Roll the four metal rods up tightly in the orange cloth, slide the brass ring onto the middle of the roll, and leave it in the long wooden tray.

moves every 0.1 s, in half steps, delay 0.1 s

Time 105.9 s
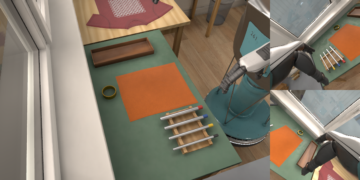C553 R531597431500600500405500468096t515488623i521606624m504606625e560578506 L574613341500600500595500532096t515512623i521394624m504394625e640592296

hold
B505500500
B517501500
B528501500
B529501500
B520501500
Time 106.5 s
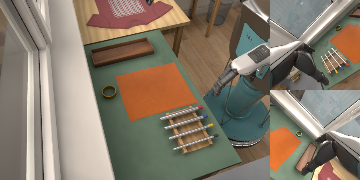C553 R522597428500600500405500468096t515488623i521606624m504606625e554578504 L566613338500600500595500532096t515512623i521394624m504394625e634591293

hold
hold
hold
hold
hold
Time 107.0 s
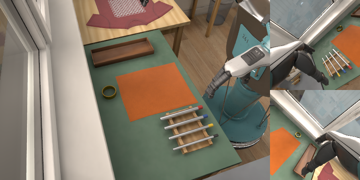C553 R520597427500600500405500468096t515488623i521606624m504606625e549578502 L563613337500600500595500532096t515512623i521394624m504394625e629591291

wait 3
R500498500 L500498500
R502486500e487518486 L502488500e487514503
R504470501500500502500e476528473 L504470501500500502500e473520508
R502462500e480524466 L502462500e470516513
R500466500e484518463 L500464500e473510516
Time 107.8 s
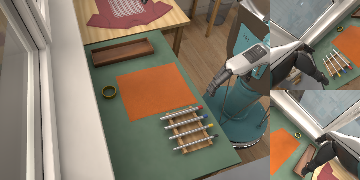C553 R520594427500600500405500468096t515488623i521606624m504606625e546581499 L564609337499600500595501532096t515512623i521394624m504394625e626594292

R498482500e485526461 L498480500500500498500e471518517
R494498499500500498500e487530468 L494496499e474524512
Re492518482 L496504499e484516508
hold
hold
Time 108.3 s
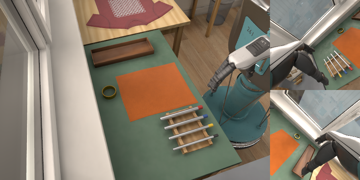C553 R519590427500600500405500468096t515488623i521606624m504606625e543587492 L563605337500600501595500532096t515512623i521394624m504394625e620598295

hold
R507546514502500500500t500501501i500499501m500498500e508508543 L487536509501530502500t500499500i500501500m500502500e533514485
R511592530t500507501i500493501m500493500e520514583 L473572516502558507500t500493501i500507501m500507500e556540475
R515614539500502500500t500511501i500488501m500488500e526526593 L471588517504572507500t500488501i500512501m500512500e552564482
R515614539t500515501i500486501m500488500e525542574 L468590519504574507500t500485501i500514501m500512500
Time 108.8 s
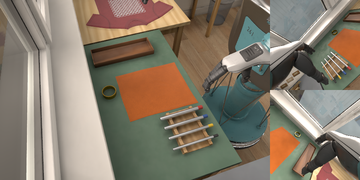C553 R521598430499600501405500468096t515491624i521603625m504604625e545588500 L561612339498600501599502513096t515510624i521397625m504396625e626602293

R516614537t500513500i500488500m500488500e525554566 L467590516506572510500t500487500i500512500m500512500
R515612539500502498500t500512500i500489500m500488500 L467590516506572510500t500488500i500511500m500512500
R515610539t500513500i500490500m500488500 L467590516504572509500t500487500i500511500m500512500
R514612536t500513500i500489500m500488500 L467590518504572509500t500487500i500511500m500512500
R514614536t500511500i500488500m500488500 L468590519504572509500t500489500i500512500m500512500
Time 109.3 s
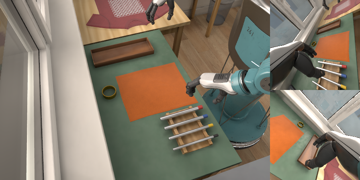C553 R525628440500600501405500469058t515511624i521583626m504584625e552601518 L552635344494600508586509449057t515489624i521418626m504416625e631618293

R515614539500502500500t500509500i500488500m500488500 L467588518504572509500t500491500i500512500m500512500
R515612539t500509500i500494500m500495500 L467588516504572509500t500492500i500506500m500505500
R514604534t500503500i500495500m500495500 L469584515504568507500t500497500i500504500m500505500
R509566521t500503500m500496500 L481552512501542504500t500497500i500502500m500503500
R504524509t500503499i500495499m500498499 L493518504499516504500t500494498i500507498m500504499
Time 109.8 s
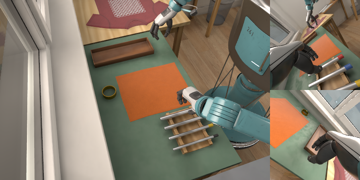C553 R529658449500600501405500470029t515525625i521569626m504570625e563612530 L544659349495599516537517409029t515475625i521431626m504430625e619630302

Rt501512497i500491498m500496499 Lt500498500i500501500m500501500
Rt500501500i500501500m500499500 Li500499500
Ri500503501
L500514502
L499542504
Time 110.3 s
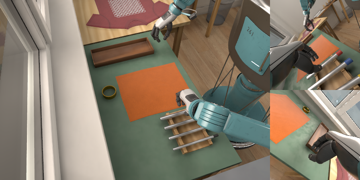C553 R529661451500600500404500470021t515529624i521565625m504566625e565613531 L543661349495598516530517406024t515473624i521434625m504433625e617631304

L499556504
L500548502
L500530502t500495500i500504500m500505500
hold
Lt500495500i500505500m500505500
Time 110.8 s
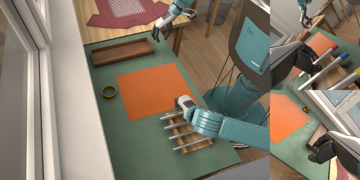C553 R529661451500600500404500470024t515528624i521566626m504566625e564613531 L543672350495598516530517406023t515472625i521434625m504434625e618635306

Lt500495500i500505500m500505500
Lt500495500i500505500m500506500
L500500498t500498500i500500499m500500499
Lt500495498i500503498m500502498
Lt501490497i500506498m500503498
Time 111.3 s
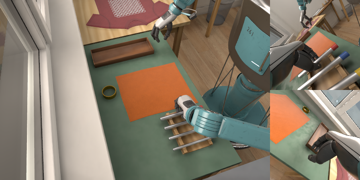C553 R529661451500600500404500470024t515528624i521566626m504566625e564613531 L543672350495599516530517406013t515467625i521439626m504439626e618635306

Lt501487496i499509498m500506498
Lt501488496
Lt501488496i499509497
hold
L500486502500498500500
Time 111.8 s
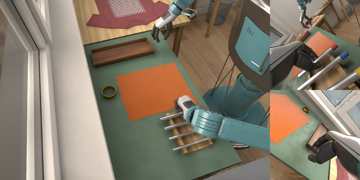C553 R529661451500600500404500470024t515528624i521566626m504566625e564613531 L543672350495599516530517406011t515465624i521440625m504439625e618635306

L499460506500494498500
L498452518499482498500
L496464534497464495500e512484484
L494482548497448495500
L494492558498438493500
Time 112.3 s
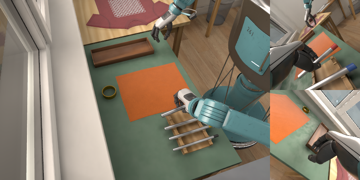C553 R529661451500600500404500470024t515528624i521566626m504566625e564613531 L542665354495599514543515411010t515466624i521440625m504440625e619633304

L492500564498432493500
L491502568498430493500
L491500568498430493500
L492500566496430493500
L490500565496430493500
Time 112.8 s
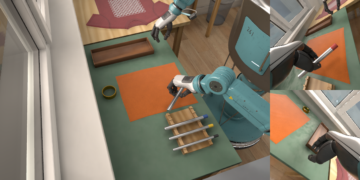C553 R529661451500600501404500470024t515528624i521566626m504566625e564613531 L540664370495600507587508451010t515466624i521440625m504440625e616635307

L488500565496428493500
L490502564495430495500
L491506560495434495500
L492518548497446495500
L496534532497462495500
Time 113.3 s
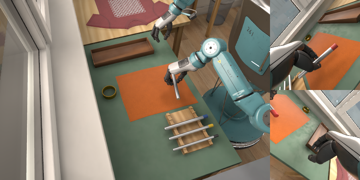C553 R529661451500600501404500470024t515528624i521566626m504566625e564613531 L538665387498600501599502511010t515466624i521440625m504440625e600640329

L498534518499480498500
L500518508
L501504502500498500500
hold
hold
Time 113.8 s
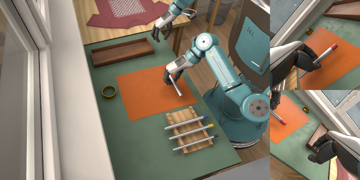C553 R529661451500600500404500470024t515528624i521566626m504566625e564613531 L537670391500600500596500529010t515466624i521440625m504440625e597643338

L498518500
L500532500t500490497i500506498m500503499
L500524498t500497499i500502499m500501499
L500508500t500501500i500499500m500499500
L500500500t500501500i500499500m500499500
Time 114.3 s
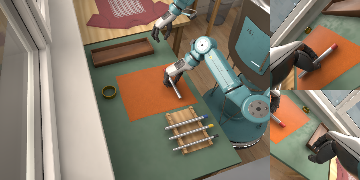C553 R529661451500600500404500470024t515528624i521566626m504566625e564613531 L537675391500600500596500529011t515466624i521440625m504439625e599645338

Lt500502500i500498500m500498500
Lt500502500i500498500m500498500
Lt500504500i500496500m500496500
Lt500504500i500497500
hold
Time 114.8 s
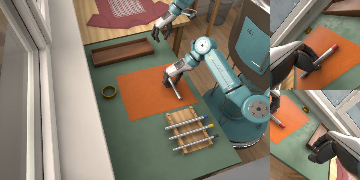C553 R529661451500600500404500470024t515528624i521566626m504566625e565613531 L537675391500600500596500529018t515469624i521436625m504436625e599645338

hold
L500496498t500499500i500502500m500502500
L500476490500506500500t501494499
L502456476500516500500t501489498i500505499m501503499
L509458447501532502500t500499500i500501500m500501500
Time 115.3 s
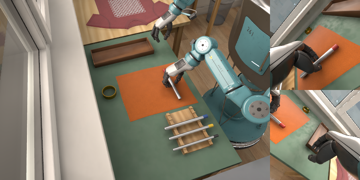C553 R529661451500600500404500470024t515528624i521566626m504566625e564613531 L537673390500600500596500527020t515470624i521436625m504435625e599644337

L516472421503548505500t500504501e554476392
L523484401505560505500i500498501
L525488393505568505500
R500500500 L526492389504572507500t500501500
L526492387504570507500
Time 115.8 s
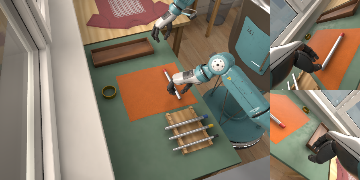C553 R529661451500600500405500470024t515528624i521566626m504566625e565613531 L542666370497600503598504483019t515470625i521436626m504436625e614638311

L526492387506568508500
L523490390506568508500
L520490387504568507500
L520490386504568507500
L522492386507570506500
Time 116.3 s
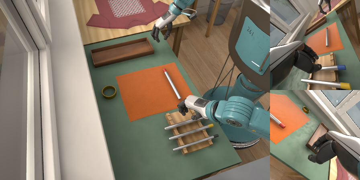C553 R529661451500600500404500470024t515528624i521566626m504566625e565613531 L548663341494599510569511429019t515470624i521436626m504436625e633627295

L523492392505568505500
L515494432503546505500
L506498475
L503502497500504498500
hold
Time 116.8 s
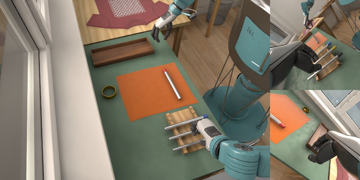C553 R529661451500600500404500470024t515528624i521566626m504566625e564613531 L552661320494598517530518406019t515470624i521436626m504436625e628625296

hold
L500530500
L500556500
L500558500
L500540500t500497500i500504500m500503500
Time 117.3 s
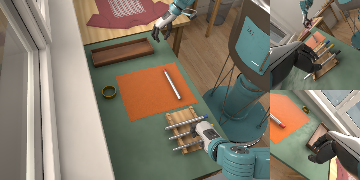C553 R529661451500600500404500470024t515528624i521566626m504566625e564613531 L552667320495598517530518406019t515470624i521436626m504436625e628627297

L500522502t500495500i500506500m500505500
Lt500495500i500506500m500505500
Lt500495500i500507500m500506500
Lt500495500i500507500m500506500
Lt500497500i500504500m500506500
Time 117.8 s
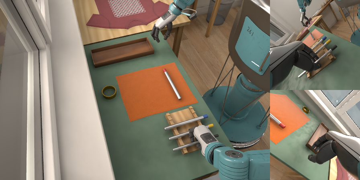C553 R529661451500600500404500470024t515528624i521566626m504566625e564613531 L552673320495598517530518406008t516465625i521442626m504442626e628630298

L500500498t500495499i500504498m501501499
Lt501490496i500507496m501502497
Lt501485494i499509496m501503497
Lt501487495i499508497
L500496502i499506498m500503499
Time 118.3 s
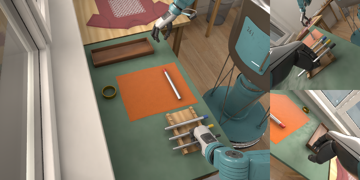C553 R529661450500600500404500470024t515528624i521566626m504566625e564613531 L552673320495598517530517406000t516459623i521449624m504446624e628630298

L498474508498496500500
L494454517498488500500e509480488
L487456542499472498500e518482486
L479474567497456495500
L473490590498444493500
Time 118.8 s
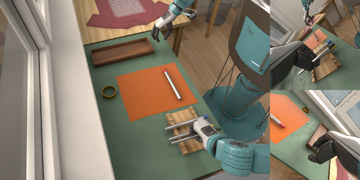C553 R529661451500600500404500470024t515528624i521566626m504566625e565613531 L551666324494599515540516410000t515458622i520449624m504448623e630627296

L470496602498436493500
L469500608498432493500
L466500609497432495500
L465500609497432495500
L465498609497430495500
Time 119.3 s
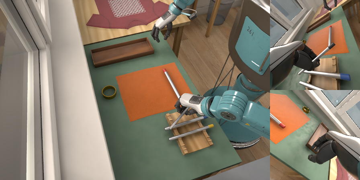C553 R529661451500600501404500470024t515528624i521566626m504566625e564613531 L543665350495600508583508445000t515458622i520449624m504448623e627628298

L464500611497430495500
L462500610495430495500
L464502604495432495500
L468508595495436495500e410510622
L478522573495452495500
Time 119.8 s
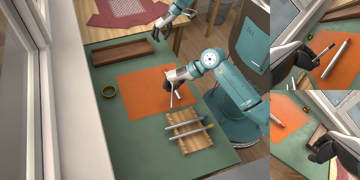C553 R529661451500600501404500470024t515528624i521566626m504566625e564613531 L534665378498600502600502503000t515458622i520449624m504448623e603636321

L486534546497468497500
L494528523498484500500
hold
hold
hold
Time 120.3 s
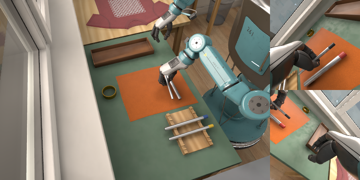C553 R529661450500600501404500470024t515528624i521566626m504566625e564613531 L531670389500600500596500529000t515458622i520449624m504448623e594638337

L500518500
L500532500t501495498i500505498
L500526498t500498499i500502499
Lt500501500i500499500m500499500
Lt500501500i500498500m500498500
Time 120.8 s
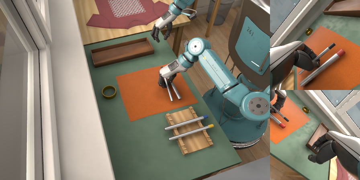C553 R529661450500600500404500470024t515528624i521566626m504566625e564613531 L531675389500600500596500529000t515459622i520449624m504448623e596640337

Lt500502500i500498500m500497500
Lt500502500i500498500m500497500
Lt500506500i500493500m500494500
Lt500507501i500492500m500494501
Lt501507502i500493501m500494502
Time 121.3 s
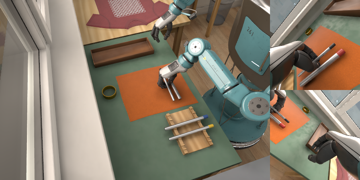C553 R529661451500600500404500470024t515528624i521566626m504566625e564613531 L531675389500600500596501529003t515462623i520444624m504444623e596640337

Lt501507502
L500496500t500506501i501497501m500496501
L502476492500506500500t500504500
L505456481502516500500t500501500
L511456455503532503500i500499500
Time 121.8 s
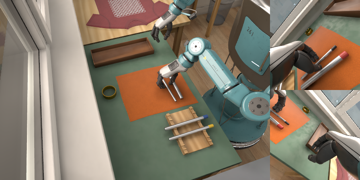C553 R529661451500600500404500470024t515528624i521566626m504566625e564613531 L531673389500600500596500527020t515472624i521436626m504436625e596640336

L520472435503548505500t500499500
L527484418502560507500e572476386
L529490410504568507500
L530490406505570505500
L532490405505570505500
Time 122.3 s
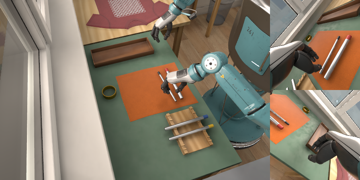C553 R529661451500600500404500470024t515528624i521566626m504566625e564613531 L536666371496600503598505483021t515471624i521435626m504436625e609634312

L530490404504570507500
L528492404506570508500
L528490404506570508500
L528490406505570505500
L528492406505572505500
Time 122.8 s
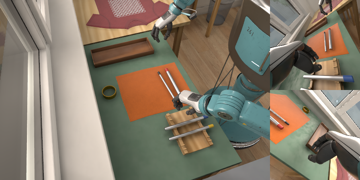C553 R529661451500600500404500470024t515528624i521566626m504566625e565613531 L544663347493599510568512428021t515471624i521435626m504436625e627626297

L526492414504568507500
L517494447505542505500
L507498481502516500500
hold
hold
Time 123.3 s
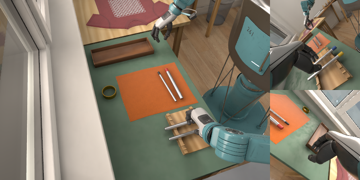C553 R529661450500600500404500470024t515528624i521566626m504566625e564613531 L549661330494598517530518406021t515471624i521435626m504436625e626625297

hold
hold
L500530500
L500556500
L500558500
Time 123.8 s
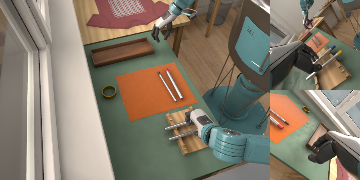C553 R529661451500600500404500470024t515528624i521566626m504566625e564613531 L549665330495599516530517406021t515471624i521435626m504436625e625625297

L500540498t500497500i500504500m500503500
L500520500t500495500i500506500m500505500
L500508500i500506500m500505500
Lt500496500i500506500m500505500
Lt500496500i500506500m500505500
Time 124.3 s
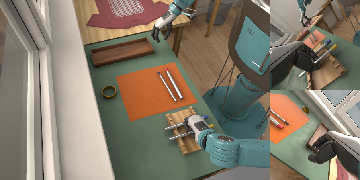C553 R529661451500600500404500470024t515528624i521566626m504566625e564613531 L549673330495599516530517406011t515467624i521441626m504440625e626629299

Lt500496500i500507500m500505500
Lt500499500i500503499m500501500
Lt500494498i499505497m500502498
Lt501488496i499507496m500503498
Lt501486495i499509496m500503498
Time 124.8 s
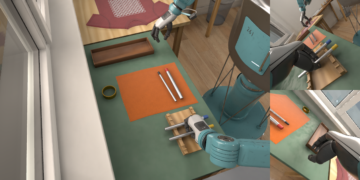C553 R529661451500600500404500470024t515528624i521566626m504566625e564613531 L549673330495599516530517406005t515465624i521446625m504444625e626629299

Lm500503499
Li500506498
L500494502
L499474506500496500500
L494454515499488498500i499506498
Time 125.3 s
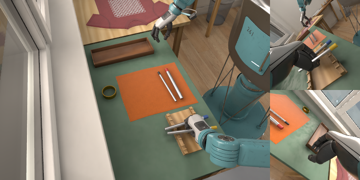C553 R529661450500600500404500470024t515528624i521566626m504566625e564613531 L549672330495599516530517406000t515458622i521449624m504447624e626629299

L485456535499472498500m500501500
L476474556497456495500t501493498e508486492
L469490573498444493500
L465496584496436493500i499506498
L463500592496432493500i499507497m500502499
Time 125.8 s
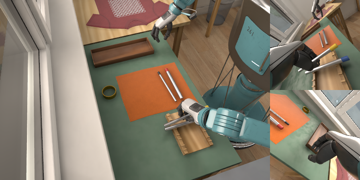C553 R529661451500600500404500470024t515528624i521566626m504566625e564613531 L543664343495599511562512423000t515458623i521449624m504448624e627626297

L462500594497430495500t502492497
L462500594497430495500
L460500593497428495500
L459500591495428495500
L459500589495430495500
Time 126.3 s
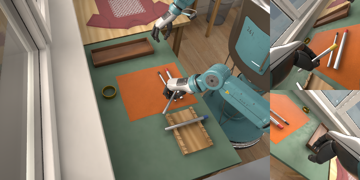C553 R529661450500600501404500470024t515528624i521566626m504566625e564613531 L534665367496600505597505474000t515458623i520449624m504449624e613629306

L462502585495432495500
L466510580495438495500
L475524560495454497500
L484536537497470497500
L494528517
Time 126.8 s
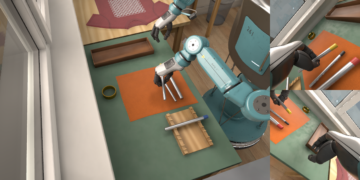C553 R529661451500600501404500470024t515528624i521566626m504566625e564613531 L525668386500600500597500525000t515458623i520449624m504449624e593633333

L499510506500496500500
L500500500
hold
hold
L500504500494490499500
L498510501488480497500e482490531
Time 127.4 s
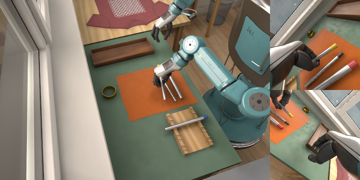C553 R529661450500600500404500470024t515528624i521566626m504566625e564613531 L525670387500600500596500529000t515458623i520449624m504449624e592634336

L497512503484476496500
L498512501486478497500
L498514501490484498500
L500518500495492497500t501494498i500505498
L500512500t500498499i500502499m500501500
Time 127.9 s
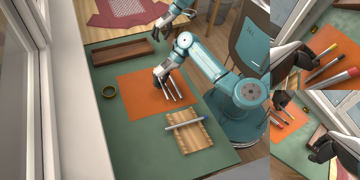C553 R529661451500600501404500470024t515528624i521566626m504566625e564613531 L524673387504599490589501545000t515458623i520449624m504449624e589633345

L500504500t500501500i500499500m500499500
Lt500501500m500498500
Lt500502500i500498500m500497500
Li500497500m500497500
Lt501500500
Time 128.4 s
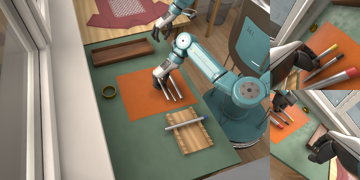C553 R529661450500600500404500470024t515528624i521566626m504566625e564613531 L525675387505599489589501546000t514461623i520448624m504447624e589634346

hold
Lt500501500i500496501m500498500
Lt500506501i500489501m500493501
Lt500507501i500487501m500493501
Lt501506501i501487501m500494501
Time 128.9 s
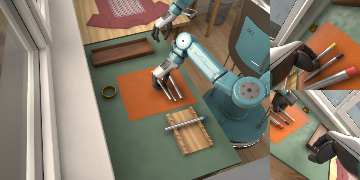C553 R529661451500600500404500470024t515528624i521566626m504566625e564613531 L525675387505599489589501546005t514463623i520444624m504442624e589634346

Lt501505501i501491501
Lt500503501i501494501
hold
Lt500501500i501498501
L500498498i501499501
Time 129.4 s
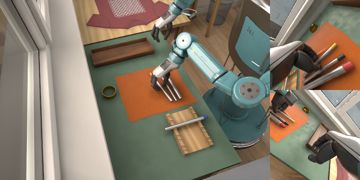C553 R529661451500600500404500470024t515528624i521566626m504566625e564613531 L525675387505599489589501546020t515470625i521432625m504436625e589634346

L500476494500504500500i500500501
L501456488500512502500t500502500i500498500m500498500
L511456474503528503500i499502499
L519468457505544503500
L525480442507558504500
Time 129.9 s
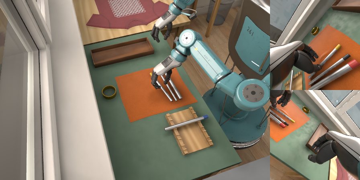C553 R529661451500600500404500470024t515528624i521566626m504566625e564613531 L525668385502599489593502537023t515472624i521432626m504435625e590631340

L528488439507566504500i500501500e566490385
L531492436508568502500i500501500e575484389
L531492434508568502500e581480401
L531492434509570504500
L531492434509570504500
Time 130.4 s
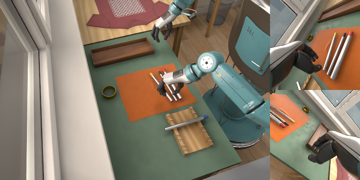C553 R529661451500600500404500470024t515528624i521566626m504566625e565613531 L532664369495600496598504481023t515472624i521434625m504434625e607629311

L529492433509568504500
L527492433510568502500
L525492432509568504500
L525492432509570504500
L527492433509570504500
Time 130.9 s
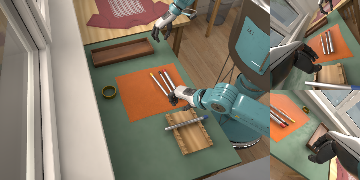C553 R529661451500600500404500470024t515528624i521566626m504566625e565613531 L540662352492599508568511427022t515472624i521434625m504434625e622623298

L526492438507566504500
L516494463506542501500
hold
hold
hold
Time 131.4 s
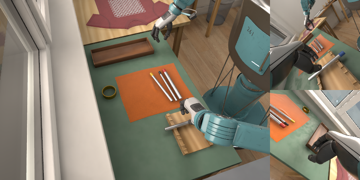C553 R529661451500600500404500470024t515528624i521566626m504566625e564613531 L545660340494598517530518406022t515472624i521434625m504434625e621623299

hold
L502530499
L505556497
L504558499
L502542500t500497500i500502500m500502500
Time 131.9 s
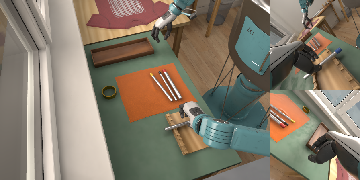C553 R529661450500600500404500470024t515528624i521566626m504566625e564613531 L545668339495599516530517406022t515472624i521434625m504434625e622626299

L500522500t500495500i500504500m500505500
Lt500495500i500504500
Lt500495500i500504500m500505500
Lt500495500i500504500m500505500
Lt500501500i500504500m500502500
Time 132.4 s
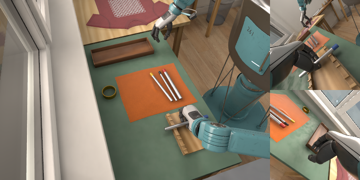C553 R529661451500600500404500470024t515528624i521566626m504566625e564613531 L545672339495599516530517406012t515467625i521439625m504440625e622628300

Lt500501500m500499500
Lt501493498i500502499m500502499
Lt501487496i500504498m500504498
Lt501484495i500506497m500505498
Li500507498
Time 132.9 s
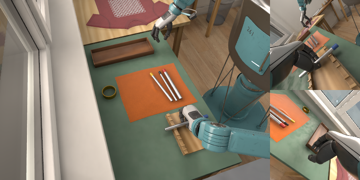C553 R529661451500600500404500470024t515528624i521566626m504566625e564613531 L545672339495599516530517406010t515465624i521440625m504440625e622628300

Lt501487496m500505498
L500496502i499508498
L497474505500496500500
L493454513500490500500
L483456527499472498500e502478490
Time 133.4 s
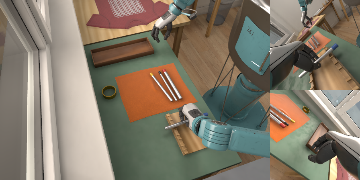C553 R529661450500600500404500470024t515528624i521566626m504566625e564613531 L545668340495599516532517407009t515465624i521441625m504441625e622627300

L472474545497456495500e500482492
L465488559496442493500
L460498568496434493500
L457498574498432493500
L457500574498432493500
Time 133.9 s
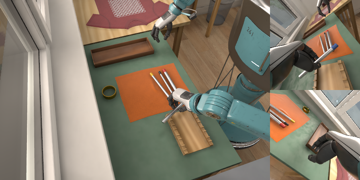C553 R529661451500600501404500470024t515528624i521566626m504566625e564613531 L537664354494599509572511431009t515465624i521441625m504441625e620623299

L455500573497430495500
L453500573495428495500
L453500573495428495500
L453502573495430495500
L456504569495432495500
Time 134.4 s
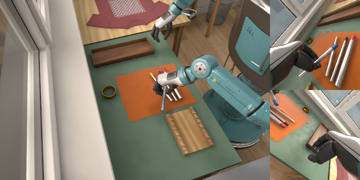C553 R529661451500600501404500470024t515528624i521566626m504566625e564613531 L525664373497600503599504487009t515465624i521441625m504441625e603625313

L460510562495438495500
L472526547497454497500
L483536529497470497500
L493528513
L497510505498496500500
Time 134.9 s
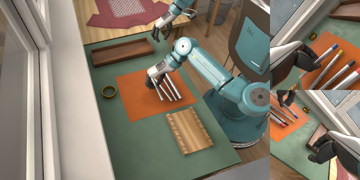C553 R529661450500600501404500470024t515528624i521566626m504566625e564613531 L518669385500600500596500528009t515465624i521441625m504441625e590628335

L500502500
hold
hold
L500516500
L500532500t500491497i500506498m500504499
L500526500t500497499i500502499m500501499
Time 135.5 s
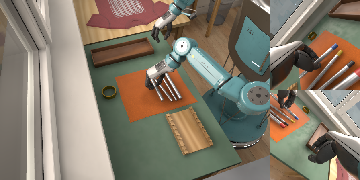C553 R529661451500600500404500470024t515528624i521566626m504566625e564613531 L517671385500600499596500529009t515465624i521441625m504441625e589629337

Lt500501500i500499500m500499500
Lt500501500i500498500m500498500
Lt500501500i500498500m500498500
Lt500502500i500498500m500498500
Lt500504500i500496500m500497500
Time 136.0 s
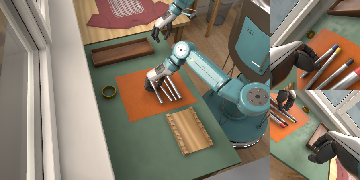C553 R529661451500600500404500470024t515528624i521566626m504566625e564613531 L517674385500600499596500529013t515467624i521439625m504439625e590631337

Li500497500m500497500
hold
hold
R500500498t500498500i500502500m500503500 L502496499t500502500i500498500m500498500
R502500492t500496500i500504500m500504500 L509476496t500505500i500495500m500495500e499486487
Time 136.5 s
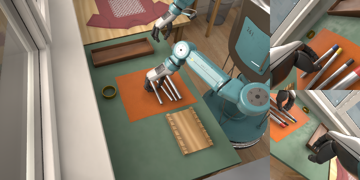C553 R529661451500600500404500470024t515528624i521566626m504566625e564613531 L517674385500600500596500529020t515471624i521435625m504435625e590631337

R504502483 L519456488e502478476
R509504463 L543458478e515486458
R516508444 L565476469
R519510431 L582490461
R521510425 L589494458
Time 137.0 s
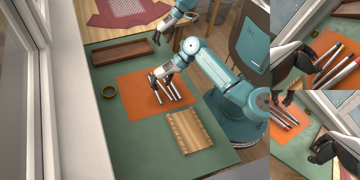C553 R531662443500600500404500470031t515524624i521570626m504570625e559616524 L526667381499600500596501529030t515475624i521430625m504430625e593628329

R521510423 L591496459
R521512425e463522417 L589500458
R518518435 L577508464
R513524450 L563518472e543504461
R508536469 L539530483
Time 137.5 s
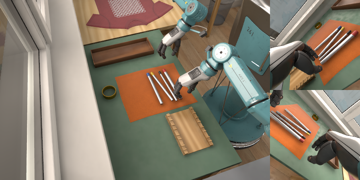C553 R536665424500600501404500470031t515524624i521570626m504570625e549623504 L548666370499600500596501529030t515476624i521430625m504430625e606632313

R503542486 L518540492
R501540496 L506540500
R500532500 L500532500
R502518500 L500518500
R500506500 L500508498
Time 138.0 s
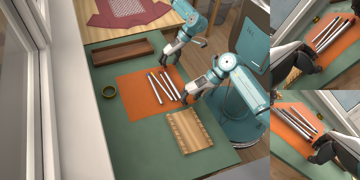C553 R537675420500600501404500470031t515524624i521570626m504570625e550629500 L554675368500600500596500529030t515476624i521430625m504430625e612635310

hold
Lt501501500m501499500
hold
hold
Ri500500499
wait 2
R498506500t501501500i500501500 L498506500
R494506499t501508499i500497500m500498500 L494506499t501493499i500505499m500502500
R492504498t502515497i500492499m500496499 L492506498t501486497i500509498m500504499
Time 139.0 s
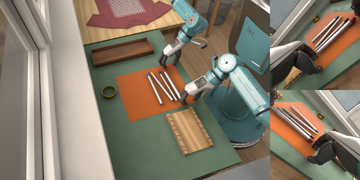C553 R537675419500600500404500470031t515524624i521570625m504570625e550629500 L554675368500600500596500529031t515476624i521430625m505430625e612635310

R490504498t502518496i500490498m500495499 L493506496t501482495i500511497m500505498
R492504498t501514496i500491498m500495499 L493504496t501486496i500509498m500505499
R494502499t500509497i500493498m500496499 L494504499t501492498m500504500
R492502498m500497500 L494502499t500496499i500504499m500503500
R492500498t500503500i500496500m500497500 L492502498t500496499i500504499m500503500
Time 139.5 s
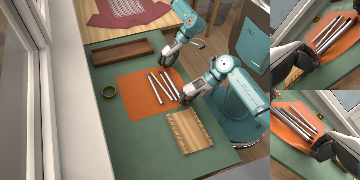C553 R536675419500600501404500470003t517543620i521558623m504562623e550629499 L552675367500600499596500529003t517458620i521442623m505438623e612635311

R492500498t500503500 L492502498t500496499
R492500498t500504499i499496499m500497500 L494502499t500495499i500504499m500502500
Rt501505499i499496499m500497500 L496502499i499505499m500502500
Ri500496499m500497500 Lt501494498
Rt501505499i500496499m500497500 Lt501493498i499506499m500502500
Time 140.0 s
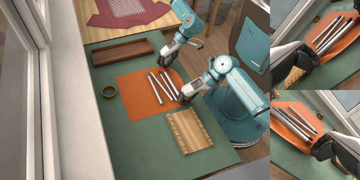C553 R534675418500600500404500470000t516546620i520555623m504558623e549629499 L550675367500600500596500529000t516457621i521444623m505442623e611635311

Rt501506498i500495498
Ri500494498m500497499 Lt501492498i500506498m500502500
R500500500t501506498m500497499 L499500498i500507498
R500488500 L499488498t501491497m500502500
R500472500 L498474500i500508498m500502500
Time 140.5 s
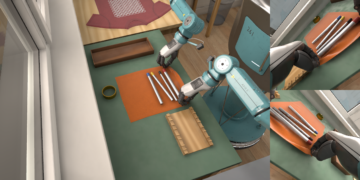C553 R534675418500600500404500470000t516546621i521554623m504556623e549629499 L550675367500600500596500529000t516457621i521444624m505444623e611634311

R500464500t501507497i499493498m500498499e490478498 L498462500t501491497i500509497m500503500
R500466500 L498464500t501492497
R500478500 L498478500
Lt500508504i500498502m499498502
Rt502508497 Lt500505504i500501502m499501502
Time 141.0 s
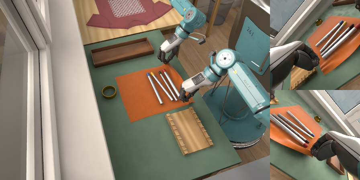C553 R534668418500600500404500470000t515546621i521554624m504554623e548625499 L550668366500600500596500529000t515454621i521446624m505446623e609632311

Rm500498500 Lt500503503i500503501m500502502
R500500500 L500500500t500498500i500505499m500504500
Ri499492497m500497499 Lt501492498i499507498m500503499
R499500498 Lt501486494i499510496m500504497
L498500500502500500500t501488496i499508497m500503498
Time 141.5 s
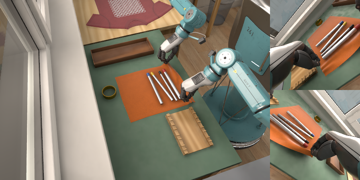C553 R534668418500600500404500470000t515546621i521555624m504554623e548625499 L550668366500600500596500529000t515458624i521448626m504449625e609632311

R499500498t502508497 Lt501497499i500503499m501500500
Li499503499m500499501
Rt500494503i501500501m500501502 Lt501498499i500502499
Rt500496503i501499501m500499502
Ri500498501
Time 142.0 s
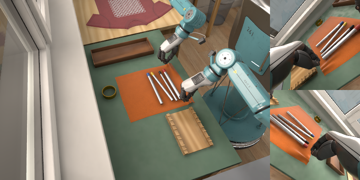C553 R534668418500600500404500470000t515545622i521555624m504553623e548625498 L549668366500600500596500529000t515458624i521448626m504449625e609632310

Rt501501501i500496500m500497500
Rt501503499i500497499m500499500
Rt502511496i499492497m501496499
Rt502513495i499491496m501496498
Rt501504499i500497499m500499500
Rt501502500
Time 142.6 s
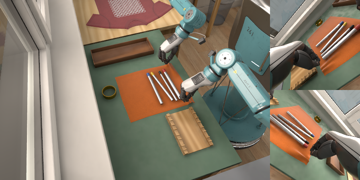C553 R534668418500600500404500470000t515543624i521553625m504551625e548625498 L549668366500600500596500529000t515458624i522448625m504449625e609632310

Rt501501500i500499500
Rt500502499
R500502500t500501499i500499499m500501499 Lt500499500i499501500m500499500
R502504500t500492500i500507500m500508500 L502504500t500507501i500493501m500492501
R504506501t500483501i500515501m500518501 L504506501t500517501i500484501m500483501
Rt500480501i500518500m500514500 L504506501t500520500i500481500m500486499
R502504500m500513500 L504504501t501515500i499486499m500487500
R502506500 L504506499m500493500
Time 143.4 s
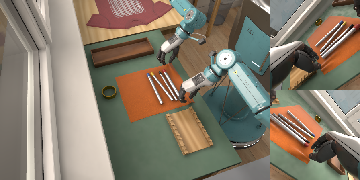C553 R534668418500600500404500470022t515529625i522566626m504565625e548625498 L550669367500600500596500529022t515471625i522434626m504435625e610632310

R504506501 L504506499
R504506501m500502500 L504506501
R502506500 L504506501
R502506500 L504506501
R504506499 L502506500
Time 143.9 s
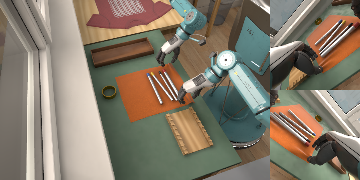C553 R535670418500600500404500470036t515522625i522572625m504572625e548626499 L551670367500600500596500529036t515479625i521428625m504428625e611633310

R504506499 L502506500
R502510500 L502510500
R502518500 L502516500
R500522500 L502520499
R500520500 L500520498
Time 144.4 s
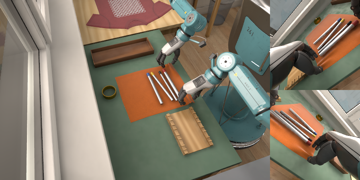C553 R536673418500600501404500470036t515522625i522572625m504572625e549628499 L552673367500600500596500529036t515479625i521428625m504428625e612634310

R500514500 L500516500
hold
Rt501503499i499499500 L500506500t500496499i500501500m500501500
R496506499t501510498i499495499m500497499 L498506500t501489498i500506499m500503499
R494506499t502517496i499491498m500495499 L496506499t501482496i500510498m500505499
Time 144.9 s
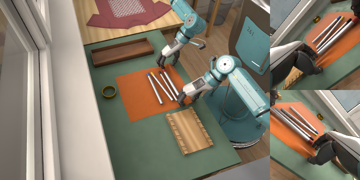C553 R536675418500600500404500470036t514522624i521572625m504572625e549629499 L552675367499600500596500529035t515479624i521428625m504428625e612635310

R494506499t502518496i500490498m500495499 L494506499t501483496i500511498m500505499
R496504499i500492499m500496500 L496504499t501488497i500509498m500505499
R496504499t500507498i500494499m500496500 L496504499t500493498m500504499
R496502499t500505499i500494499m500496500 L496502499t500495499i500505499m500504500
R496502501t500504499i500495499m500497500 L496502499
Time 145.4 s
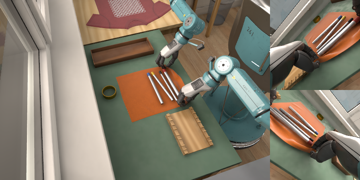C553 R534675418499600500404500470007t517541620i521561623m504565623e549629498 L550675366500600500596500529005t517458620i521441623m504436623e612635311

R494502500t500504499i500495499m500497500 L494502499t500496499i500504499m500503500
R494502499t500504499i500495499m500497500 L494502499t500495499i500505499m500503500
R494502499t500505499 L494502499
R494504499i500495499m500498500 L494502499t501494498i500505499m500502500
R494504499t500506498i500494498m500498500 L494502499t501493498i500506499m500502500
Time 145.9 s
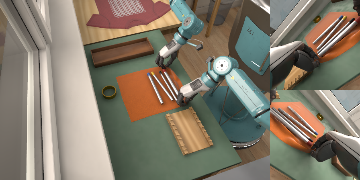C553 R533675418500600500404500470000t516543620i521558623m504560623e549629498 L549675366500600500596500529001t516457621i521442623m504441623e612635311

R494504499t500507498m500498500 L494504499
R494504499i499494498m500498500 L494504499i499507498m500502500
R494504499 L494504499t500491497i499507498m500502500
Rt501508497i499493498m500498500
Lt501491497i500508498m500502500
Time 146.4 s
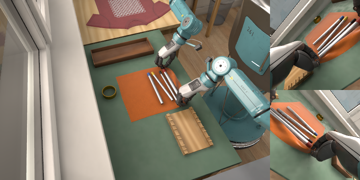C553 R532675417499600500405500470000t516544621i521557623m504558623e549629498 L548675366500600500596500529000t516457621i521442624m504443623e611635311

L499506498
Lt501490496i500509497m500502499
Rt501509497i500492498m500498499 Lm500502499
R498506500 L500506500
R498506500500502498500
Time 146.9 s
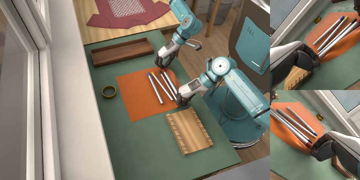C553 R531675417499600500405499470000t516543621i521557624m504557623e549629498 L547675365499600500596500529000t516458622i521443624m504445623e611635311

Rt501510496m500498499
R500506502
Ri499492497
hold
hold
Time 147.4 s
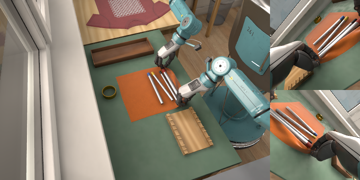C553 R531675417500600500404500471000t515543622i521556624m504556623e549629498 L547675365499600500596500529000t516458622i521443624m504445623e611635311

hold
R500500502 L500498500
R500492502 L500492500
R500482500500500500500 L500482500
R502474500 L500474500
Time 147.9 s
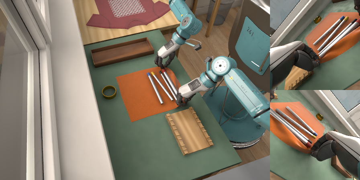C553 R531675417500600500404500471000t515543622i520556624m504556623e549628498 L547675365500600500596500529000t516458622i521443624m504445623e611635311

R502472500e492480500 L500470502
R500472500 L500472502e490482498
R500482500 L502484500
hold
L500500500
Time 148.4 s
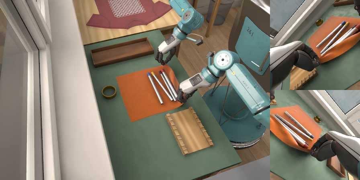C553 R531668417500600500404500471000t515543622i520556624m504556623e547625498 L548668366500600500596500529000t516458622i522443624m504445623e609631310

hold
hold
hold
hold
hold
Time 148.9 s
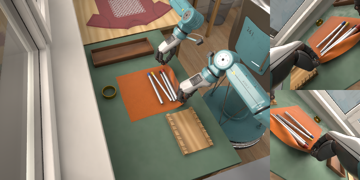C553 R531668417500600500404500471000t515543622i520556624m504556623e547625498 L548668366500600500596500529000t516458622i522443624m504445623e609631310

hold
B507500500
B521499500
B536499500
B545499500
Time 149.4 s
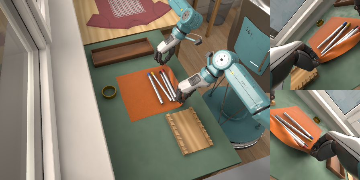C553 R528668416500600500404500471000t515543622i520556624m504556623e544625497 L544668365499600500596500529000t516458622i522443624m504445623e606631309

B545499499
B537499499
B522499500
hold
hold
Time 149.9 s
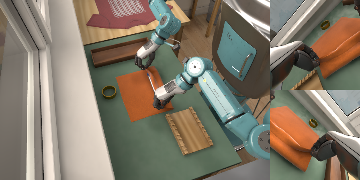C553 R507669410500600500404500471000t515543622i520556624m504556623e524625490 L523668358500600500596500529000t516458622i522443624m504445623e585631303

hold
hold
hold
hold
hold
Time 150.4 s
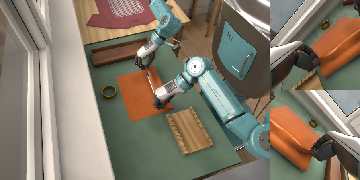C553 R508668410500600500404500471000t515543622i520556624m504556623e524625491 L524668359500600500596500529000t516458622i522443624m504445623e586631303

R488512499504500484500 L487512495504500484500
R476524496509500471500 L478524490509500471500
R474528496508500475500 L476528490508500475500
R483524496503500486500i500492497m501498500 L482524491503500486500
R490514498t501505498i500495498m501500500 L488514497501500494500t500494498i499506498m500499500
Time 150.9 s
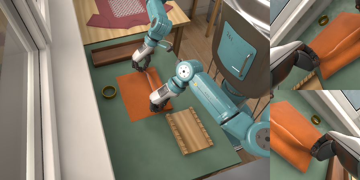C553 R505672410514599505405515471000t515543622i520556624m504556623e523625488 L521672357514599505595485529000t516458622i522443624m504445623e584631305

Rt500495501i500501500m500503501 L494506499t499504501i499499500m500496502
R496500499500500500500t500489503i500506501m500506502 Lt499510502i500495501m500493502
R494498499t500488503m500506502 L495498497t499511503i500495501
R480494497 L482494491i500496501
R466486496i500503500 L468486486t500505500i500497500m500497500
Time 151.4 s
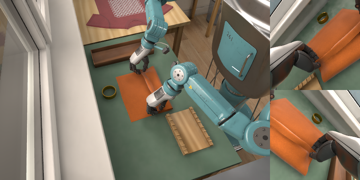C553 R503674409517598505406517471012t515534624i521561625m504561625e523625488 L519674357517598505594482528011t515466624i521439625m504439625e583631306

R467468498t500493500i500507500m500507500 L469470484t500508500i500493500m500493500
R484452500498500501500t500493500 L475456485500504502500t500501500i500499500m500499500
R515454498493500504500 L477456494494516507500t500505500i500495500m500495500
R547466493486500505500e502492517 L474464506489528512500t500509500i500491500m500491500
R578480484480502507500 L466478522484542515500t500515500i500485500m500485500
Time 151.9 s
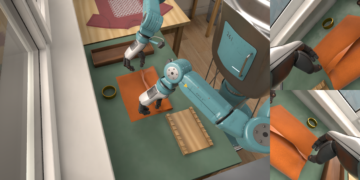C553 R499665409515599503406516471029t515525625i521568625m504569625e522621488 L512666353515599503596485524023t515472625i521434625m504434625e580627307

R600490478477502509500 L457490533481552518500t500517500i500483500m500483500e483484510
R610498474475502510500 L453498538478558521500t500518500i500483500m500483500e484488513
R603500474477502509500 L453500538478560523500t500514500i500487500m500487500e487492511
R568500484484500504500 L453502538480560524500e487494511
R524500494 L453504538480560522500
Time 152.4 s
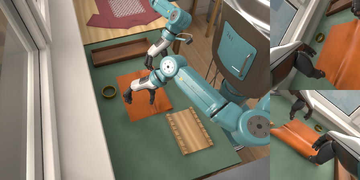C553 R523662402507598482404501471030t515524625i521569625m504569625e524627488 L500663361495598483598501479071t515496625i521410626m504410625e575623310

R502500499500500500500 L453504538478560521500
L453502538478562521500
L454502536480562522500
L454502534480560524500
L454504534478560523500
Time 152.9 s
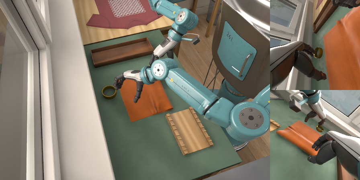C553 R527662401506598480404500471030t515524625i521569625m504569625e524629487 L487663370464590476570509429078t515500625i521407626m504407625e572621314

L454504534478560521500
L457504533481558520500
L458502529481554520500e475476535
L470500519486538515500e483484527
L486498507494518509500e493494513
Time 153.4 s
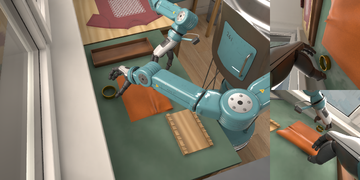C553 R527662401506598480404500471030t515524625i521569625m504569625e524629487 L474664380437577487523502403078t515500625i521407626m504407625e566616321

hold
L502500500
hold
hold
hold
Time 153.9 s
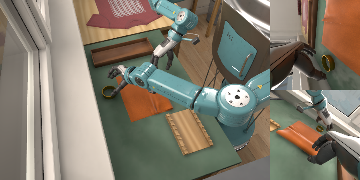C553 R527662401506598480404500471030t515524625i521569625m504569625e524628487 L472663381433574490515500401078t515500625i521407626m504407625e565615323

hold
hold
L502500500500500498500
hold
L500500500
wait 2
Rt501500500i500502500
Rt520509499i501512501m500508502
Rt543529489i503541495m499524504
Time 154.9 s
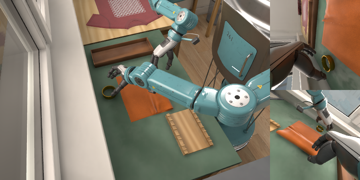C553 R527662401506598480404500471030t515524625i521569625m504569625e524628487 L472663381434574490515500401078t515500625i521407626m504407625e565615323

Rt549548473i505563480m499558495
Rt530559459i505556473m500569480
Rt496555459i503530480m501549479
Rt488533474i501510491m501522484
Rt492513488i500505494m500507493
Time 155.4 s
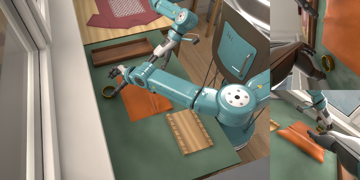C553 R527662401506598480404500471037t569588585i526638603m504643613e524628487 L473663381434574490515500401078t515500625i521407626m504407625e565615323

Rt494505497m500507493
Rm500505494 L496508499
L485530494
L477550492
Rt501500500 L483552496
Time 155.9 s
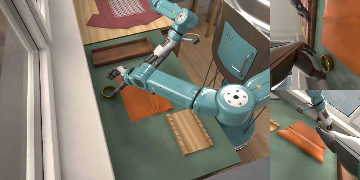C553 R527662401506598480404500471029t556604574i526643597m504653603e524628487 L471666380434574490515500401078t515500625i521407626m504407625e564617324

L492536498t500497500i500503500m500504500
L498518500t500492500i500509500m500510500
Rt499500500 Lt500489500i500511500m500512500
Lt500489500i500511500m500511500
Lt500491500i500504500m500505500
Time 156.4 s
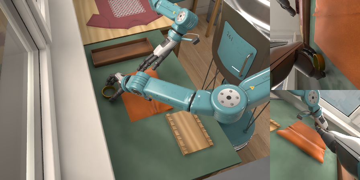C553 R527662401506598480404500471030t558603574i526643597m504653602e524628487 L469674380434574490515500401063t515493625i521415626m504416625e564623329

Lt500500499i500501500m501500500
Rt498501500 Lt500492499i500505499m501502499
Rt500500501 Lt501484499i500511499m500506499
Rt501500500 Lt501479498i500513498m500507498
Rt501500500 Li499512499m500507499
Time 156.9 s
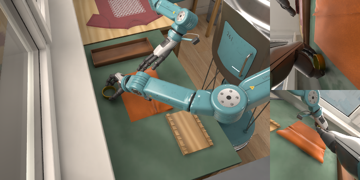C553 R527662401506598480404500471029t555604574i526643597m504653602e524628487 L469674380434574490515500401056t515490624i521419625m504418625e564623329

R503508495497502503500 L502494499t501478497i499515498m500510498
R513532474490504514500t499500500 L507474496
R525554457482508522500t501500500 L514456493500498500500m500509499
R530562448479508526500t499500500 L517452488505494497500
R530562448479508528500e529562451 L519462480513488491500
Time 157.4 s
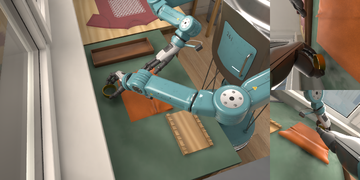C553 R529668396497596474404490474029t556604574i526643597m504653602e527635483 L470669379434574489516500401055t516490624i521419625m504419625e565620325

R529564450479508528500t499500500e533558451 L523474467525476482500e518482459
R528560455482508524500e535554457 L526484453535466474500e524488452
R519554472488504516500e529540474 L530492446541460469500e531496452
R504544484494502509500e519522490 L531494444543458469500e532500452
R484528488497502505500e507508496 L528496445543458469500
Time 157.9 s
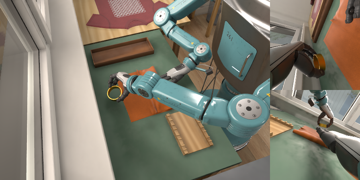C553 R535684384475588460407466484030t555604574i526643597m504653602e535649471 L477663369451587495541518410055t516490624i521419625m504419625e570616314

R470514486497502505500e499498498 L529496443543458467500
R463508485497502505500e495494497 L529496441543458467500
R460506486499502506500e493494494 L529496441541458469500
R462506486499502504500e495494495 L531498442541458469500
R463504485499502504500e495494495 L531498442543458467500
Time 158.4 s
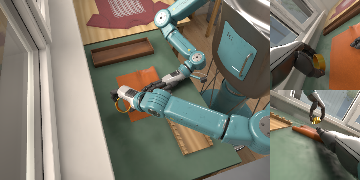C553 R527689380469586458409461486030t555604574i526643597m504653602e535650470 L486663355475596516577530444055t516490624i521420625m504420625e580616302

R463502485497502505500e496494493 L531496442543458467500
R462502486497502505500e494494492 L531500442541458467500
R462500486499502504500e494492492 L531500440541458469500
R462500486499502504500e494492492 L533500440543458469500
R462498486 L533500440543458469500
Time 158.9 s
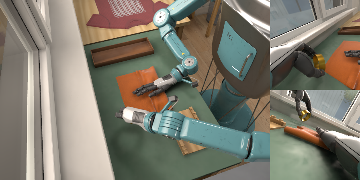C553 R517689376465584458410457489030t555604574i526643597m504653602e533648468 L495662340491588546598516488055t515490624i521420625m504420625e591616293

R462498486 L535500443543458467500
R460498486 L535500443541458469500
R473492491 L531502450536464472500
R507476504 L517502471521478483500
R545464517e496494507 L504500491
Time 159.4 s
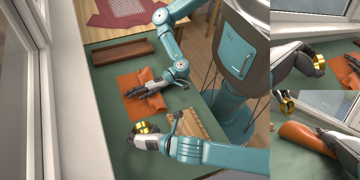C553 R508688373464583457411456489030t555604574i526643597m504653602e532646467 L504661326490568573595486526055t515490624i521420625m504419625e603616287

R581470531e506506510 L500498500500500500500t500477497m501509498
R589482532e513518507
R557494520
R519500507
hold
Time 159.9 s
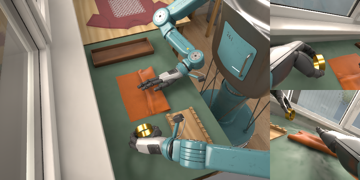C553 R524682379464583457411456490030t555604574i526643597m504653602e533648469 L504662325490566575594482529055t514490624i521420625m504419625e604616287

hold
hold
hold
hold
hold
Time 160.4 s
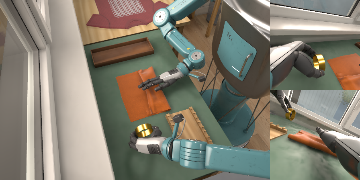C553 R524682379464583457411456489030t555604574i526643597m504653602e533648469 L504661325490566574594482529055t514490624i521420625m504419625e604616287

hold
R532502512501498496500
R563504522502496492500e513516505
R566510523502496492500e516518504 Lt503477497
R551514517504498493500e514516501
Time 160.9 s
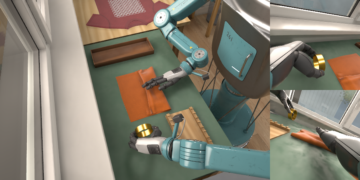C553 R530683381467584457410459488030t555604574i526643597m504653602e535649470 L504661325490566574594482529055t514490624i521420625m504419625e604616287

R528522511e512512501
R509526504
R500518500
R500508500
hold
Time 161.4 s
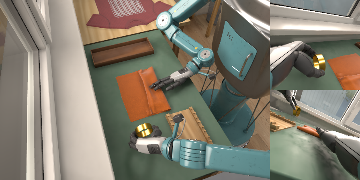C553 R537687384470586458409461487030t555604574i526643597m505655600e537652470 L504661325490566574594482529055t515490624i521420625m504420625e604616287

Rm499498503
Rm499497504
hold
Rm498496505
Rm498496505
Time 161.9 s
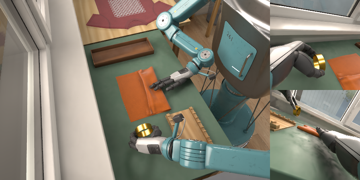C553 R537687384470586458409461486031t555604574i526643597m505655599e538652470 L504661325490566574594482529055t515490624i521420625m504420625e604616287

Rm498496506
Rm498495506
R500506500
R500510498
R500512498499500498500m498494506
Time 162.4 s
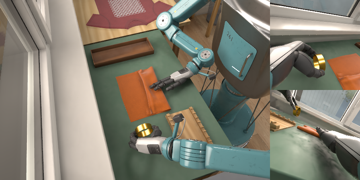C553 R537687384469585458409461487030t555604574i526643597m505655600e538653470 L504661325490566574594482529055t515490624i521420625m504420625e604616287

R500510500
R490510498500500498500m498493508
R479510493m497492509
R472510489500500498500
R470510488499502498500m497490511
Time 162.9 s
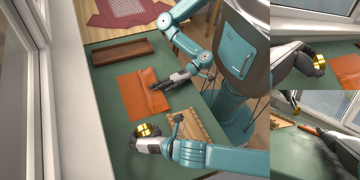C553 R535689383467585458410459487031t555604574i526643597m505657598e538653470 L504661325490566574594482529055t515490624i521420625m504420625e604616287

R470510488m497490512
R468510488500500498500m497489512
R466510487
R468510488499500496500m497490510
R468510488m497490511
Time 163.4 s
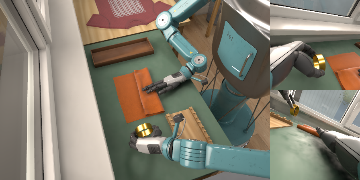C553 R527689380464583458411455488031t555604574i526643597m505655600e537652469 L504661325490566574594482529055t515490624i521420625m504420625e604616287

R468512488499500496500m497488512
R467510490
R467510490501502494500
R466512489m496488512
R466512487500500494500
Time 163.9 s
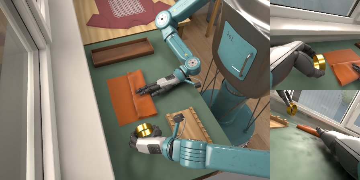C553 R520689377462582457412453490030t555604574i526643597m506654601e536651468 L504661325490566574594482529055t515490624i521420625m504420625e604616287

R467510490m495488512
R467510490m495487512
R467512490
R468512488
R475512492m495488512
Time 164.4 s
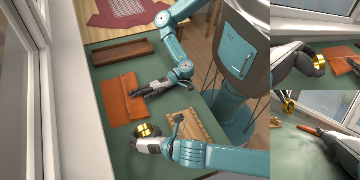C553 R511689374461581457413452490030t555604574i526643597m505654601e535649467 L504661325490566574594482529055t515490624i521420625m504420625e604616287

hold
hold
Rm495487512
hold
R496504501502500490500
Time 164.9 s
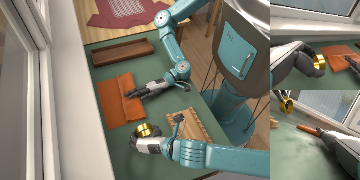C553 R509689373461581457413452490030t555604574i526643597m505654601e534649466 L504661325490566574594482529055t515490624i521420625m504420625e604616287

R494484500505498489500m494488512
R485462500510498484500e473466501
R469450499521496472500e460442494
R455444499533494465500m499497503e454426486
R447442499541492459500e457416475 Lt500477497
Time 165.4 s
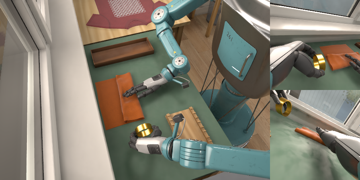C553 R506683373469588463409461485025t555604574i526643597m500644611e530642466 L504661325490566574594482529055t515490624i521420625m504420625e604616287

R443442498544490457500m502502498
R443442498546490456500m504506494
R453450499540492463500m504507493
R476470498522494477500m503508492
hold
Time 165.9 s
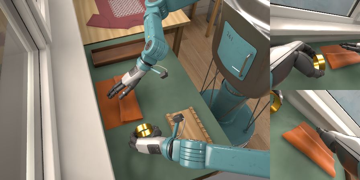C553 R493669374505600499404505472027t555604574i526643597m503648608e521622455 L504661325490566574594482529055t514490624i521420625m504419625e604616287

hold
hold
Lt502477497
hold
hold
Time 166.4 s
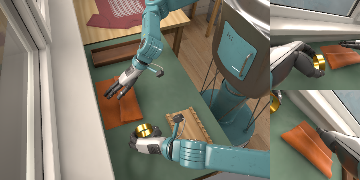C553 R492668374509600502405509471030t555604574i526643597m505653602e521620454 L504661325490566574594482529055t514490624i521420625m504419625e604616287

hold
hold
Rt501500501i500500501
Rt515488507i499494507m500497503
Rt523461525i497481518m500484513
Rt509432541i496472522m500467520
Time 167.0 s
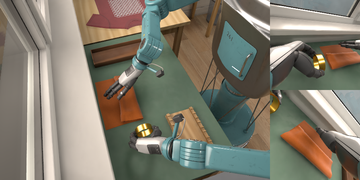C553 R492668374509600502405509471031t559601576i526642599m505652603e521620454 L504661325490566574594482529055t515490624i521420625m504420625e604616287

Rt470413543i496474518m499466517
Rt441420526i498482510m499471509
Rt449451508i499489505m500484503
Rt472475498
Lt503477497
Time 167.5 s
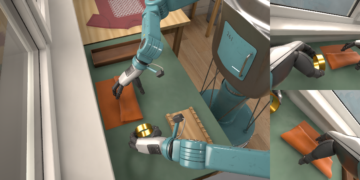C553 R492668374509600502405509471096t526497626i522609623m504609625e521620454 L504661325490566574594482529055t515490624i521420625m504420625e604616287

R498502500t496500500i500495502m500495501
R490508500500500502500t497506501i500494502m500498500
R482514500499500504500t498503501i500497501
R477516501499500504500m500498500
R477516501499500504500
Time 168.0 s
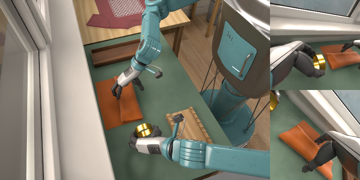C553 R490670374508600502405508471095t515493624i521602626m504604625e522621454 L504661325490566574594482529055t516490624i521420625m504420625e604616287

R482518500
R488520499500500502500
R496524499
R498524500t500502500i500497500m500497500
R498518500t500504501i500497501m500499500
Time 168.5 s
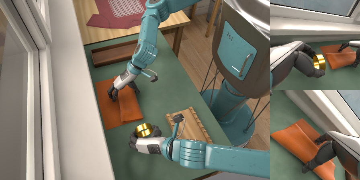C553 R486674374505600501405505471095t515492624i521602625m504602625e522623453 L504661325490566574594482529055t516490624i521420625m504420625e604616287

R498518500t500500499i499500500m500498501
R496516499t500503500i500496500m500496501
R496516499t500503501i500498501m500498501
R496516501t500508502i500496501m501497501
R496516501t500512502i500494501m501497501
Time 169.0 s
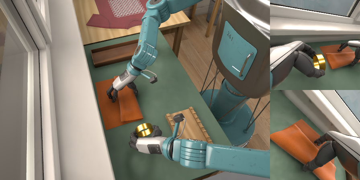C553 R484675374503600501404503471087t515495625i521598627m503596625e523623452 L504661326490566574594482529055t516490624i521420625m504420625e604616287

R494516500i500494500
R496516501
R496518501t500504500i500496500m500499500
R496518501t500504499i500496500m500499500
R496518501t500504499i500496500
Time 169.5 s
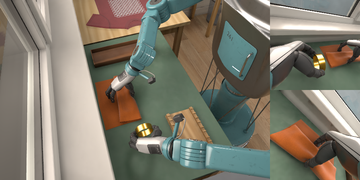C553 R483675373503600501404503471071t515506627i521593627m504591625e523623452 L504661326490566574594482529055t516490624i521420625m504420625e604616287

R496518501501500496500t500504499i500496500m500499500 Lt500477497
R496518501t500505500i500495500m500498501
R496518501503500497500t500506499i501495499m500497500
R496518501502500499500t500506499i501495499m500496500
R496518501t500506499i501494500m500496500
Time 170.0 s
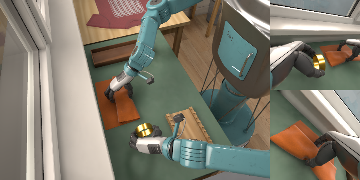C553 R481675372502600500404502470062t515511625i520587626m504587625e523623451 L504661326490566574594483529055t515490624i521420625m504420625e604616287

R496518501t500509499i500492500m500494500
R496518501t500510499i500492500m500494500
R498518501501500496500t500510499i500491500m500494500
R496518501m500494500
R496518501t501511498i500492499
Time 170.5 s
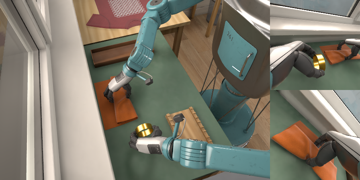C553 R480675372501600499404500470053t515514625i520582625m504580624e523623451 L504661325490566574594483529055t515490624i521420625m504420625e604616287

R496518501t501512498m500495500e500496494
R496518501t501513498i500493499
R496516501502502499500t501514499
R500516502t500510499i500493500m500496500
hold
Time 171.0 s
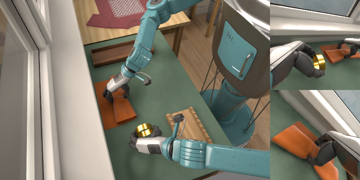C553 R478675372500600499404500471041t516520623i520576624m504575624e523622450 L504661325490566574594482529055t515490624i521420625m504420625e604616287

Rm500496500
Rt500510499i500493500m500496500 Lt502477497m500510497
hold
Rt501511498m500495499
Ri500492499m501495500
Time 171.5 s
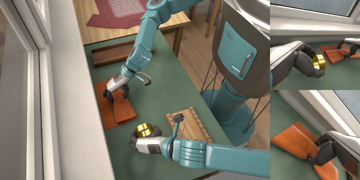C553 R478675371500600499404500471040t515519624i520575625m504574625e523622449 L504661325490566574594483529055t515490624i521420625m504420625e604616287

Rt501512498
hold
hold
hold
hold
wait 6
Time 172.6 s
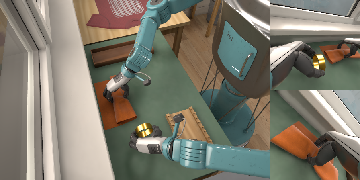C553 R478675371500600499404500471040t516519624i521575625m504573625e523622450 L504661325490566574594482529055t515490624i521420625m504420625e604616287

hold
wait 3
R501510502
R505504503
R516502508
R528500511m500495499
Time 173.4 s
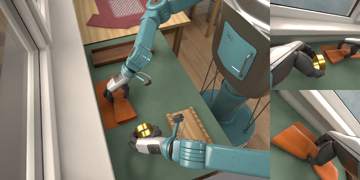C553 R478675372500600500404500471040t516520624i521575625m505574625e523622450 L504662325490566574594482529055t515490624i521420625m504420625e604616287

R538500514
R544498515t500511498i500493499m500495499 L497500503
R546498515t500507499i500495499m500495499 L489500528499500504500
R546498515i500495499 L478502554498500508500
R546500515t500506499i500494499 L473502567496500509500e468494513
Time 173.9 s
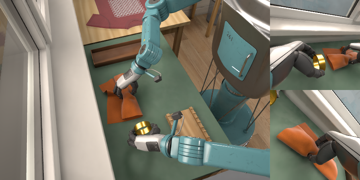C553 R489674375501600500404501471026t516528623i521569625m505569625e522624455 L503661329488566574594484529055t515490624i521420625m504420625e603616287

R546500515t500507498m500495499 L472502569496500509500e466490514
R546502515t500507499 L474502570496500509500
R546502515i500495500e499502514 L475504568496500509500
R546502515m500496500 L473502567498500510500
R544500515t500507498i500494499m500495499 L471502567498500508500
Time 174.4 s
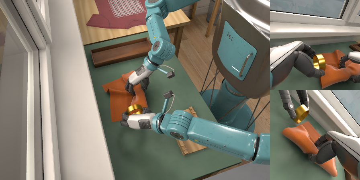C553 R501674379501600500404500471023t516530623i521567625m504568625e522625460 L495662347483568572595494529055t515490624i521420625m504420625e594615291

R529502509t500508498i500493498m500494499 L472504569496500507500
L474502564496498507500
L484502539499498506500
Rt500508498 L495502513
hold
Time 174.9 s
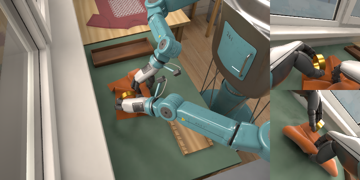C553 R506673381501600500404501471020t516530623i521565624m504565625e522626462 L489663362479568570596500530055t515490624i521420625m504420625e585619298

Rm500496499
hold
hold
R502504500503500497500
R504502499504498493500t500505499i500497500m500497500
R506502500502498492500t500497500i500503500m500503500
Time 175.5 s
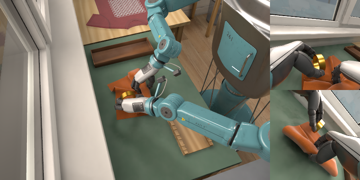C553 R506673381502600501404502471020t516531623i521565624m504565625e522626461 L490663362478568570596500530055t515490624i521420625m504420625e585620299

R506502501502500492500t499494501i500504501m500504500
R506502501t499488501i500510501m500510500
R504500501501500494500t500493501i500505501m500504501
R506500501501500494500t500492500i500508500m500507500 Lt500477497m500509498
R506500501t500498500i500501500m500501500
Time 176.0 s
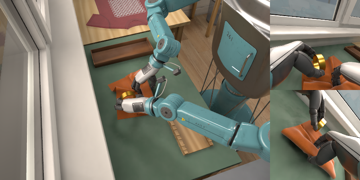C553 R508673381508600502405508471038t515521625i521573626m504573626e522626461 L490663361478568570596500530055t515490624i521420625m504420625e585620298

R508498502500500498500t500494500i500505500m500506500
R510498502t500498500i500501500m500501500
R511500505500500498500t500493500i500506500m500507500
R511500505t500498500i500501500m500502500
R512500503t500494500i500507500m500507500
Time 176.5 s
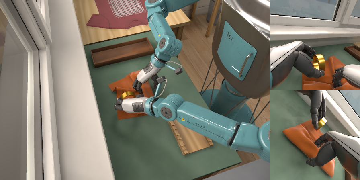C553 R510673382510600503405510471052t515514624i521580626m504581625e522626461 L489663361478568570596500530055t514490624i521420625m503420625e585620298

R512500503t500498500i500503500m500503500
R514500503500500498500t500493500i500509499m500508499
R511500505t500497500i500504499m500504499
R511498505t500492500i500509499m500508499
R512498503t501496500i500502500m500504500
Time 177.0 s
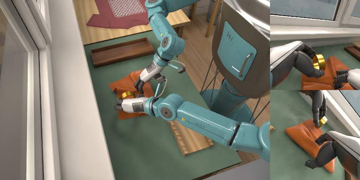C553 R513673383510599503405511471067t515508625i521589625m504589625e522627462 L489663361478568570596500530055t514490624i521420625m503420625e585620298

R512500503t501492500i500506500m500508500
R512500503502500499500t500496500i500501501m500505501
R517500506t500492500i500506500m500509500e498496501
R523500508500500500500t500492500i500507500e497496503
R525500508i500507500
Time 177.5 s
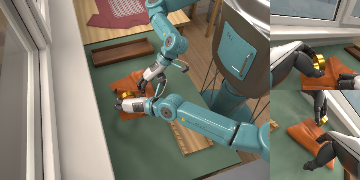C553 R517672384511599504405511471088t515497625i521598625m504601625e522627462 L489663361478568570596500530055t514490624i521420625m503420625e585620299

R525500508
R525500508
R525502508i500498501m500498501
R525502506i500497501
R523500506i500496501m500497501
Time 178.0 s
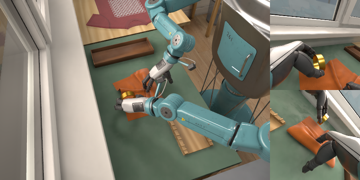C553 R523672386510599503405511471096t515493625i521604625m504604625e522628463 L489663361478568570596500530055t514490624i521420625m503420625e585620298

R516500504i500496501m500497501
R506500501500500500500i500498500m500497500
R500500500i500501499m500499500
Ri500503498
Ri500504497
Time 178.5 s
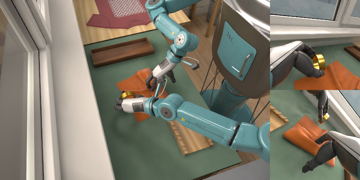C553 R526672387510599503405511471091t515493625i521597627m504600626e523629462 L489663361478568570596500530055t514490624i521420625m503420625e585620298

Ri500505496
Ri500504498
Ri500502500
hold
hold
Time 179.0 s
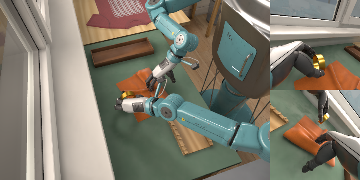C553 R526672387510599503405511471093t515493625i521602625m504601626e523628462 L489663361478568570596500530055t514490624i521420625m503420625e585620298

hold
hold
R498484500 L507498481475516508500
R494466500t500501500i500496501m500498500 L515496463451530515500t502477497m501509498e504446484
R487462503500498502500t500507500i500490501m500493500 L520494451442534517500e507440481
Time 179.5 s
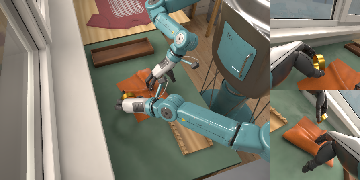C553 R525670387510599503405511471093t515493625i521601625m504601626e522628462 L490663359480575563597507522055t514490624i521420625m503420625e585618298

R477470509t500511500i500488500m500489500 L522496454442534517500e510450484
R461480517499496504500t500510500i500490500m500489500 L520500453442534517500e512458484
R449488524499494504500t500509499i500491499m500489499 L521496456442534517500
R441494529499492506500t500510500i500489500m500488500 L523498456442534517500
R437494530496492507500t500510500i500489500m500488500 L523500456442534517500
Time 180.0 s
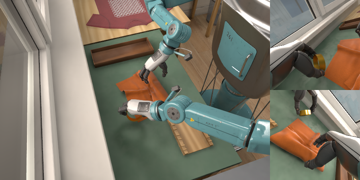C553 R516664391508600503406508467063t515507625i521584625m504585625e520623468 L496663345480595523595524483055t515490624i521420625m504420625e588606293

R436496532496492507500t500511500i500495500m500495500 L524502454442534517500
R436498532497492505500t500503500 L523502456442534517500
R440500526499492506500t500502500i500496500m500498500e502486540 L523502456442534517500
R444500517499494506500i500498500e501486527 L524504454442534517500
R448502501t500502500m500499500 L524504454442534517500
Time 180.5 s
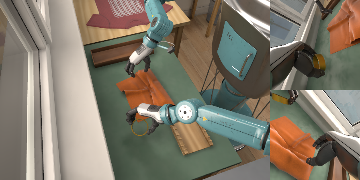C553 R499663398502600501408502460045t515516625i521575625m504576625e521621481 L502663331465591480580518442055t515490624i521420625m504420625e594600290

R453508488t500508499i500496499m500498499 L523510456445532515500
R457510481500498500500t500501500i500499500m500499500 L514520460458524510500
R460508480t500501500i500501500 L506530467474516506500
R460508480t500498500 L502538476487508503500
R462508478 L498538485
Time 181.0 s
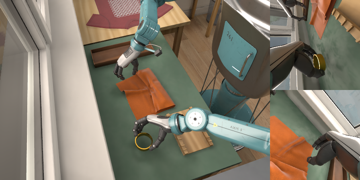C553 R487665395501600501409501459040t515520624i521574625m504575625e520620478 L505668320448575458563500422055t515490624i521420625m504420625e600600287

R477506486 L496532491
R491502496 L499524498t501483498i500510499m500507499
L500514500t500494500i500503500m500502500
Lt500501500i500499500m500499500
Lt500501500i500499500m500499500
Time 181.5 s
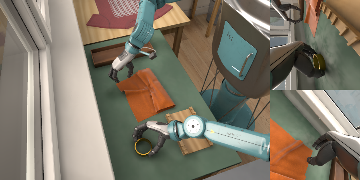C553 R483666393501600501409501459041t515519624i521575625m504575625e520620475 L504674318448574458563500422057t515491624i521419625m503419625e599605287

Lt500501500i500498500m500498500
Lt500502500i500498500m500498500
Lt500505500i500493500m500494500
Lt500508500i500488500m500491500
Lt500505500i500488500
Li500491499m501495500
L502496500i500500499e498490500
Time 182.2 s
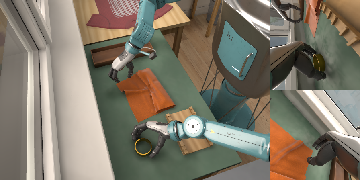C553 R483666393501600501409501459041t515519624i521575625m504575625e520620475 L504674318448575458563500422076t515499625i521406626m503410625e599605287

L505472503i500503500
L509450506502498500500t500498500i500504501m500503500
L507450514509486498500t500492500i500508501m500509500
L503464528517472496500t500488500i500513500m500512500
L498480543526458494500t500489500m500512500
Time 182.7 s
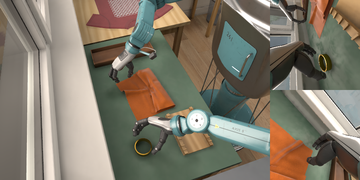C553 R483666393501600501409501459041t515519624i521575625m504575625e520620475 L506666320450576458566502425071t515497625i521409626m504411625e601600286

L494494550533446492500t500490500i500510500m500506500
L491500553537440491500t500492500i500505500m500505500e448520528
L492500556537440491500t500498500i500505500m500504500e444516534
L492500556537440493500t500497500i500503500e446516536
L493502554537438493500t500497500i500504500
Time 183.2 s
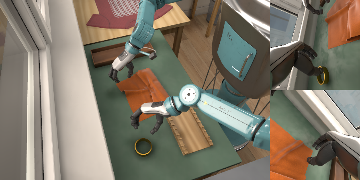C553 R483666393501600501409501459041t515519624i521575625m504575625e520621475 L505665333476590465593512466044t515483625i521423625m504424625e590604292

L493502552537438491500t500499500i500501500
L493502552537438491500t500499500
L493502552537438491500
L494504548535444492500e463514542
L497504530522464495500
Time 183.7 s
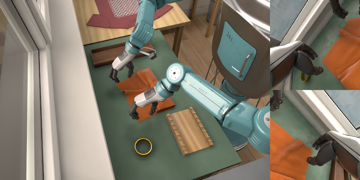C553 R483666393501600501409501459041t515519624i521575625m504575625e520621475 L504665348497600491597505525040t515481625i521426625m504426625e578610303

L499500512
hold
hold
hold
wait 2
R500498500
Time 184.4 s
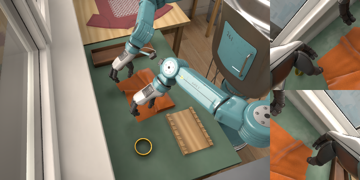C553 R483666393501600501409501459041t515519624i521575625m504575625e520620475 L504666352500600500591500541040t515481625i521426625m504426625e575611306

hold
hold
hold
R500518500 L500518500
R500536500 L500536500
R502542500 L500542500
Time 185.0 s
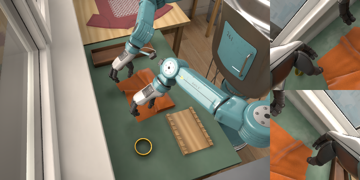C553 R483667393501600501409501459041t515519624i521575625m504575625e520621475 L504667352500600500591500541040t515481625i521426625m504426625e575612306

R502536500e502510500 L500534500
R502526500 L500526500
R500516500 L500516500
R500508500 L500508500
Rt500502500i500498500m500498500 Lt500498500i500502500m500502500
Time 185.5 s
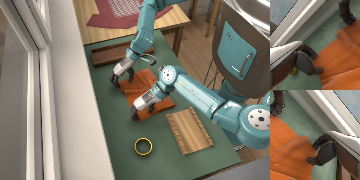C553 R483675393500600500409501459040t515519624i521574625m504574625e521624475 L504675352500600500591500541040t515481625i521426625m504426625e575616307

R502508500t500507499i500497500 L502506500t500493499i500504500
R505508503t501514498i500493499m500496499 L504506501t501486497i500509498m500504499
R507508504t501519496i500489498m500494499 L506506501t501481495i500512497m500506498
R507508504t501515496i500489498m500494499 L508506502t501485496i500510498m500506499
R505506503t501510497i500492498m500495499 L505504503t501491498i500507499m500505500
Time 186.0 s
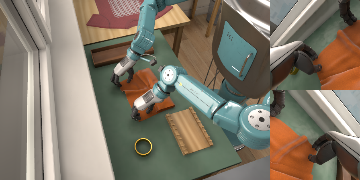C553 R484675393500600500409500459022t516532622i521567624m504569624e521624475 L505675352500600500591500541020t516468622i521434624m504430624e575616307

R505504503t500503500i500496500m500497500 L505502503t500498500i500503500
R505504503t499488504i500505502m500502502 L505502503t499511505i500495503m500500502
R505504503t499489504 L506502501t499508503i500496502m500498501
R505506503t500499501i500501501m500500501 L506504501t499507503i500496502m500499502
R505506503t499500501i500499501m500497501 L504506501t500499500i500499500m500500501
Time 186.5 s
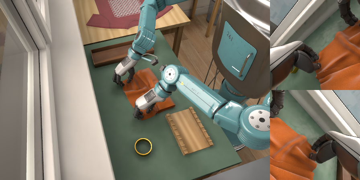C553 R485675393500600500409500459018t516532623i521563624m504566624e521624476 L506675353500600500591500540016t516467623i521438625m504434625e576616307

R507508504 L506506501t500492498i500504499m500503499
R507508504t499501501i500498501m500497501 L506506501t501485495i500509497m500505498
R507508504i500497501m500496501 L506506501t501485495i500510497m500505498
R505508505t500503500i500496500m500496500 L504504501
R507510506t500503500i500495500m500495500 L504504501m500502500
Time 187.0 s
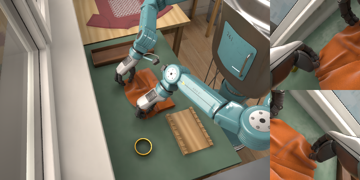C553 R486675394500600500409500459012t515534624i521561625m504561625e521624477 L507675354500600500591500541001t516457621i521443623m504439623e576617307

Rt501506498i500496498m500498499 L506504501
R507510504t501513496i500492497m500497498 L506504501t501494498i499506498m500501500
R507510504t502517494i500490496m500495498 L506504501t501493498m500502500
Li499507498
Rm500497499
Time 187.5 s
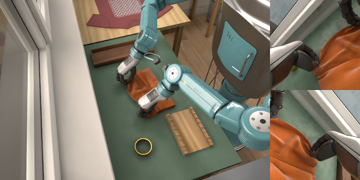C553 R488675394500600500409500459000t516542623i521555624m504555623e521625477 L509675354500600500591500540000t516456621i521443623m504441623e576617306

Lt501493497i500508498m500502500
Ri499490497 Lt501492497
Li500508498
Rt502512495m500499500 Lt501491497i499509497
Rm500498500 Lm500502500
hold
Lt501490496m500502499
Rt503512496i499490496 Li500510497
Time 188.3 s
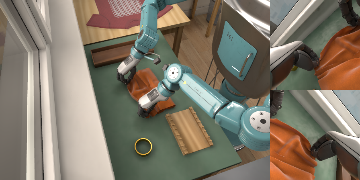C553 R488675394500600500409500459000t514544622i521554625m504553624e521625478 L509675354499600500591500540000t515456622i521443624m504444624e576617306

hold
R502504500 L500500498
R501496502i499490496m500497499 L500494500
R501486504 L500484498e499484498
R500476506t502510496 L501476496m500503500
R501470511i500491497 L503470497
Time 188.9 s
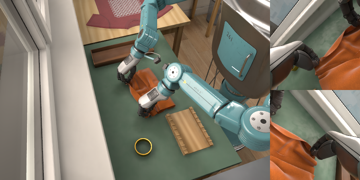C553 R488674395501600501409501459000t514547622i521552624m504552623e521624478 L509674354500600500591500540000t515454621i521448623m504443623e576616306

R501468513 L503468497t502491497m500503499
R500466515t503510496i499490496m501497499 L503468495
R500468515 L503468495i499507497
R500480508 L503478497
Ri499490496 Lm500504498
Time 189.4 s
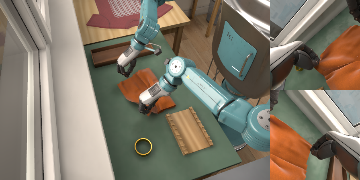C553 R488665398501600500409501459000t514547622i521553625m505552624e521620481 L510665353500600500591500541000t514454621i521447624m504443624e577611304

R502500500
Lt503491496
R500500500t502503499i500495498m499499500
Rt501495501i501500500m499502501
hold
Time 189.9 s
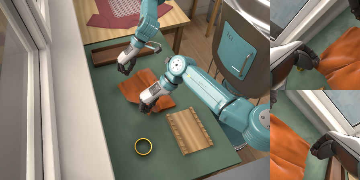C553 R488664399501600501409501459000t514546622i521553625m504552624e521620482 L510664353500600500591500541000t514454621i521447624m504443624e577611304

R502500500 L500500500
R501498502500500502500
R501500502t502506498i499496498m500498499
Rt502513495i499491497m501496498
Rt502514494i499491496m501495497
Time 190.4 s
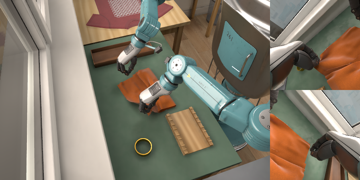C553 R489664399500600500409500459000t514544622i522552625m504553625e521620482 L510664353500600500591500541000t514454621i521447624m504443624e577611304

R500500500t500497502i500499501m500498501
hold
hold
Rt501498500
Rt501501499i499497499m500499499 L498500500
Rt501502499
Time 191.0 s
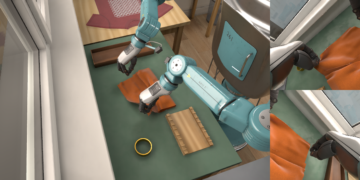C553 R489664399500600500409500459000t514542624i522552626m504551625e521620482 L510664353500600500591500541000t514454621i521447624m504443624e577611304

hold
hold
R497502495t501500500i500499500m500502500
R496506491t501491501i500509501m500510501
R495508488500500502500t501481501i501518501m500518501
R495508488t501480501i500519500m500520500
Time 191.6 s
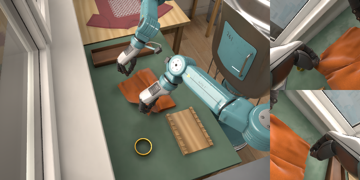C553 R488665398500600500409500459000t514540623i521553626m504554625e521620481 L510664353500600500591500541000t514454621i521447624m504443624e577611304

R495508488t500486500i500515499m500514500
R495508488i499508499
R495508488
R495508488498500501500
R494508490
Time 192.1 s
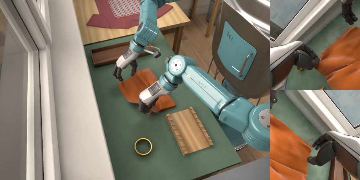C553 R487667395499600500409499459039t515520624i521574626m504574625e520621478 L510664353500600500591500541000t514454621i521447624m504443624e577611304

R494506490
R495506488
R495508488500500502500
R496514491
R498520493
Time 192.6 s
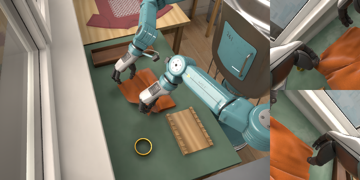C553 R485669392498600499409498459040t515520624i521574626m504574625e521623475 L510664353500600500591500541000t514454621i521447624m504443624e577611304

R499524496
R500526498
R500522500
R500516502
R500510500
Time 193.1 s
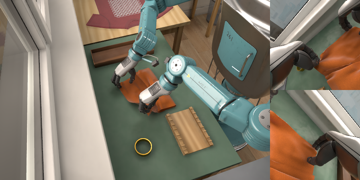C553 R485675391498600499409498459040t515520624i521574626m504574625e521626474 L510664353500600500591500541000t514454621i521447624m504443624e577611304

hold
hold
R500508502t501502501i500498500m500498500
R501508502t501507499i500495499m500497499
Rt501514498i500491498m500495499
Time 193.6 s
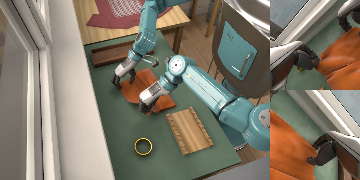C553 R485675391498600499409498459039t515519624i521573625m504573625e521626474 L510664353500600500591500541000t514454621i521447624m504443624e577611304

Rt502518496i500489497m500494498
Rt501512498i500493499m500496499
Rt501509498i500494499m500496499
R501504502t500502500i500498500m500498500
Rt500502500m500498500
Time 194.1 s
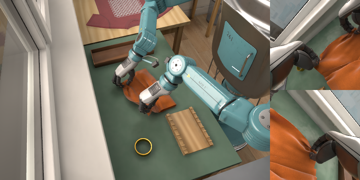C553 R485675391498600499409498459012t516536621i521561623m504566623e522626474 L510664353500600500591500541000t514454621i521447624m504443624e577611304

Rt500500501i500500501m500498501
R501504502t500501501i500499501
R503504503t500506498i500495499m500496500
Rt500504499i500496499
Rt499500500i500499500m500498500
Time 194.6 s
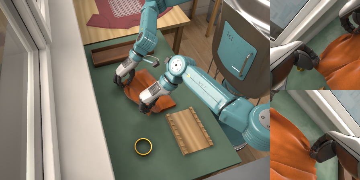C553 R485675391498600499409497459005t517540621i521558623m504562624e522626475 L510664353500600500591500541000t514454621i521447624m504443624e577611304

Lm501504499
R501504502t499500501i500500501m500499501
Rt500502500i500498500
R501504502t501508498i500494499m500496500 Li499508497
R503506503t501509497i500493498m500496499
Rt501509497m500496499
Rt501509497i499493498
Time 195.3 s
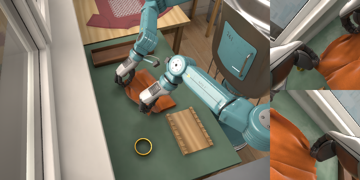C553 R486675391497600499409497459000t516541622i521556624m504558624e522626475 L510664353500600500591500541000t515454621i521447624m504443624e577611304

Lt502490496
R503506503t500510496i499492497m501497499
hold
R503508503m500497499 Lm500504498
hold
Ri500491497
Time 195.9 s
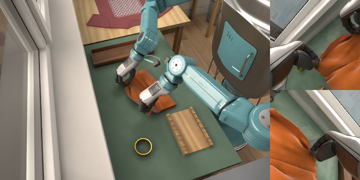C553 R486675391497600499409497459000t516542622i520556624m504556624e522626475 L510664353500600500591500541000t514454622i521447624m504443624e577611304

hold
hold
Rt501511496m501497499
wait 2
Rm500496499
hold
R503506503
R503500503i500491497
R501492502
R501482502t501512496 L500498500
R505474505i499491497e494482507 L502498500
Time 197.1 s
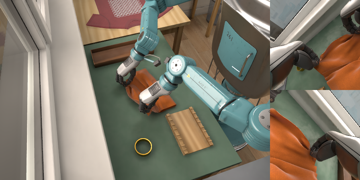C553 R487675392498600499409498459000t516541622i521555624m504555624e522626476 L510664353500600500591500541000t514454622i521447624m504443624e577611304

R508470510 L504498501
R509468513t501512495i499490496m500496498 L505498503
R512466511500498500500t501513495 L507496504
R517468515500496500500 L511496507500498500500
R523470516500490500500i499490496 L520492511500492502500
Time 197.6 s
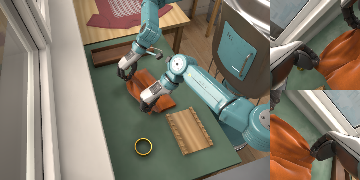C553 R489667394498600499409497459000t516542623i522555625m504555624e521622478 L511664353500600500591500541000t514454622i521447624m504443624e577611304

R528474519500486500500 L527488515497490503500
R533480523500488500500 L535488517497488503500
R537486524500490500500 L536488519500488502500
R541492525500494500500 L540492522500492502500
R541496527m500496499e507494531 L542494523498496500500e494498507
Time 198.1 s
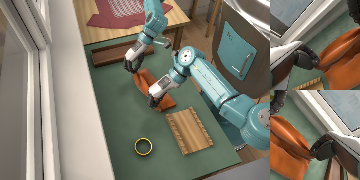C553 R497660399497600498413497450000t516542623i522555625m504555624e521620486 L518661357497600499587503549000t514454622i521447624m504443624e576611305

R540502529500500502500 L542498523498498500500e494498507
R541508527 L542502523e494502507
R539514524500500502500i499489496 L540508522500500502500e494510509
R537518524497500503500m500497498 L538512522e493512511
R534520521497500503500 L536514521497500503500e490512514
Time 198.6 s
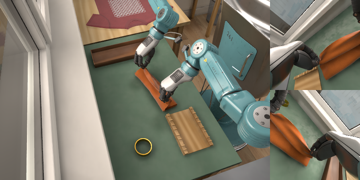C553 R507661406495600497414495449000t516542623i522555625m504553624e524621493 L529660363496600498586505550000t514454622i521447624m504443624e575612307

R531522518499500504500t501513495 L536518521497500503500e487502517
R525526515500500502500 L530520520497500503500e485492517
R521528514 L527522517e483486518
R517528513 L521524514e485488517
R516528508 L518526511e485486517
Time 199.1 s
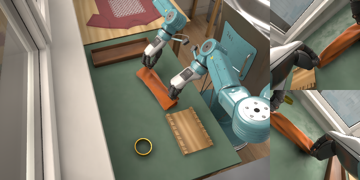C553 R515668411493600496414491450000t516543623i522555625m504552623e527625498 L538665368493600496586508550000t514454622i521447624m504443624e572612311

R513526507 L516526508e488486516
R509522506 L515526508e490498514
R503512503 L511522507500500500500e495508511
L509520504
L505512503
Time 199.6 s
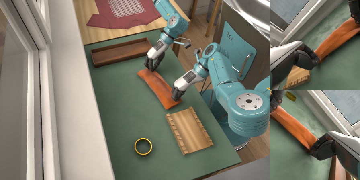C553 R518673413493600496414492450000t516543623i522555625m504552623e529628500 L542672370493600496586508550000t514454622i521447624m504443624e569610314

hold
hold
hold
hold
hold
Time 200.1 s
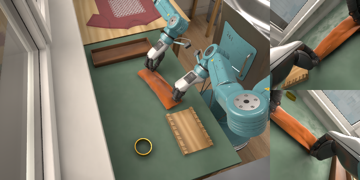C553 R518673413493600496414492450000t516543623i522555625m504552623e529628500 L542673371493600496586508550000t514454621i521447624m504443624e569612315

Rt500508497i499493497m501500500 Lt502495498i499504498m500502499
R502502500t499497500i499501499m500506501 L500502500t501506501i500497500m500498500
Rt499489501i499507500m500510502 Lt501514503i500491501m500494501
Rt499488502i499508501m500510502 Lt501515503m500494501
Rm500506501
Li500497501
Rm500500501 Lt500501500i500497501
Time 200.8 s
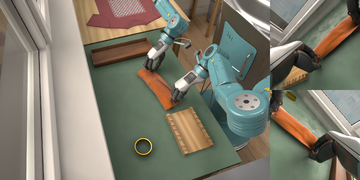C553 R518674413493600496414492450016t515532624i521562625m504563625e529628500 L542674371493600496586508550015t515468624i521439625m504437625e569612315

Ri501501500m500499500
hold
L502500500
R510500509 L515498506e491490510
R521498516t500498500i500503500m500502500 L528494513t500502500i500497500m500498500e484478521
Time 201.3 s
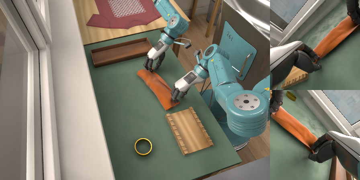C553 R518674413493600496414492450017t515531625i522563625m504562625e529628500 L542674371493600496586508550017t515469624i521437626m504437625e569612315

R524488520t500494500i500507500m500507500 L530480512t500507500i500494500m500494500e483464520
R522474518 L526464504498502500500t500502500i500499500m500499500e488448514
R518464509499500498500i500503500 L507456487496508499500t500505500i500496500m500495500e500422494
R516458496497500495500 L485454468495516497500t500509500i500491500m500491500e522414468
R517464473492500490500 L460464445491528494500t500515500i500486500m500485500e549430434
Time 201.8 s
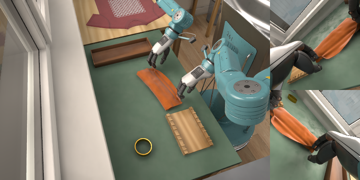C553 R524669417493600495414492450029t515525625i522569625m504569625e530626503 L548667372492600495587509548025t515473624i521433626m504433625e566600318

R521474448487498484500 L442476428490538491500t500515500i500486500m500486500e573456413
R526486428484498480500 L430484417488542491500
R528490422485498478500 L427486414488544491500
R519496447490500483500 L427486414487546493500
R507500479 L429488414487546495500m500499500e556476465
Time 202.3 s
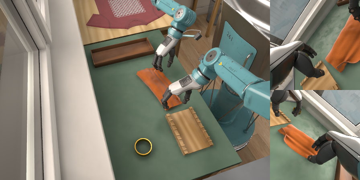C553 R530663402508598485414499449030t515525625i522569625m504569625e526627492 L533661353497599487599505516059t515490624i521416626m504416625e583588299

L435492420482548498500t500506500i500494500m500494500e541480477
L445496431477550502500t500509500i500491500m500491500
L457506442471552509500
L466514448467556517500e526526480
L471518452464558520500e528532478
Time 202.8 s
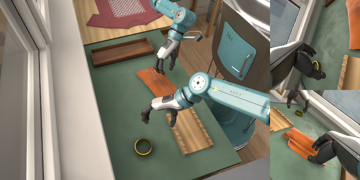C553 R531663400511598483414501449030t515525625i522569625m504569625e525628490 L517659333488595471596503471075t515498625i521408626m504408625e593584292

L473518452464558522500e530532479
R500500500 L474518454462558521500e527530482
L476520455464554520500
L483512467476536515500
hold
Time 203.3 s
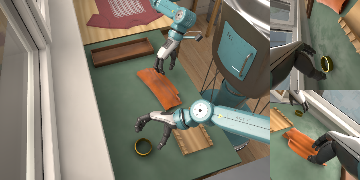C553 R531663400511598483414500449030t515525625i522569625m504569625e525628490 L508663320453577458567501426078t515500624i521407626m504407625e600592287

hold
hold
hold
Ri500501500
Rt512505500i500510501m500504501
Rt538522493i501532498m500518504
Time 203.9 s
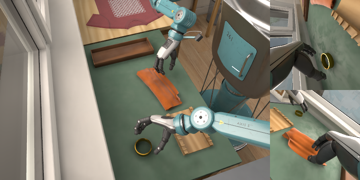C553 R531662400511598483414500449030t516525625i522570625m504569625e525628490 L507664318448574458563500422078t515500624i521407626m504407625e601593287

Rt550542478i504556485m500552499
Rt538556463i504555477m500569484
Rt504559456i503536479m500559474
Rt489540469
Rt488520484i501509491m500512489
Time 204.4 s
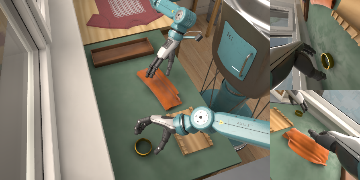C553 R531662400511598483414500449035t567592583i526636604m504646610e525628490 L507664318448574458563500422078t515500624i521407626m504407625e601593287

Rt493507495i501506493m500505495
R500504498498500501500t496503499 L500502500
R507524487489504512500t497501501i500502498 L496510499
R515548475478508521500t498500500 L492520498
R521562466471512526500t501499500e535570492 L490526498
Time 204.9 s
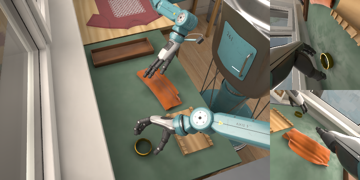C553 R532666398505597477413493451030t556604575i527644596m504653602e526630490 L507665318448574458563500422078t515500624i521407626m504407625e601593287

R521564464468512527500t500500499e542574490 L490526498
R521564466468512529500t501500500e550576490 L492526498
R520564468470510528500t499501500e553572486 L494526499
R516556475478508521500 L496524499
R510546484486504513500t499500500 L499522498t500498500m500502500
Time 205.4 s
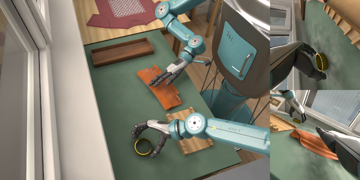C553 R536682388479586454414461466030t556604574i527644597m504653602e538649487 L505672318448574458563500422078t515500624i521407626m504407625e598598288

R504528493t501500500 L500512500t500492500i500506500m500508500
R500510498497500503500t500499500 Lt500488500i500510500m500512500
R500500500 Lt500488500i500510500m500512500
Lt500491500i500510500m500505500
L500502498t500499500i500499500m500501500
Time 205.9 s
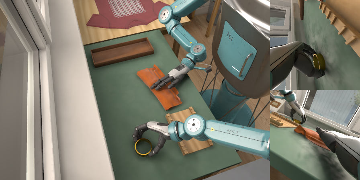C553 R537687386475583450416455469030t555604574i527644597m504654602e542654486 L505674318448574458563500422058t515490624i521416626m504418626e598601288

Rt499501500 Lt501490499i500503499m500503499
Lt501482498i500508499m500506498
Rt500501500 Lt501479497i500512499m500508498
Lt501478497i499514499m501511499
L500498500
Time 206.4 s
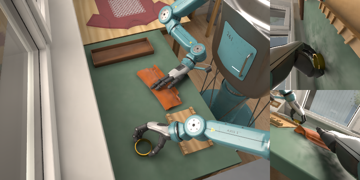C553 R537687386475583450416455469030t555604574i527644597m504654602e542654486 L505674318448574458563500422056t515488624i521417625m504417625e598601288

R500508500t501500500 L504482499
R498516500 L511462497m500510498
R484514490t499500500 L514452495504498499500
R468508480t497501500e485490484 L511456497512494495500
R457506473500500498500m500498502 L502470499525484490500
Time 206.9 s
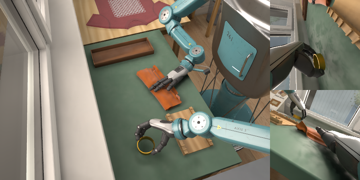C553 R534689385474583450416455469031t557604574i527644597m505655600e542655486 L507667317449576459564501423055t515488624i521418626m504418626e600596287

R457506473t499500500m500498502 L498480501537474484500e497480503
R457504473t502499500m500498502 L496488501546466481500e498494501
R457504473t502499500 L494492500550464480500e498498501
R457504473 L493494502550466480500e496508501
R457504473 L493494502550466480500e500516498
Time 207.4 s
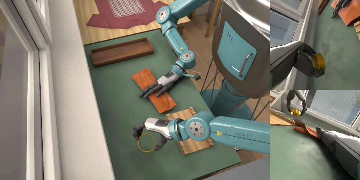C553 R523690378475583450416456469030t556604574i527644597m505653602e538652481 L507663318471594481583515446055t515488624i521418626m503418626e601591287

R456502470m499499501 L496496501552464480500
R457500473 L496496501552464480500
R473482483 L496496501552464480500
R489462493e483480496 L496498499552464480500
R498464500m500501499 L498498500552464480500
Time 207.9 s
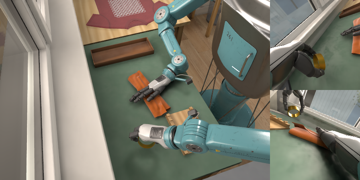C553 R514688372475583450416456469029t556604574i527644597m504652603e535649475 L507663320489597520598514483055t515488624i521418626m503418626e600595287

L498498501550466480500
R500496500 L498500501550466480500
L498502500552464480500
L500502500552464480500
L501502502548466481500
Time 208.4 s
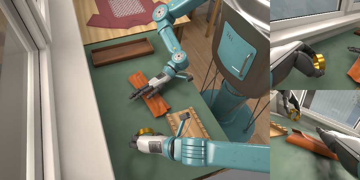C553 R514684372475583450416456469030t556604574i527644597m504653602e533647475 L506662321493579561598495518055t515488624i521418626m503418626e602602286

L501502502532478487500
L500500500
hold
hold
R530500520
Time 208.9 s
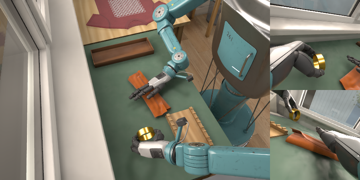C553 R514684372475583450416456469030t556604574i527644597m504653602e533647475 L506662322490567574594483529055t515488624i521418626m503418626e603605286

R559502537
R567504544e519518530
R555510536e517514525
R534524521e515514514
R511534507e514512503
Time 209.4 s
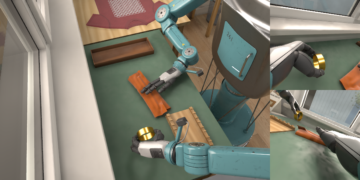C553 R527685380475583450416456469030t556604574i527644597m504653602e537651481 L506662322490567573594483528055t515488624i521418626m503418626e603605286

R486526490e502504492 Lt500478497i500513499m501510498
R472514481e494496484
R463510476m499497504e490492481
R461508476m499496505e488492481
R461508474m499496506e489492479
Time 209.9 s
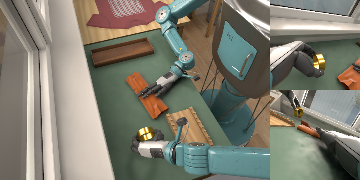C553 R522690377474583450416455469031t556604574i527644597m505656599e537651480 L506661322490567573594483529055t514488624i521418626m504418626e603605286

R461508474m499496506e491492479
R461508474m499495506e491492479
R463512474m499496505e491494477
R463510474m498496505e493492478
R463510474m498495504e493492478
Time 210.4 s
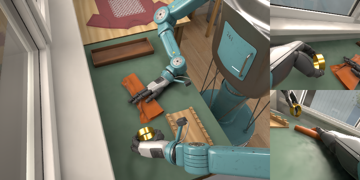C553 R511690370474583450416455469031t556604574i527644597m505654601e535649474 L506662322490567573594483528055t514488624i521418626m504418626e603605286

R461510476m499496504e494492476
R463506476m499497502e493492478 L498500500500500498500
R475482485e489486487 L498500500
R491462494e486482499 L500500500
R499464498m501502498e489484501
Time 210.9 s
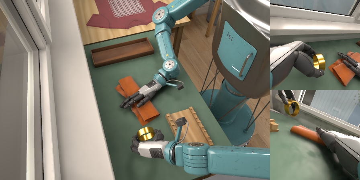C553 R504688365475583450416456469028t556604574i527644597m503650605e532646469 L506662322491567573594482528055t514488624i521418626m504418626e603605286

Rm501503497
Rm501503497
hold
Lt502477497
hold
R503498503
R528498519
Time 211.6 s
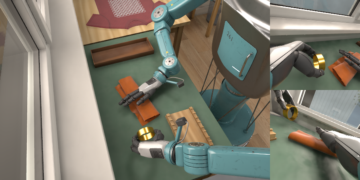C553 R504685365475583450416456469030t556604574i527644597m504653602e531644469 L506662322490567573594482528055t515489624i521418626m504418626e603605286

R555498536
R564502541e512516534
R555508534e512514526
R534524521e513514516
R511532507
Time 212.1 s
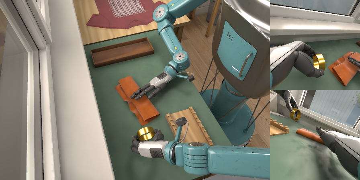C553 R516685373475583450416456469030t556604574i527644597m504653602e534648476 L506662322490567573594482528055t515489624i521418626m504418626e603605286

R488526491
R470514478
R461508474m499498503
R459506475m499497504e490488475
R459506473m499496505e488488474
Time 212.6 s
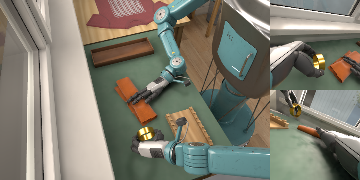C553 R511690370474583450416455469031t556604574i527644597m505656598e535649474 L506662322490567573594482529055t515489624i521418626m504418626e603605286

R457508473m498496505e490490473
R457510473m498496505e493492471
R459510475m498496505
R461510474m498496505
R465506477m498496505
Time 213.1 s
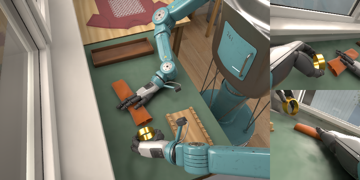C553 R500690363474583450416455469030t556604574i527644597m505654601e532646467 L506661322490567573594482528055t515489624i521418626m504418626e603605286

R484490490
R507476506m499497504 Lt503477497
R528470519e492490525
R542478529m501501498e496496532
R546492530m501503496e502504532
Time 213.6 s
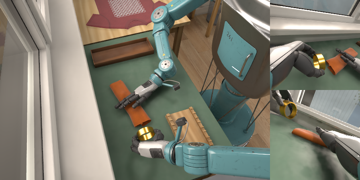C553 R500685363475583450416456469029t556604574i527644597m503651606e531644466 L506661322490567573594482528055t516488625i521418626m504418626e603605286

R540506529e508510525
R524520518
R507530504
R486526490m500503497
R470518480m499502497
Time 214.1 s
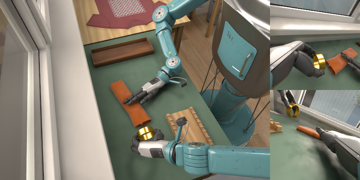C553 R507688368474582450416455469031t556604574i527644597m506655600e533646472 L506661322490567573594482528055t516488625i521418626m504418626e603605286

R461514474m498500499
R457508473m497497502e491488469
R457506473m497495505e491486469
R457504473m498495505e493488469 Lt500478496
R459504473m498496505e498492468
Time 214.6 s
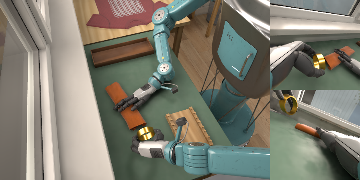C553 R497690361474583450416455469031t556604574i527644597m504654599e532645465 L506662322490567573594482528055t516488625i521418626m504418626e603605286

R459506473m499496505e498492467
R459506475m499496505e500490467
R463504476m499497504e500490467
R477486484e494486482
R491464494503500497500m500499502e484474498
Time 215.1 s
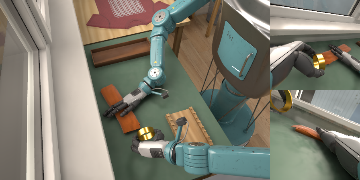C553 R487690355474583450416455469029t556604574i527644597m503651603e531642456 L506661322490567573594482529055t515488624i521418626m504418626e603605286

R504442501516498492500m501501500e469448501
R513432505531496485500m501502498e460422494
R519430507544492480500m501502498
R522428510551492478500
R527426509555492477500m500501499
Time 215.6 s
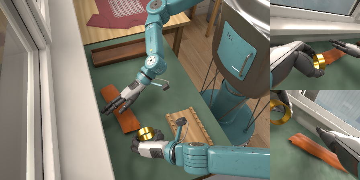C553 R489675356486595471413474457030t556604574i527644597m504653603e523627454 L506662322490567573594482528055t515488624i521418626m504418626e603605286

R527430509551492476500
R517456504533494483500
R508484502
hold
hold
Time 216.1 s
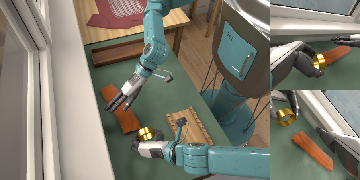C553 R494664359500600500414500449030t556604574i527644597m504653602e522611445 L506662322490567573594482528055t515488624i521418626m504418626e603605286

hold
Rt503498501i500498502
Rt518481512i498490511m500494506
Rt521453530i496478520m500483514
Rt499425544i495469523m500468520
Rt456411539i497477515m500462516
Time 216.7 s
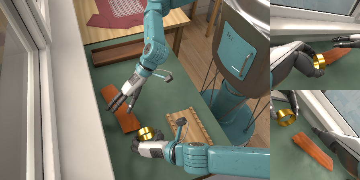C553 R494664359500600500414500450040t573586586i525634607m504646609e522611445 L506662322490567573594482528055t515488624i521418626m504418626e603605286

Rt445429521i498483508m500472508
Rt459458504m500485502
Rt482480497
Rt493492498
Rt493497499
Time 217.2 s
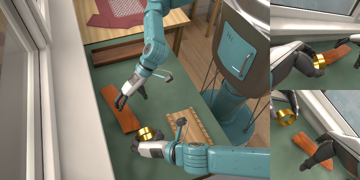C553 R494664359500600500414500450096t522491624i521606624m504607625e522611445 L506662322490567573594482528055t515488624i521418626m504418626e603605286

R493502494t495504501i500490502m500494501
R482506483m500494500 Lt501479497i499512498
R475510477t499504501i500493501m500495500
R471510474t500506501m500495500
R473510477t500505500m500496500 Lt501480497i499511499
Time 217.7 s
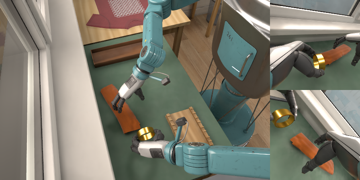C553 R491665356500600500414500450092t515492624i521596626m504601625e523612442 L506662322490567573594482529055t515489624i521418625m504418626e603605286

R477514478500500500500t500501500i500499500m500499500
R482522483t500506501i500495501m500498500
R490530489t500501500i500499500m500499500
R495534497t500508501i500496501m500497500e507510489
R498538500t500513501i500493501m500495500
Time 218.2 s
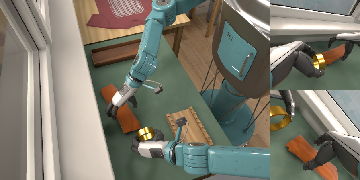C553 R485670351500600500414500450081t516499625i521593626m504597625e527614434 L506662322490567573594482528055t515489624i521418625m504418626e603605286

R500530500t500500499i500498499
R500516500t500502499i500495499m500491500
Rt500504499i500494499m500488500
Rt500508499i500489500m500488500
Rt500509500i500489500m500488500
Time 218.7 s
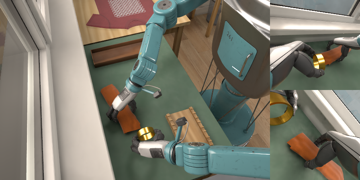C553 R485675351500600500414500450066t515505625i521586626m504587625e528616433 L506662322490567573594482528055t515489624i521418625m504418626e603605286

Rt500510500i500488500m500488500
Rt500511500i500488500m500488500
Rt500499500i500487500m500487500
Rt500502499i500496499m500498499
Rt501511498i500492498m500496498
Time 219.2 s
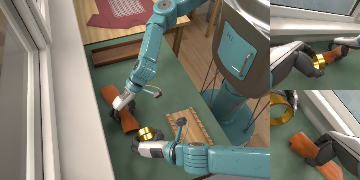C553 R485675351500600500414499450042t515514625i521571626m504571626e528616433 L506662322490567573594482528055t515489624i521418625m504418626e603605286

Rt501521497i500489497m500495498
Rt501521497i500488497
Rt501517497i500490498m500494499
Rt501513497i500491498m500494499
R500498500m500494499 L493504494501486496500
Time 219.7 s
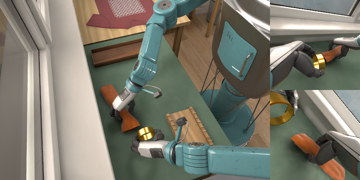C553 R485675351500600500414500450022t516526623i521562624m504565624e528616433 L506662322490567573594482528055t515489624i521418625m504418626e603605286

R500486500t501513497i499491498m500494499 L480512483503462486500e480456507
R500476500i499491498m500494499 L478512480504460484500e472448512
R500470500t501514497i499490497 L489504487502476490500
R500470500i500490497m500493498
R500470500t501514497i500490497 L500500498
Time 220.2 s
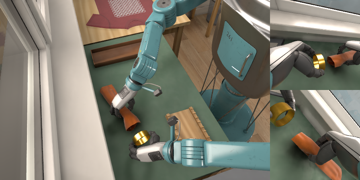C553 R485671351500600500414500450017t515528623i521559624m504562625e527614434 L502663319480567572584474548055t515489624i521418625m504418626e599597287

R500476500t501513497
R500486500t501512497i499492498m500494498
Rt501510498i499494498 L500500500
Rt501507499i500495499m500495499
Rt501505499i500496499m500496499
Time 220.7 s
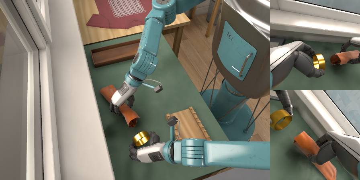C553 R485667351500600500414500450018t515528623i521558625m504561625e527612434 L502664319480567572583474548055t515489624i521418625m504418626e599597287

Rt500504500i500497500
Rt500504500i500498500
Rt500503500m500497499
Lt500480497i500511499m501510497
hold
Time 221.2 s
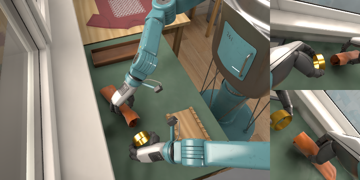C553 R485667351500600500414500450020t515525625i521559625m504561626e527612434 L502664319480567571583474548055t515489624i521418625m504418626e599597287

L499496506497500497500
Rt500503500 L497488522485496486500e470444521
Ri500498500 L495476536472492472500e449414541
L493472544465486467500e442420551
Rm500497499 L489476545464482462500e434446560
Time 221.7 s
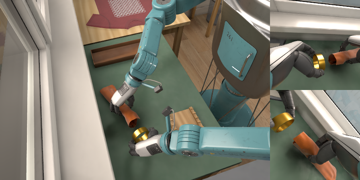C553 R485667351500600500414500450020t515525625i521559625m504560626e527612434 L502662323485575564579471553055t514489624i521418625m504418625e593587292

L484482541471484466500e439478553
Rt500504499 L483492535483490477500e453502538
Rm500498500 L484500529495494488500e468516523
L487502526e480516514
L489508518
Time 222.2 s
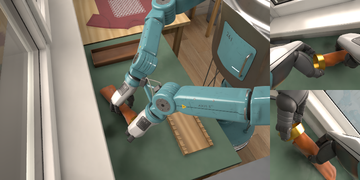C553 R485667351500600500414500450020t515524625i521558626m504559626e527612434 L499659332499589546565466568055t514489624i521418625m504418625e580582303

L492514506502500500500
L497518497
L497518495502502500500
L497518497509504504500t502480498
L496514499522506512500
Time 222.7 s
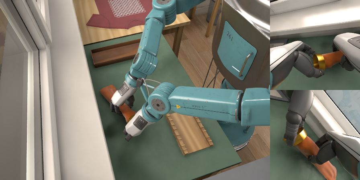C553 R485667351500600500414500450019t515524625i521558626m504558626e527612434 L497662334499588547565465568055t514489624i521418625m504418625e578585304

L496512499531508516500
L498510501534510519500
L495508505529508517500
L494504507520504511500
L494502509511502505500
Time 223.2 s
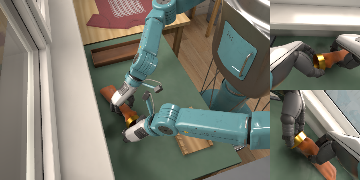C553 R485667351500600500414500450019t515524625i521558626m504558626e527612434 L496665335493574567574459553055t515489624i521418625m504418625e584596297

hold
hold
hold
hold
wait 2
R500500500t500505499 L502502499517496513500
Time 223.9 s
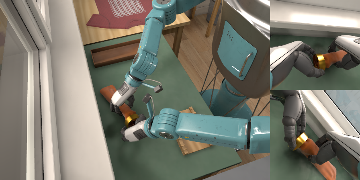C553 R485667351500600500414500450019t515524625i521558626m504558626e527612434 L495665336492570571575458550055t515489624i521418625m504418625e585599296

Rt500506499i500500499m500501499 L503506495535492523500
Rt500507500i500502500m500503500 L504510493537492524500
Ri500503500 L499508498531492518500
Rt500507500m500502500 L497506505521494514500
Rt500507499i500501499m500501499 L496506509514496510500
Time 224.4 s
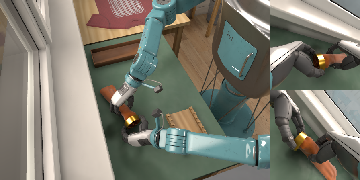C553 R485667351500600500414500450020t515528625i521562626m504562626e527612434 L494666336478548585579458544055t515489624i521418625m504418625e592610292

L495506513513496507500
Rt500506498i499499499 L493504513513496507500
Rt500506498i499498500m500498499 L494496507
L496486501504500501500
Ri500499500m500499499 L496480499
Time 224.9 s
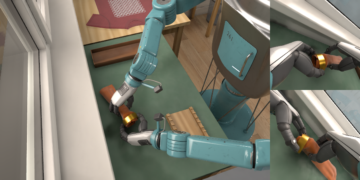C553 R485667351500600500414500450018t515531625i521564626m504564625e527612434 L493666339473538588580459542055t515489624i521418625m504419625e593617292

Rt501507498i500496499m500497499 L496480499499502496500e492478498
Rt501511497i500493498m500496499 L495484503490504489500
Rt501514496i500491497m500495498 L494486509479506484500i500512499m500509499
Rt501515496 L494488509473506483500
Rt501514496 L492490508472508481500
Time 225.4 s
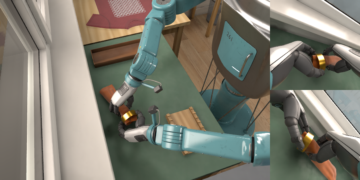C553 R485667351500600500414500450015t515532624i521562625m504562625e527612434 L492662339480548585578456544055t515489624i521418625m504418625e590610293

Rt501514496 L492492508472508481500
L492492508472506481500
L492494508479504484500
L492498508486502490500
Rt501513496 L495506511493502494500
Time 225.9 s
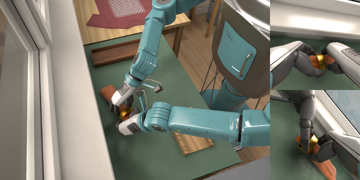C553 R485667351500600500414500450014t515533624i521562624m504562624e527612434 L490661341493568573574454550055t515489624i522418625m504418625e580598300

Rt501512496 L495508511497500495500
Le489496510
hold
Rt501512496
Rt501513496
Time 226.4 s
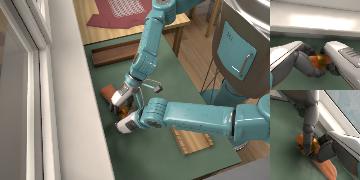C553 R485667351500600500414500450013t515533624i521562624m504561624e527612434 L489663343495570571572453551055t515489624i522418625m504418625e578597302

hold
Rt501514496i500493498
hold
hold
Rt501513496
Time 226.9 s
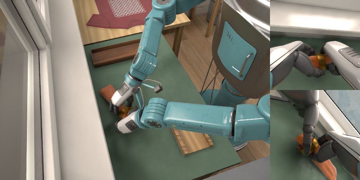C553 R485667351500600500414500450013t515534624i521561624m504561624e527612434 L489663343495570571572453551055t515489624i522418625m504418625e578597302

Rt501512496i499494498
Rt501511497i499495499
hold
hold
hold
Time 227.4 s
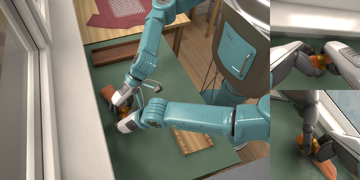C553 R485667351500600500414500450013t515534624i521562625m504561624e527612434 L489663343495570571572453551055t515489624i522418625m504418625e578597302

Rt501510497m500498500
Ri500495499
Rt501509498
Rt501508498i500496499
hold
Rt501506498i500497499
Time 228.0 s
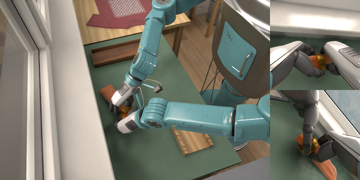C553 R485667351500600500414500450014t515533624i521562625m504561625e527612434 L489663343495570571572453551055t515489624i522418625m504418625e578597302

Rt501505499i500498500m500499500
Rt500504499
hold
hold
Rt500504499i500498499
Rt500503500i500499500m500499500
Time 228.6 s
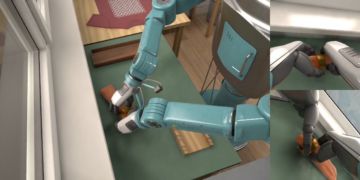C553 R485667351500600500414500450015t515532624i521563625m504562625e527612434 L489663343495570571572453551055t515489624i522418625m504418625e578597302

hold
Rt500503499
hold
R500504500 L500504500503502503500
R500512500 L500514500507502504500
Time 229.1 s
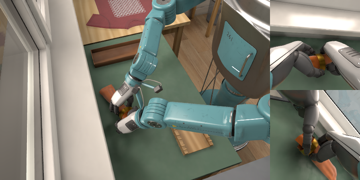C553 R485667351500600500414500450016t515532625i521564626m504562626e527612434 L489663343495570571572453551055t515489624i522418625m504418625e578597302

R502520500 L500522498511500507500
R500522500 L500522498513498507500
R500520500 L500522498513500507500
R500520500 L500522498513500507500
R500518500t500499500i500501500m500502500 L500518498511500507500t501482498i499510499m500508499
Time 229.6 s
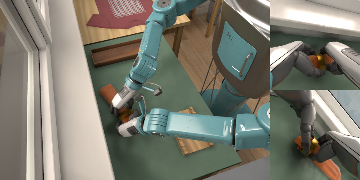C553 R485672351500600500414500450016t515532624i521564626m504561626e528615433 L489668343492563577575453546055t515489624i522418625m504418625e580604300

Rt500487501i500513501m500514501 L500510498t500492500i499503500m500501500
Rt500473501i500526501m500525501 Lt500504500i500495500m500494500
Rt501471499i500527499m501527499 Lt500507500i500492500m500491500
R500500500m501519499 Lt500508500i500492500m500491500
Rt500491499m500509499 L500502500m500491500
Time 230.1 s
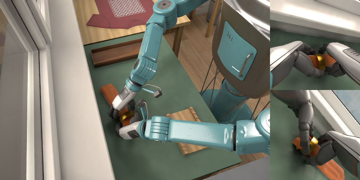C553 R485674351500600500414500450062t515509626i521587627m504585627e528616433 L489670342490559580577453544062t515492625i521414625m504416625e581608300

Lt500502500i500499500m500492500
Rt500499500i500501500 Lm499492500
hold
Lm499493500
hold
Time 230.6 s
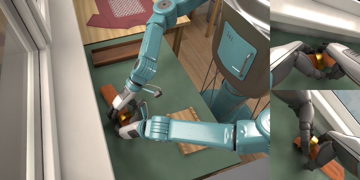C553 R485674351500600500414500450080t515500624i521594625m504594626e528616433 L489669343490559580577453544072t515497625i521409625m505411625e581608300

Lm499493500
L503502495
L509498488498500500500m498493501
L513494481498500501500
L514492479m498497501
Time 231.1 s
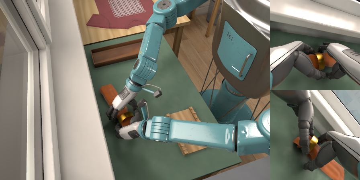C553 R485674351500600500414500450080t515500624i521594625m504594626e528616433 L490669342490559580577454544074t515497625i521409625m505407625e582607299

L513490481500500502500m499499500
L513488483m500503500
L515484489501498504500m501505500
L515480498505496505500
R500492500 L517478506507496506500e520482484
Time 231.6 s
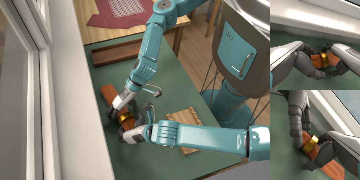C553 R485674351500600500414500450080t515500624i521594625m504594626e528616433 L493666337488559580578456545074t515497625i521409625m503407626e587606295

R500480502496500499500 L518476509507496506500
R500474498489500493500 L520476511509496506500
R504478493479502486500 L517476513509496506500m500501499
R510484484468500480500e486508532 L517474513509494506500
R513490481461500476500e486518538 L517474513509494506500
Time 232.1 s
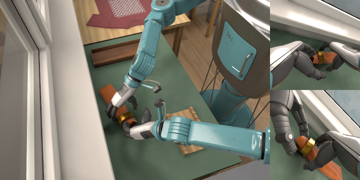C553 R486669350505600492413500450080t515500624i521594625m504594626e526615436 L498659339481553583579458545073t515497625i521409625m504409626e593602291

R510492484466500481500e492520531 L515480508507496504500
R504496491482500489500 L507492504
hold
R500502500
hold
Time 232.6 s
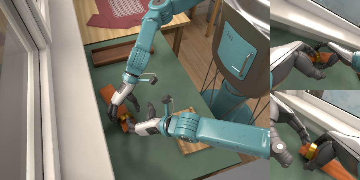C553 R488667346517594471414500450080t515500624i521594625m504594626e524618442 L500655341477548584578458546072t515497625i521409625m504410625e596599289

hold
hold
R499504496 L501522502
R499506489 L503542505
R498508485 L503550505
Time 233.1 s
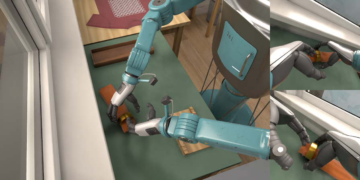C553 R488668346517594471413500450080t515500624i521594625m504594626e525618442 L500658342477548585578458545072t515497625i521409625m504410625e595600289

R498506485t500503500i500496500m500498499 L501542504
Rt500509500i500490500m500492499 L500532506
Rt500512500i500487500m500488500 L499526506
Rt500512500i500487500m500488500 L499522504
Rt500504500i500494500m500495500 L499520504
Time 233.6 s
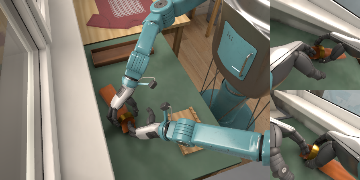C553 R488669343517594471414500450060t515509624i521583625m504584625e526619438 L501668343477548585578458545072t515497625i521409625m504410625e593605290

Rt499500500i500499500m501500500 L500512502
Rt500510500i500494500m500498500
Rt501521498i500488499m500494499
Rt502528496i499483498m500491499 Lm499498501
Rm500491498 Lm499497501
Rt502528495i499481497m500490498
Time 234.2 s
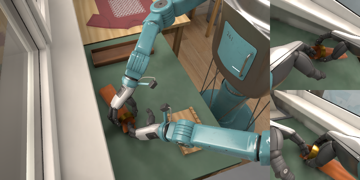C553 R488669343517594471414500450056t515511625i521581625m504582625e526619438 L500669343476548584579458546071t515497625i521410625m505411625e593606291

hold
Lm499496501
hold
R498502500
Lm498496500
Lm498495500
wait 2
L501508502
Lm498495500
R496502507
R492500515 L501508502m498494500
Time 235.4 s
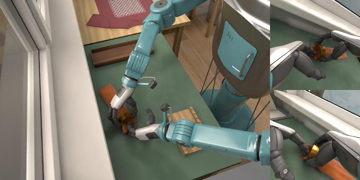C553 R488669343517594471414500450056t515511625i521581625m504582625e526619438 L500669343476548584579459546072t515497625i521410625m504411625e593606291

R491500518
R491500518
R491500518
R489500518 L502508500m497494500
R493500513 Lm497494500
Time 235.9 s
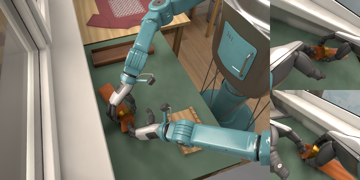C553 R486669347517594471413500450056t517511625i521581625m504582625e525619443 L500669343476548584579459546072t515497625i521410625m504410625e593606291

hold
hold
hold
R501500496
R501502494
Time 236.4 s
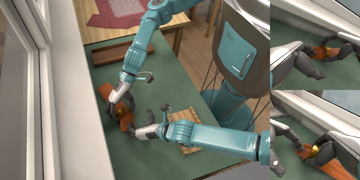C553 R485669349517594470413500450056t517511625i521581625m504582625e524619444 L500669343476548584579459546072t515497625i521410625m504410625e593606291

R502502492
R502500492t500521497i500486498m500493499
Rt500507500i500495500m500498500 Lm498494500
Rt501500500i500501500m500501500
Rt501499500i500502500m500501500
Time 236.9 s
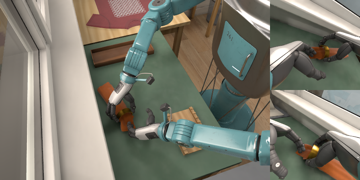C553 R486669348517594471413500450057t516510625i521581625m504582625e525619443 L500669343476548584579459546072t515497625i521410625m504410625e593606291

Rt501499500i500502500m500502500
Rt500498500i500502500m500502500
Rt500495500i500505500m500506500
Rt499490500i500510500m500510500
Ri500510500m500510500
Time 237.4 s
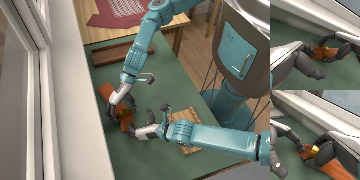C553 R486669348517594471414500450064t516507625i521586625m504586625e525619442 L500669343476548584579459546072t515497625i521410625m504410625e593606291

Ri500506500 Lm499494500
Rm501502500
hold
L502504500
L502494499
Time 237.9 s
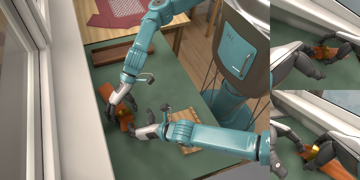C553 R486669348517594471414500450082t515498625i521595626m504595625e525619442 L500669343477548584579459546072t515497625i521410625m505410625e593606291

L501482494m498495500e505486495
L502472492e508484494
L501470494t500503500i500497500m500499500e510484494
R500500500 L498474493498502500500m501502500e505488497
L494482492496502499500t500502500
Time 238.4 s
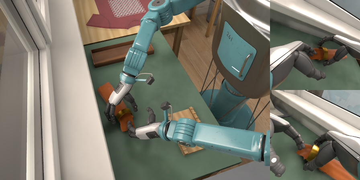C553 R485669347517594471413500450082t515498625i521595626m504595625e524619443 L501664342477548584578458546076t515498625i521409626m503404625e594603290

L482492489492504500500m501502500
R500502502501500502500 L476500488487506501500
R492504515511500507500 L472508487485506500500
R485506527522500512500 L470510486484504500500
R482508533527500515500 L474510489486504499500
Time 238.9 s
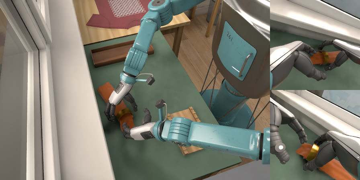C553 R485669349515595473414500450082t515498625i521595626m504595625e524619443 L496663339480555581580462546078t515500625i521407625m504406625e591603291

R482508533527500517500 L477510494487504501500
R482508533527500517500 L484510500491502502500
R483508529525500515500 L488510507493502504500
R489506518516500508500 L491508510495500505500
R496502507507500504500 L493508513497500505500
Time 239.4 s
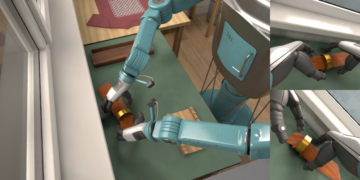C553 R480672358502600497413500450082t515498625i521595626m504595625e524616441 L491666338482563576582467547078t515500625i521407625m504406625e586604295

L492508515497500505500
L493508513497500505500
L494504507
L500502502
hold
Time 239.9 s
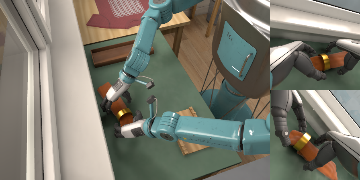C553 R479672359500600500413500450082t515498625i521595626m504595625e524615441 L489668341479564574583472548078t515500625i521407625m504406625e584603297

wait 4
R502502499
hold
hold
hold
R500506502 L494504509e489492510
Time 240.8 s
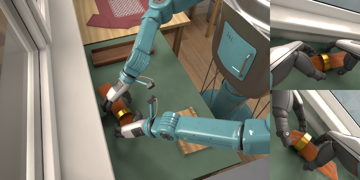C553 R479672359500600500413500450082t515498625i521595626m504595625e524615441 L489668341479564574583472548078t515500625i521407625m504406625e584603297

R501514502 L489508518e482494516
R501518502 L488510524
R502516500 L488512522
L492508515
hold
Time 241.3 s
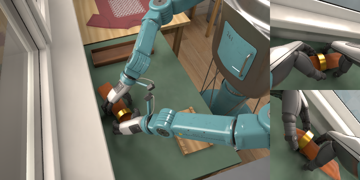C553 R480675359500600500413500450082t515498625i521595626m504595625e525617441 L487670345479564574584472548078t515500625i521407625m504406625e580602300

hold
Lt500498500i500502500m500503500
Rm500501500 Lt500492500i500508500m500508500
Lt500489500i500512500m500512500
Lt500489500i500511500m500512500
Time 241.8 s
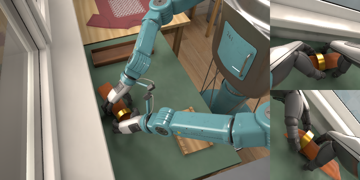C553 R480675359499600500413499450082t515498625i521595626m504595625e525617441 L486670346479564574583472548068t515495625i521412626m504412625e579602301

Lt500499500i500500499m500501500
Rm500501501 Lt500496500i500502500m500499500
Lt501488499i500507499m500501499
Lt501482498i499512499m500505499
Lm500505499
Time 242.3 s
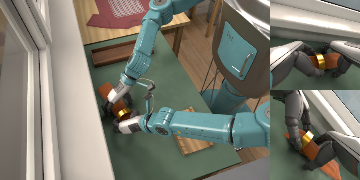C553 R480675359499600500413499450082t515498625i521595626m504595625e525617441 L486670346479564574583472548057t515489624i521417625m504417625e579602301

Lt501481498i499514499m500508499
hold
L498492500497500497500
L500484502492500492500
L499478504490500491500
Rm500502500 L500476502490500491500
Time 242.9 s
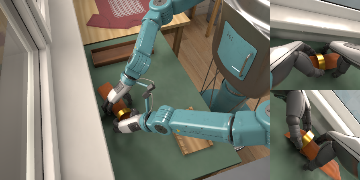C553 R480675359499600500413499450082t515498625i521595626m504595626e525617441 L486669346481567572583471548056t515489625i521418625m504418625e579600301

L500478502492498490500
L500478502492500492500
L500486502493500494500
L500494500
hold
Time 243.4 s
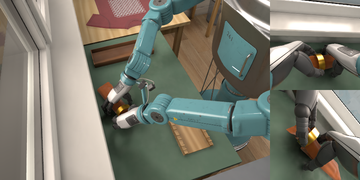C553 R480675359499600500413499450082t515498625i521595626m504595625e525617441 L487664346486573566580470551056t515489625i521418625m504418625e577594303

Rt500502500i500498500m500498500
Rt500504500i500496500m500495500
Rt500504500i500496500
Rt500504500i500496500m500495500
Rt500504500i500496500m500495500
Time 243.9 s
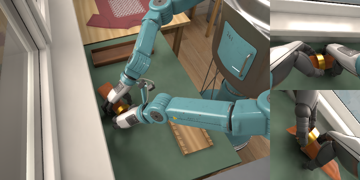C553 R479675359499600500414499450076t515501625i521592626m504593625e525617441 L487664346486574566580469551056t515489625i521418625m504418625e577594303

Rt500504500i500496500m500495500
Rt500504500i500496500m500495500
Rt500504500i500496500m500495500
Rt500504500i500495500m500495500
Rt500504500i500495500m500495500
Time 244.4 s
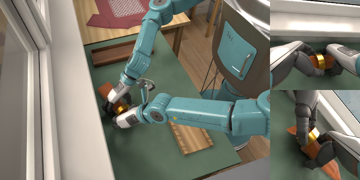C553 R480675359500600500414500450066t515505625i521586626m504587625e525617441 L487664346486574566580469551056t515489625i521418625m504418625e577594303

Rt500504500i500495500m500495500
Rt500505500i500495500m500495500
Ri500495500m500495501
Rt500505500i500495500m500496501
Rt500505500i500495500m500495500
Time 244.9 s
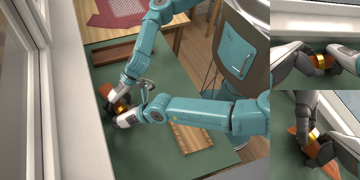C553 R480675359500600500414500450055t515509624i521578626m504580625e525617441 L487664346486574566580469551056t515489625i521418625m504418625e577594303

R501506502t500505500i500494500m500495500
Rt500505500i500494500m500495500 L500498500
Rt500505500i500494500m500495500
Rt500505500i500494500m500495500
Rt500505500i500494500m500495500
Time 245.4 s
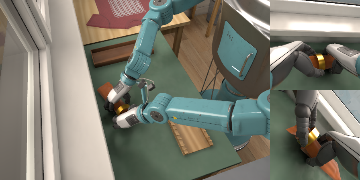C553 R480675359500600500414499450042t515516625i521571626m504573625e525617441 L487664346486574566580469551056t515489625i521418625m504418625e577594303

Rt500505500i500493500m500495500
Rt500505500i500493500m500495500
Rt500505500i500492499m500495500
Rt500505500i500491499m500495500
Rt500506500i500491499m500495500
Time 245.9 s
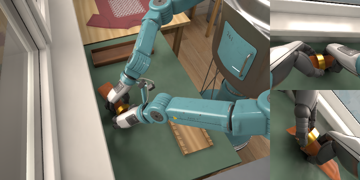C553 R479675359499600499413499450028t515522625i521565626m504565626e525617441 L487664346486574566580469551056t515489625i521418625m504418625e577594303

Rt500506500m500494500
Rt500507500m500494500
Rt500508500
Rt500509499
Rt500510499
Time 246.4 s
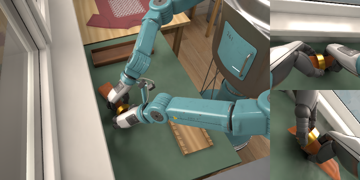C553 R480675359500600500414500450018t515526626i521557626m504558626e525617441 L487664346486574566580469551056t515489625i521418625m504418625e577594303

Rt500509498i500497499m500497499
Rt501516496i500492498m500494498
Rt502522493i499488495m500492496
Rt502523492i499487495m500491496
hold
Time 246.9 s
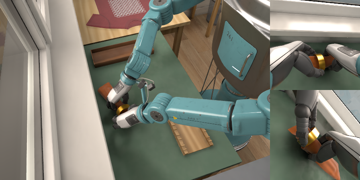C553 R480675359500600500414500450013t515530625i521557626m504557626e525617441 L487664346486574566580469551056t515489625i521418625m504418625e577594303

Rt502522493i499487495
hold
hold
hold
hold
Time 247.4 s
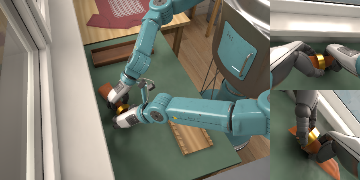C553 R480675359500600500414500450012t515530625i521557626m503557625e525617441 L487663346486574566580469551056t515489625i521418625m504418625e577594303

hold
hold
L498500501
hold
hold
hold
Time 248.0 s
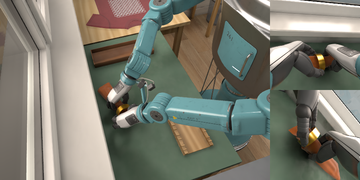C553 R480675359500600500414500450012t515530625i521557626m503557625e525617441 L486663346486574566580469551056t515489625i521418625m504418625e577594304

hold
hold
R500502500 L500504500501500496500
R500498500 L500508500501500494500
R500494500 L498510500502500492500
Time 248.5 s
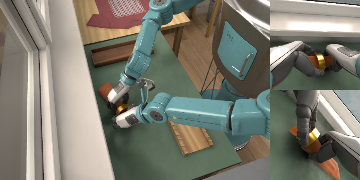C553 R480675359500600500414500450012t515530625i521557626m503557626e525617441 L486664346486574566580469551056t515489625i521418625m504418625e577595304

R500490500e496488501 L500508500502500492500
R500488500 L500508500502498492500
R500488500 L500508500500498492500
R500488500 L500506500500500494500
R500488500 L500506500501500494500
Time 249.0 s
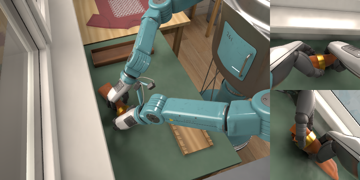C553 R480673359500600500413500450012t514530625i521557626m503557626e524615441 L486666347491574567577462552056t515489625i521418625m504418625e575597305

L500506500
R498494500
hold
R500496500
hold
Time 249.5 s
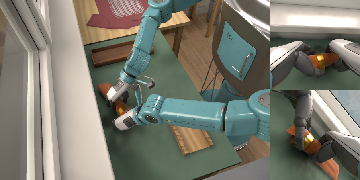C553 R480672359500600500413500450012t514530625i521557626m503557626e524614441 L486667346493573568576460551056t515489625i521418625m504418625e574598306

hold
hold
hold
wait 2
L499502504500498498500
L496504509501498496500
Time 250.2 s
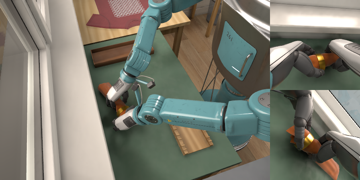C553 R480672359500600500413500450012t514530625i521557626m503557626e524614441 L486667346493573568576460551056t515489625i521418625m504418625e574598306

L493504511503498497500
L493504511505500497500
L493504511505500497500
L495504513503498497500
L493502511503498497500
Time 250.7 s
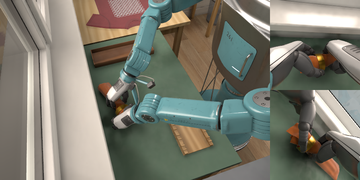C553 R480672359500600500413500450012t514530625i521557626m503557626e524614441 L485668349495571570574456551056t515489625i521418625m504418625e572600308

L494502509505500497500
L497502505
hold
hold
Lt500480497i500514498m501508499
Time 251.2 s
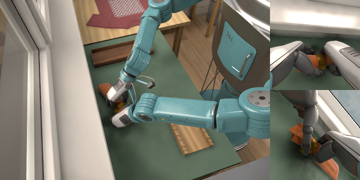C553 R480672359500600500413500450012t514530625i521557626m503557626e524614441 L484668351496570572573453550056t515489625i521418625m504418625e571602309

R500498500m501493496 L500500502500500502500
R500500500t502515496i499493497m501497498 L500502500502500509500
R500504502t501503498i500504499m501506499 L502504500504500516500e512500486
R500506502t501495500i500511500m500511500 L502506499503500519500
R500506502t501493500i500511500m500511499 L500506498503502521500
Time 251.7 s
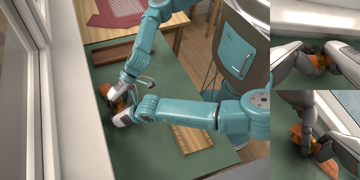C553 R480672359500600500413500450013t514531624i521559625m504560626e524615441 L484669351492568572575457549055t515490624i521419625m504419625e572602308

R500508502t501492500i500509500m500508499 L500506498505502522500
R500508500t500497500i500502500m500502499 L500504498505500520500
Rt500495500i500504500m500506500 L500504500503500513500t503479498m500507499
Rt500491500i500509500m500511500
Rt500486500i500514500m501518499
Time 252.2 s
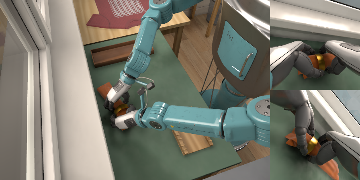C553 R479674360500600500414500450034t515523624i521570625m504572625e524615441 L483670351481564575582469548055t514490624i521419625m504419625e576603304

Rt500483500i500516500m500516500
Rt500484500i500516500m500513500
Rt500489500m500506501
hold
Ri500501500
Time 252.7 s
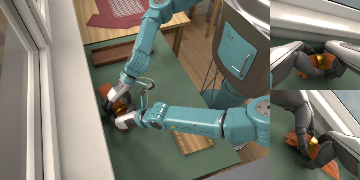C553 R480674360500600500413500450078t515501624i521593626m504594625e524615441 L483670351481564575582469547055t516490624i521419625m504419625e576603304

hold
L500502502t501484498i499509499m500505499
Lt500495500i500503500m500502500
Lt500501500i500499500m500499500
Lt500501500i500499500
Lt500501500i500498500m500498500
Lt500502500i500498500m500497500
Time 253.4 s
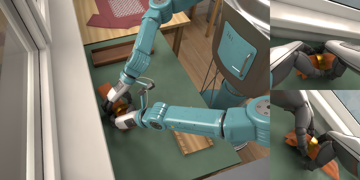C553 R479674360500600500413500450081t515499624i521594626m504594626e524615441 L483670351481564575582469547059t516492624i521418625m504418625e576603305

Lt500505500i500494500m500493500
Lt500505500i500494500
Lt500502500
hold
R500500502 L501498496i500499500m500498500
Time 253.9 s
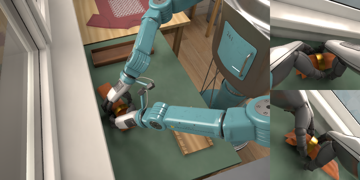C553 R479674360500600500413500450081t515499624i521594626m504594626e524615441 L483670351481564575582469547071t516497624i522411625m504411625e576603305

R500492502 L507492487503500497500
R500484502 L514486477504500493500
R500480502 L517482471504500493500
R498482501497500497500 L519480474506500493500
R500488498491500494500 L521480481509498496500
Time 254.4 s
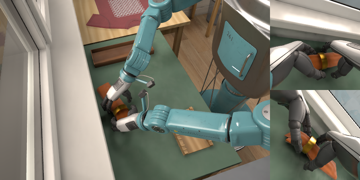C553 R479671360500600500414500450081t515499624i521594626m504594626e524614442 L486668347483563576581465547071t515496624i522410625m504410625e579604301

R503492495485500492500 L526480488511496499500
R506494491482500489500 L528478495510496500500
R505496489480500489500 L530478497510496502500
R505498489478500488500 L530480497512496503500e531484477
R505498489479500486500 L530478497512496503500
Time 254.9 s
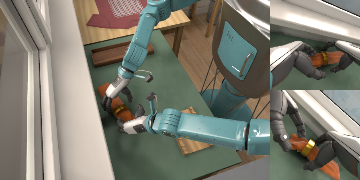C553 R480669358507599487413500450081t515499624i521594626m504594626e523616446 L492662344481556581579460546071t515496624i522410625m504410625e586602295

R504498491481500487500 L530480497512496503500
R504496491480500489500 L529480499512496503500
R504498493487500493500 L519488499
hold
hold
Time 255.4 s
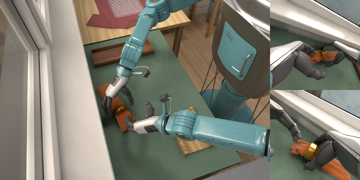C553 R482668355517594471414500450081t515499624i521594626m504594626e522620449 L499657343477548585579458545071t515496624i522410625m504410625e593599290

hold
hold
R487488536490508491500e489498545 L501518502
R472478569478514480500e483504584 L503538503
R466476588473518475500e487510600 L505544505
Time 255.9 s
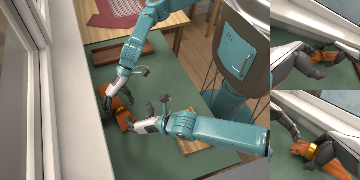C553 R481667357519593468413501452081t515499624i521594626m504594626e521619452 L499658343477548585579458545071t515496624i522410625m504410625e593599290

R470480587473518475500 L503538505
R476488589472518472500 L501530504
R479498594470520470500 L500524506
R481506594468520469500 L499520506
R485508593468520469500 L499520504
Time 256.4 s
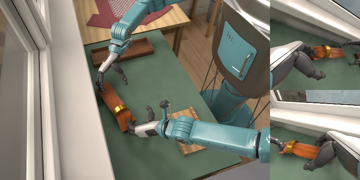C553 R474662380531575442407512466081t515499624i521594626m504594626e521624478 L500667345477548585579458545071t515496624i522410625m504410625e591604291

R486512587470520472500e530522578
R487514577473518475500 L501506502
R494518550483512484500 L501504502500500498500
R498524524492506492500
R501528504 Lm498498500
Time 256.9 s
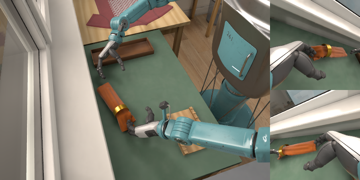C553 R472665400534551421406526477081t515499624i521594626m504594626e529631496 L500669345477548585579458545071t515496624i522410625m505411625e591605292

R500528498
R501518496 Lm498497500
L501504502m498497500
hold
Lm498497500
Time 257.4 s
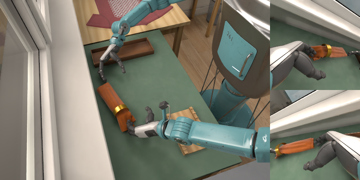C553 R472669400534549420406527477081t515499624i521594626m504594626e530633496 L500669345477548585579458545071t515496624i522410625m505411625e591605292

hold
R503500495 Lm497496500
R508500485 Lm497496501
R509500480
R509500482 Lm498496501
R508500485
R508500485 Lm498495500
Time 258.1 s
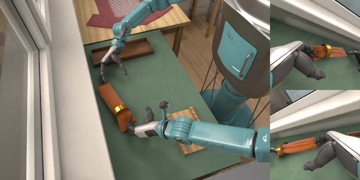C553 R474669396534549420406527477081t515499624i521594626m504594626e529634494 L499669345477548585579459545071t515496624i522410625m504411626e591604292

R508502485
R506502485
R505500487
R506500485m499500499 Lm498495500
R508500485
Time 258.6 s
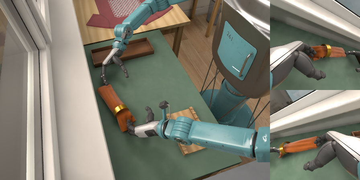C553 R475669393534549420406527477081t515499624i521594626m504594626e529634493 L500669345477548585579459545071t515496624i522410625m504410625e591604292

R508500485
R504500491 Lm498494500
R501500494m501500500
hold
Rm501499501
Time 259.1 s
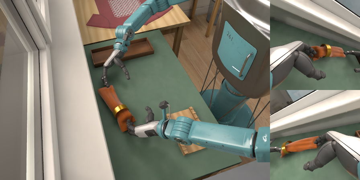C553 R477669390534549420406527477081t515499624i521594626m503595625e529634492 L500669346477548585579459545071t515496624i522410625m504410625e591604292

hold
hold
hold
hold
R496502509i499500499 Lm498494500
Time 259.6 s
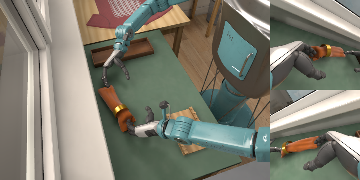C553 R477669390534549420406527477081t515499624i521594626m504594625e529634492 L500669346477548585579459545071t515496624i522410625m504410625e591604292

R489502520
R485500527
R485498527
R486492523i501500501
R489484518
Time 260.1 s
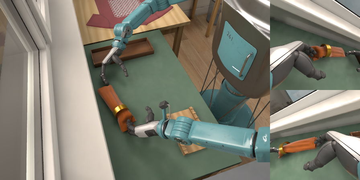C553 R474669395534549420406527477080t515499624i520594625m504594626e529634494 L500669346477548585579459545071t515496624i522410625m504410625e591604292

R490470514
R494464509e493478513
R497474505
hold
hold
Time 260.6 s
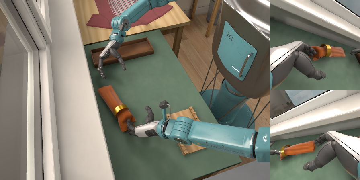C553 R473662399534549420406527477080t515499624i521594626m504594626e528630497 L500669346477548585579459545071t515496624i522410625m504410625e590604292

hold
R502498459514490512500
R507494421527480525500
R510490402533476531500 Lm499494500
R510492403535478533500
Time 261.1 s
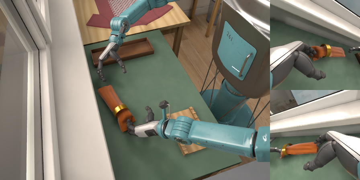C553 R473662391535559427406521472080t515499624i521594626m504594626e525628490 L500669346477548585579459545071t515496624i522410625m504409625e590604292

R511496406533480533500
R516502409532480531500e484466405
R521512415529482526500e494470408 Lm498495500
R524518421525484525500
R525524426521486522500
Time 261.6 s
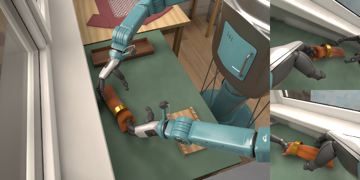C553 R477663368526585455409506458080t515499624i521594626m504594626e520620465 L500669346477548585579459545072t515496624i522410625m505409625e590604292

R523524432518488519500
R522522446514492512500
R517518463509496506500t500503500i500499500m500498500
R509510482t500508500i500493500m500492500
Rt500512500i500489500m500488500 Lm497496500
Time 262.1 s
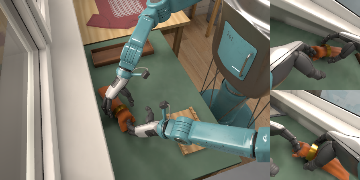C553 R482669353518594470413501450079t515500624i521594626m504593626e523619447 L500669346477548585579459545072t515496624i522410625m505409625e590604292

Rt500512500i500490500m500488500
Rt500510500i500490500m500498500 Lm497496501
Rt500505500i500498500m500499499
Rt501515499i499493500m500495499
Rt502525496i499487498m500491498
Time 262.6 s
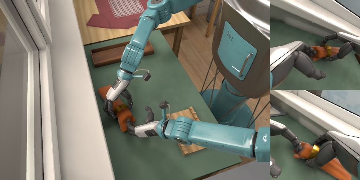C553 R483669352517594471413500450059t515510625i522583626m504584626e523619446 L499669346477548585579459545072t515496624i522410625m504409626e591604292

Rt502525496i499485498
Rt502527495i500482497m500489498 Lm498496500
R498500500t501527495m500488498
R495500505t501528495
R491498510i499482498
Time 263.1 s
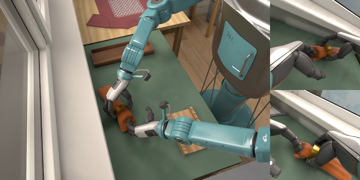C553 R483669352517594471413500450056t515512625i521582625m504582625e523619446 L499669345476548585579459545071t515496624i522410625m504410626e591604292

R487498517
R487498519
R486498521 Lm498496499
R486500521
R484500523
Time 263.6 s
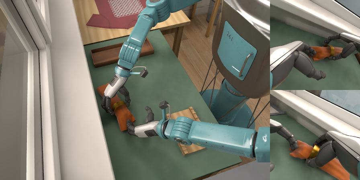C553 R480669356517594471413500450056t515511625i521582625m504582625e522620450 L499669345477548585579459545071t515496624i522410625m504410625e591604292

R486500521 Lm498496500
R486500523e493492519
R487500519
R490498514
Lm498496501
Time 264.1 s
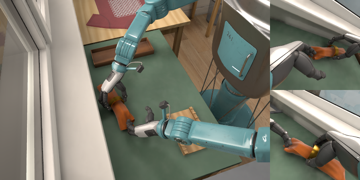C553 R477669362517594470413500450056t515511625i521582625m504582625e521619454 L499669346477548585579459545072t515496624i522410625m504409625e590605292

hold
Lm498497501
hold
hold
hold
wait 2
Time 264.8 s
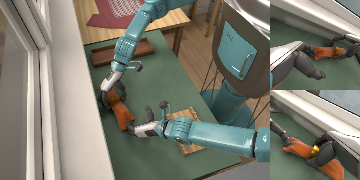C553 R476669363517594471413500450056t515511625i521582625m504582625e521619455 L499669346477548585579459545071t515496624i522410625m504410625e591605292

R495500505
R493500513
R492500516
R492500516
R493500511
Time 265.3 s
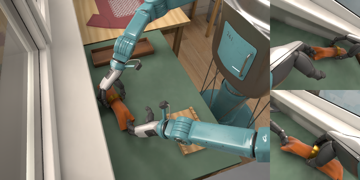C553 R475669365517594470413500450056t515511625i521582625m504582625e520619456 L499669346477548585579459545071t515496624i522410625m504410626e591605292

hold
hold
Lm498496500
L504504499
L511486490
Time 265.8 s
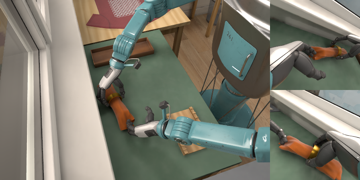C553 R475669366517594470413500450056t515511625i521582625m504582625e520619457 L499669346477548585579459545071t515496624i522410625m504410626e591605292

L521466483
L532452477m499499500
R502496500 L545450476m501503500
R504488501 L564450475m502503500e569466470
R505478503 L581448475
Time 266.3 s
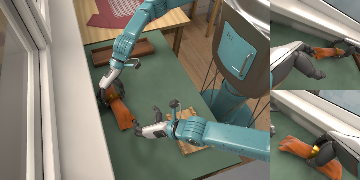C553 R475669366517594471413501450056t515511625i521582625m504582625e520619458 L508659340477548585578458545072t515496624i522410625m503408626e599600287

R507472506 L590448477m501501500
R509470506 L588452479
R512470509t503529494 L555470487
R515472514 L521490497
R516476518
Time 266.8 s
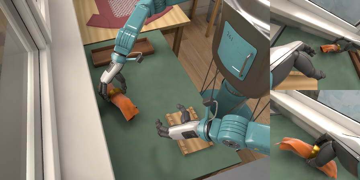C553 R477662368517594470413500450056t515511625i521582625m504582625e519616461 L526648335476548585578458546072t515496624i522410625m504409626e622596281

R518476519
R520474519 L500500500
R520476517500498500500
R512484511
hold
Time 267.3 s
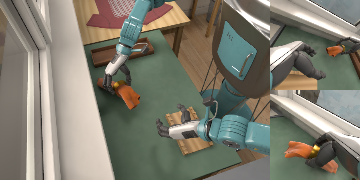C553 R482656372517594470413500450056t516512624i521582625m504582625e518614468 L526649335477548585579458545072t515496624i522410625m504409626e622596281

hold
hold
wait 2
L500498498
hold
hold
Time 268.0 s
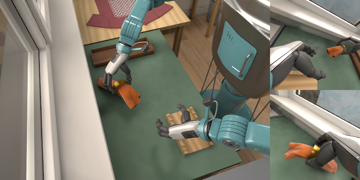C553 R482656372517594470414500450056t516512624i521582625m504582625e518614469 L526649335477548585579458545072t515496624i522410625m504409626e622596281

hold
R499512498
R496524493 L502500500
R492530490
R492528492e501506488
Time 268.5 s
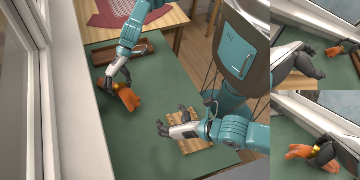C553 R481659371518594471414500450056t516512624i521582625m504582625e519615468 L526648335477548585579458545072t515496624i522410625m504409626e622596281

R494526492
R494522492
R494520492
R491518494
R491520494
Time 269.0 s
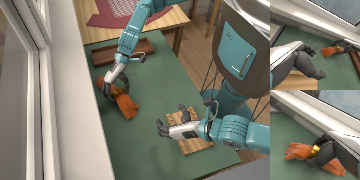C553 R479666369517594471414500450056t516512624i521582625m504582625e519618464 L526648335477548585579458545072t515496624i522410625m504409626e622596281

R493518494
R497510497
hold
Rt501529495m501488498
hold
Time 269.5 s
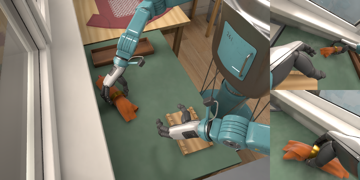C553 R478669368517594471414500450056t516512624i521582625m504582625e520620462 L526648335477548585579458545072t515496624i522410625m504409626e622596280

hold
hold
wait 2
R500496500
hold
hold
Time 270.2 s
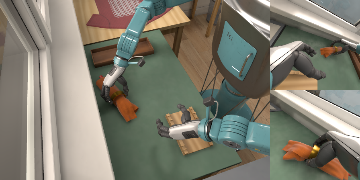C553 R478669368517594471414500450056t515511625i521582626m504582625e520620462 L526648335477548585579458545072t515496624i522410625m504409626e622596280

hold
L480508524
L459518550
R498500500 L448524561e417488518
L448522559e418494523
L450520560
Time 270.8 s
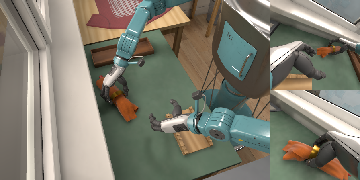C553 R478669368517594471414500450056t515511625i521582626m504582625e520619462 L519652343477548585579457545072t515496624i522410625m504409626e611595283

L451522558
L451522556
L453522554
Rt503529495m500489498 L462528544
L474532531
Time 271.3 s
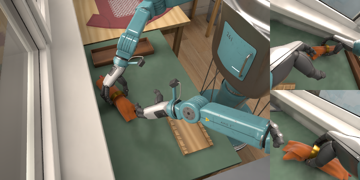C553 R478669368517594471414500450056t515511625i521582626m504582625e520620462 L506658358478548585579457545072t515496624i522410625m504409626e593600290

L485534517
L492534508e487522511
L497530505
L499524504
L498520501
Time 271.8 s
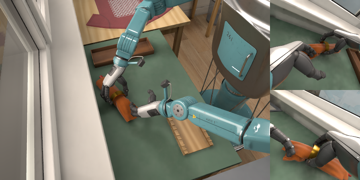C553 R478669368517594471414500450056t515511625i521582626m504582625e520619462 L502666363477548585579458545072t515496624i522410625m504409626e587607294

L498516501
L500510502
L502506500
L504504493
L506504485m498499500
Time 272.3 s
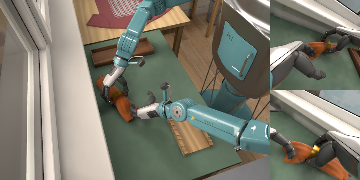C553 R478669368517594471414500450056t515511625i521582626m504582625e520619462 L502669364477548585579458545071t515496624i522410625m505410625e587610295

L507504479
L508504477
L508504477
L508504477
L508504477m498498499
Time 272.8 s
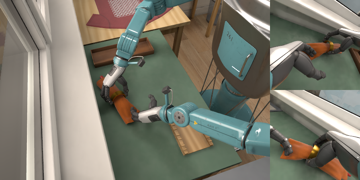C553 R478669368517594470414500450056t515511625i521582626m504582625e520619462 L503669359477548585579458545071t515496624i522410625m505411626e589608293

L508504477m497497499
L508504477
L505504479
L504504484m498497500
hold
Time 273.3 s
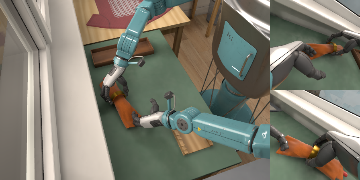C553 R478669368517594470414500450056t516511625i521582626m504582625e520619462 L504669354477548585579458545071t515496624i522410625m504411625e591605292

Lm498496500
Lm498496501
hold
hold
hold
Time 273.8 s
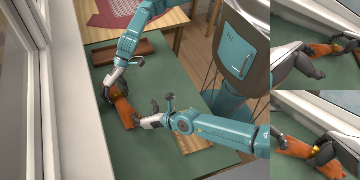C553 R478669368517594470414500450056t516511625i521582626m504582625e520619462 L505669354477548585579458545071t515496624i522410625m504410625e591604291

hold
hold
hold
hold
hold
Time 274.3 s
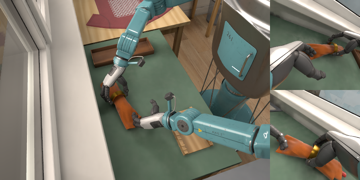C553 R478669368517594470414500450056t516511625i521582626m504582625e520619462 L505669353477548585579458545071t515496624i522410625m504410626e591604291

R500500500t502522497i500487499m500491499
Rt501508500i500495500m500497500
Rt500499500i500501500m500501500
R500500500t500499500i500501500m500501500 Lm498496499
Rt500499500i500502500m500502500
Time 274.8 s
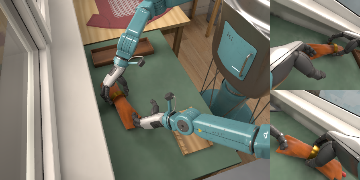C553 R478669368517594470414500450059t516509625i521583626m504583626e520620462 L505669353477548585579458545071t515496624i522410625m504410626e591604291

Rt500498500i500502500m500502500 L502506499
Rt500494500i500505500m500505500
Rt500491500i500510500m500510500
Lm498497500
Rm500506499
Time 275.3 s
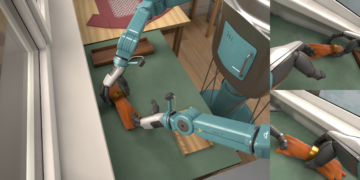C553 R478669368517594470414500450075t516501625i521592626m504591626e520620462 L505669354477548585579459545072t515496624i522410625m504409625e591604291

R499498504498504500500 L502502499m498497501
R496486526491520494500 L509486498
R489474551487538486500 L513470499e512474493
R486468563484548482500 L512460509500494498500m499500500e517486490
R485472558483550477500 L506462524500488498500m502502500
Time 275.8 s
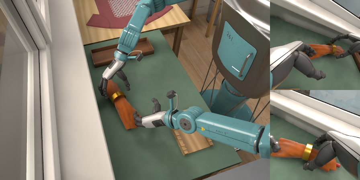C553 R477665375517591461406503467081t516499625i521594626m504595625e520620469 L506665353477548585578458546073t515496624i522410625m502407626e593602290

R480482549486550472500 L497474545500478498500m502503500
R476488539490550465500e499490512 L486478565500466500500
R473494534493550461500 L481480578500460502500
R471494532494550459500 L478482581500458502500e439562555
R472496530494550459500 L476486581502456500500e433572572
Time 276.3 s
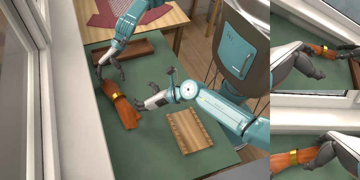C553 R471661386519580443405530510081t516499625i521594626m504595625e520619476 L503658368456549575564458565071t515496624i522410625m504409626e589611294

R472496530496552460500 L474488578502456500500e431574588
R472496530496552460500 L464492569500458502500e436568601
R472496530494550459500 L453498558500462500500e444564610
R474496531494550459500 L444504550500462500500e455556615
R474498529495548462500 L441508547500462500500e460546618
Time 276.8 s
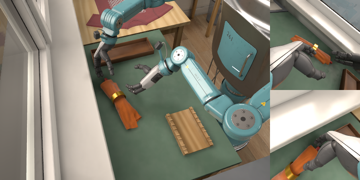C553 R464659394518569430437563546081t516499625i521594626m504595625e519617472 L493656385431548554536457583071t515496624i522410625m504409626e573629317

R478500521496540468500 L441508545498464500500e463520616
R484510515499528473500 L442510541498466500500e463492608
R489518503500514482500 L451510533500474502500e472482588
R493524496503506488500 L460516521500482502500e485490566
R494526492504502493500 L471522507498490500500e496500542
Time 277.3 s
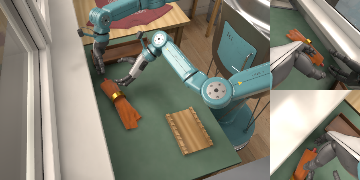C553 R459661397515563424469576557081t516499625i521594626m504595625e518615465 L478658395418548532510457590071t515496624i522410625m504409626e564633345

R495526495504500493500 L481524501
R497518497 L490516498
hold
hold
hold
L498508500
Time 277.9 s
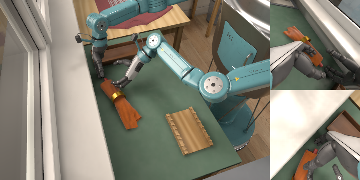C553 R458665396517564425472576559081t516499625i521594626m504595625e519614457 L475662395418548530508458590071t515496624i522410625m504409626e563633352

L496516499
R503500495 L498518500
R507500487 L498516500
R508500484 L500512500
R508500484500500498500 L500506500
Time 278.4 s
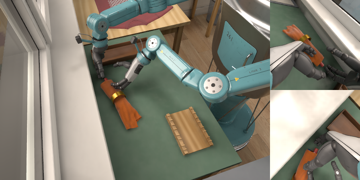C553 R459665395517564425472576559081t516499625i521594626m504595625e519614457 L474665395418548530508458590071t515496624i522410625m504410626e564634352

R506502485
R506500485 Lm499498500
R506500485
R506500485500500498500
R506500485m500499501 Lm499497499
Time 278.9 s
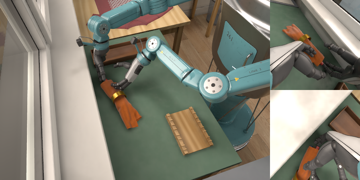C553 R461665391517564425473576559081t516499625i521594626m504595625e520614454 L474666395418548529508458590071t515496624i522410625m504411625e564635352

R508500484
Lm499497500
Rm500499500
Rm500499500
hold
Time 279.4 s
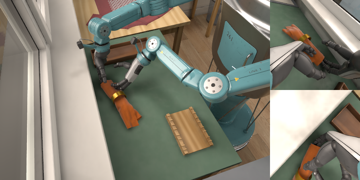C553 R462665388518564425474576559081t515499625i521594626m504595626e520614452 L474666395418548529508458590071t515496624i522410625m504410625e564635352

hold
L499504498
L497504497
R501500494m500499500 Lm500497501
R502500490 L498502500
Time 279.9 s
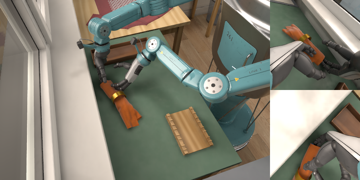C553 R462665388518564425474576559081t515499625i521594626m504594626e520614452 L474666395418549529508458590071t515496624i522410625m504410625e564635352

R505500487
R507500487m500499500 Lm500499500
R507500487m500500499
R507500487
R509500488
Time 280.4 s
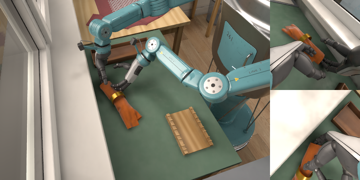C553 R463665386518564425474576559081t515499625i521595626m504594625e521614450 L474666395418549529508458590072t515496624i522410625m504408626e564635352

R509500488 Lm500501500
R509502488
R510502486i500499499m500499500
R507500487 Lm500501500
R507500489m499498501
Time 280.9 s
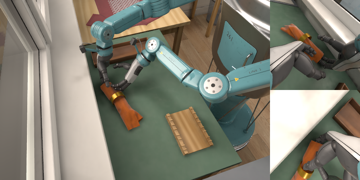C553 R466666382518564425474576559081t515499625i521594625m504595625e521615449 L474666395418548530508458590072t515496624i522410625m504409626e564635352

R504500493i500500501
R503500497i500500501
hold
Rm500499500
hold
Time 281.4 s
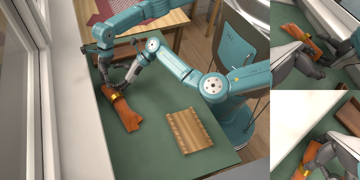C553 R467665381518564425474576559081t515499625i521594626m504594625e521615449 L474666395418548530508458590072t515496624i522410625m504409626e564635352

hold
hold
hold
Rm501500500
hold
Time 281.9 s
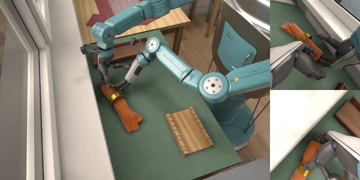C553 R467665381518564425474576559080t515499625i521594626m504594625e521615449 L474666395418548530508458590072t515496624i522410625m504409626e564635352

hold
hold
hold
Rm499501500
hold
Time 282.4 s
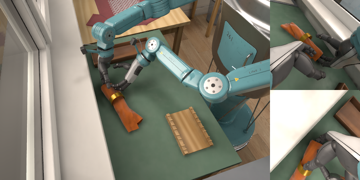C553 R467665381518564425474576559081t515499625i521594626m505594625e521615449 L474666395418548530508458590072t515496624i522410625m504409626e564635352

hold
hold
hold
hold
hold
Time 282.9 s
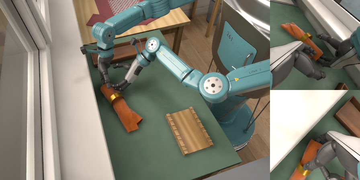C553 R467665381518564425474576559081t515499625i521594626m504595625e521615449 L474666395418548530508458590072t515496624i522410625m504409626e564635352

hold
hold
hold
hold
hold
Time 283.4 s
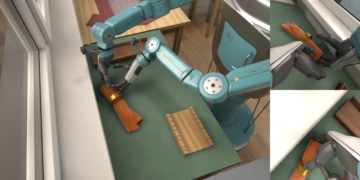C553 R467665381518564425474576559081t515499625i521594626m504595625e521615449 L474666395418548530508458590072t515496624i522410625m504409626e564635352

hold
hold
hold
hold
hold
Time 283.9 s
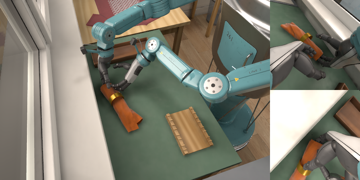C553 R467665381518564425474576559081t515499625i521594626m504595625e521615449 L474666395418548530508458590072t515496624i522410625m504409626e564635352

hold
hold
hold
hold
hold
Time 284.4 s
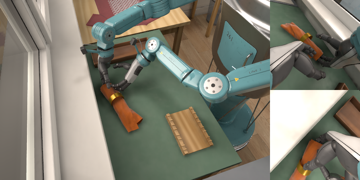C553 R467665381518564425474576559081t515499625i521594626m504595625e521615449 L474666395418548530508458590072t515496624i522410625m504409626e564635352

hold
R494500509 L507486504
R489500518 L517474506
R486500523 L526468502500506500500
R486500523 L534472494500512500500
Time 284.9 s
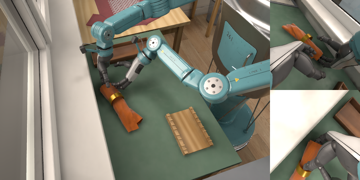C553 R466665383518564425474576559081t515499625i521594626m504595625e521615450 L475664395418548530508458590072t515496624i522410625m504409626e564635352

R486500521 L545476476500522500500
R488498522 L557478463502532500500e538530406
R488492522500500502500 L565476454502538500500e551528395
R491486520499498504500 L565478452500540500500e558524399
R497474520498498510500 L560482449500540500500e565518405
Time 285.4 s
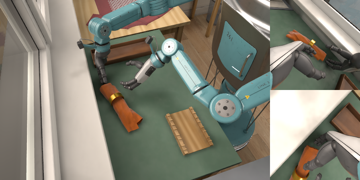C553 R462665389518564425473576559081t515499625i521594626m504595625e520614453 L489657389426548547527457586072t515496624i522410625m504409626e571639332

R504466517496496516500 L554486441500540500500
R510468509497486522500e493500562 L542490430500538500500
R513480497499474529500 L531496423500536500500
R516492485502462533500 L525500418500534500500
R519502480505454538500 L521500417500534500500
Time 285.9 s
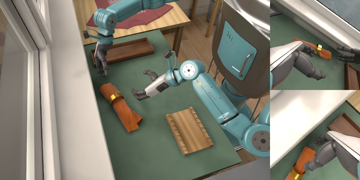C553 R463658392515565426455571554081t515499625i521594626m504595625e518615466 L502654374447548569555458572071t515496624i522410625m504409626e588639306

R520504476506450541500 L521498415500534500500e566450432
R520506476506448541500 L521500415500534500500e562446441
R520506476507448539500 L521500415500532498500
R520506476507450539500 L519500422500530500500
R523504475506450541500 L512498451502520500500
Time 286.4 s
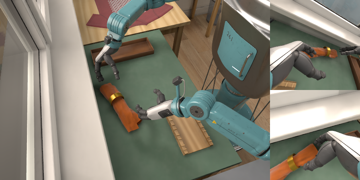C553 R469659386520576438414544527081t516499625i521594626m504595625e519617472 L509654352470548582574457552071t515496624i522410625m504409626e605627290

R523506475506448541500 L504498483
R520508476507450537500e501502511 L500500498500502500500
R517510471506450534500e498498500
R514514460510452527500
R508522451513454522500
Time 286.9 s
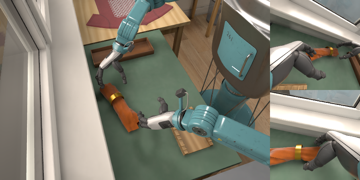C553 R474661380517586453402510485081t516499625i521594626m504595625e519619474 L510653345477548585579458545071t515496624i522410625m504409626e609625287

R506526444516454518500
R505526448515458516500
R502516467510474511500
R501506488
hold
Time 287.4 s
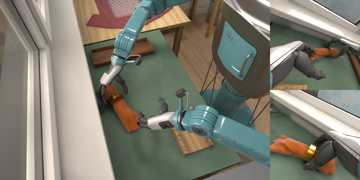C553 R476668368517594470413500450081t516499625i521594626m504595625e520619461 L510654345477548585579458545071t515496624i522410625m504409626e609625287

hold
hold
hold
R503506495
R509510490t500501500i500498500m500497500
R506508491t500507500i500493500m500492500
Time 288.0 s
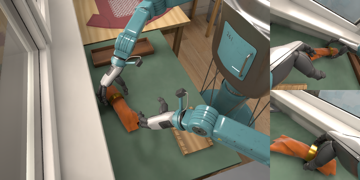C553 R476668367517594470413500450081t516499625i521594626m504595625e520619461 L510654346477548585579458545071t515496624i522410625m504409626e609625287

R503502497t500511500i500489500m500488500
Rt499510500i500489500m500488500
Rt499510500i500490500m500494500
Rt500503500i500496500m500499500
Rt500503500m500498500
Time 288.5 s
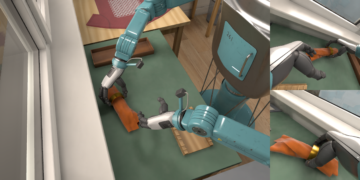C553 R477669366517594470413500450059t515509625i521582626m504583626e520619460 L510654345477548585579458545071t515496624i522410625m504409626e609625287

Rt501514499i500492499m500494499
Rt502524497i500485498m500491498
Rt502526496i499484497m500491498
Rt502527495i499482497m501488498
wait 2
R500494500
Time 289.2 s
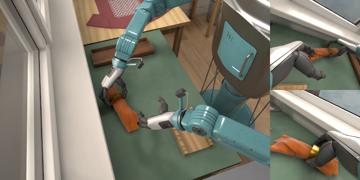C553 R477669366517594470413500450056t516511624i521581625m504581625e520619460 L510654345477548585579457545071t515496624i522410625m504409626e609625287

R500488500
R500484500
R500482500
R500484500
R500482500
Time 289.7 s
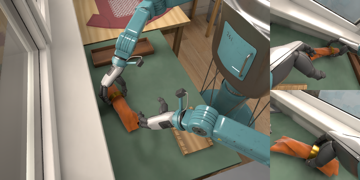C553 R477667367517594470413500450056t516510624i521580625m504581625e520618460 L510654345477548585579457545071t515496624i522410625m504409626e609625287

hold
hold
hold
hold
hold
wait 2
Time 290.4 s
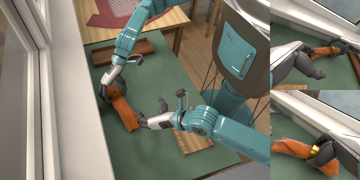C553 R477665367517594470413500450056t516510624i521580625m504581625e519618460 L510654345477548585579457545071t515496624i522410625m504409626e609625287

R502492500 L526490488
R502486500 L549480477
R503482503 L559476469
R503484503 L559476471
L559476471
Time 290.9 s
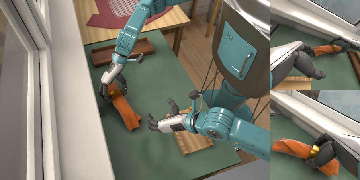C553 R477663367517594470413500450056t516510624i521580625m504581625e519617461 L520650341477548585578458545071t515496624i522410625m504409626e617621284

L556478473
L535486482
hold
hold
hold
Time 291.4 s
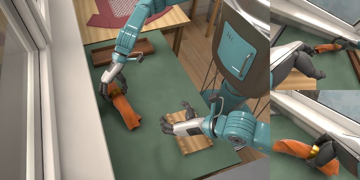C553 R477662367517594470413500450056t516510624i521580625m504581625e519616461 L529646336477548585578458545071t515496624i522410625m504409626e629615281

hold
R504492501500496500500
R505488503500492500500
R510482511500488500500
R514478518500486498500
R516474529500484498500e494484533
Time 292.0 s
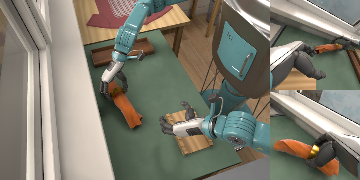C553 R479661368518594471416500446056t516510624i521580625m504581625e519616463 L529646336477548585579457545071t515496624i522410625m504409626e628615281

R516474537500480500500e496484542
R515476547500476500500
R512478552500474500500
R506486557500472498500t500527495i500482497m500489497
R501490562500470498500
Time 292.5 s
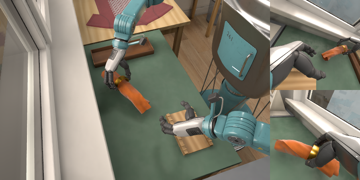C553 R483655378523594475428500431056t516510624i521580625m504581625e518613474 L529646336477548585579458545071t515496624i522410625m504409626e628615281

R498494567500468500500
R495498571500468500500
R492498572500466500500
R492496572500466498500t503528496m500489498
R490498574500464498500
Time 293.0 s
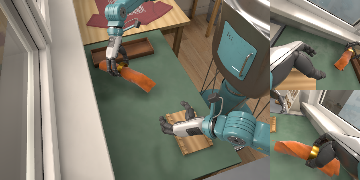C553 R482654396529594483450500413056t514510624i521580625m504581625e520615485 L529646336477548585579457545071t515496624i522410625m504409626e628615281

R488498573500464500500
R488498573500466500500e500492510
R488498573502466500500e499488504
R486498571502466500500e497490495
R488496565500468500500e495490488
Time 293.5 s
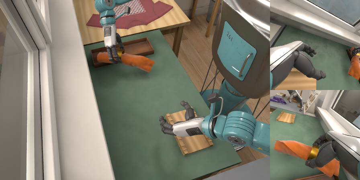C553 R480654416533594493480500402056t515510624i521580625m504581625e521615488 L529646336477548585579457545071t515496624i522410625m504409626e628615281

R489498561500468500500e494488484
R490498557502470500500
R491500553502472499500
R491500545502476500500
R493502537502478500500
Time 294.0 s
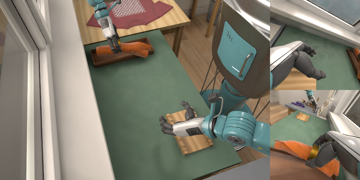C553 R477654433534594502508499400056t515510624i521580625m504581625e519612484 L529646336477548585579457545071t515496624i522410625m504409626e628615281

R496504532502480500500
R499504522502484500500
R499502514502488500500
hold
R500498500
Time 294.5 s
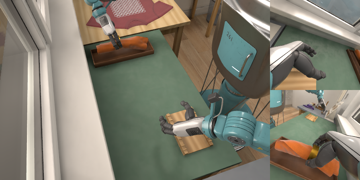C553 R476655441533594508524500403056t515510624i521580625m504581625e518610478 L529646336477548585579457545071t515496624i522410625m504409626e628615281

Rt504528496
hold
hold
hold
hold
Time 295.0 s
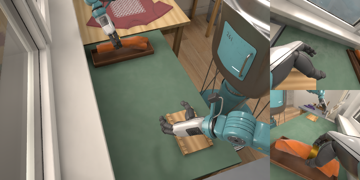C553 R476655441533594509525500403056t517510625i521580625m504581625e518610478 L529646336477548585579457545071t515496624i522410625m504409626e628615281

hold
hold
Rt501528495
hold
R500502500
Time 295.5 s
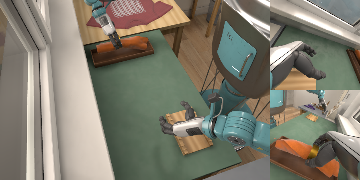C553 R476655441533594509525500403056t517510625i521580625m504580625e518610478 L529646336477548585579457545071t515496624i522410625m504409626e628615281

R500514500
R500522500
R500526500
R500526500
R500526500
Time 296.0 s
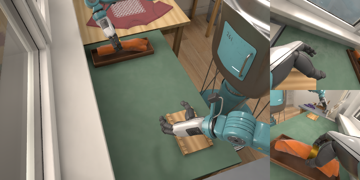C553 R476660441533594508524500403056t516510625i521580625m504581625e518612477 L529646336477548585579457545071t515496624i522410625m504409626e628615281

R500522500
R500520500
R500516500
R500516498
R500512498
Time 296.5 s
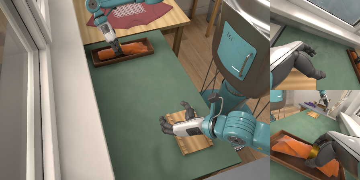C553 R476666441533594509524500403056t516510625i521580625m504581625e518614474 L529646336477548585579457545071t515496624i522410625m504409626e628615281

hold
hold
Rt500528495
hold
hold
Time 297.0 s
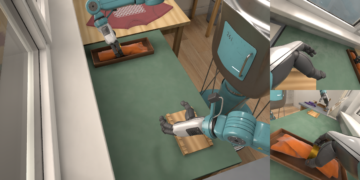C553 R476668441533594509525500403056t516510625i521580625m504581625e518615473 L529646336477548585579458545071t515496624i522410625m504409626e628615281

R499500504
R499504504t500521497i500487498m500492498
Rt500507500i500496500m500497500
R500504502t500499500i500501500m500501500
Rt500499500i500501500m500501500
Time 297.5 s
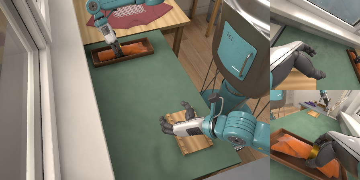C553 R476668441533594508524500403057t515509624i522580625m504581625e518615473 L529646336477548585579458545071t515496624i522410625m504409626e628615281

Rt500499500i500502500m500502500
Rt500498500i500502500m500502500
Rt500495500i500506500m500505500
Rt500497500
Rt500499500
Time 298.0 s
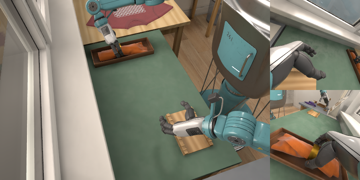C553 R476669441533594509524500403064t515506624i522585625m504585625e518615473 L529646336477548585579457545071t515496624i522410625m504409626e628615281

Ri499501500
R500496500t500501500
R500476500
R500456500
R503442505
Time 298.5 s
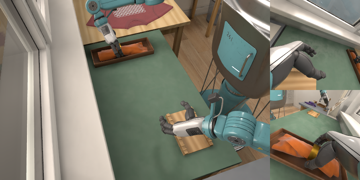C553 R476667441533594509525500403068t515505624i521588625m504588625e518614474 L529646336477548585579457545071t515496624i522410625m504409626e628615281

R507438512
R514432526e504474557
R521426540
R529422550
R529426550
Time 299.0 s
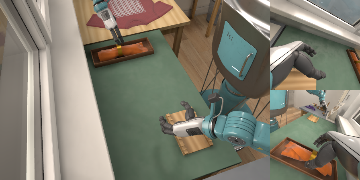C553 R478649446532594509524501403068t515505624i521588625m504588625e520609487 L529646336477548585579458545071t515496624i522410625m504409626e628615281

R517452533
R505482512
hold
hold
hold
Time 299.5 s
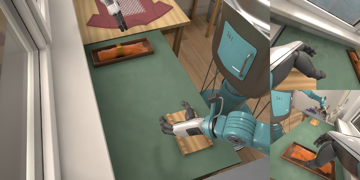C553 R482639453533594509524500403068t515505624i521588625m504588625e522606496 L529646336477548585579457545071t515496624i522410625m504409626e628615281

hold
hold
hold
hold
hold
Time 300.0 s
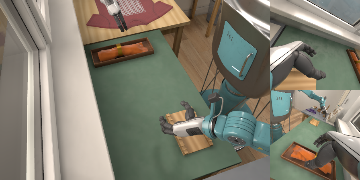C553 R482639453533594509524500403068t515505624i521588625m504588625e522606496 L529646336477548585579458545071t515496624i522410625m504409626e628615281

hold
hold
hold
hold
hold
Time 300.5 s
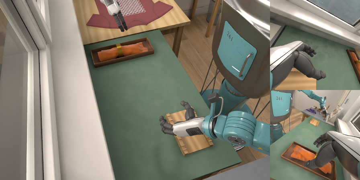C553 R482639453533594509524500403068t515505624i521588625m504588625e522606496 L529646336477548585579458545071t515496624i522410625m504409626e628615281

done
